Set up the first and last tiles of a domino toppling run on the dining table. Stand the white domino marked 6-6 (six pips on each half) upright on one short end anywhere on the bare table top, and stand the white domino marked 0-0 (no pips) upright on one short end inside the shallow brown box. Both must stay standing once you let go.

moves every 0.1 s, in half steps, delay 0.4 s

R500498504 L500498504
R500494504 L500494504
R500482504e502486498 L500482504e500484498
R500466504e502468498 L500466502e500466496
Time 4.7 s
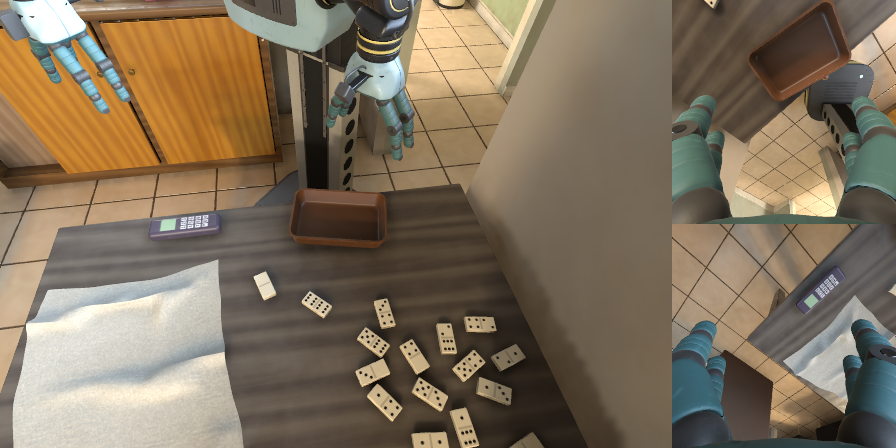C554 R400585381500600500581500442112t519434631i519566631m481566631r481434631e385539456 L513598372500600500419500558112t519566631i519434631m481434631r481566631e572540421

R500448504e502452498 L500448502e500452496
R500436504e506446498 L500436504e500448498
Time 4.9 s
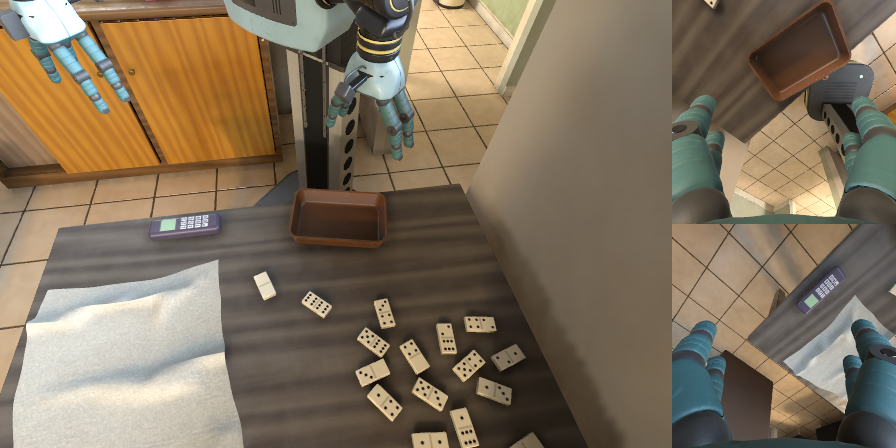C554 R400585381500600500581500442112t519434631i519566631m481566631r481434631e385539456 L513598372500600500419500558112t519566631i519434631m481434631r481566631e572540421

R500438504e506448498 L500438504e500448498
R500444504e504450498 L500442502e500450498
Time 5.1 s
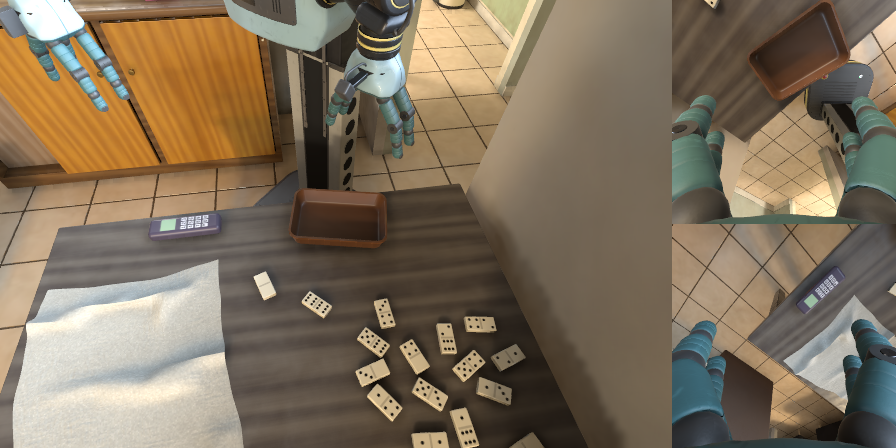C554 R400583381500600500581500442112t519434631i519566631m481566631r481434631e385538456 L513596372500600500419500558112t519566631i519434631m481434631r481566631e572539421

R500450502e502452498 L498450502e500450496
R498450502e502450498 L498448502e500448496
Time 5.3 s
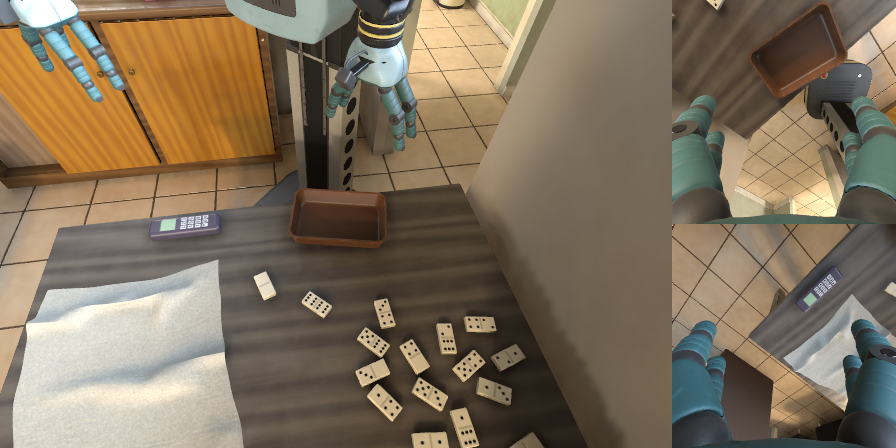C554 R400579381500600500581500442112t519434631i519566631m481566631r481434631e385534456 L514591372500600500419500558112t519566631i519434631m481434631r481566631e572535421

R498448504e502450498 L498448504e500448498
R498450504e500452498 L500450504e500450498
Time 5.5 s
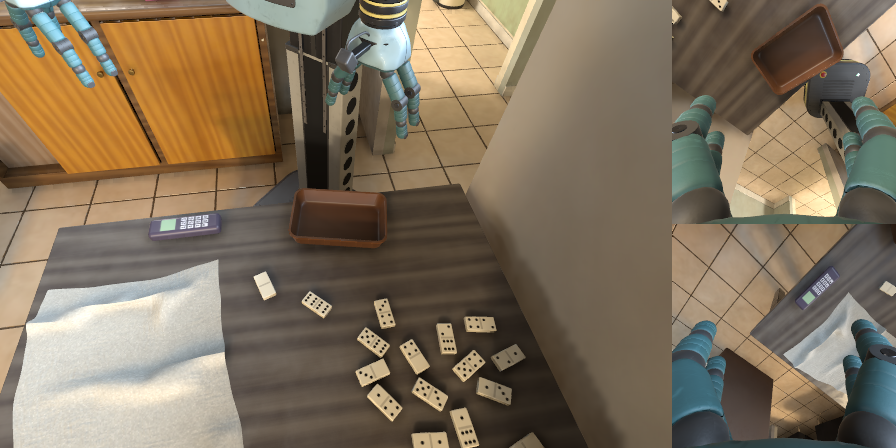C554 R400573381500600500581500442112t519434631i519566631m481566631r481434631e385529456 L514586372500600500419500558112t519566631i519434631m481434631r481566631e572531421

R500460504e498454498 L500460504e500450498
R500478504
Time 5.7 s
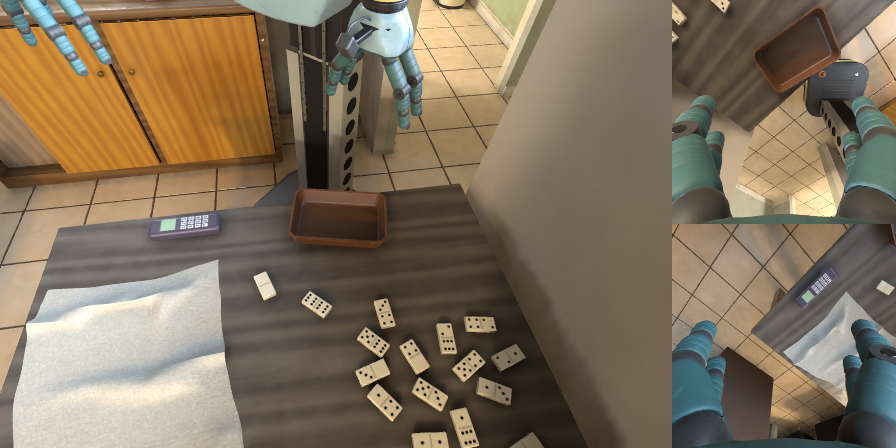C554 R400568381500600500581500442112t519434631i519566631m481566631r481434631e385524456 L513581372500600500419500558112t519566631i519434631m481434631r481566631e572526421

R500492504
hold
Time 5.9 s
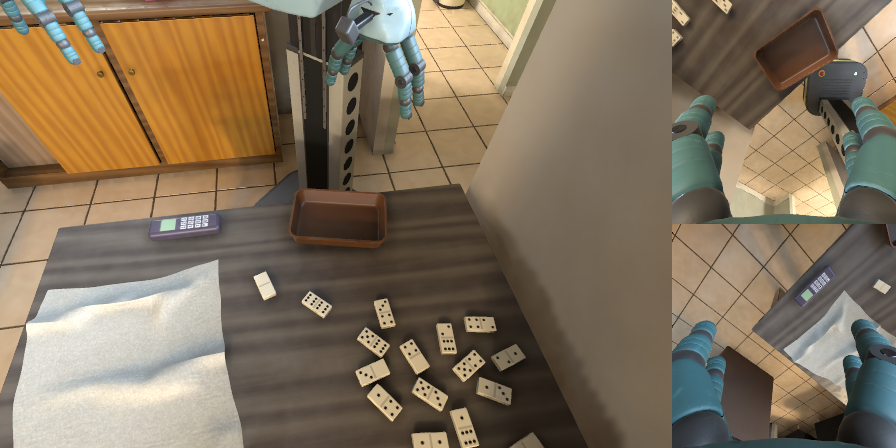C554 R400564381500600500581500442112t519434631i519566631m481566631r481434631e385520456 L513577372500600500419500558112t519566631i519434631m481434631r481566631e572521421

hold
L500496504
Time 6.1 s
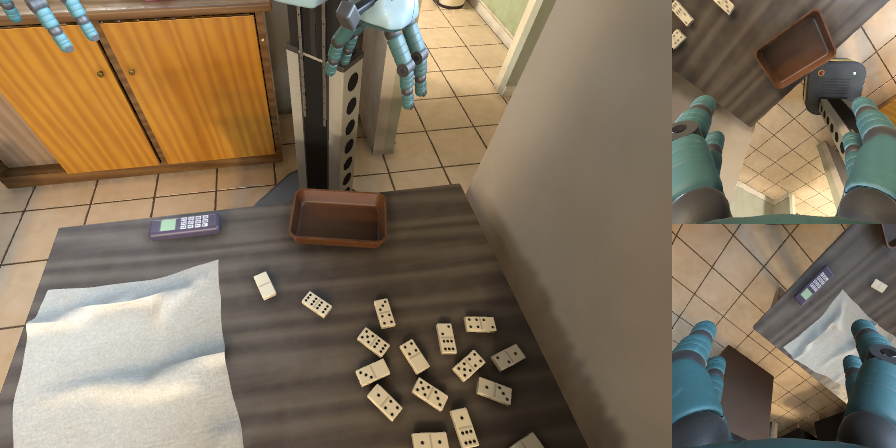C554 R400560381500600500581500442112t519434631i519566631m481566631r481434631e385515456 L513573372500600500419500558112t519566631i519434631m481434631r481566631e572517421

hold
Lt500495500i500505500m500505500r500495500
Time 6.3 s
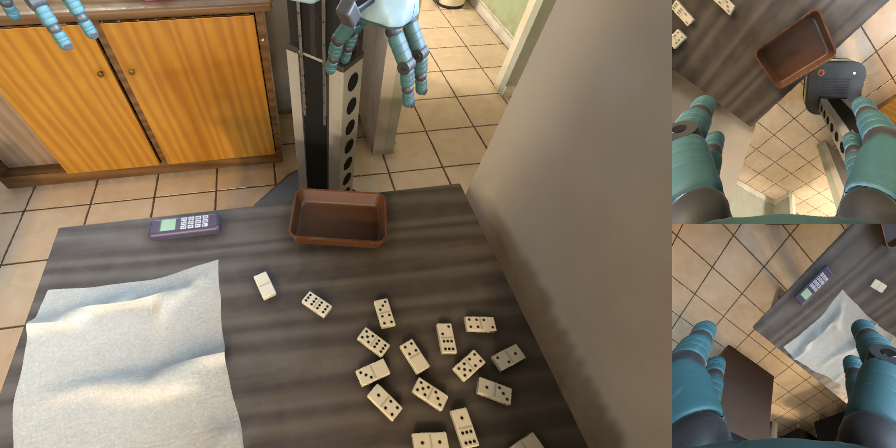C554 R400560381500600500581500442112t519434631i519566631m481566631r481434631e385514456 L513573372500600500419500558112t519566631i519434631m481434631r481566631e572515421

L500500500t500488500i500512500m500512500r500488500
L502502498t500488500i500512500m500512500r500488500
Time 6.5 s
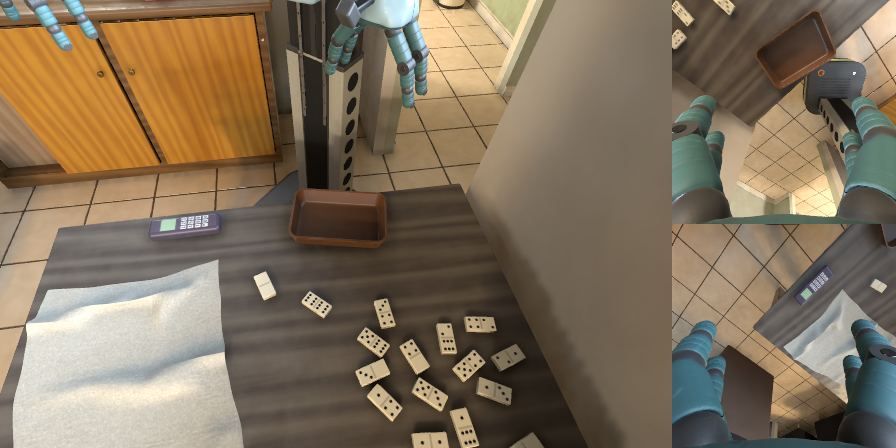C554 R400560381500600500581500442112t519434631i519566631m481566631r481434631e385514456 L513573371500600500419500558112t519566631i519434631m481434631r481566631e572515421

L502502498t500489500i500511500m500511500r500489500
Lt500489500i500511500m500511500r500489500
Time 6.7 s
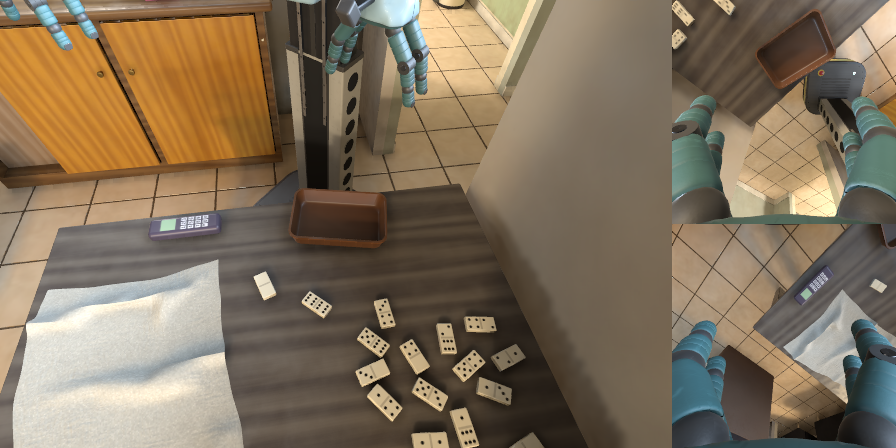C554 R400560381500600500581500442112t519434631i519566631m481566631r481434631e385514456 L513573372500600500419500558112t519566631i519434631m481434631r481566631e572515421

L500498502t500489500i500511500m500511500r500489500
Lt500489500i500511500m500511500r500489500
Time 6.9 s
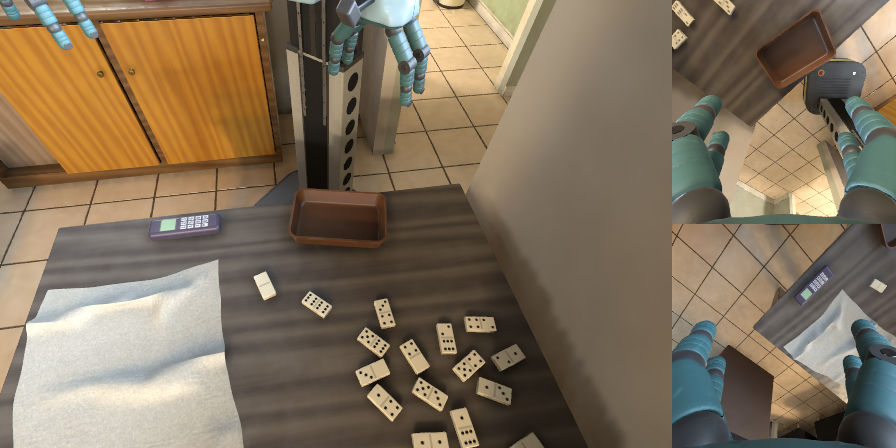C554 R400560381500600500581500442112t519434631i519566631m481566631r481434631e385514456 L514573371500600500419500558101t519558631i519441631m481441631r481559631e572515421

Lt500489500i500511500m500511500r500489500
Lt500489500i500511500m500511500r500489500
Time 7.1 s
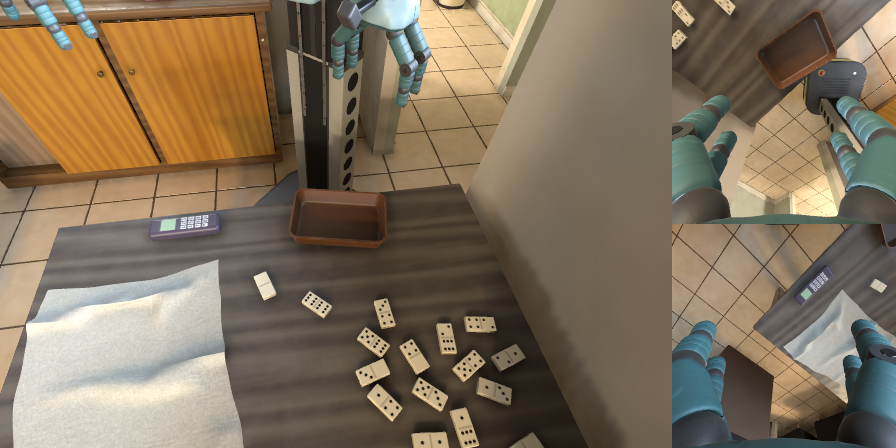C554 R400560381500600500581500442112t519434631i519566631m481566631r481434631e385514456 L514573371500600500419500558088t519552631i519447631m481447631r481553631e572515421

Lt500490500i500511500m500511500r500489500
Lt500495500i500505500m500505500r500495500
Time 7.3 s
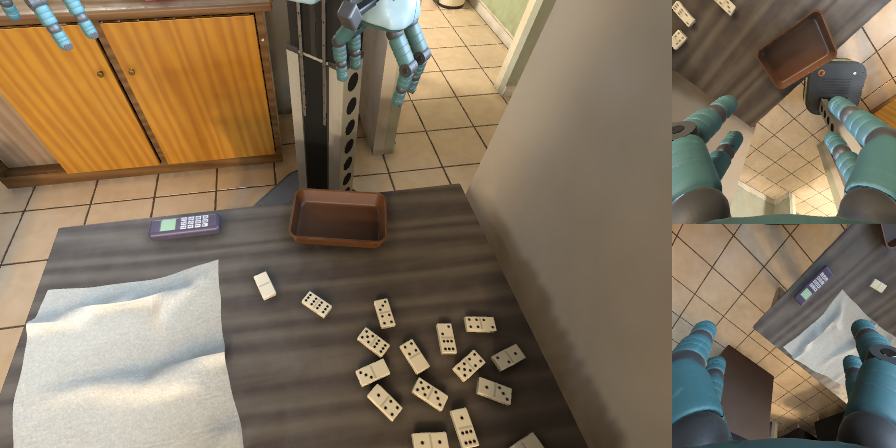C554 R400560381500600500581500442112t519434631i519566631m481566631r481434631e385514456 L514573371500600500419500558074t519544631i519454631m481454631r481546631e572515421

L498496506t500496500i500505500m500505500r500495500
Lt500497499i500504499m500504499r500496499
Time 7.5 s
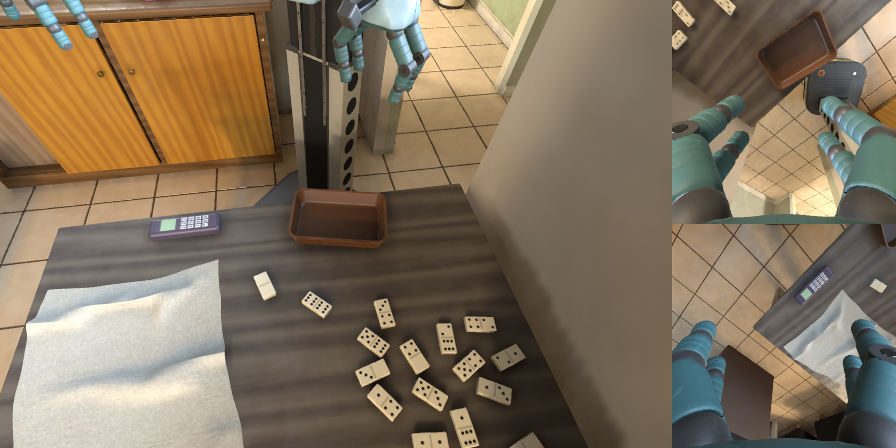C554 R400560381500600500581500442112t519434631i519566631m481566631r481434631e385514456 L514573371500600500419500558062t519538631i519460631m481460631r481540631e572515421

Lt500490498i500515497m500515497r500485497
Lt500497499i500505499m500505499r500495499
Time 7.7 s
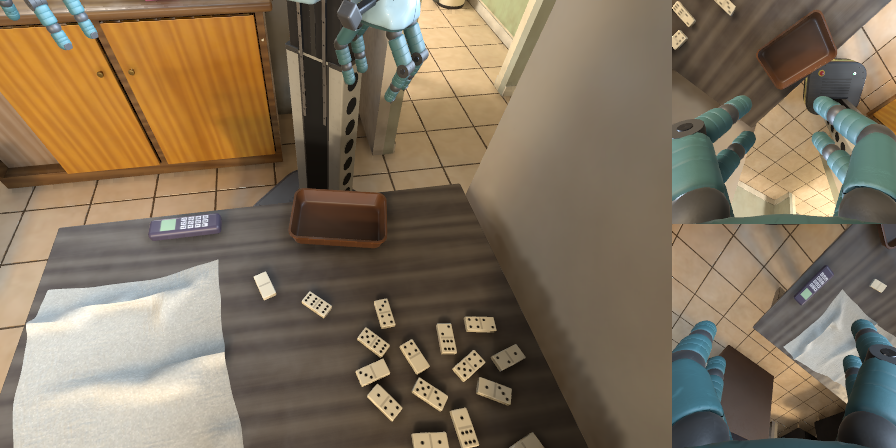C554 R400560381500600500581500442112t519434631i519566631m481566631r481434631e385514456 L514573371500600500419500558049t519532631i519466631m481466632r481534632e572515421

Lt500502500i500499500m500499500r500501500
Lt500505501i500495501m500495501r500505501
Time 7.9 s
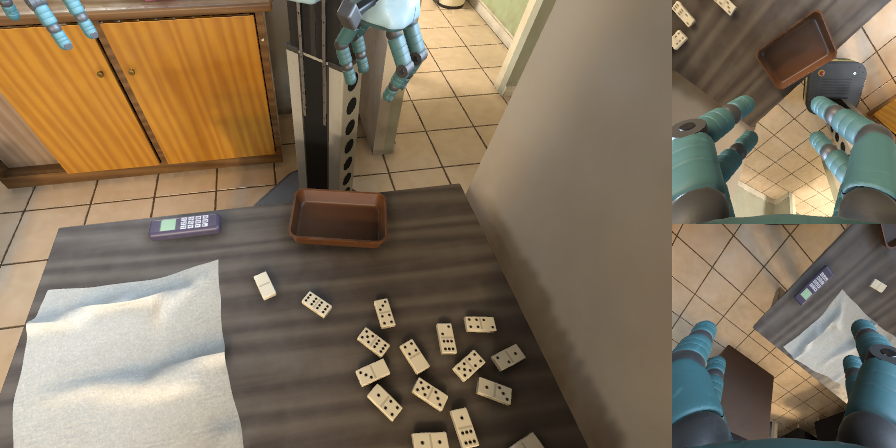C554 R400560381500600500581500442112t519434631i519566631m481566631r481434631e385514456 L514573371500600500419500558046t519530631i519468632m481468632r481532632e572515421

hold
L502500500500504500500
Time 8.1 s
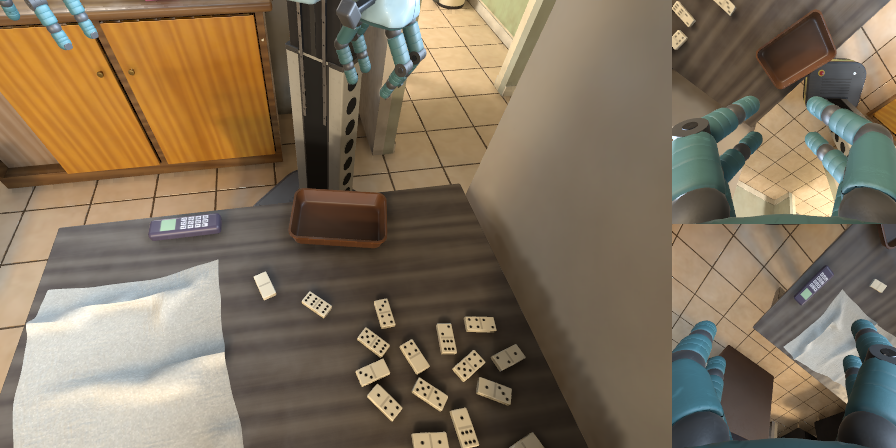C554 R400560381500600500581500442112t519434631i519566631m481566631r481434631e385514456 L514573371500600500419500558034t519525630i519474630m481474630r481525630e572515421

L502504494498512500500
L504508486498522500500
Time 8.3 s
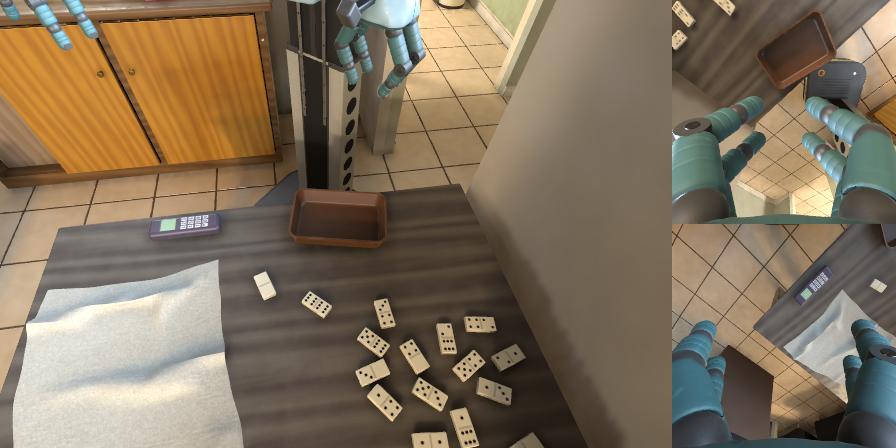C554 R400560381500600500581500442112t519434631i519566631m481566631r481434631e385514456 L514573371500600500419500558037t519527630i519473630m481473630r481527630e572515421

L506514478498534500500e502524476
L508522468498544498500e502532468
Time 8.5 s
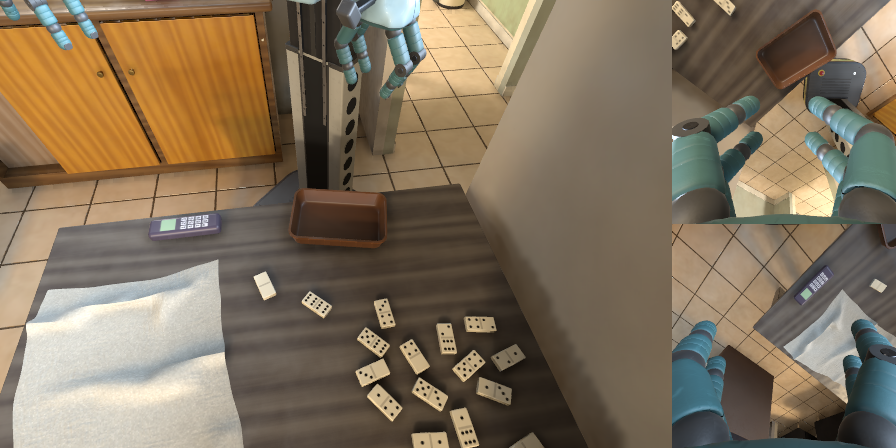C554 R400560381500600500581500442112t519434631i519566631m481566631r481434631e385514456 L514573371500600500419500558041t519529631i519471631m481471631r481528631e572515421

L510530460498554498500e500538462
L510536454498564496500e498544458
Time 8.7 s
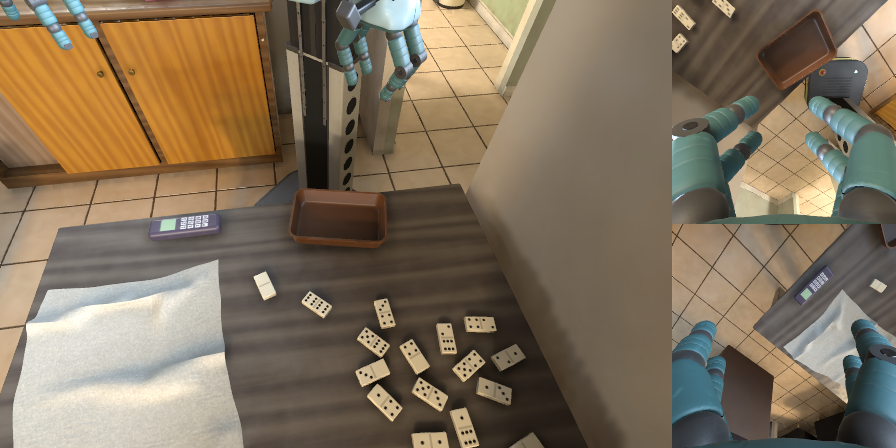C554 R400560381500600500581500442112t519434631i519566631m481566631r481434631e385514456 L514574370500600500421500561041t519529631i519471631m481471631r481529631e572515420

L510544450500574494500e496552452
L510554446500584492500e492556448
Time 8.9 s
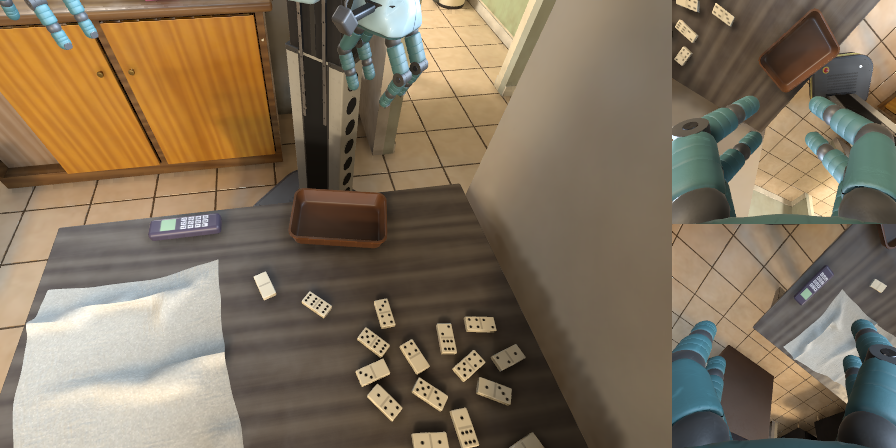C554 R400560381500600500581500442112t519434631i519566631m481566631r481434631e385514456 L514575368500600500428500570042t519529631i519471631m481471631r481529631e572517419

L510564444502592490500e486562444
L508574442504602486500e480564442
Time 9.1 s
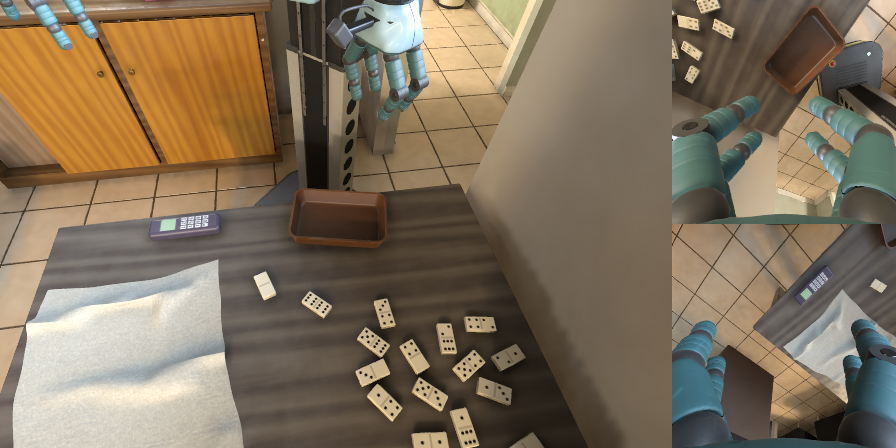C554 R400560381500600500581500442112t519434631i519566631m481566631r481434631e385514456 L516578364500600499441501581042t519529631i519471631m481471631r481529631e573520416

L506584444508610482500e474568440
L502592446510616480500e466570438
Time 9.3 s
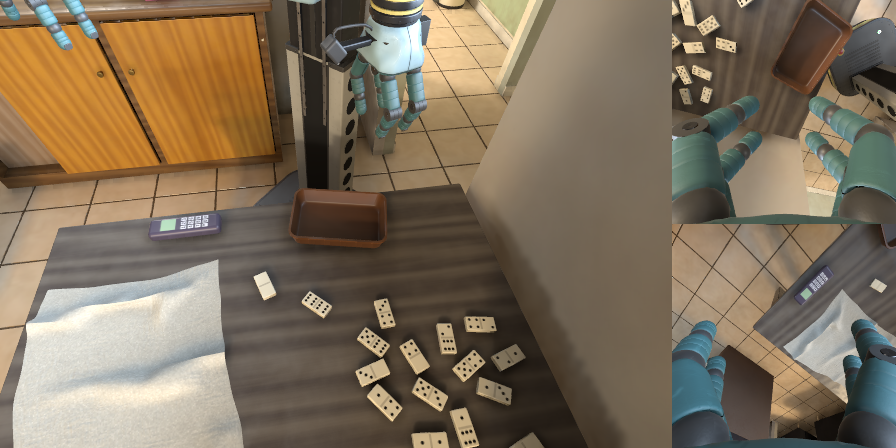C554 R400560381500600500581500442112t519434631i519566631m481566631r481434631e385514456 L517582359502600500461501592042t519529631i519471631m481471631r481529631e572524412

L498596450514622478500
L494600454520628474500
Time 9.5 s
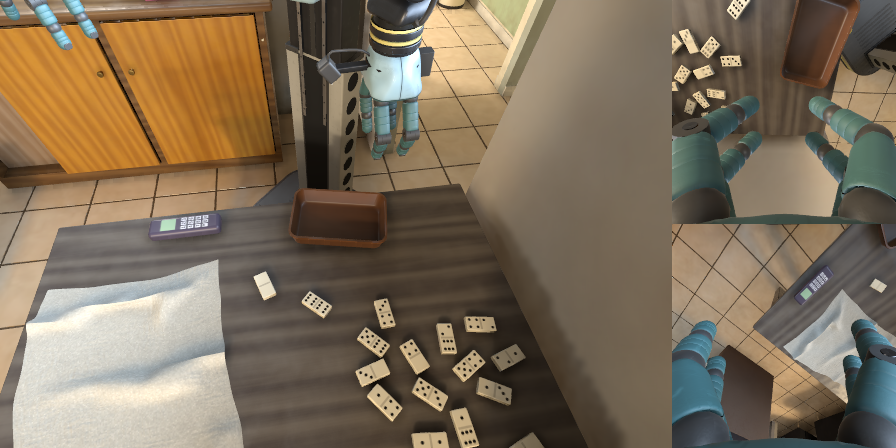C554 R400560381500600500581500442112t519434631i519566631m481566631r481434631e385513456 L518588353505600500489501599042t519529631i519471631m481471631r481529631e572529407

L488600460524632470500e442576442
L482600464530636466500e434574446
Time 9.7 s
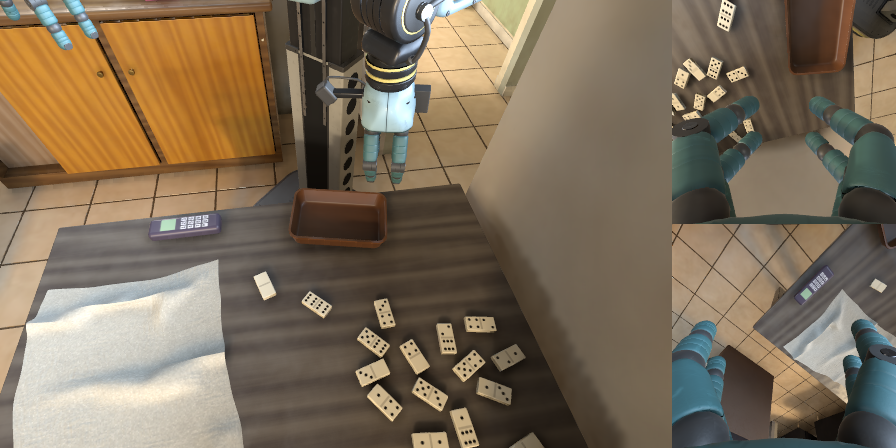C554 R400560381500600500581500442112t519434631i519566631m481566631r481434631e385514456 L518596348510600500523497597042t519529631i519471631m481471631r481529631e569535402

L476594468534636464500e428568450
L472588472538636460500
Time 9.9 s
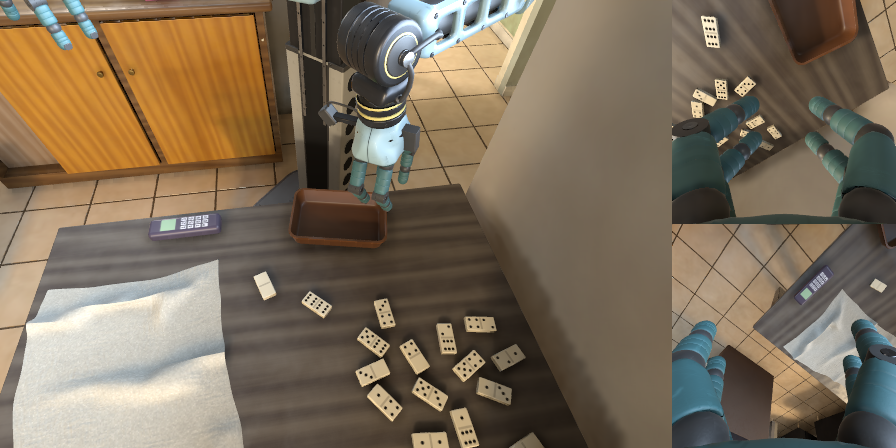C554 R400560381500600500581500442112t519434631i519566631m481566631r481434631e385513456 L518605343516599500557490582042t519529631i519471631m481471631r481529631e566541397

L466580474542634456500
L462570478544632452500
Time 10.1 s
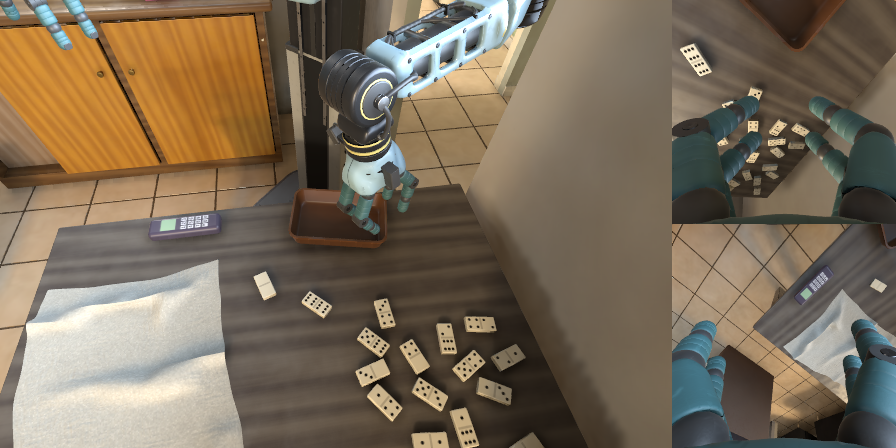C554 R400560381500600500581500442112t519434631i519566631m481566631r481434631e385513456 L518614340525597500583478552042t519529631i519471631m481471631r481529631e562548392

L458558480546626450500
L454544480548620448500
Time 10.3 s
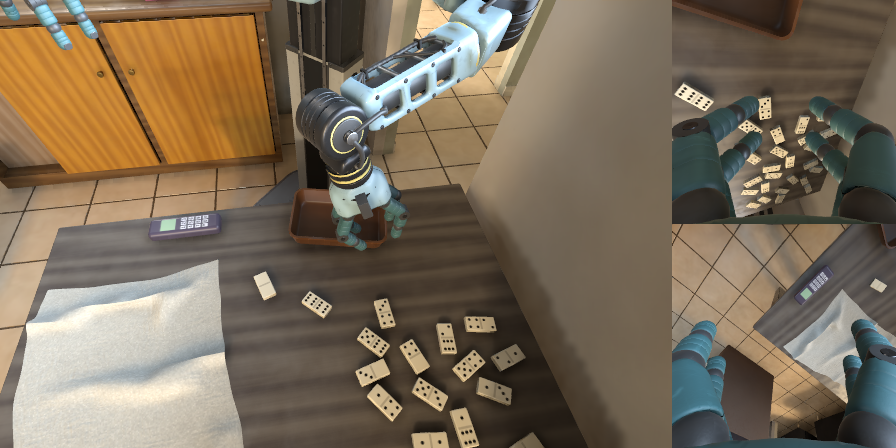C554 R400560381500600500581500442112t519434631i519566631m481566631r481434631e385513456 L516622336535593498593465511042t519529631i519471631m481471631r481529631e555554387

L450534482546610446500
L448524482544602444500e418538490
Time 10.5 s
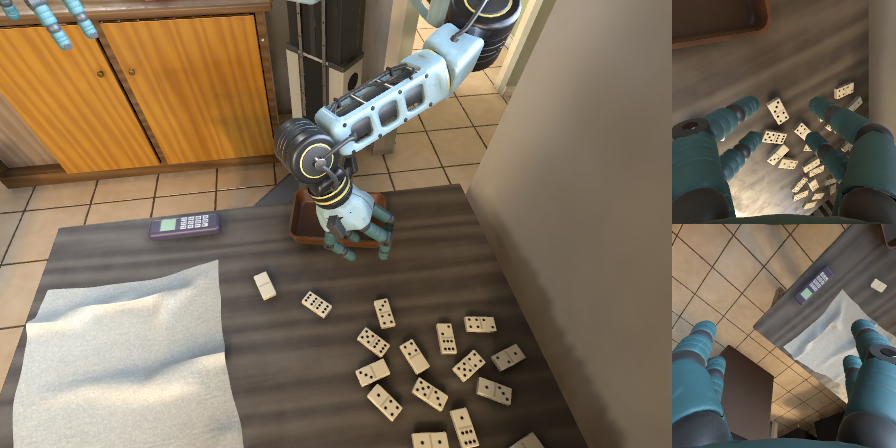C554 R400560381500600500581500442112t519434631i519566631m481566631r481434631e385514456 L513630334546589494583454469042t519529631i519471631m481471631r481529631e549560384

L446516484542592444500e424536496
L448508486538582446500e430530498
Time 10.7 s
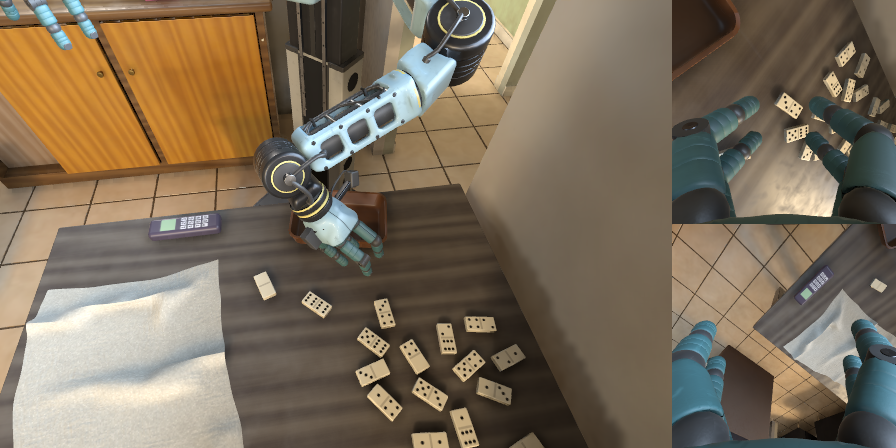C554 R400560381500600500581500442112t519434631i519566631m481566631r481434631e385513456 L510635332555582487557451434042t519529631i519471631m481471631r481529631e541565381

L450500488534570450500e438522500
L454496490528560454500e444516500
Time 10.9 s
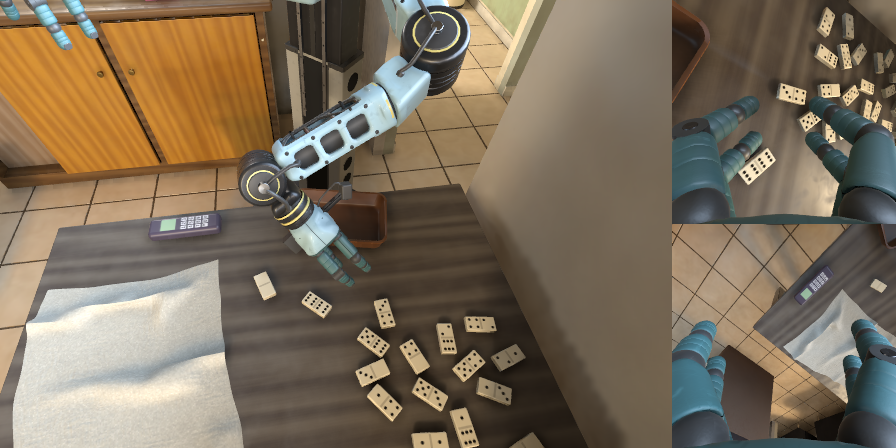C554 R400560381500600500581500442112t519434631i519566631m481566631r481434631e385513456 L506638329563575478524455414042t519529631i519471631m481471631r481529631e534568379

L458494494524548460500e452516504
L464494496518538468500
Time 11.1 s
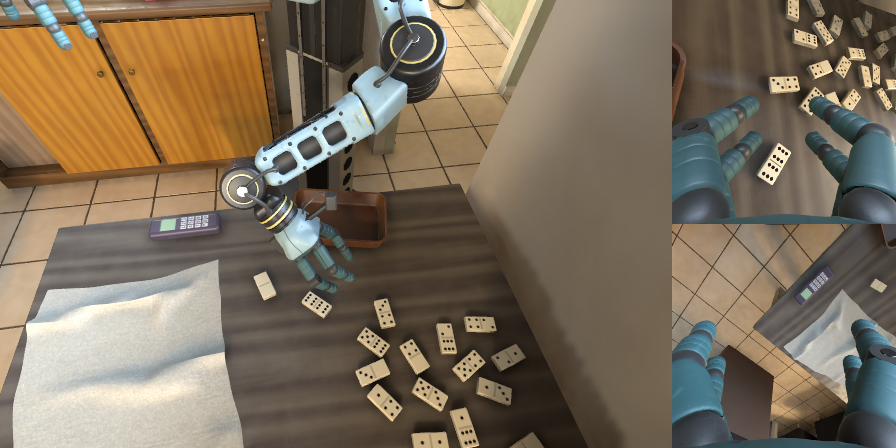C554 R400560381500600500581500442112t519434631i519566631m481566631r481434631e385513456 L501639327568567470492466406042t519529631i519471631m481471631r481529631e527571379

L474494498512528476500
L484494500508518484500
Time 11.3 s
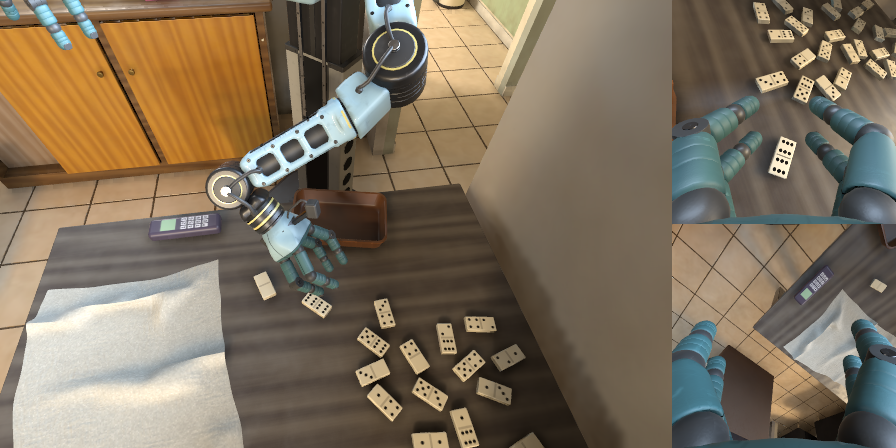C554 R400560381500600500581500442112t519434631i519566631m481566631r481434631e385513456 L497639326570560462468479408042t519529631i519471631m481471631r481529631e522573379

L492494500504510490500
L496496502
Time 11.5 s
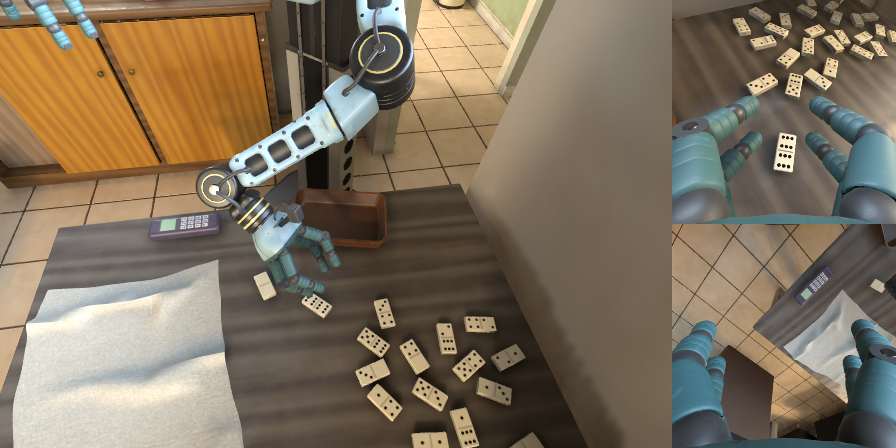C554 R400560381500600500581500442112t519434631i519566631m481566631r481434631e385513456 L493638325571555456453491412042t519529631i519471631m481471631r481529631e517574379

hold
hold
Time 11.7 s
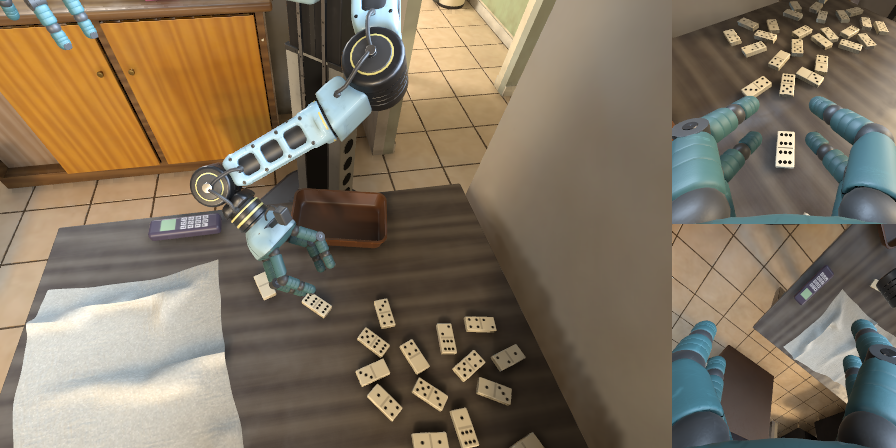C554 R400560381500600500581500442112t519434631i519566631m481566631r481434631e385513456 L491638324571551452445498416042t519529631i519471631m481471631r481529631e515575379

L500510504
L498522504
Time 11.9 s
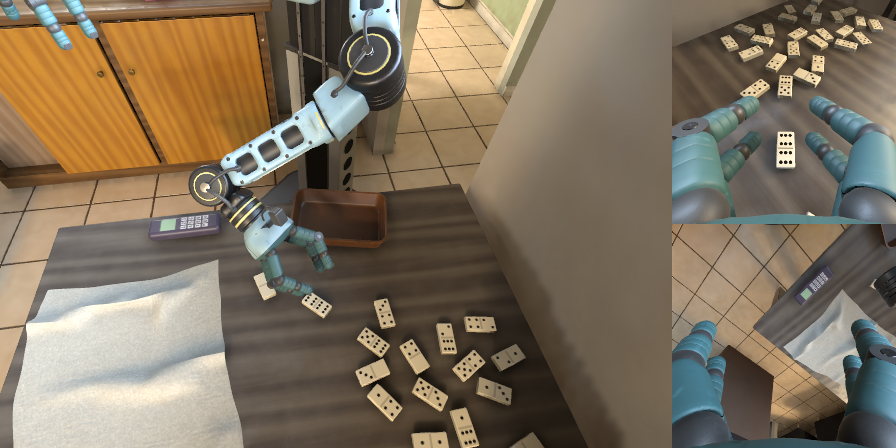C554 R400560381500600500581500442112t519434631i519566631m481566631r481434631e385513456 L490638324571550451443500418042t519529631i519471631m481471631r481529631e514575379

L498542502
L498558502
L498566504
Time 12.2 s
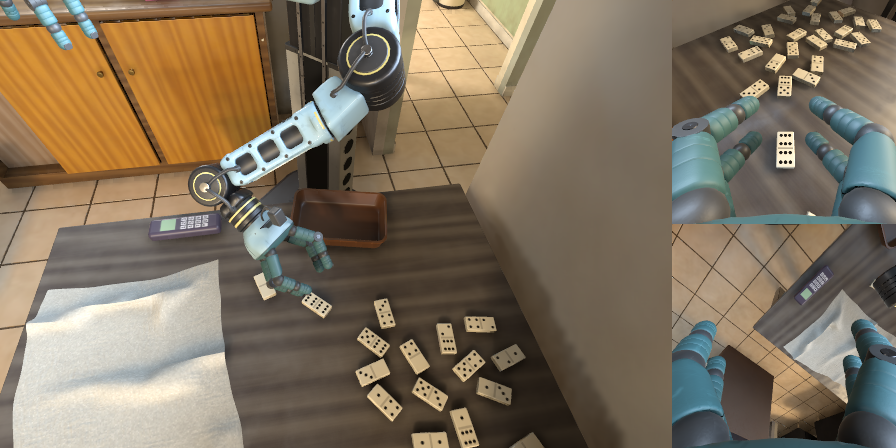C554 R400560381500600500581500442112t519434631i519566631m481566631r481434631e385513456 L490638324571550451443500418042t519529631i519471631m481471631r481529631e514575379

L498564504498500502500
L498554504
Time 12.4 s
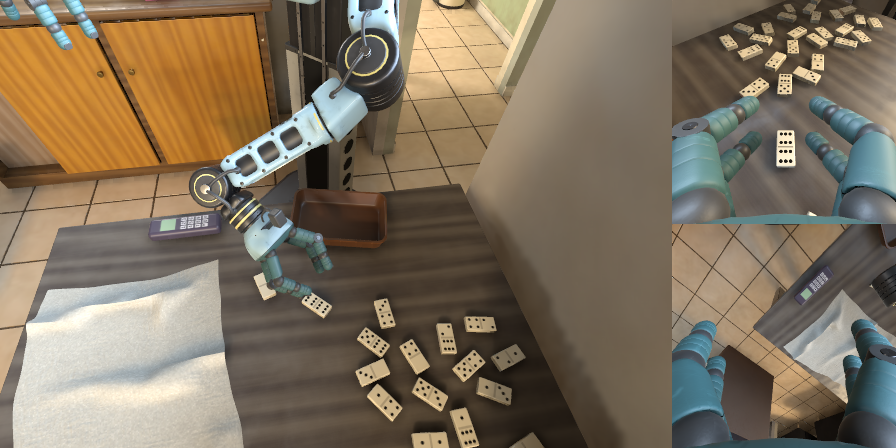C554 R400560381500600500581500442112t519434631i519566631m481566631r481434631e385513456 L490639324571550451443500418042t519529631i519471631m481471631r481529631e513576379

L498542504
L500528504
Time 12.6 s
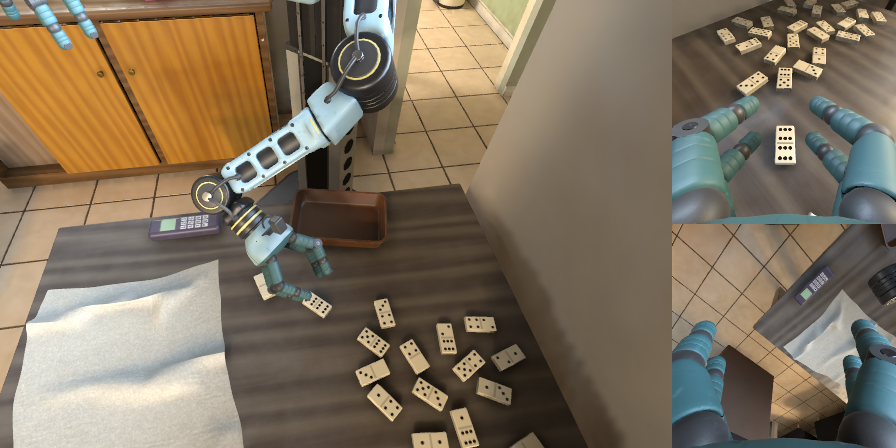C554 R400560381500600500581500442112t519434631i519566631m481566631r481434631e385513456 L490644324572550451443501418042t519529631i519471631m481471631r481529631e510578381

L500518502
L500508502
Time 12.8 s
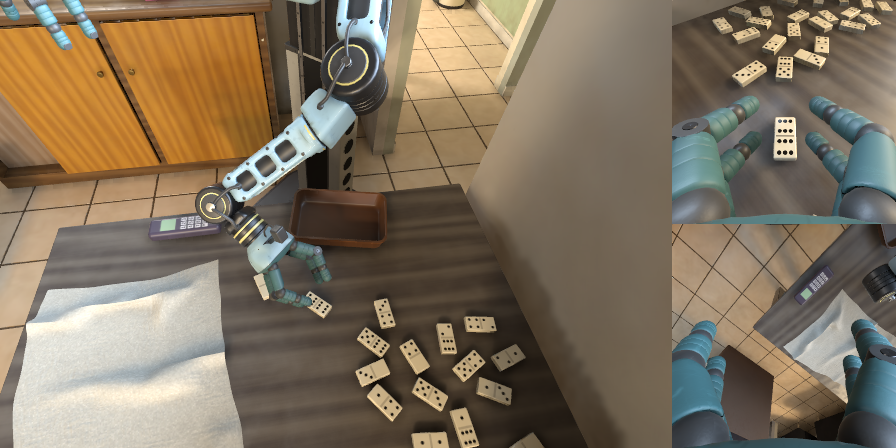C554 R400560381500600500581500442112t519434631i519566631m481566631r481434631e385513456 L490650324572550451443500418042t519529631i519471631m481471631r481529631e507581383

hold
hold
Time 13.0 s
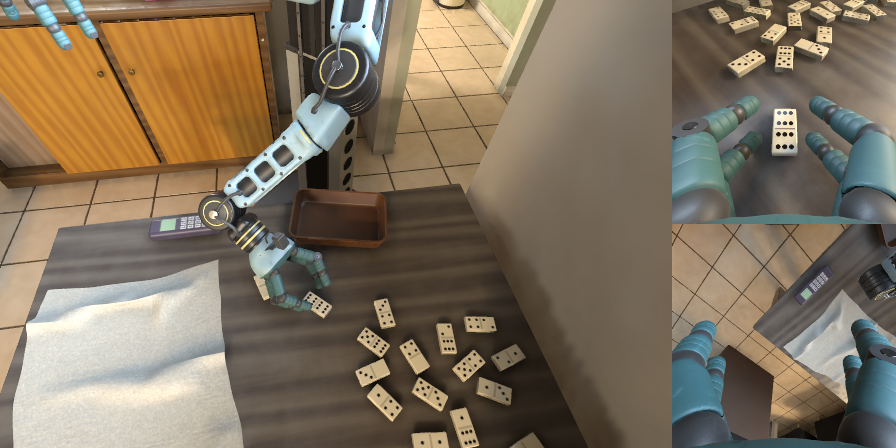C554 R400560381500600500581500442112t519434631i519566631m481566631r481434631e385513456 L490655324572550451444500417042t519529631i519471631m481471631r481529631e504583384

hold
L500500502t500494500i500506500m500505500r500494500
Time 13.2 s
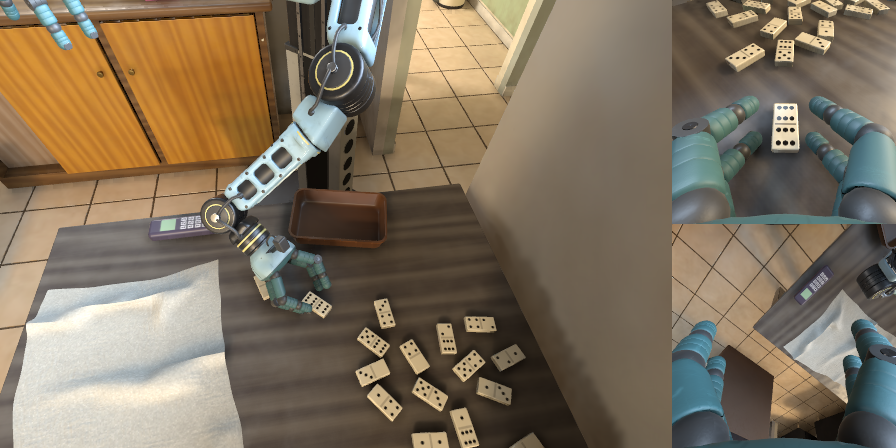C554 R400560381500600500581500442112t519434631i519566631m481566631r481434631e385513456 L490657324571550451443500418042t519529631i519471631m481471631r481529631e503584385

Lt500498500i500502500m500502500r500498500
Lt500495499i500507499m500508499r500492499
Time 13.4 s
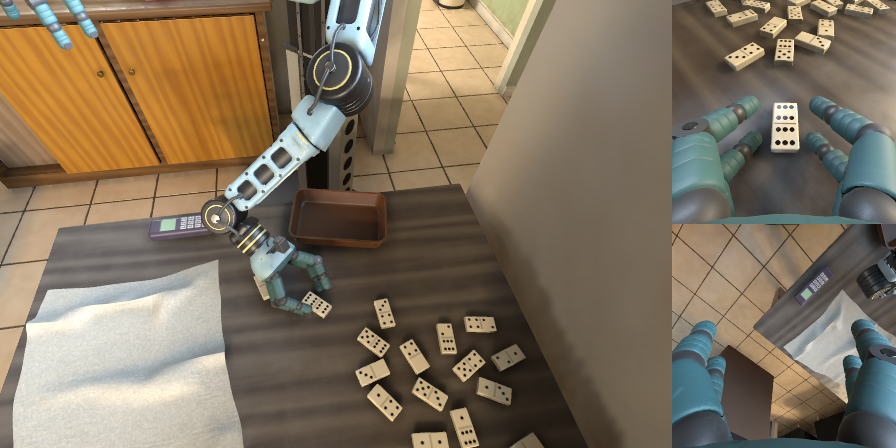C554 R400560381500600500581500442112t519434631i519566631m481566631r481434631e385513456 L490657324571550451443500418042t519529631i519471631m481471631r481529631e502584386

Lt500492498i500513497m500516497r500486497
Lt500489497i500517495m500520495r500482495
L500498502t500490497i500515495m500517495r500485495
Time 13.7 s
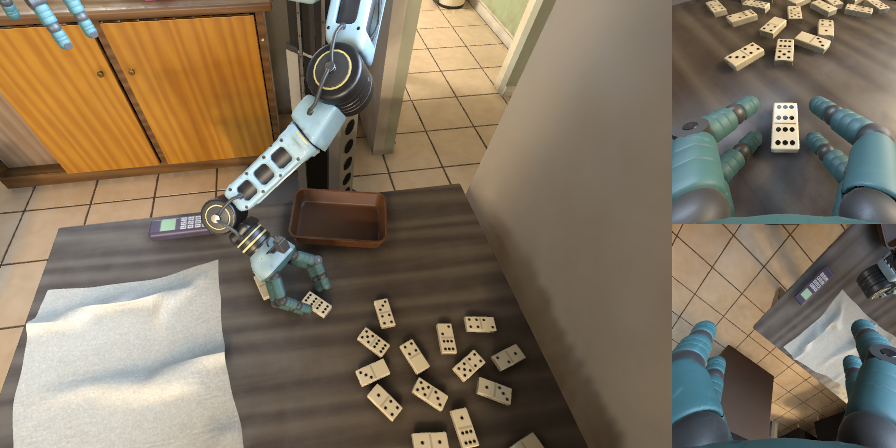C554 R400560381500600500581500442112t519434631i519566631m481566631r481434631e385514456 L490657324571550451443500418040t519528631i519472631m481471631r481529631e502584386

Lt500492498i500511497m500515495r500487496
L500496502i500505499m500515496
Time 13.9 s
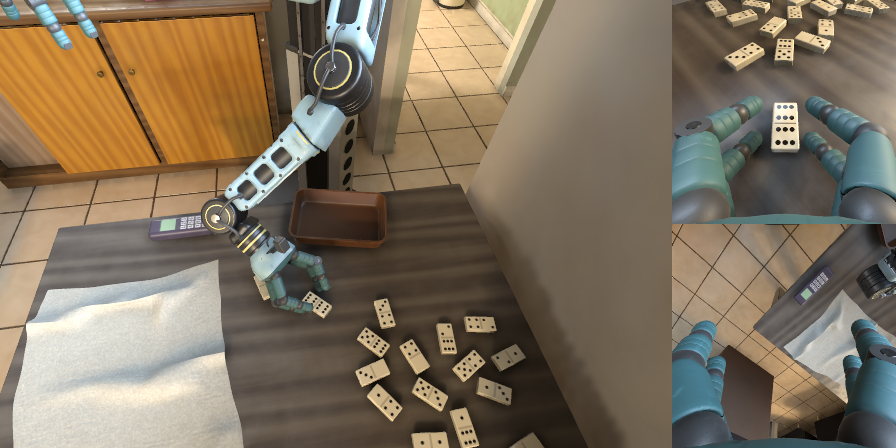C554 R400560381500600500581500442112t519434631i519566631m481566631r481434631e385514456 L490657324571550451443500418035t519525631i519475631m481471631r481527631e502584385

L500484502t500498500
L502466504498500504500
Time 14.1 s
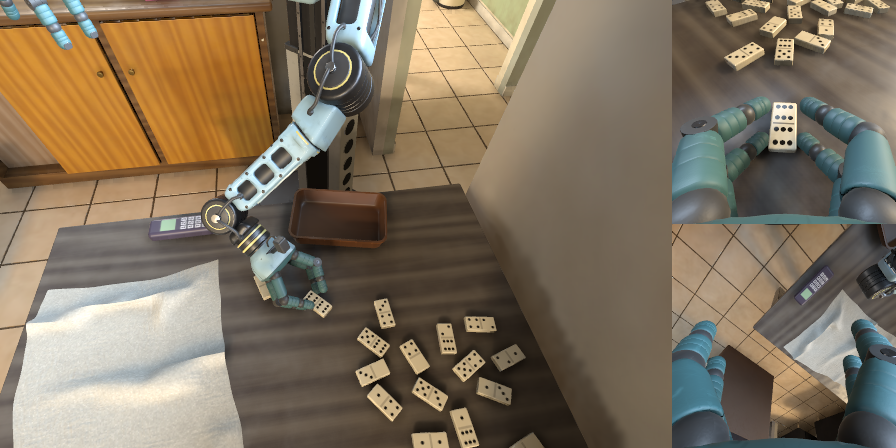C554 R400560381500600500581500442112t519434631i519566631m481566631r481434631e385514456 L490657324571550451443500418019t519519629i519484629m481479630r481519629e502584386

L506442504490496518500
L514426506480490538500
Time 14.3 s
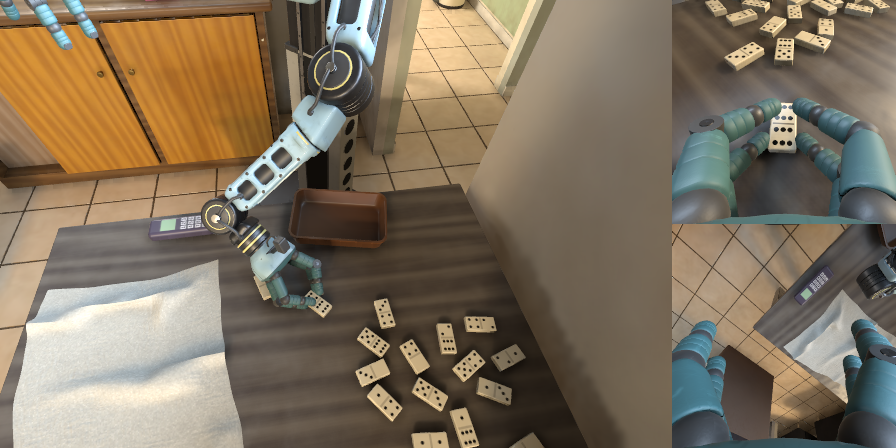C554 R400560381500600500581500442112t519434631i519566631m481566631r481434631e385514456 L490657324571550451443500418006t519513628i519491626m481480630r481518629e502584385

L520428506472482560500m500514495
L522444508468476574500
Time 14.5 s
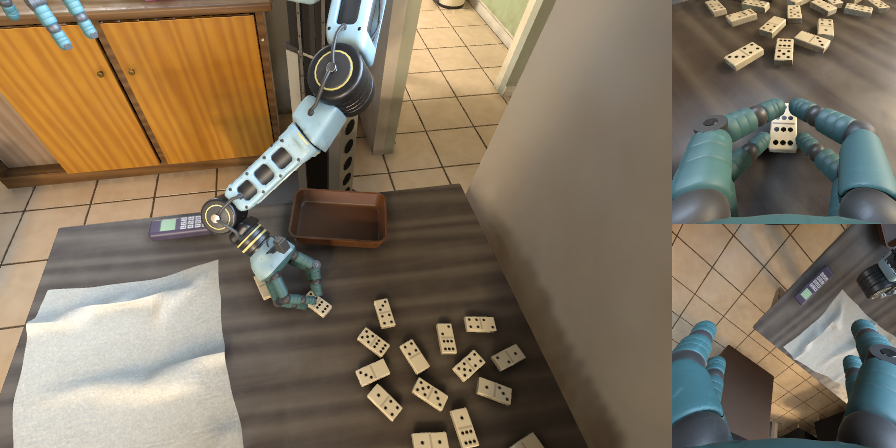C554 R400560381500600500581500442112t519434631i519566631m481566631r481434631e385514456 L490657324571550451443500418002t519511627i519493626m481480630r481519630e503584385

L522462508468470582500
L520474508471464586500
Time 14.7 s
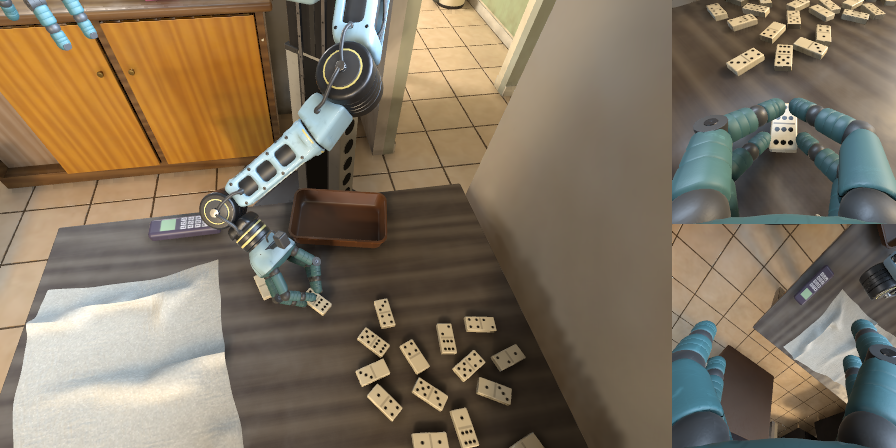C554 R400560381500600500581500442112t519434631i519566631m481566631r481434631e385513456 L490653324570552450444496418002t519511628i519493626m481481630r481519630e508582383

L518484508477460586500
L516490508483458586500
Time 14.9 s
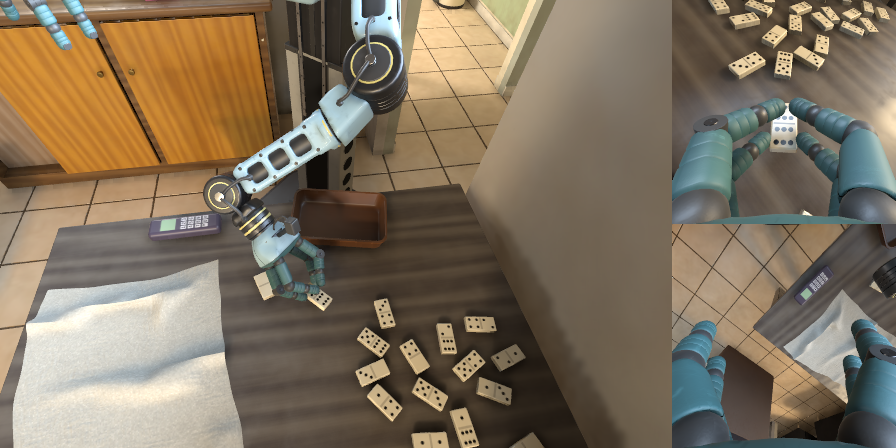C554 R400560381500600500581500442112t519434631i519566631m481566631r481434631e385513456 L491646324563558448449481416002t519511628i519493626m481481630r481519630e519578380

L514494506487456586500
L512498506493456586500
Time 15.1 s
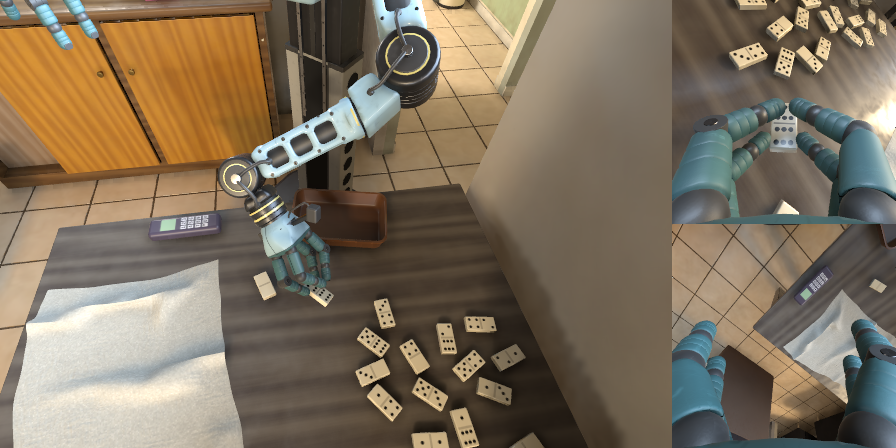C554 R400560381500600500581500442112t519434631i519566631m481566631r481434631e385513456 L493643325551567447463462415002t519511628i519493626m481481630r481519630e529574381

L508500506499454586500
L506504506507452584500
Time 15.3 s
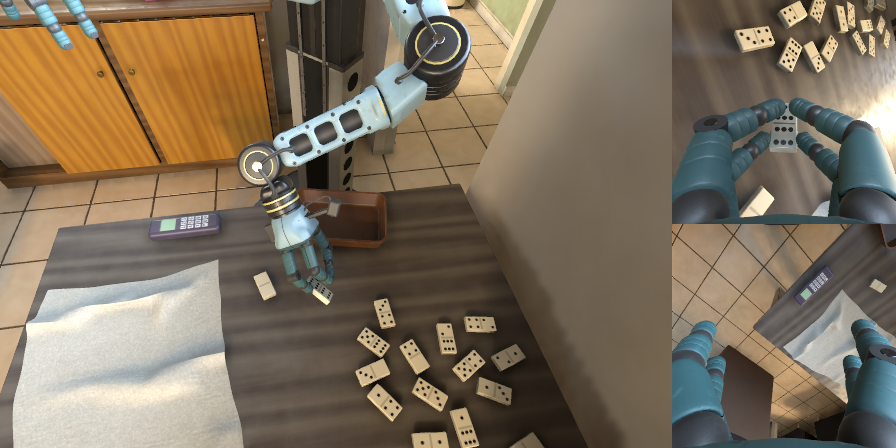C554 R400560381500600500581500442112t519434631i519566631m481566631r481434631e385513456 L494642325538575447485448416002t519511628i519493626m481481630r481519630e539571383

L504506506513450584500
L504510506520452580500
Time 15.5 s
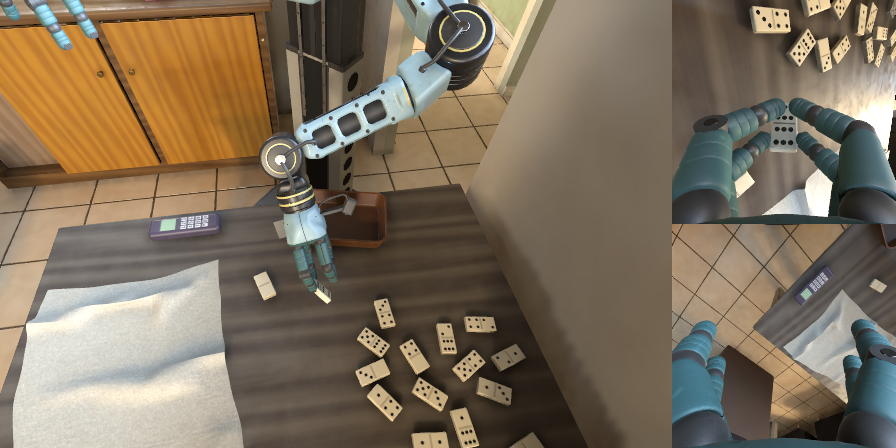C554 R400560381500600500581500442112t519434631i519566631m481566631r481434631e385514456 L495641326525581448510444418002t519511628i519493626m481481630r481519630e546568385

L504518506522456572500
L504526504520464558500
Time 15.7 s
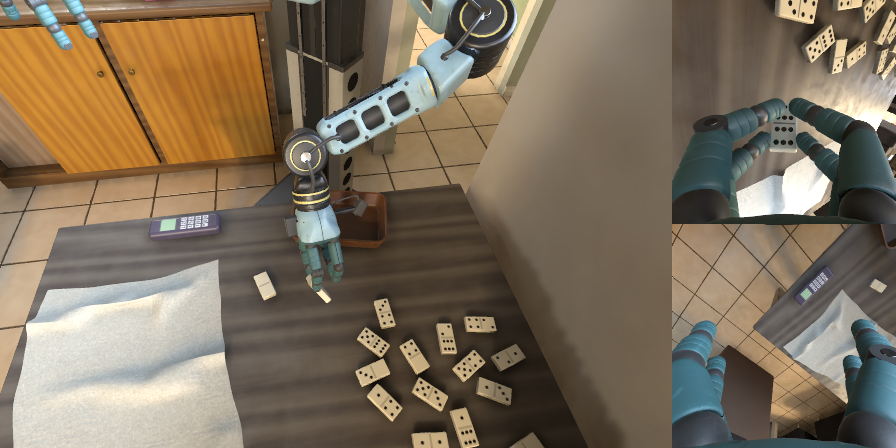C554 R400560381500600500581500442112t519434631i519566631m481566631r481434631e385514456 L496642326510586449535449421002t519511628i519493626m481481630r481519630e552564388

L504530502514478536500
L502528502
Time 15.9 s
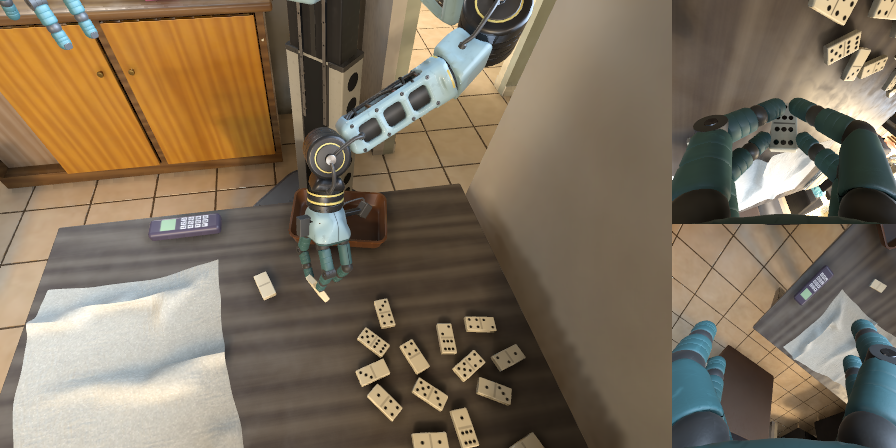C554 R400560381500600500581500442112t519434631i519566631m481566631r481434631e385514456 L496642327495588453558464427002t519511628i519493626m481481630r481519630e557561390

L500518504
L500508504
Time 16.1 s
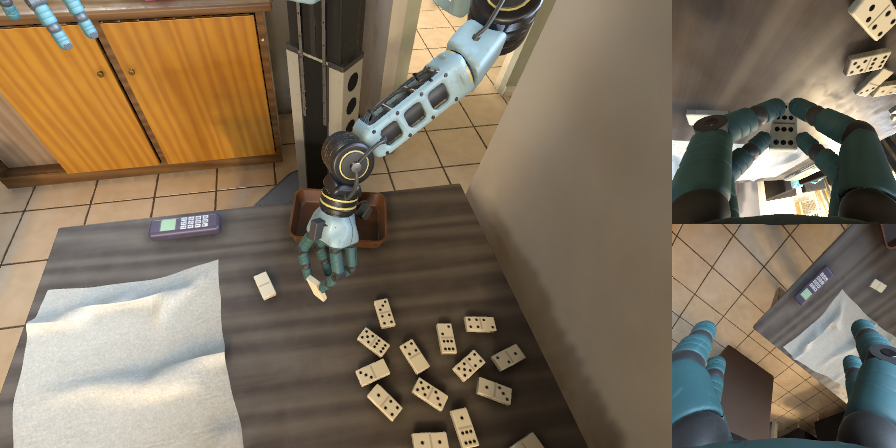C554 R400560381500600500581500442112t519434631i519566631m481566631r481434631e385514456 L496644327481588457574484435002t519511628i519493626m481481630r481519630e559558392

hold
hold
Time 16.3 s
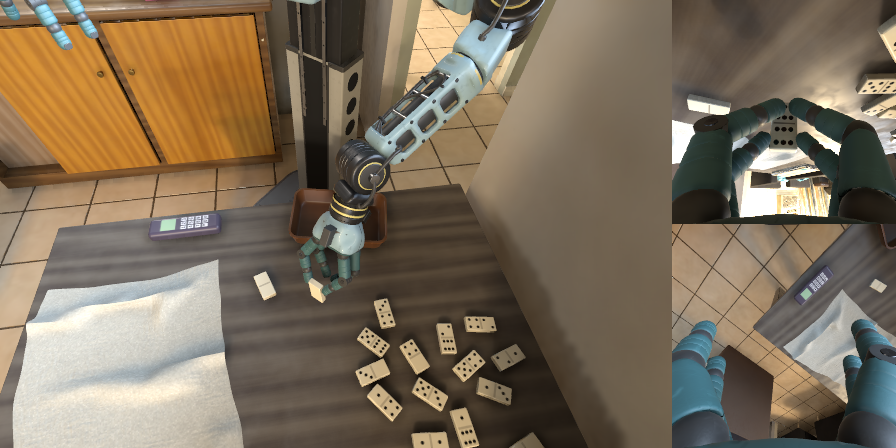C554 R400560381500600500581500442112t519434631i519566631m481566631r481434631e385514456 L496647327473587459581498441002t519511628i519493626m481481630r481519630e560558392

L500508502494498504500
L500518502490498508500
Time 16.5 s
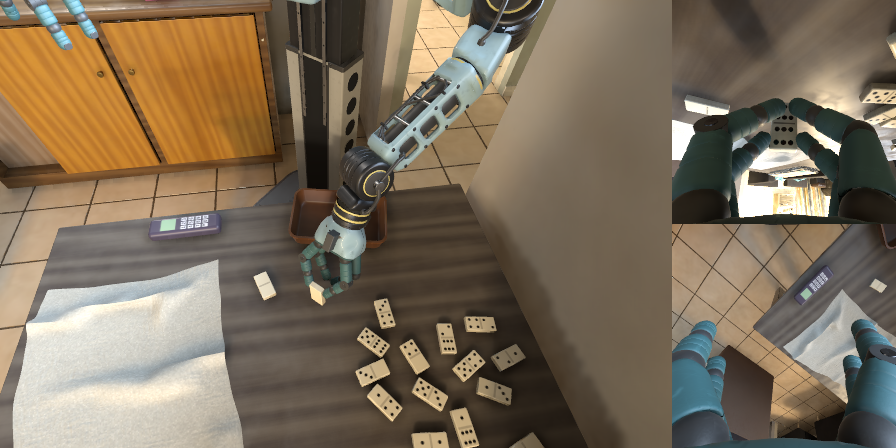C554 R400560381500600500581500442112t519434631i519566631m481566631r481434631e385514456 L496649327471587460581500442002t519511628i519493626m481481630r481519630e560559392

L500526504
L500526504
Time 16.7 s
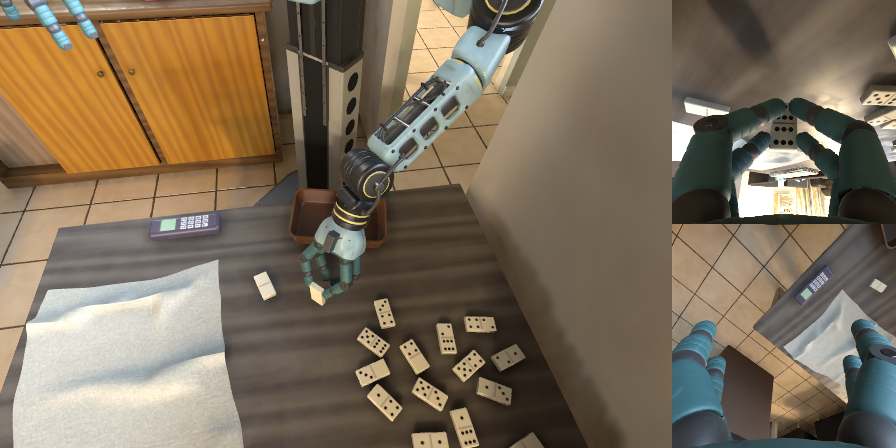C554 R400560381500600500581500442112t519434631i519566631m481566631r481434631e385514456 L496649327471587460581500442002t519511628i519493626m481481630r481519630e560559392

L500520504
L500512502
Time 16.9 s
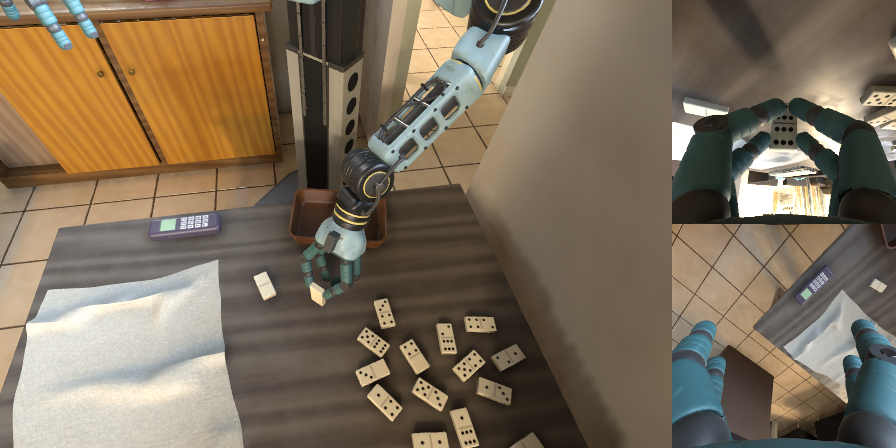C554 R400560381500600500581500442112t519434631i519566631m481566631r481434631e385514456 L496650327471586458582500442002t519511628i519493626m481481630r481519630e560559392

hold
L500502504
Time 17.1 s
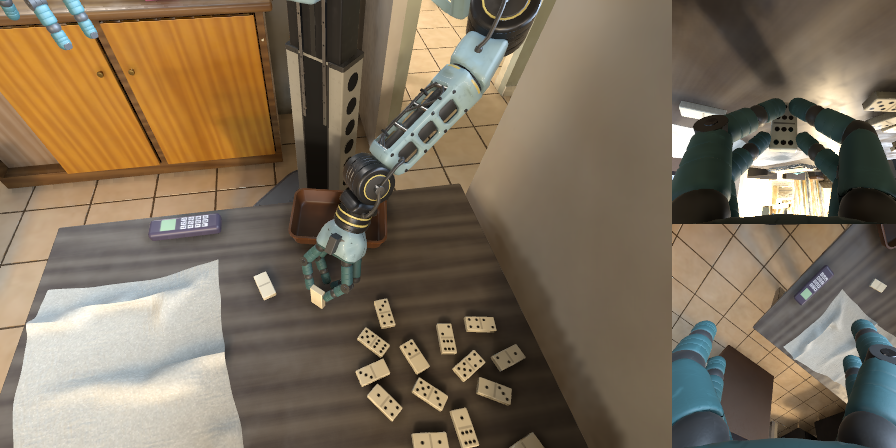C554 R400560381500600500581500442112t519434631i519566631m481566631r481434631e385514456 L496652327469584456582500442002t519511628i519493626m481481630r481519630e560561393

hold
hold
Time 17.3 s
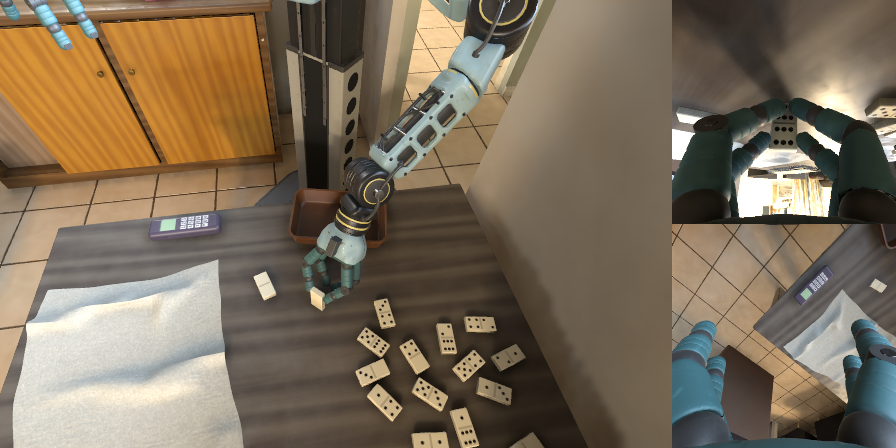C554 R400560381500600500581500442112t519434631i519566631m481566631r481434631e385514456 L496654327469584456582500442002t519511628i519493626m481481630r481519630e559562393

hold
Lt500502501i500497502m500510497r500490497
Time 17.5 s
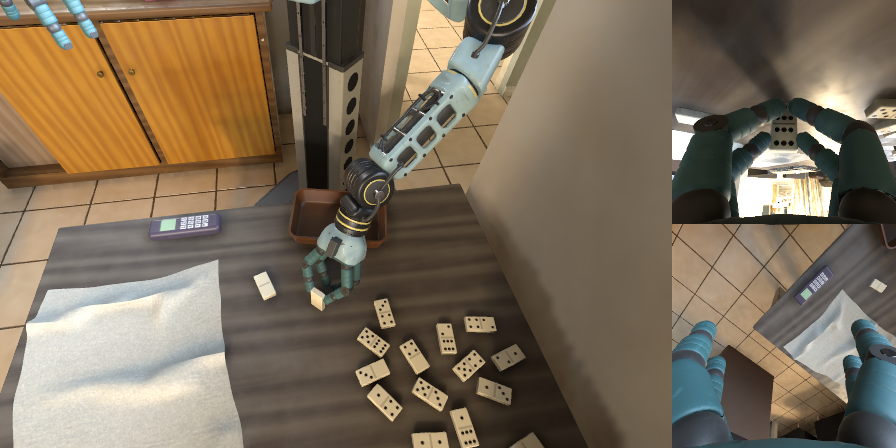C554 R400560381500600500581500442112t519434631i519566631m481566631r481434631e385514456 L496654327469584456582500442002t519511628i519493626m481481630r481519630e559562393

L498500504t500509503i500488504m500501500r500499500
Lt500517503i500479505m500491501r500509501
Li500481503m500489501r500510501
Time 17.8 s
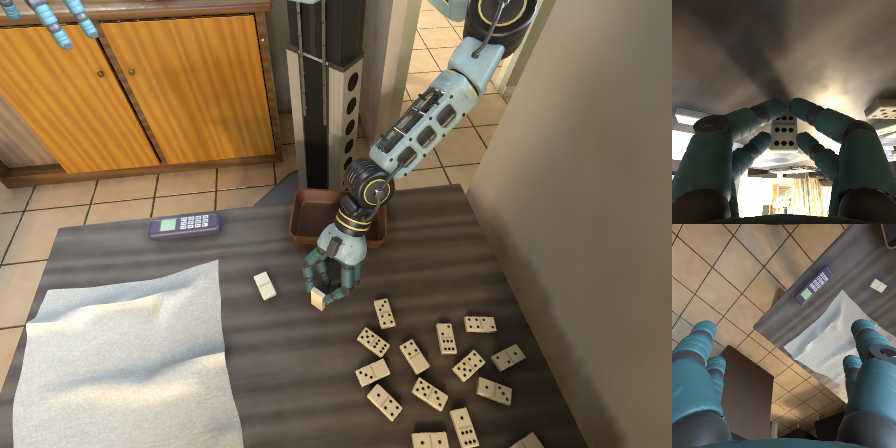C554 R400560381500600500581500442112t519434631i519566631m481566631r481434631e385514456 L496655327468584456582500442002t519511628i519493626m481481630r481519630e559562393

Lm500489501r500510501
Lm500495500r500505500
Lr500501500
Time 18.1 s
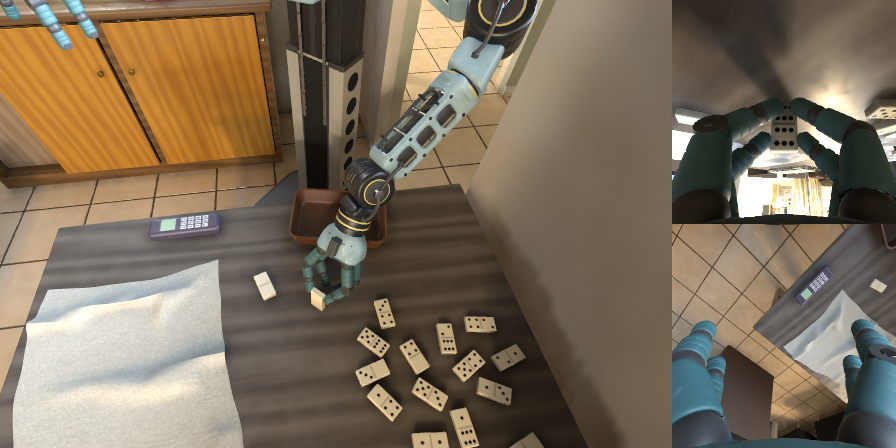C554 R400560381500600500581500442112t519434631i519566631m481566631r481434631e385514456 L496654327469584456582500442008t519514629i519490628m481481630r481520630e559562393

hold
hold
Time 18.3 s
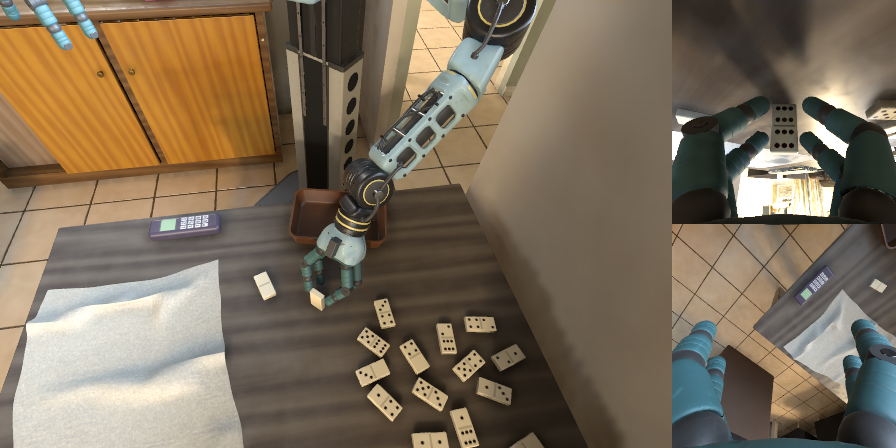C554 R400560381500600500581500442112t519434631i519566631m481566631r481434631e385514456 L496655327469584456582500442032t519526631i519477631m481475631r481525631e559563393

hold
hold
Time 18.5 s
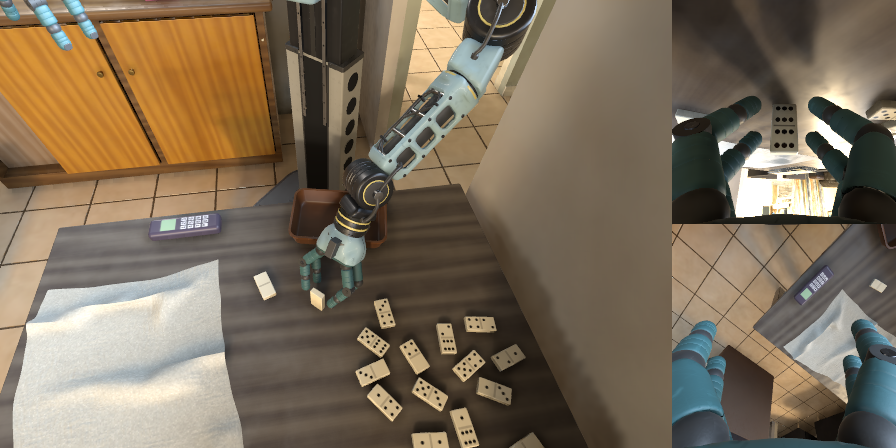C554 R400560381500600500581500442112t519434631i519566631m481566631r481434631e385514456 L496655327469584456582500442040t519528631i519472631m481470631r481530631e559562393

hold
hold
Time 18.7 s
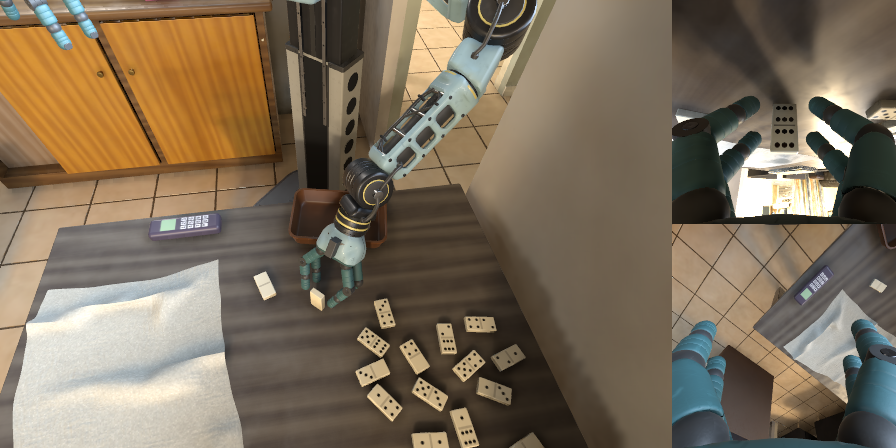C554 R400560381500600500581500442112t519434631i519566631m481566631r481434631e385514456 L496655327469584456582500442041t519529631i519472631m481470631r481529631e559562393

hold
L504486510
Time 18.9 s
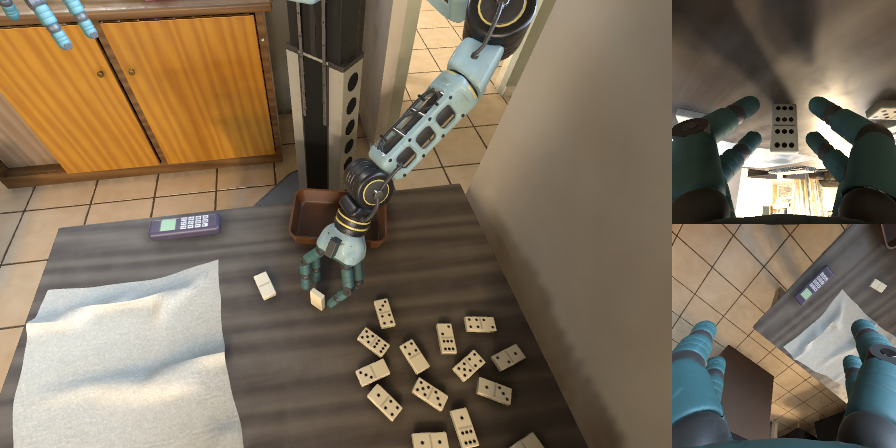C554 R400560381500600500581500442112t519434631i519566631m481566631r481434631e385514456 L496655327469584456582500442041t519529631i519472631m481471631r481529631e559562393

L504470520
L496448534492508492500
L484434546484518478500
L472440542472536458500
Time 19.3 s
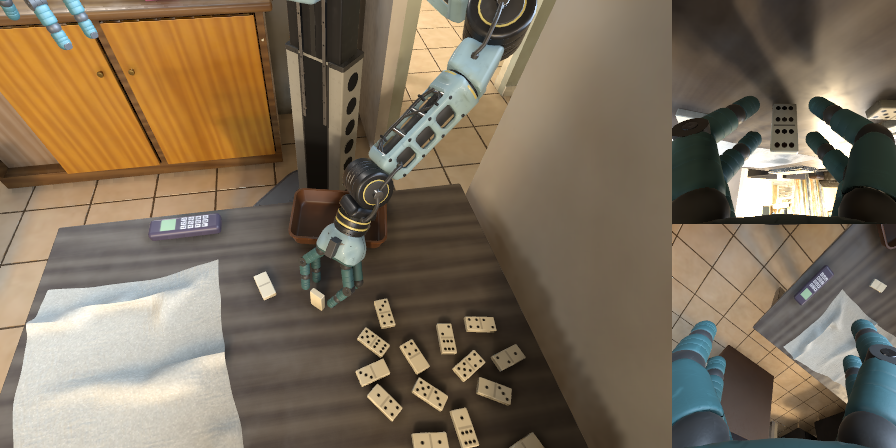C554 R400560381500600500581500442112t519434631i519566631m481566631r481434631e385514456 L496655327469584456582500442041t519529631i519472631m481471631r481529631e559562393

L464456528464552438500
L460474514462562424500
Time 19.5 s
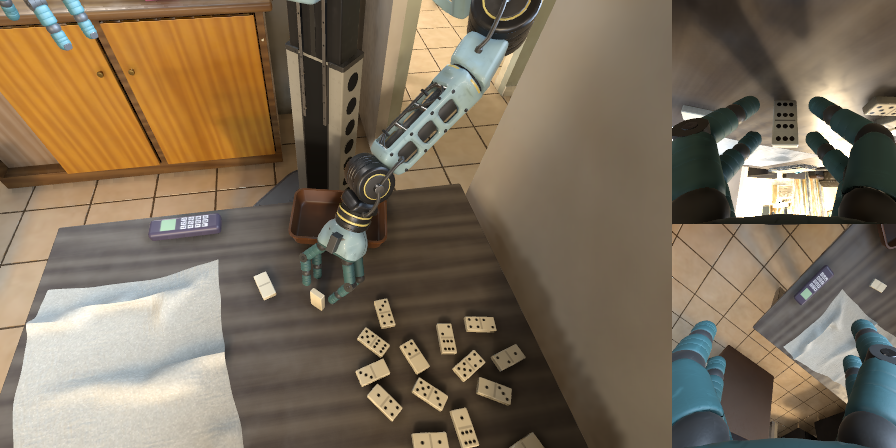C554 R400560381500600500581500442112t519434631i519566631m481566631r481434631e385514456 L496652329469584456582500442041t519529631i519471631m481471631r481529631e560560393

L458484508465564416500e458552476
L458488506469564412500
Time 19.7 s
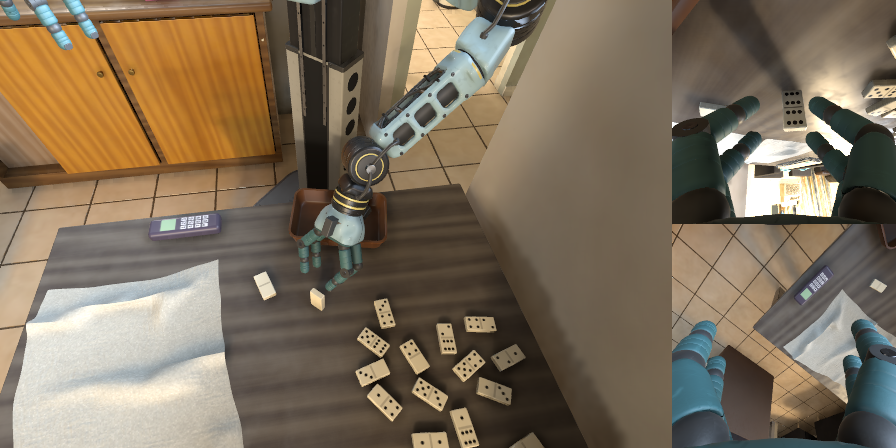C554 R400560381500600500581500442112t519434631i519566631m481566631r481434631e385514456 L495646333472584453577490437041t519529631i519471631m481471631r481529631e562557394

L456488504473562410500
L454490504479560406500
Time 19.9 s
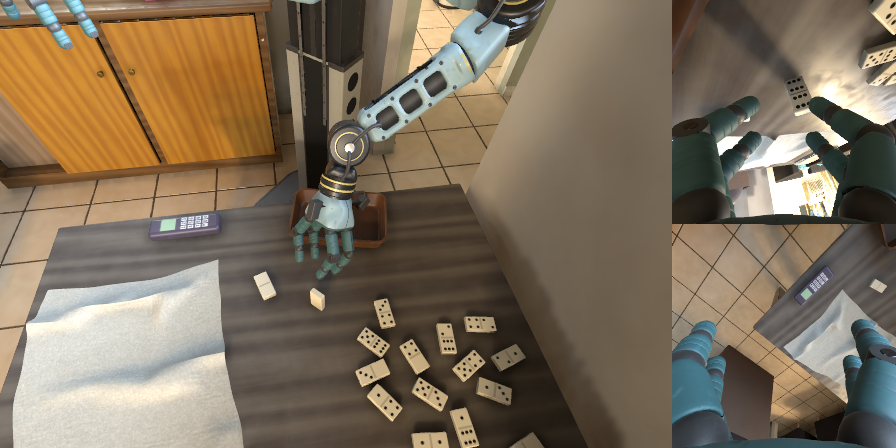C554 R400560381500600500581500442112t519434631i519566631m481566631r481434631e385514456 L492643335481583448562469428041t519529631i519471631m481471631r481529631e562556393

L450494504485556404500
L448498504491554400500
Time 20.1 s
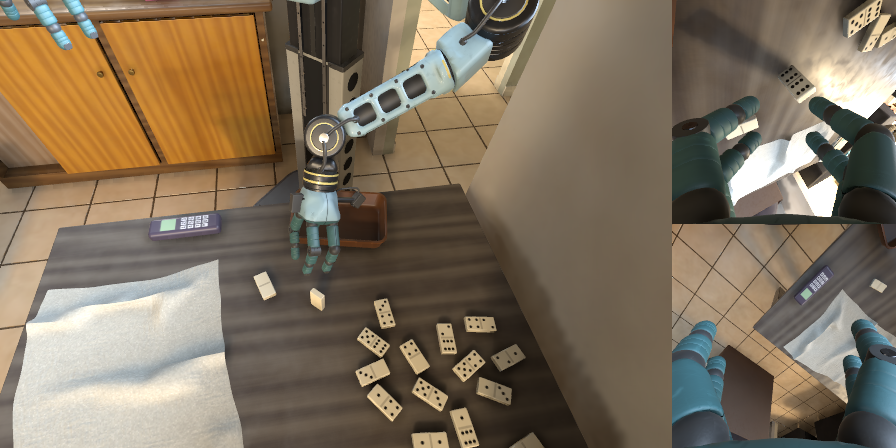C554 R400560381500600500581500442112t519434631i519566631m481566631r481434631e385514456 L489641335491581442536448422041t519529631i519471631m481471631r481529631e559561392

L444500504495550398500
L442504504501548398500
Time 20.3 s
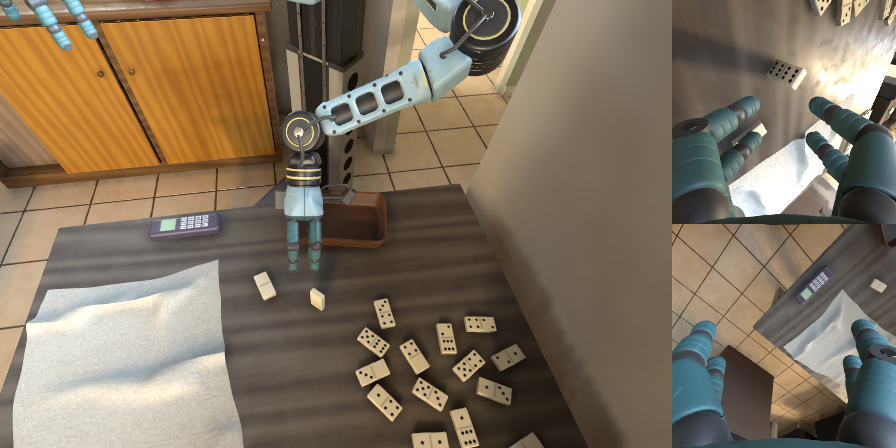C554 R400560381500600500581500442112t519434631i519566631m481566631r481434631e385514456 L485641335501577436504436423041t519529631i519471631m481471631r481529631e554566389

L440510504507542398500
L442516504509536408500
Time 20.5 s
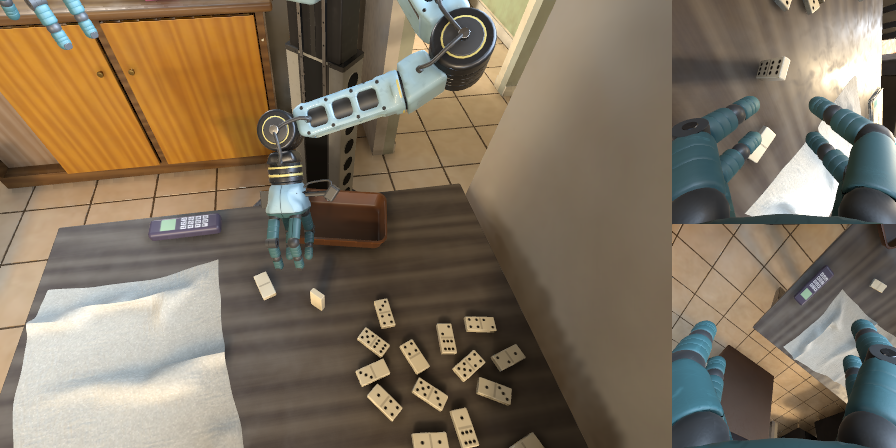C554 R400560381500600500581500442112t519434631i519566631m481566631r481434631e385514456 L481640335512572431472436428041t519529631i519471631m481471631r481529631e546571387

L448520504510528422500
L462522504508518448500
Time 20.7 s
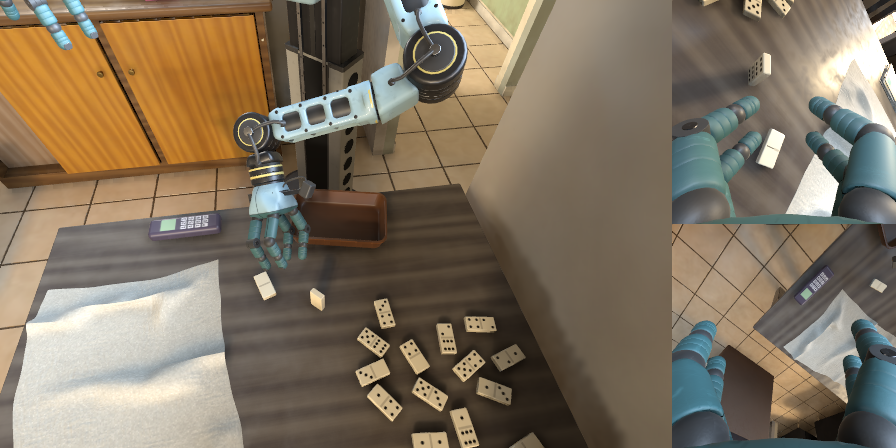C554 R400560381500600500581500442112t519434631i519566631m481566631r481434631e385514456 L476640335523565428443449436041t519529631i519471631m481471631r481529631e537576384

L476522504504510472500
L490514504502504490500
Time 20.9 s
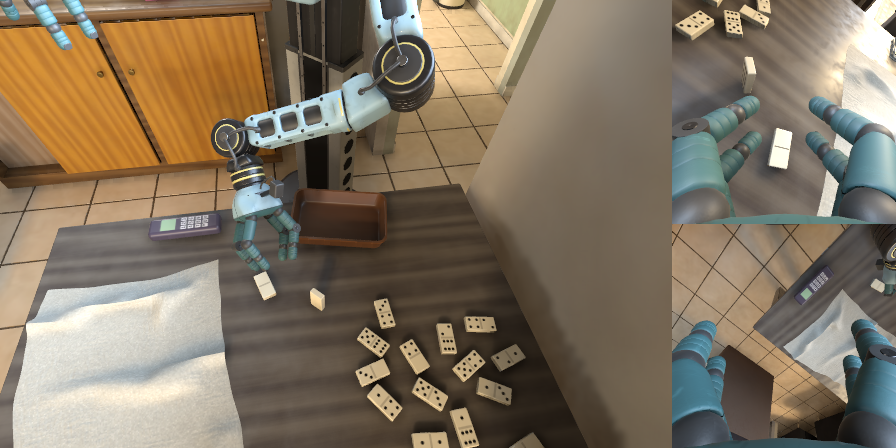C554 R400560381500600500581500442112t519434631i519566631m481566631r481434631e385514456 L471641335533558426423471444041t519529631i519471631m481471631r481529631e527579383

L498508504
hold
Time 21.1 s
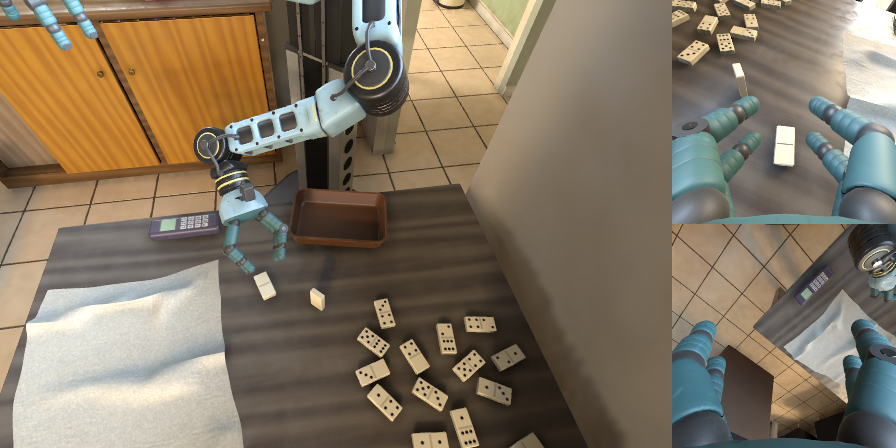C554 R400560381500600500581500442112t519434631i519566631m481566631r481434631e385514456 L467643335539552424414492450041t519529631i519471631m481471631r481529631e516581382

L500500502500500500500
hold
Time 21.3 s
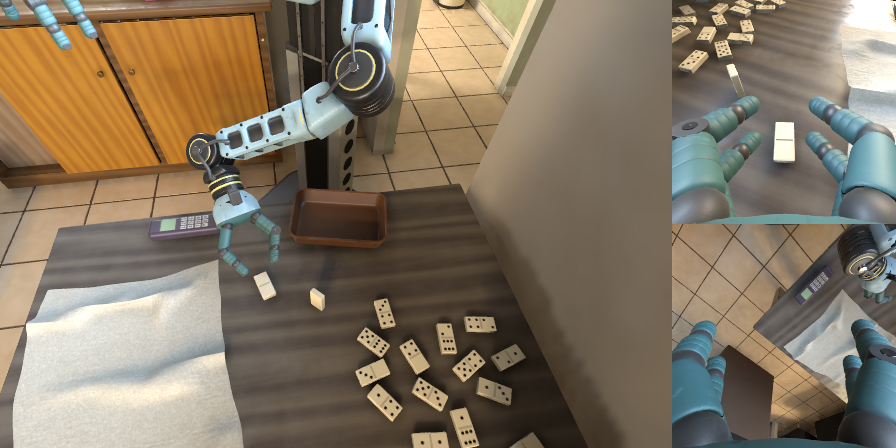C554 R400560381500600500581500442112t519434631i519566631m481566631r481434631e385514456 L465645335541550424412499452041t519529631i519471631m481471631r481529631e511583383

hold
L500508502
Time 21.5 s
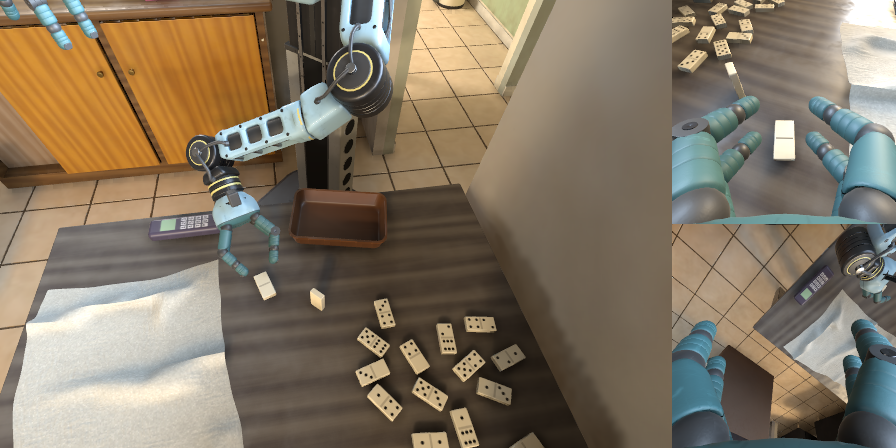C554 R400560381500600500581500442112t519434631i519566631m481566631r481434631e385514456 L465646335541550424412500452041t519529631i519471631m481471631r481529631e510583384

L500520502
L500536502
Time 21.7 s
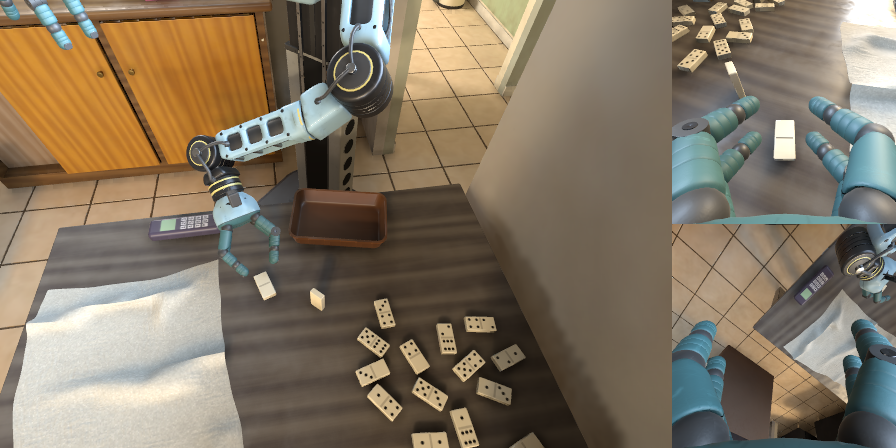C554 R400560381500600500581500442112t519434631i519566631m481566631r481434631e385514456 L465646335541550424412500452041t519529631i519471631m481471631r481529631e510583384

L500544500
L500544502
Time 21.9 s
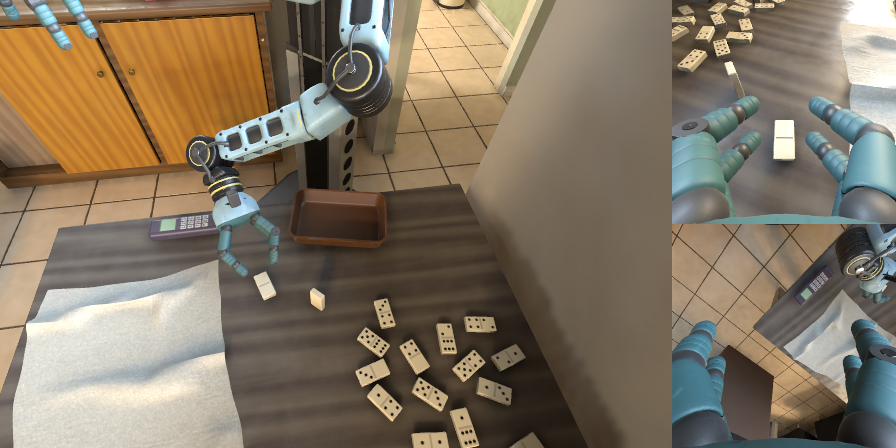C554 R400560381500600500581500442112t519434631i519566631m481566631r481434631e385514456 L465646335542550424412500452041t519529631i519471631m481471631r481529631e510583384

L502538502
L500526504
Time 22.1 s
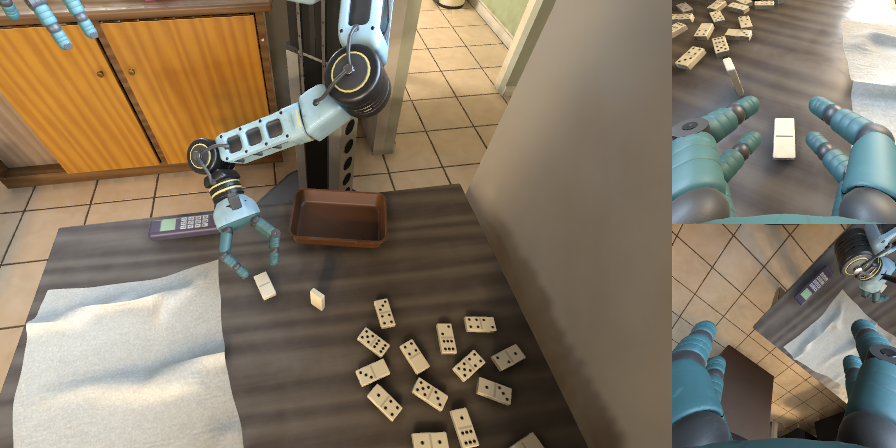C554 R400560381500600500581500442112t519434631i519566631m481566631r481434631e385514456 L465648335542550424412500452041t519529631i519471631m481471631r481529631e509584384

L500516502
L500508502
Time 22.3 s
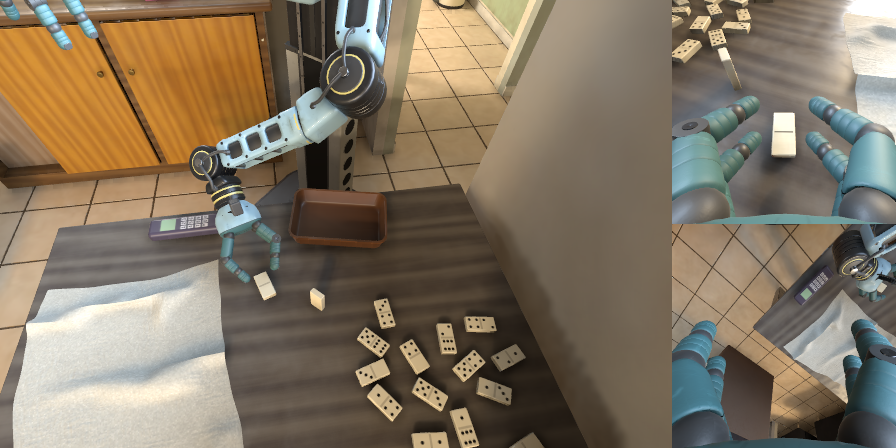C554 R400560381500600500581500442112t519434631i519566631m481566631r481434631e385514456 L465652334542550424412500452041t519529631i519471631m481471631r481529631e507585385

hold
Lm500501500
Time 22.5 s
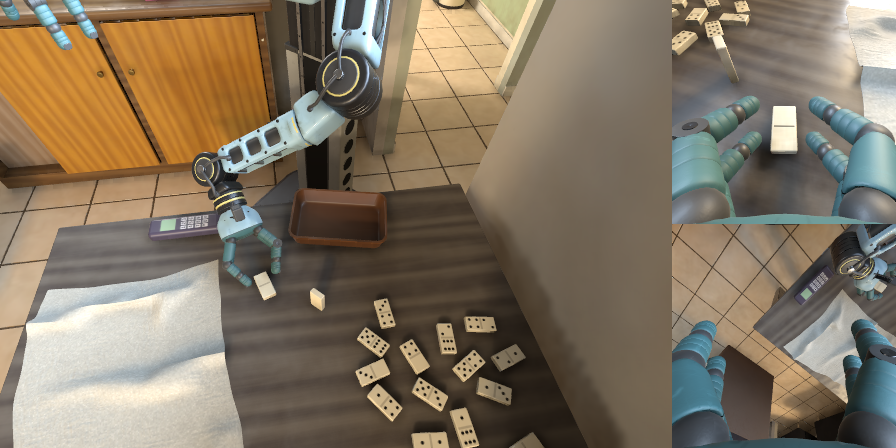C554 R400560381500600500581500442112t519434631i519566631m481566631r481434631e385514456 L465656334542550424412500452041t519529631i519471631m481471631r481529631e506587387

hold
Lm500501501
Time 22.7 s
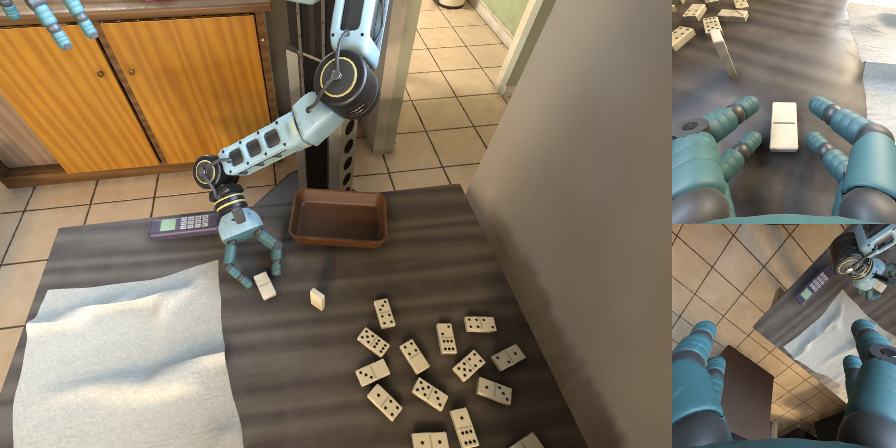C554 R400560381500600500581500442112t519434631i519566631m481566631r481434631e385514456 L465657334542550424412500452041t519529631i519471631m481470631r481529631e505587387

Lt500495500i500505500m500506500r500494500
L502500502t500489500i500511500m500512500r500489500
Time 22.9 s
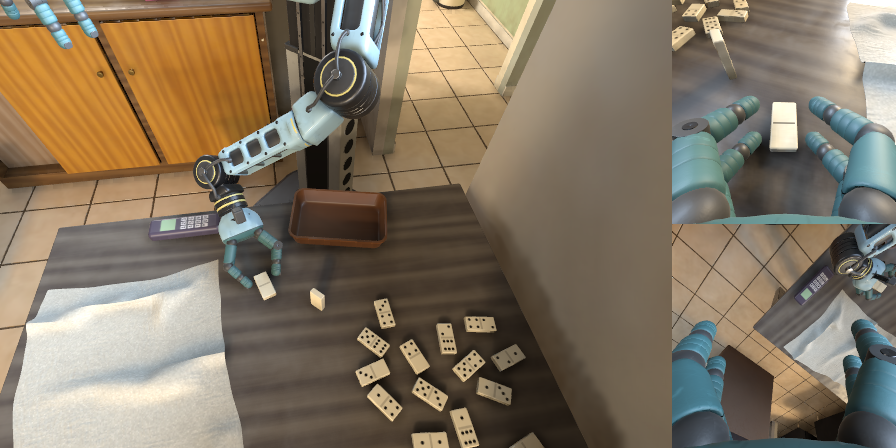C554 R400560381500600500581500442112t519434631i519566631m481566631r481434631e385514456 L465657334542550424412500452041t519529631i519471631m481470631r481529631e505588388

L502498502t500498500i500503500m500504499r500496499
Lt500495499i500509498m500510498r500489497
L502500502t500491498i500514496m500515496r500483495
Lt500488497i500517495m500517495r500482495
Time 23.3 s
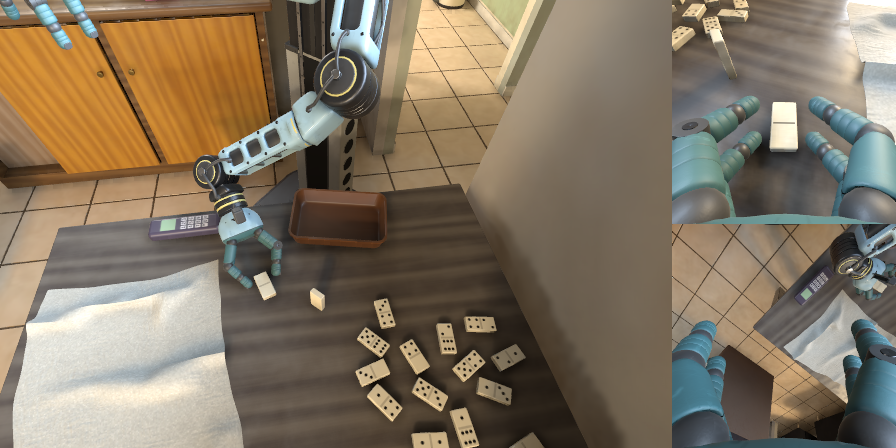C554 R400560381500600500581500442112t519434631i519566631m481566631r481434631e385514456 L465657335542550424412500452040t519528631i519472631m481471631r481529631e505588388

L500498504m500515495
Lr500486495
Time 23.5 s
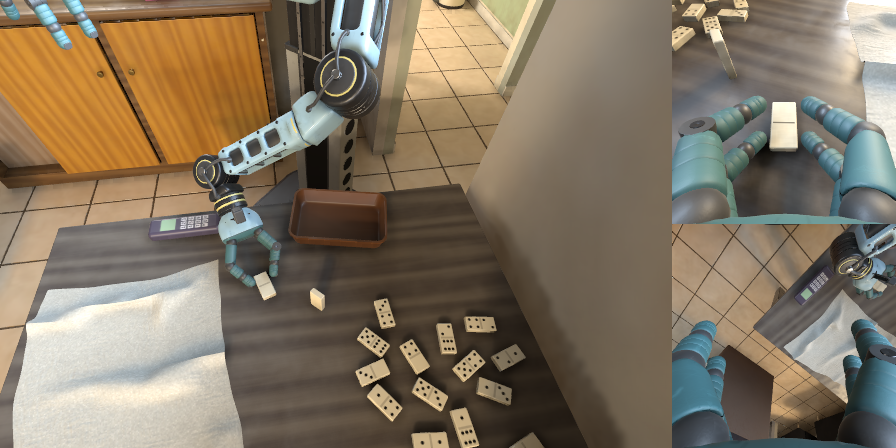C554 R400560381500600500581500442112t519434631i519566631m481566631r481434631e385514456 L465657335541550424412500452027t519521631i519478631m481477631r481524631e505587387

L500496502i500502499r500486495
L502484502t500501500i500499500
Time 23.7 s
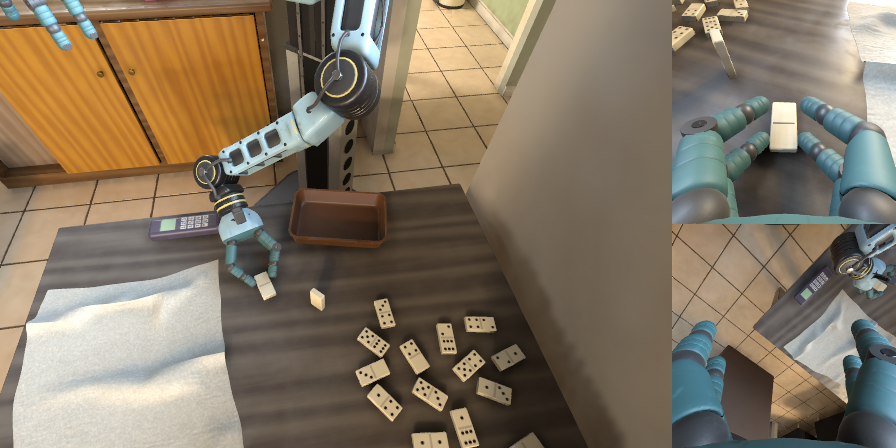C554 R400560381500600500581500442112t519434631i519566631m481566631r481434631e385514456 L465657334542550424412500452021t519519630i519483629m481480630r481519630e505587387

L506468506500500502500m500513496r500487496
L518442518500498516500i500498501
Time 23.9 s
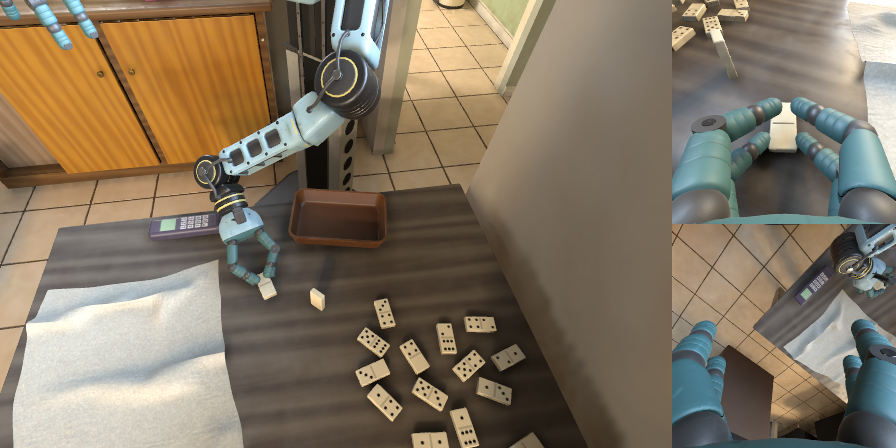C554 R400560381500600500581500442112t519434631i519566631m481566631r481434631e385514456 L465657335542550424412500452003t519512628i519492627m481480630r481518630e505587387

L534424528502494532500i500499501
L548424536504488552500t500499500i500501500m500514495r500486495
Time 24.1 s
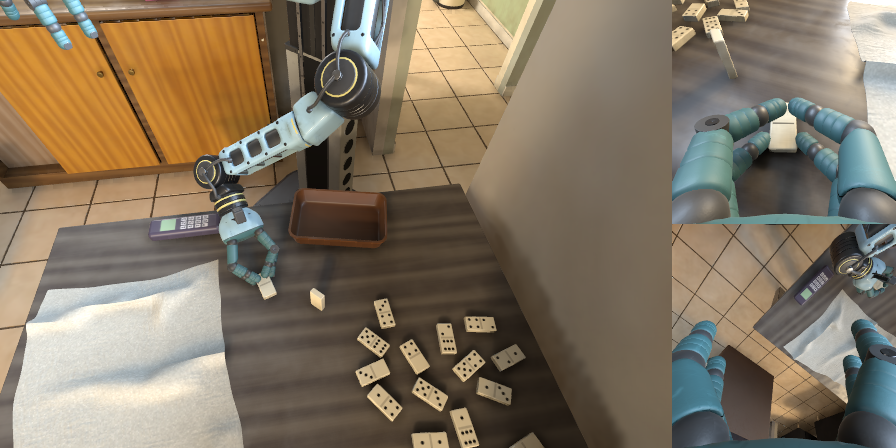C554 R400560381500600500581500442112t519434631i519566631m481566631r481434631e385514456 L465657335541550424412500452000t519511628i519494626m481480630r481518630e505587387

L556436538506482566500m500515495
L558450538510478574500
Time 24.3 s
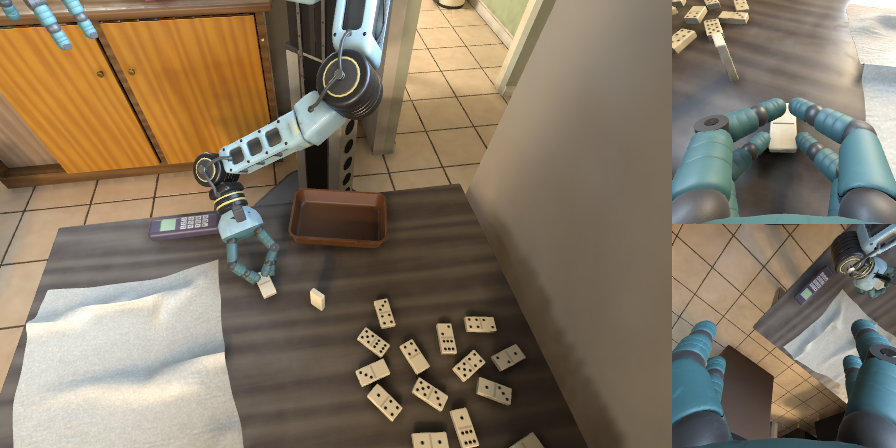C554 R400560381500600500581500442112t519434631i519566631m481566631r481434631e385514456 L465655335541550424412500452002t519512628i519494626m481480630r481518630e507587387

L556462538514474576500t500507503i500489505m500502501r500499501
L552470540518472576500t500507503
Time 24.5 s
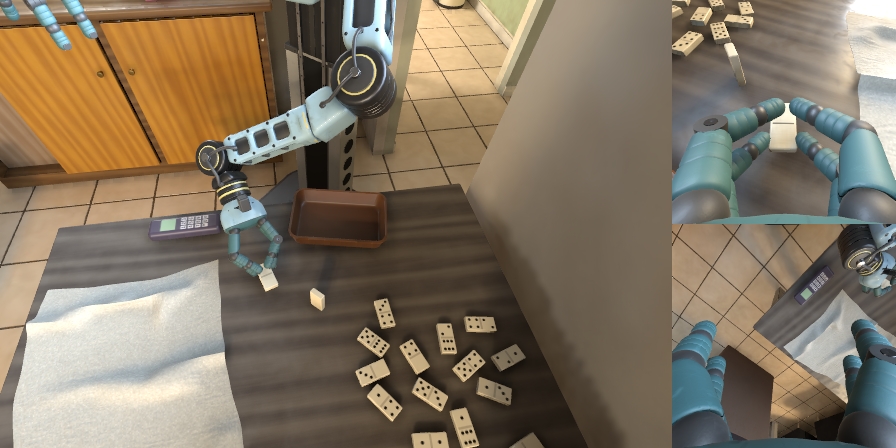C554 R400560381500600500581500442112t519434631i519566631m481566631r481434631e385514456 L467649337538554425413493451003t519512628i519493626m481480630r481518630e514584384

L550476540522468574500m500503501
L548480540526466572500m500504500
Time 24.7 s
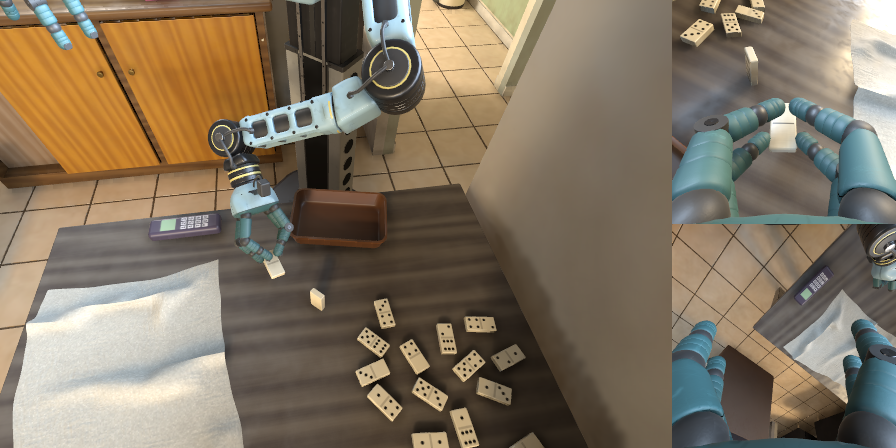C554 R400560381500600500581500442112t519434631i519566631m481566631r481434631e385514456 L472643340530562427418478447002t519511628i519493626m481480630r481518630e526580383

L546484540530464570500m500505500
L546488542534462568500m500505499r500496499
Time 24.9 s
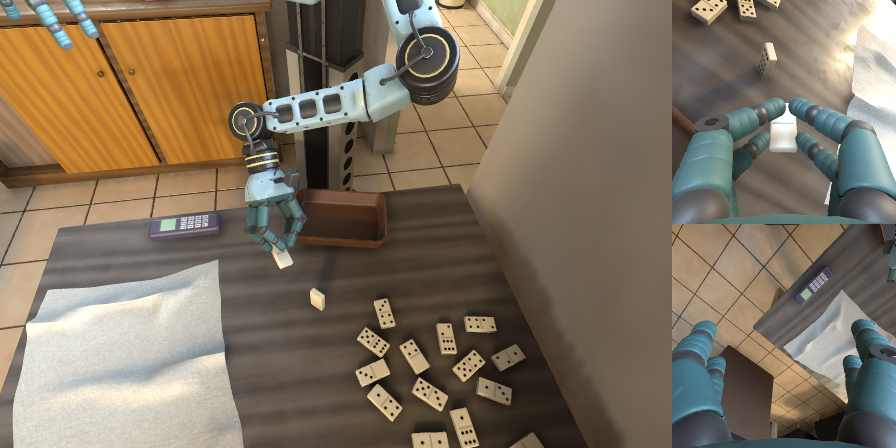C554 R400560381500600500581500442112t519434631i519566631m481566631r481434631e385514456 L477640344519570432429462441004t519512628i519492627m481480630r481519631e538575384

L544490542540462566500m500505499
L544494544544460562500m500505499r500495499
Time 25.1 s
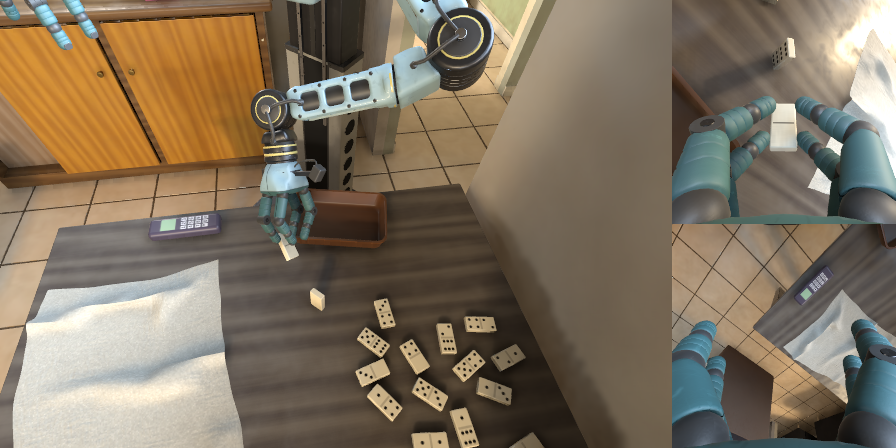C554 R400560381500600500581500442112t519434631i519566631m481566631r481434631e385514456 L481638347508577437445451432017t519517631i519484631m481479632r481520632e548569387

L544496546548460560500m500506498
L544498548552460556500r500494498
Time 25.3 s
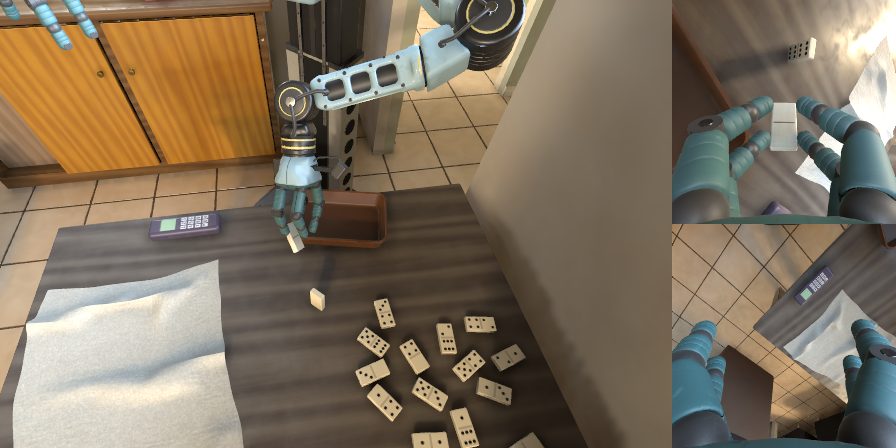C554 R400560381500600500581500442112t519434631i519566631m481566631r481434631e385514456 L485637351497583444463447423019t519518631i519483631m481480632r481520632e556562390

L544500548552460552500m500506498
L544506548548464542500m500506498r500493498e514446528
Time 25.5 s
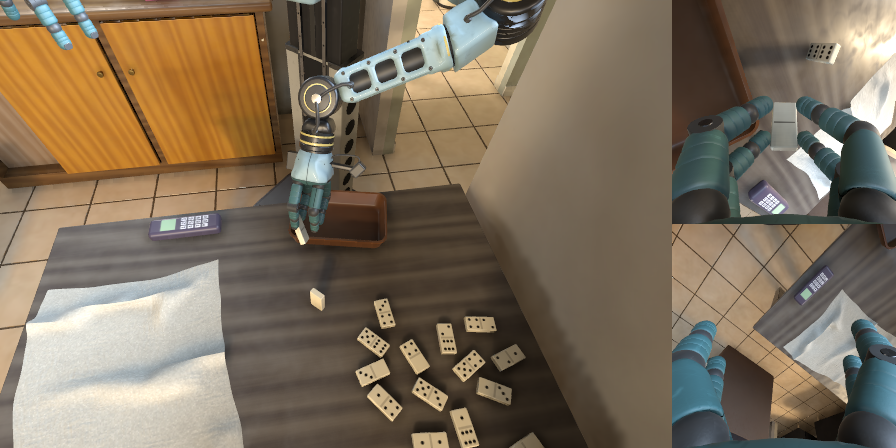C554 R400560381500600500581500442112t519434631i519566631m481566631r481434631e385514456 L488636354486587453483451415019t519518631i519483631m481480632r481520632e563553394

L542512542540472532500m500507498e508462518
L530520532524482520500r500493498
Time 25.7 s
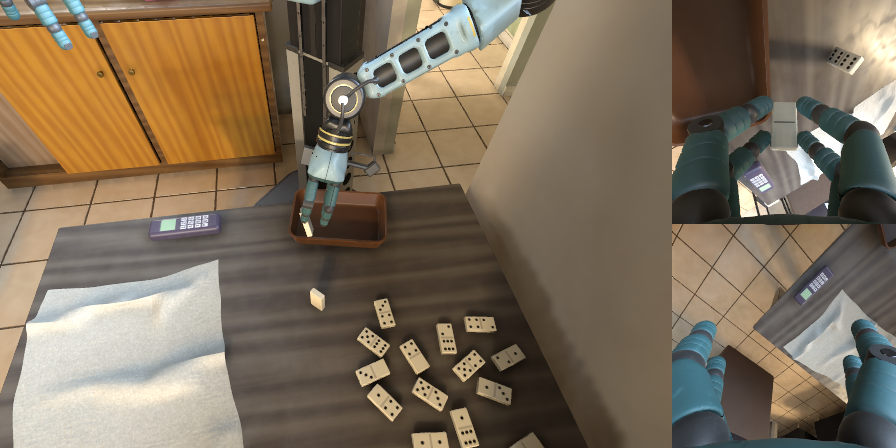C554 R400560381500600500581500442112t519434631i519566631m481566631r481434631e385514456 L492636359475589463502462407019t519518631i519483631m481480632r481520632e567545398

L518522520m500507497r500492498
L508518512
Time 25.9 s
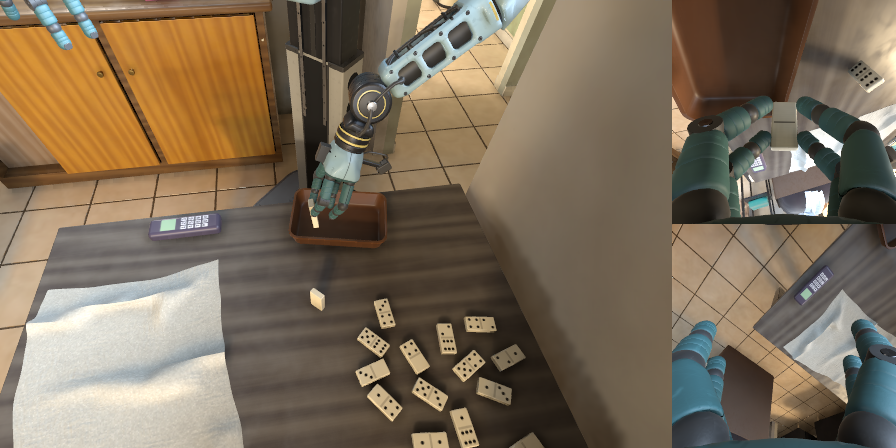C554 R400560381500600500581500442112t519434631i519566631m481566631r481434631e385514456 L495636363464590474518479404019t519518631i519483631m481481632r481520632e569538401

L502508506m500508497r500491497
hold
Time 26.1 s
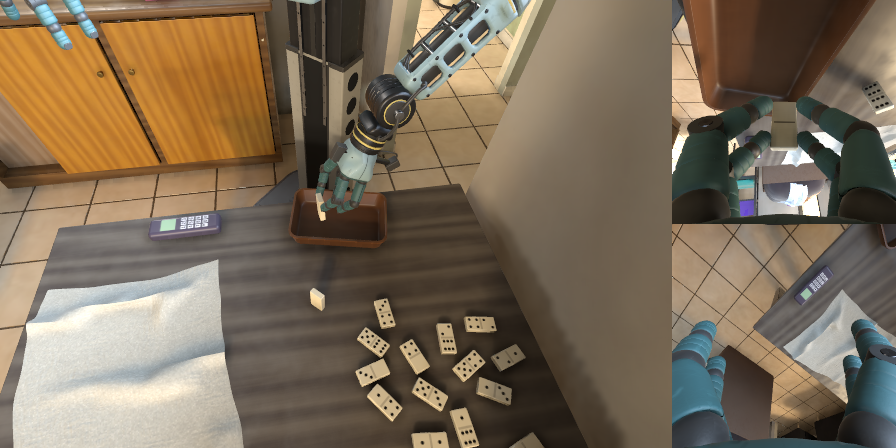C554 R400560381500600500581500442112t519434631i519566631m481566631r481434631e385514456 L499637367456588482528494404019t519518631i519483631m481481632r481520632e570534403

Lr500491497
Lr500491497
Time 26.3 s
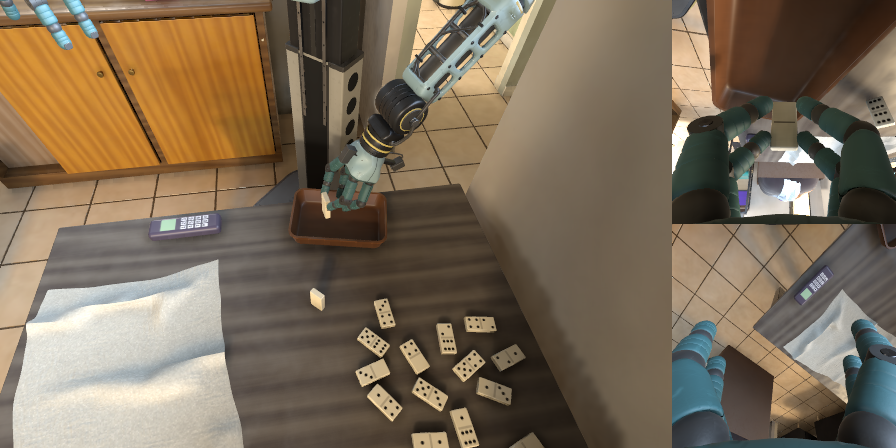C554 R400560381500600500581500442112t519434631i519566631m481566631r481434631e385513456 L501639369453587484532500405019t519518631i519483631m481481632r481520632e570533403

L500500504m500509497r500490497
L506506502
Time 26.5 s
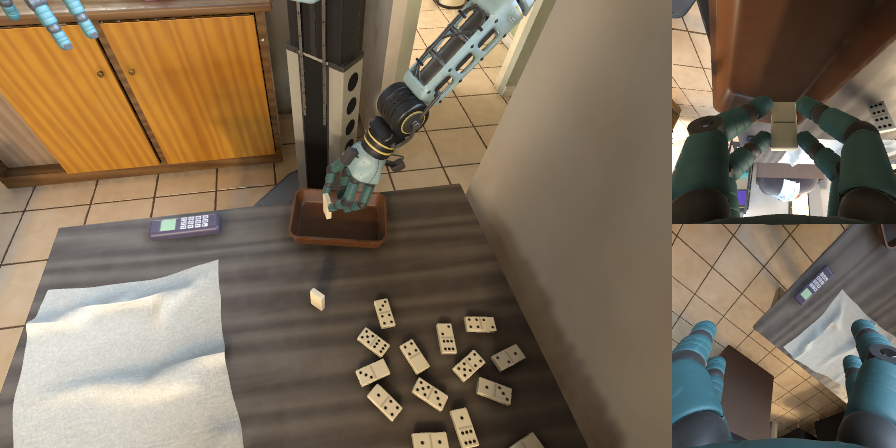C554 R400560381500600500581500442112t519434631i519566631m481566631r481434631e385513456 L502641369453587484532500405019t519518631i519483631m481481631r481520632e570534403

L510516502
L512530502m500510497
L510540504r500489497
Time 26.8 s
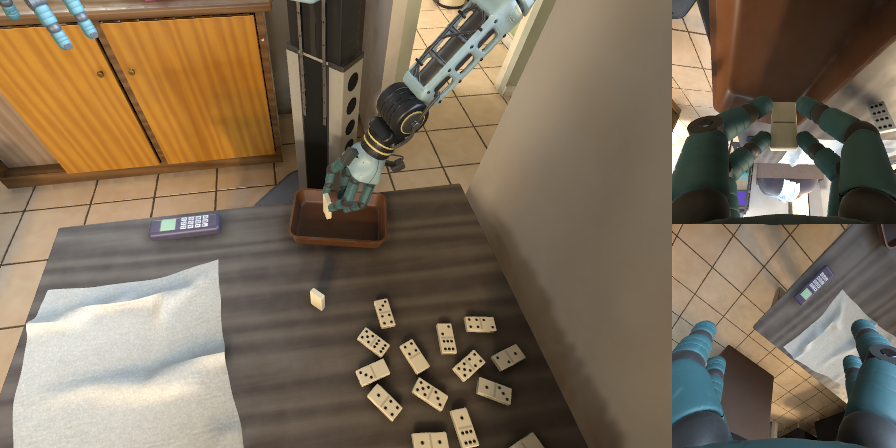C554 R400560381500600500581500442112t519434631i519566631m481566631r481434631e385513456 L502641369453587484532500405019t519518631i519483631m481481631r481519631e570534403

L506542504
L504540502m500511497r500489496
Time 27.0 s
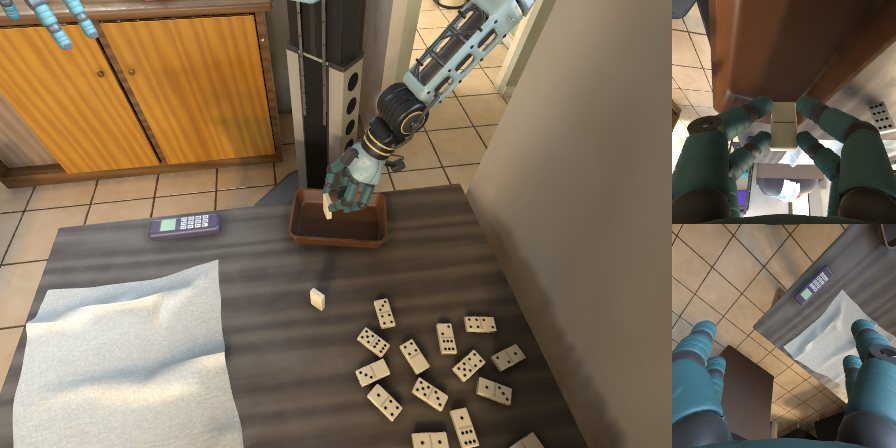C554 R400560381500600500581500442112t519434631i519566631m481566631r481434631e385513456 L502641369453587484532500405019t519518631i519483631m481481631r481519631e570534403

L502532502
L500526502r500488496
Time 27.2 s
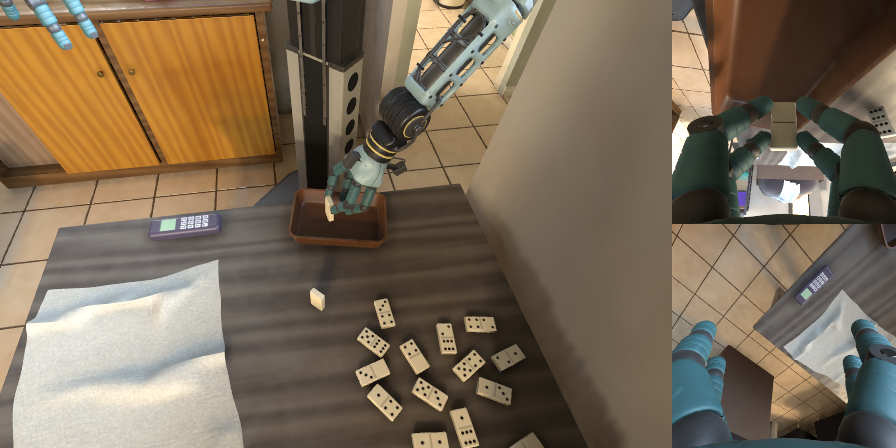C554 R400560381500600500581500442112t519434631i519566631m481566631r481434631e385513456 L503643369453587484532500405019t519518631i519483631m481481631r481519631e570535402

L500516502m500512496
L500510504
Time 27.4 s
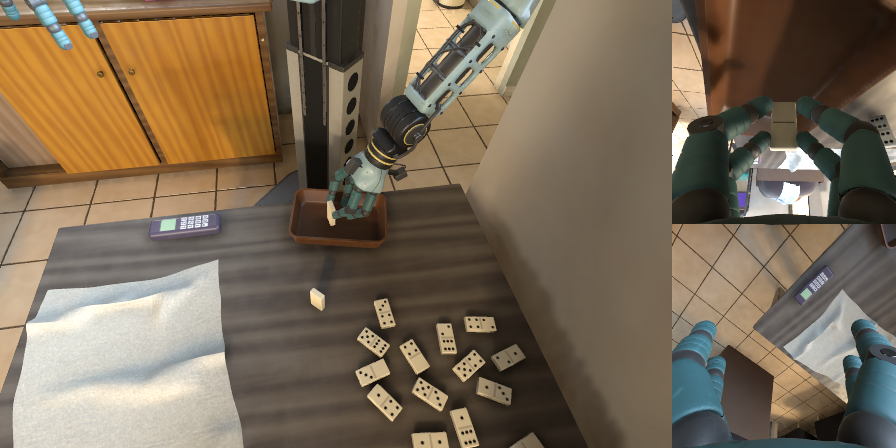C554 R400560381500600500581500442112t519434631i519566631m481566631r481434631e385513456 L504647369453587484532500405019t519518631i519483631m481481631r481519632e569538401

L500504504
Lm500513496r500488496
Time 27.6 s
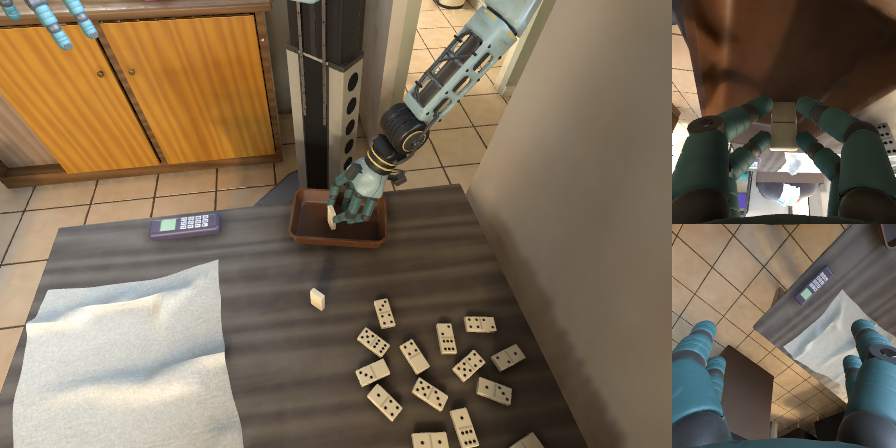C554 R400560381500600500581500442112t519434631i519566631m481566631r481434631e385513456 L504651369453587484532500405019t519518631i519483631m481480631r481519631e569541400

hold
Lr500487496
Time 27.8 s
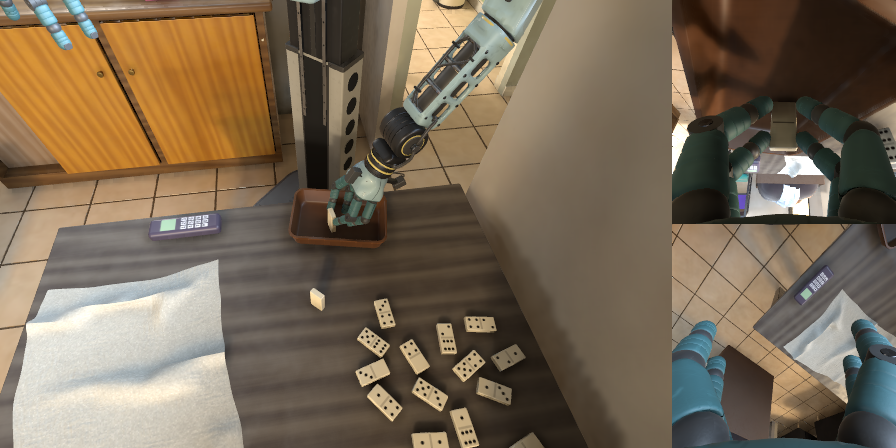C554 R400560381500600500581500442112t519434631i519566631m481566631r481434631e385513456 L504653369453587484532500405019t519518631i519483631m481480632r481519631e568542400

Lm500513496
Lt500502500i500497500m500511496r500489496
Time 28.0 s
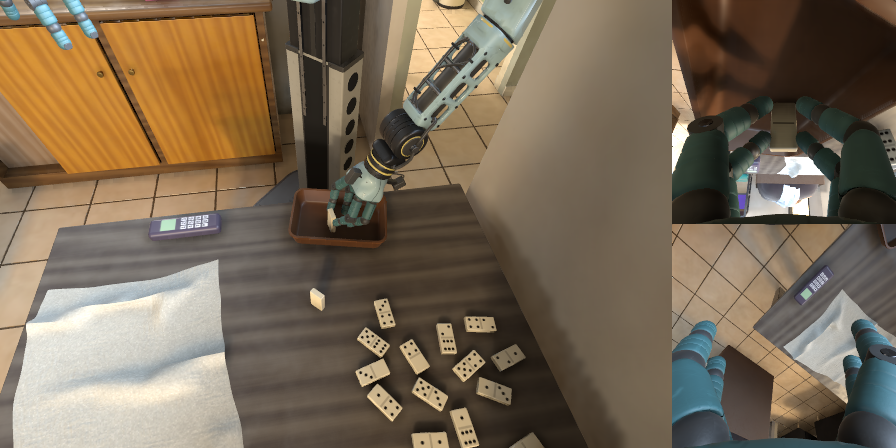C554 R400560381500600500581500442112t519434631i519566631m481566631r481434631e385513456 L504653369453587484532500405019t519518631i519483631m481481631r481519631e568542400

hold
L500500502t500506501i500493500m500506497r500494497
Lt500510500i500490499m500500497r500500497
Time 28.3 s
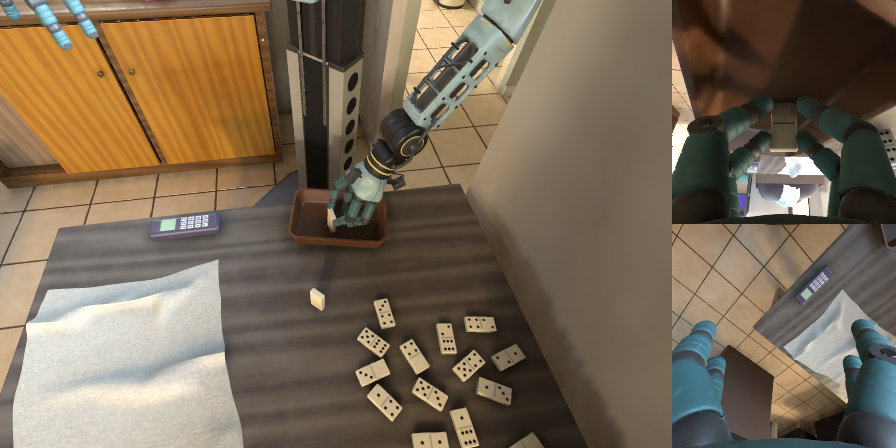C554 R400560381500600500581500442112t519434631i519566631m481566631r481434631e385513456 L504653369453587484532500405019t519518631i519483631m481481631r481519631e568543400

Li500491500m500498498r500502498
Lm500497499r500503498
L500498504m500496500r500504499
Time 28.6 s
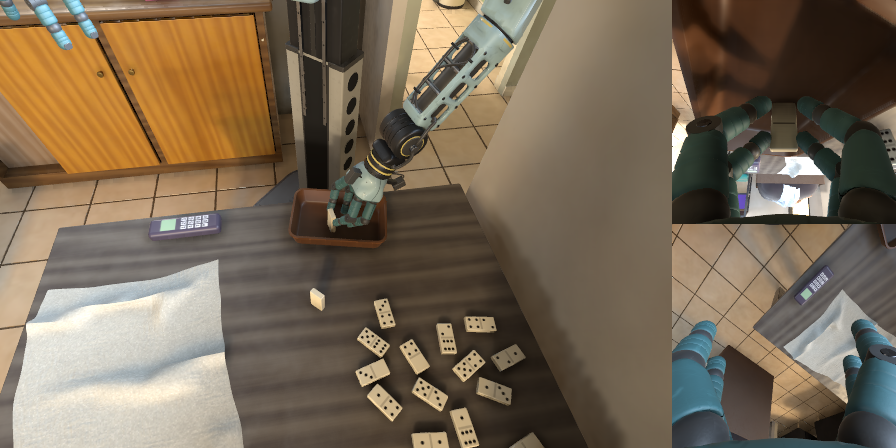C554 R400560381500600500581500442112t519434631i519566631m481566631r481434631e385513456 L504653369453587484532500405022t519519631i519481631m481481631r481519631e568543400

Li500499500m500494501r500506501
Lm500494502r500506502
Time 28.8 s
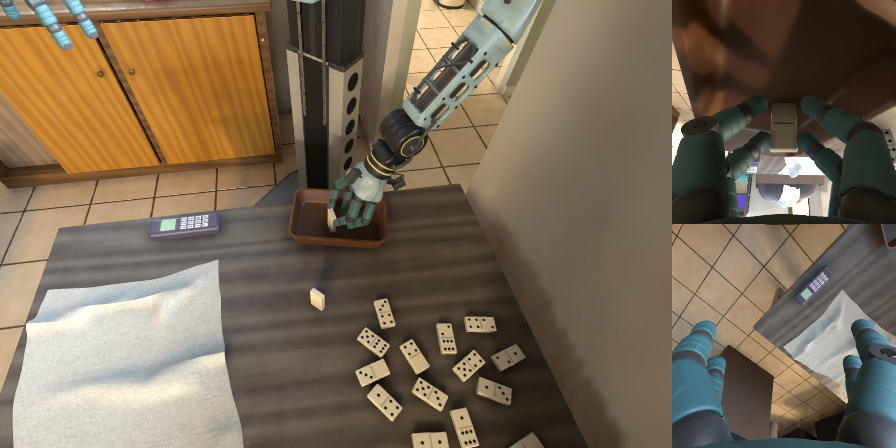C554 R400560381500600500581500442112t519434631i519566631m481566631r481434631e385513456 L504653369453587484532500405031t519524631i519477631m481480630r481520630e568543400

Lm500495502r500505502
Lm500497501
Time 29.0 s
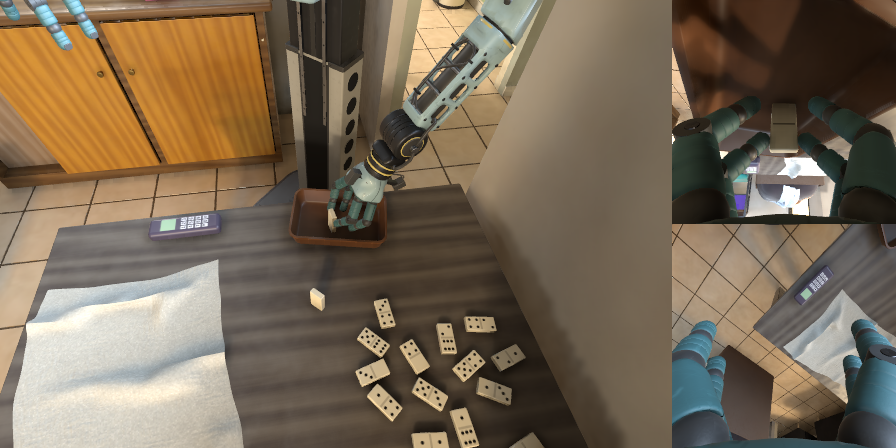C554 R400560381500600500581500442112t519434631i519566631m481566631r481434631e385513456 L504653369453587484532500405041t519529631i519472631m481479629r481521629e568543399

hold
hold
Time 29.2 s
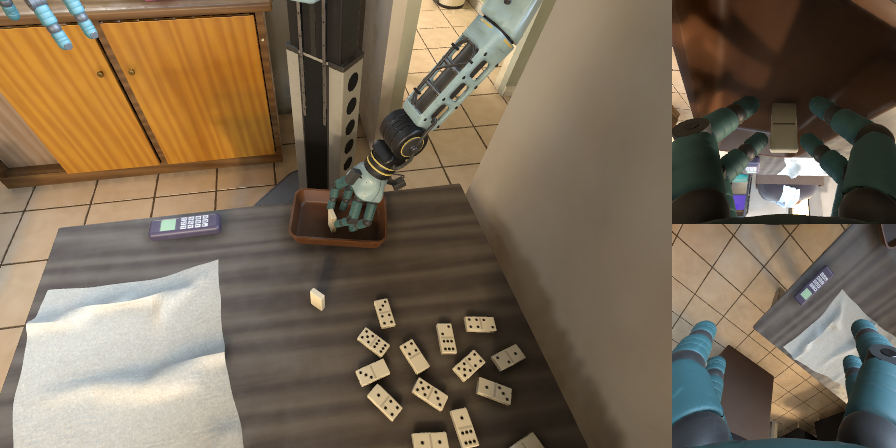C554 R400560381500600500581500442112t519434631i519566631m481566631r481434631e385513456 L504653369453587484532500405042t519529631i519471631m481476629r481524629e568543400

hold
hold
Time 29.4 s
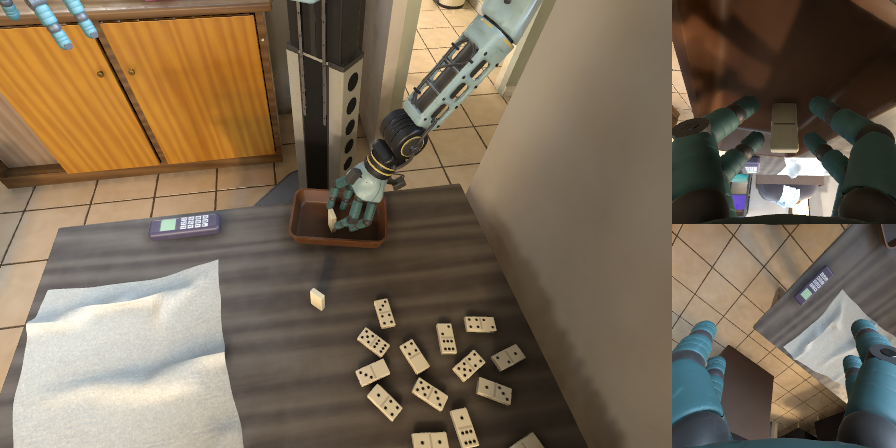C554 R400560381500600500581500442112t519434631i519566631m481566631r481434631e385513456 L504653369453587484532500405042t519529631i519471631m481473631r481527630e568542400

L502492506
L506482506
L514466510
L520450512
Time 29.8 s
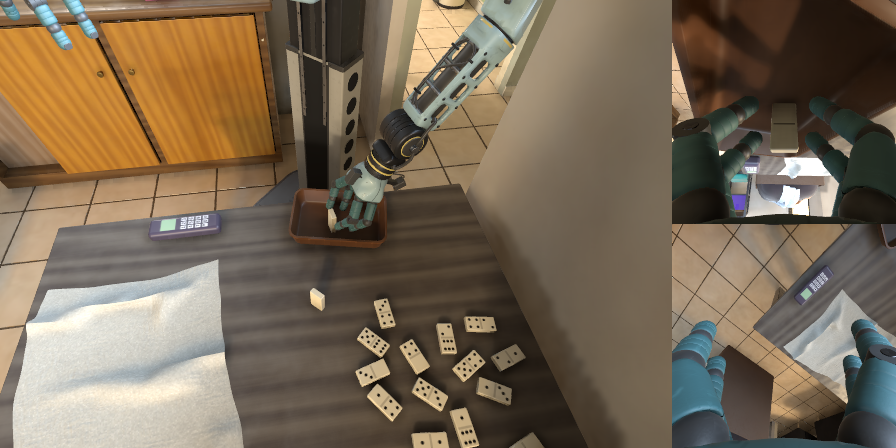C554 R400560381500600500581500442112t519434631i519566631m481566631r481434631e385513456 L504653369453587484532500405042t519529631i519471631m481471631r481529631e568542400

L528434514e506428524
L530424514500502500500e510428540
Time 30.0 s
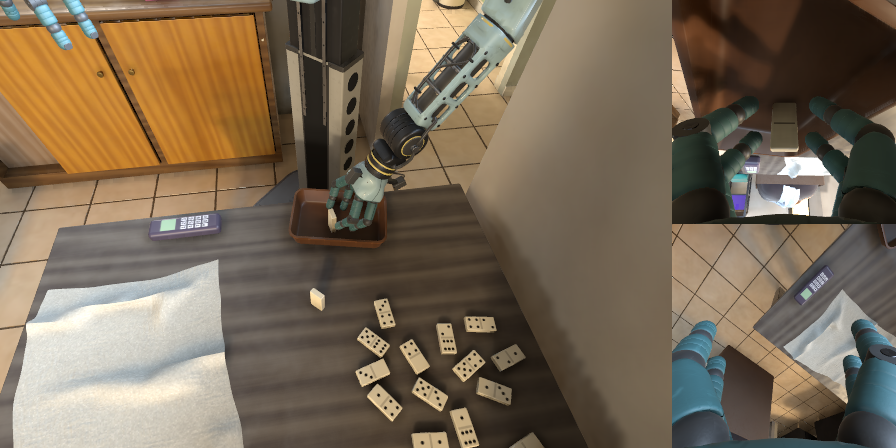C554 R400560381500600500581500442112t519434631i519566631m481566631r481434631e385513456 L504653369453587484532500405042t519529631i519471631m481471631r481529631e568542400

L530418514
L526418514
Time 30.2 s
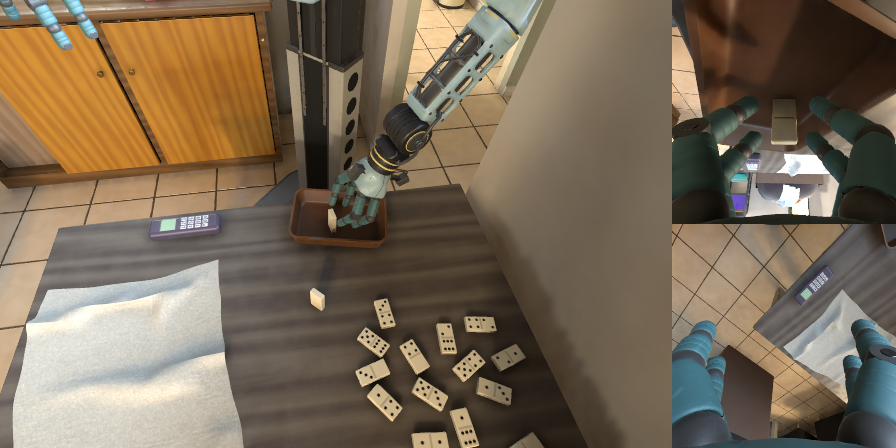C554 R400560381500600500581500442112t519434631i519566631m481566631r481434631e385513456 L506649370454587484532500405042t519529631i519471631m481471631r481529631e569540400

L518432512
L512452510
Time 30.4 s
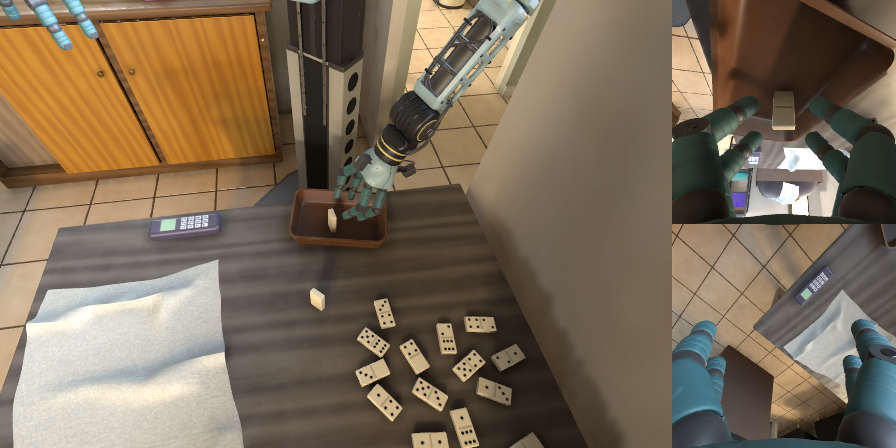C554 R400560381500600500581500442112t519434631i519566631m481566631r481434631e385513456 L509643371454587484532500405042t519529631i519471631m481471631r481529631e569533402

hold
L500490504
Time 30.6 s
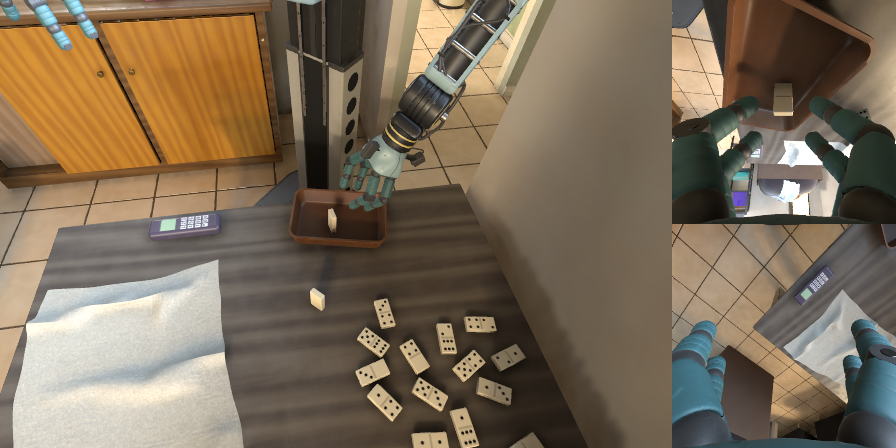C554 R400560381500600500581500442112t519434631i519566631m481566631r481434631e385514456 L512636371454587484532499405042t519529631i519471631m481471631r481529631e570527407

hold
hold
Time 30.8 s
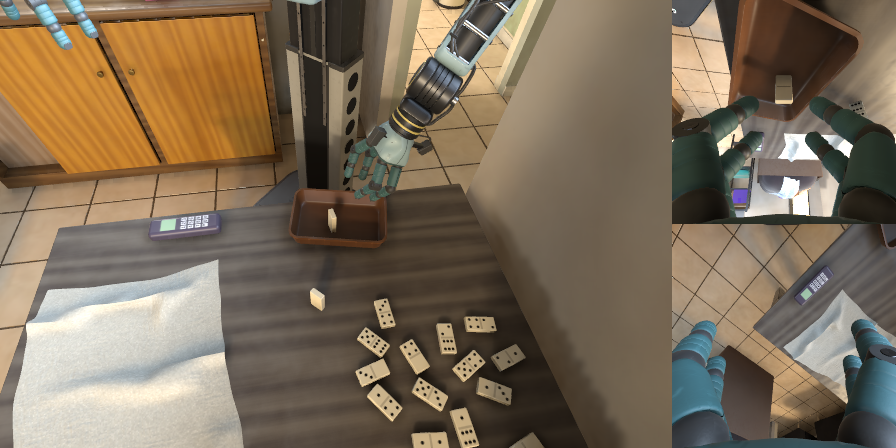C554 R400560381500600500581500442112t519434631i519566631m481566631r481434631e385514456 L514630372454587484532499405042t519529631i519471631m481471631r481529631e572522413

L500498502
hold
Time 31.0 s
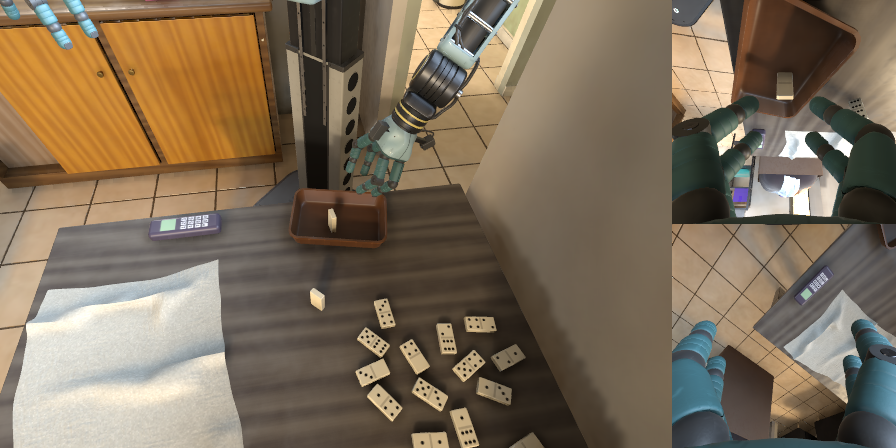C554 R400560381500600500581500442112t519434631i519566631m481566631r481434631e385514456 L514628373454587484532500405042t519529631i519471631m481471631r481529631e573521416

hold
hold
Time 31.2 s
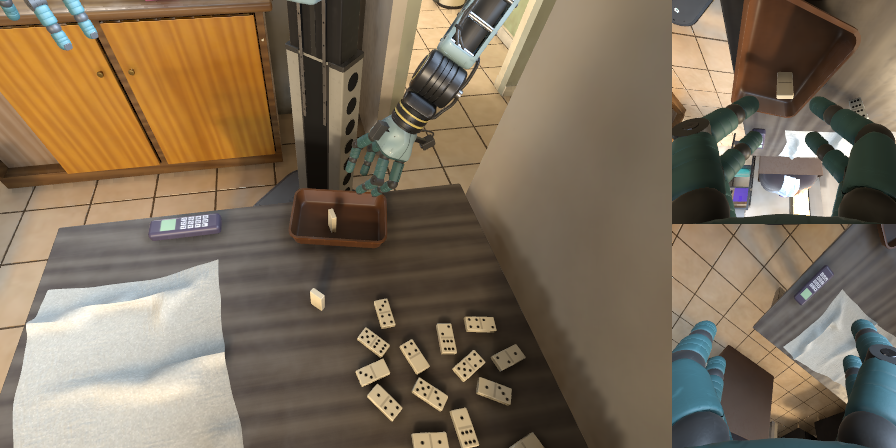C554 R400560381500600500581500442112t519434631i519566631m481566631r481434631e385514456 L514628373453587484532500405042t519529631i519471631m481471631r481529631e573521417

hold
hold
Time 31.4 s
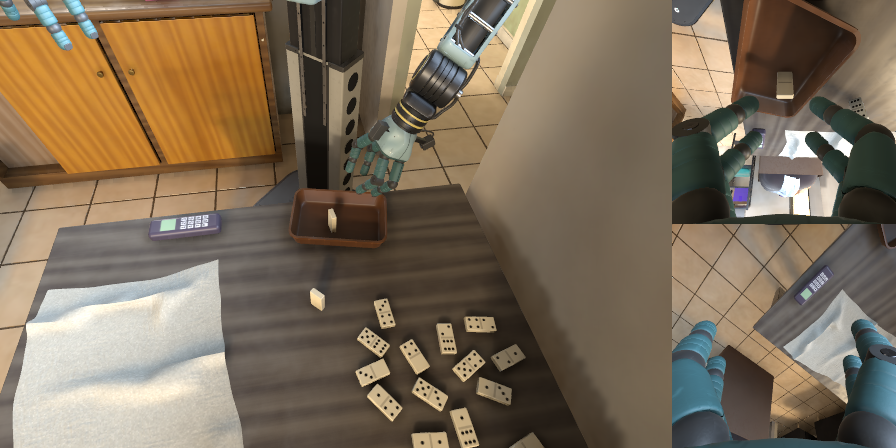C554 R400560381500600500581500442112t519434631i519566631m481566631r481434631e385514456 L514628373453587484532500405042t519529631i519471631m481471631r481529631e573521417

hold
hold
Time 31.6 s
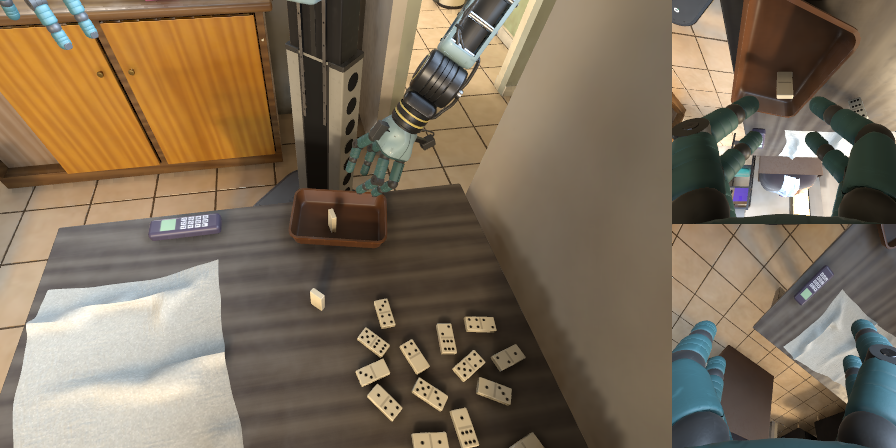C554 R400560381500600500581500442112t519434631i519566631m481566631r481434631e385514456 L514628373453587484532500405042t519529631i519471631m481471631r481529631e573521417

hold
hold
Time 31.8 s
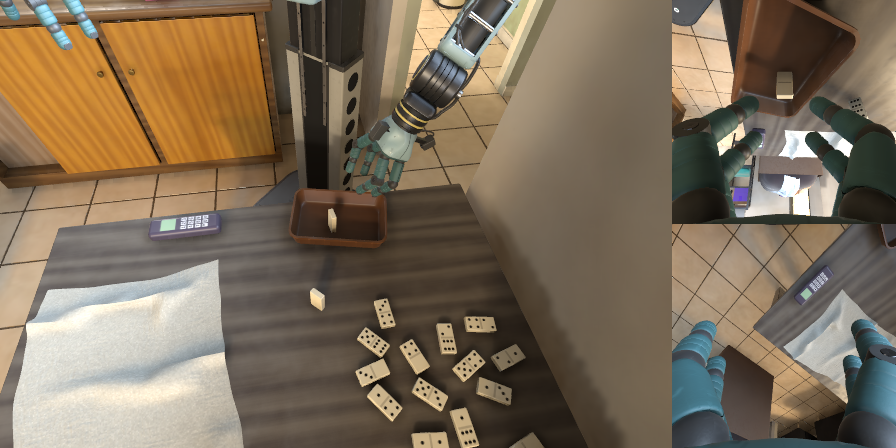C554 R400560381500600500581500442112t519434631i519566631m481566631r481434631e385514456 L514628373453587484532500405042t519529631i519471631m481471631r481529631e573521417

hold
hold
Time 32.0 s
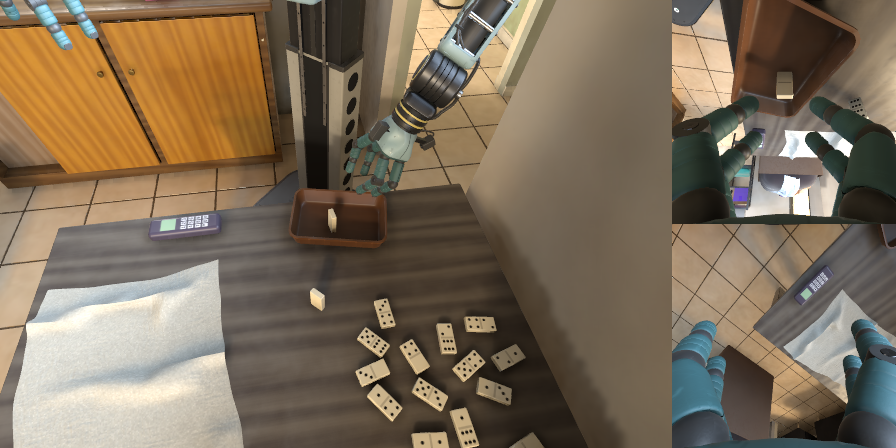C554 R400560381500600500581500442112t519434631i519566631m481566631r481434631e385514456 L514628373453587484532500405042t519529631i519471631m481471631r481529631e573521417

hold
hold
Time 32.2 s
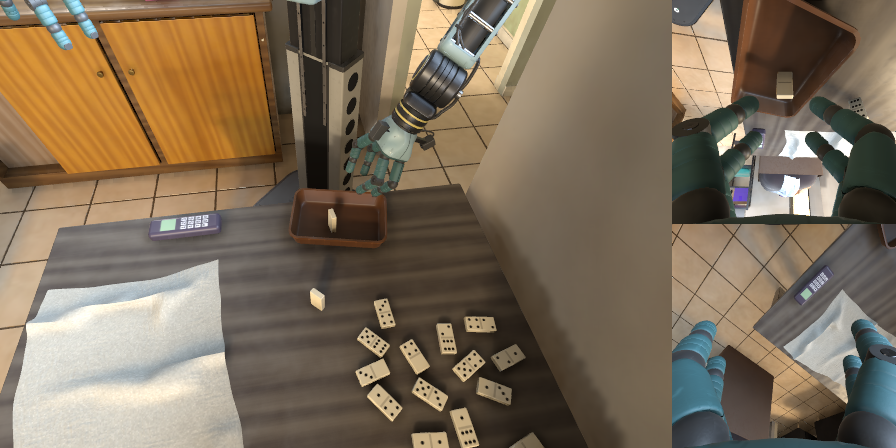C554 R400560381500600500581500442112t519434631i519566631m481566631r481434631e385514456 L514628373453587484532500405042t519529631i519471631m481471631r481529631e573521417

done
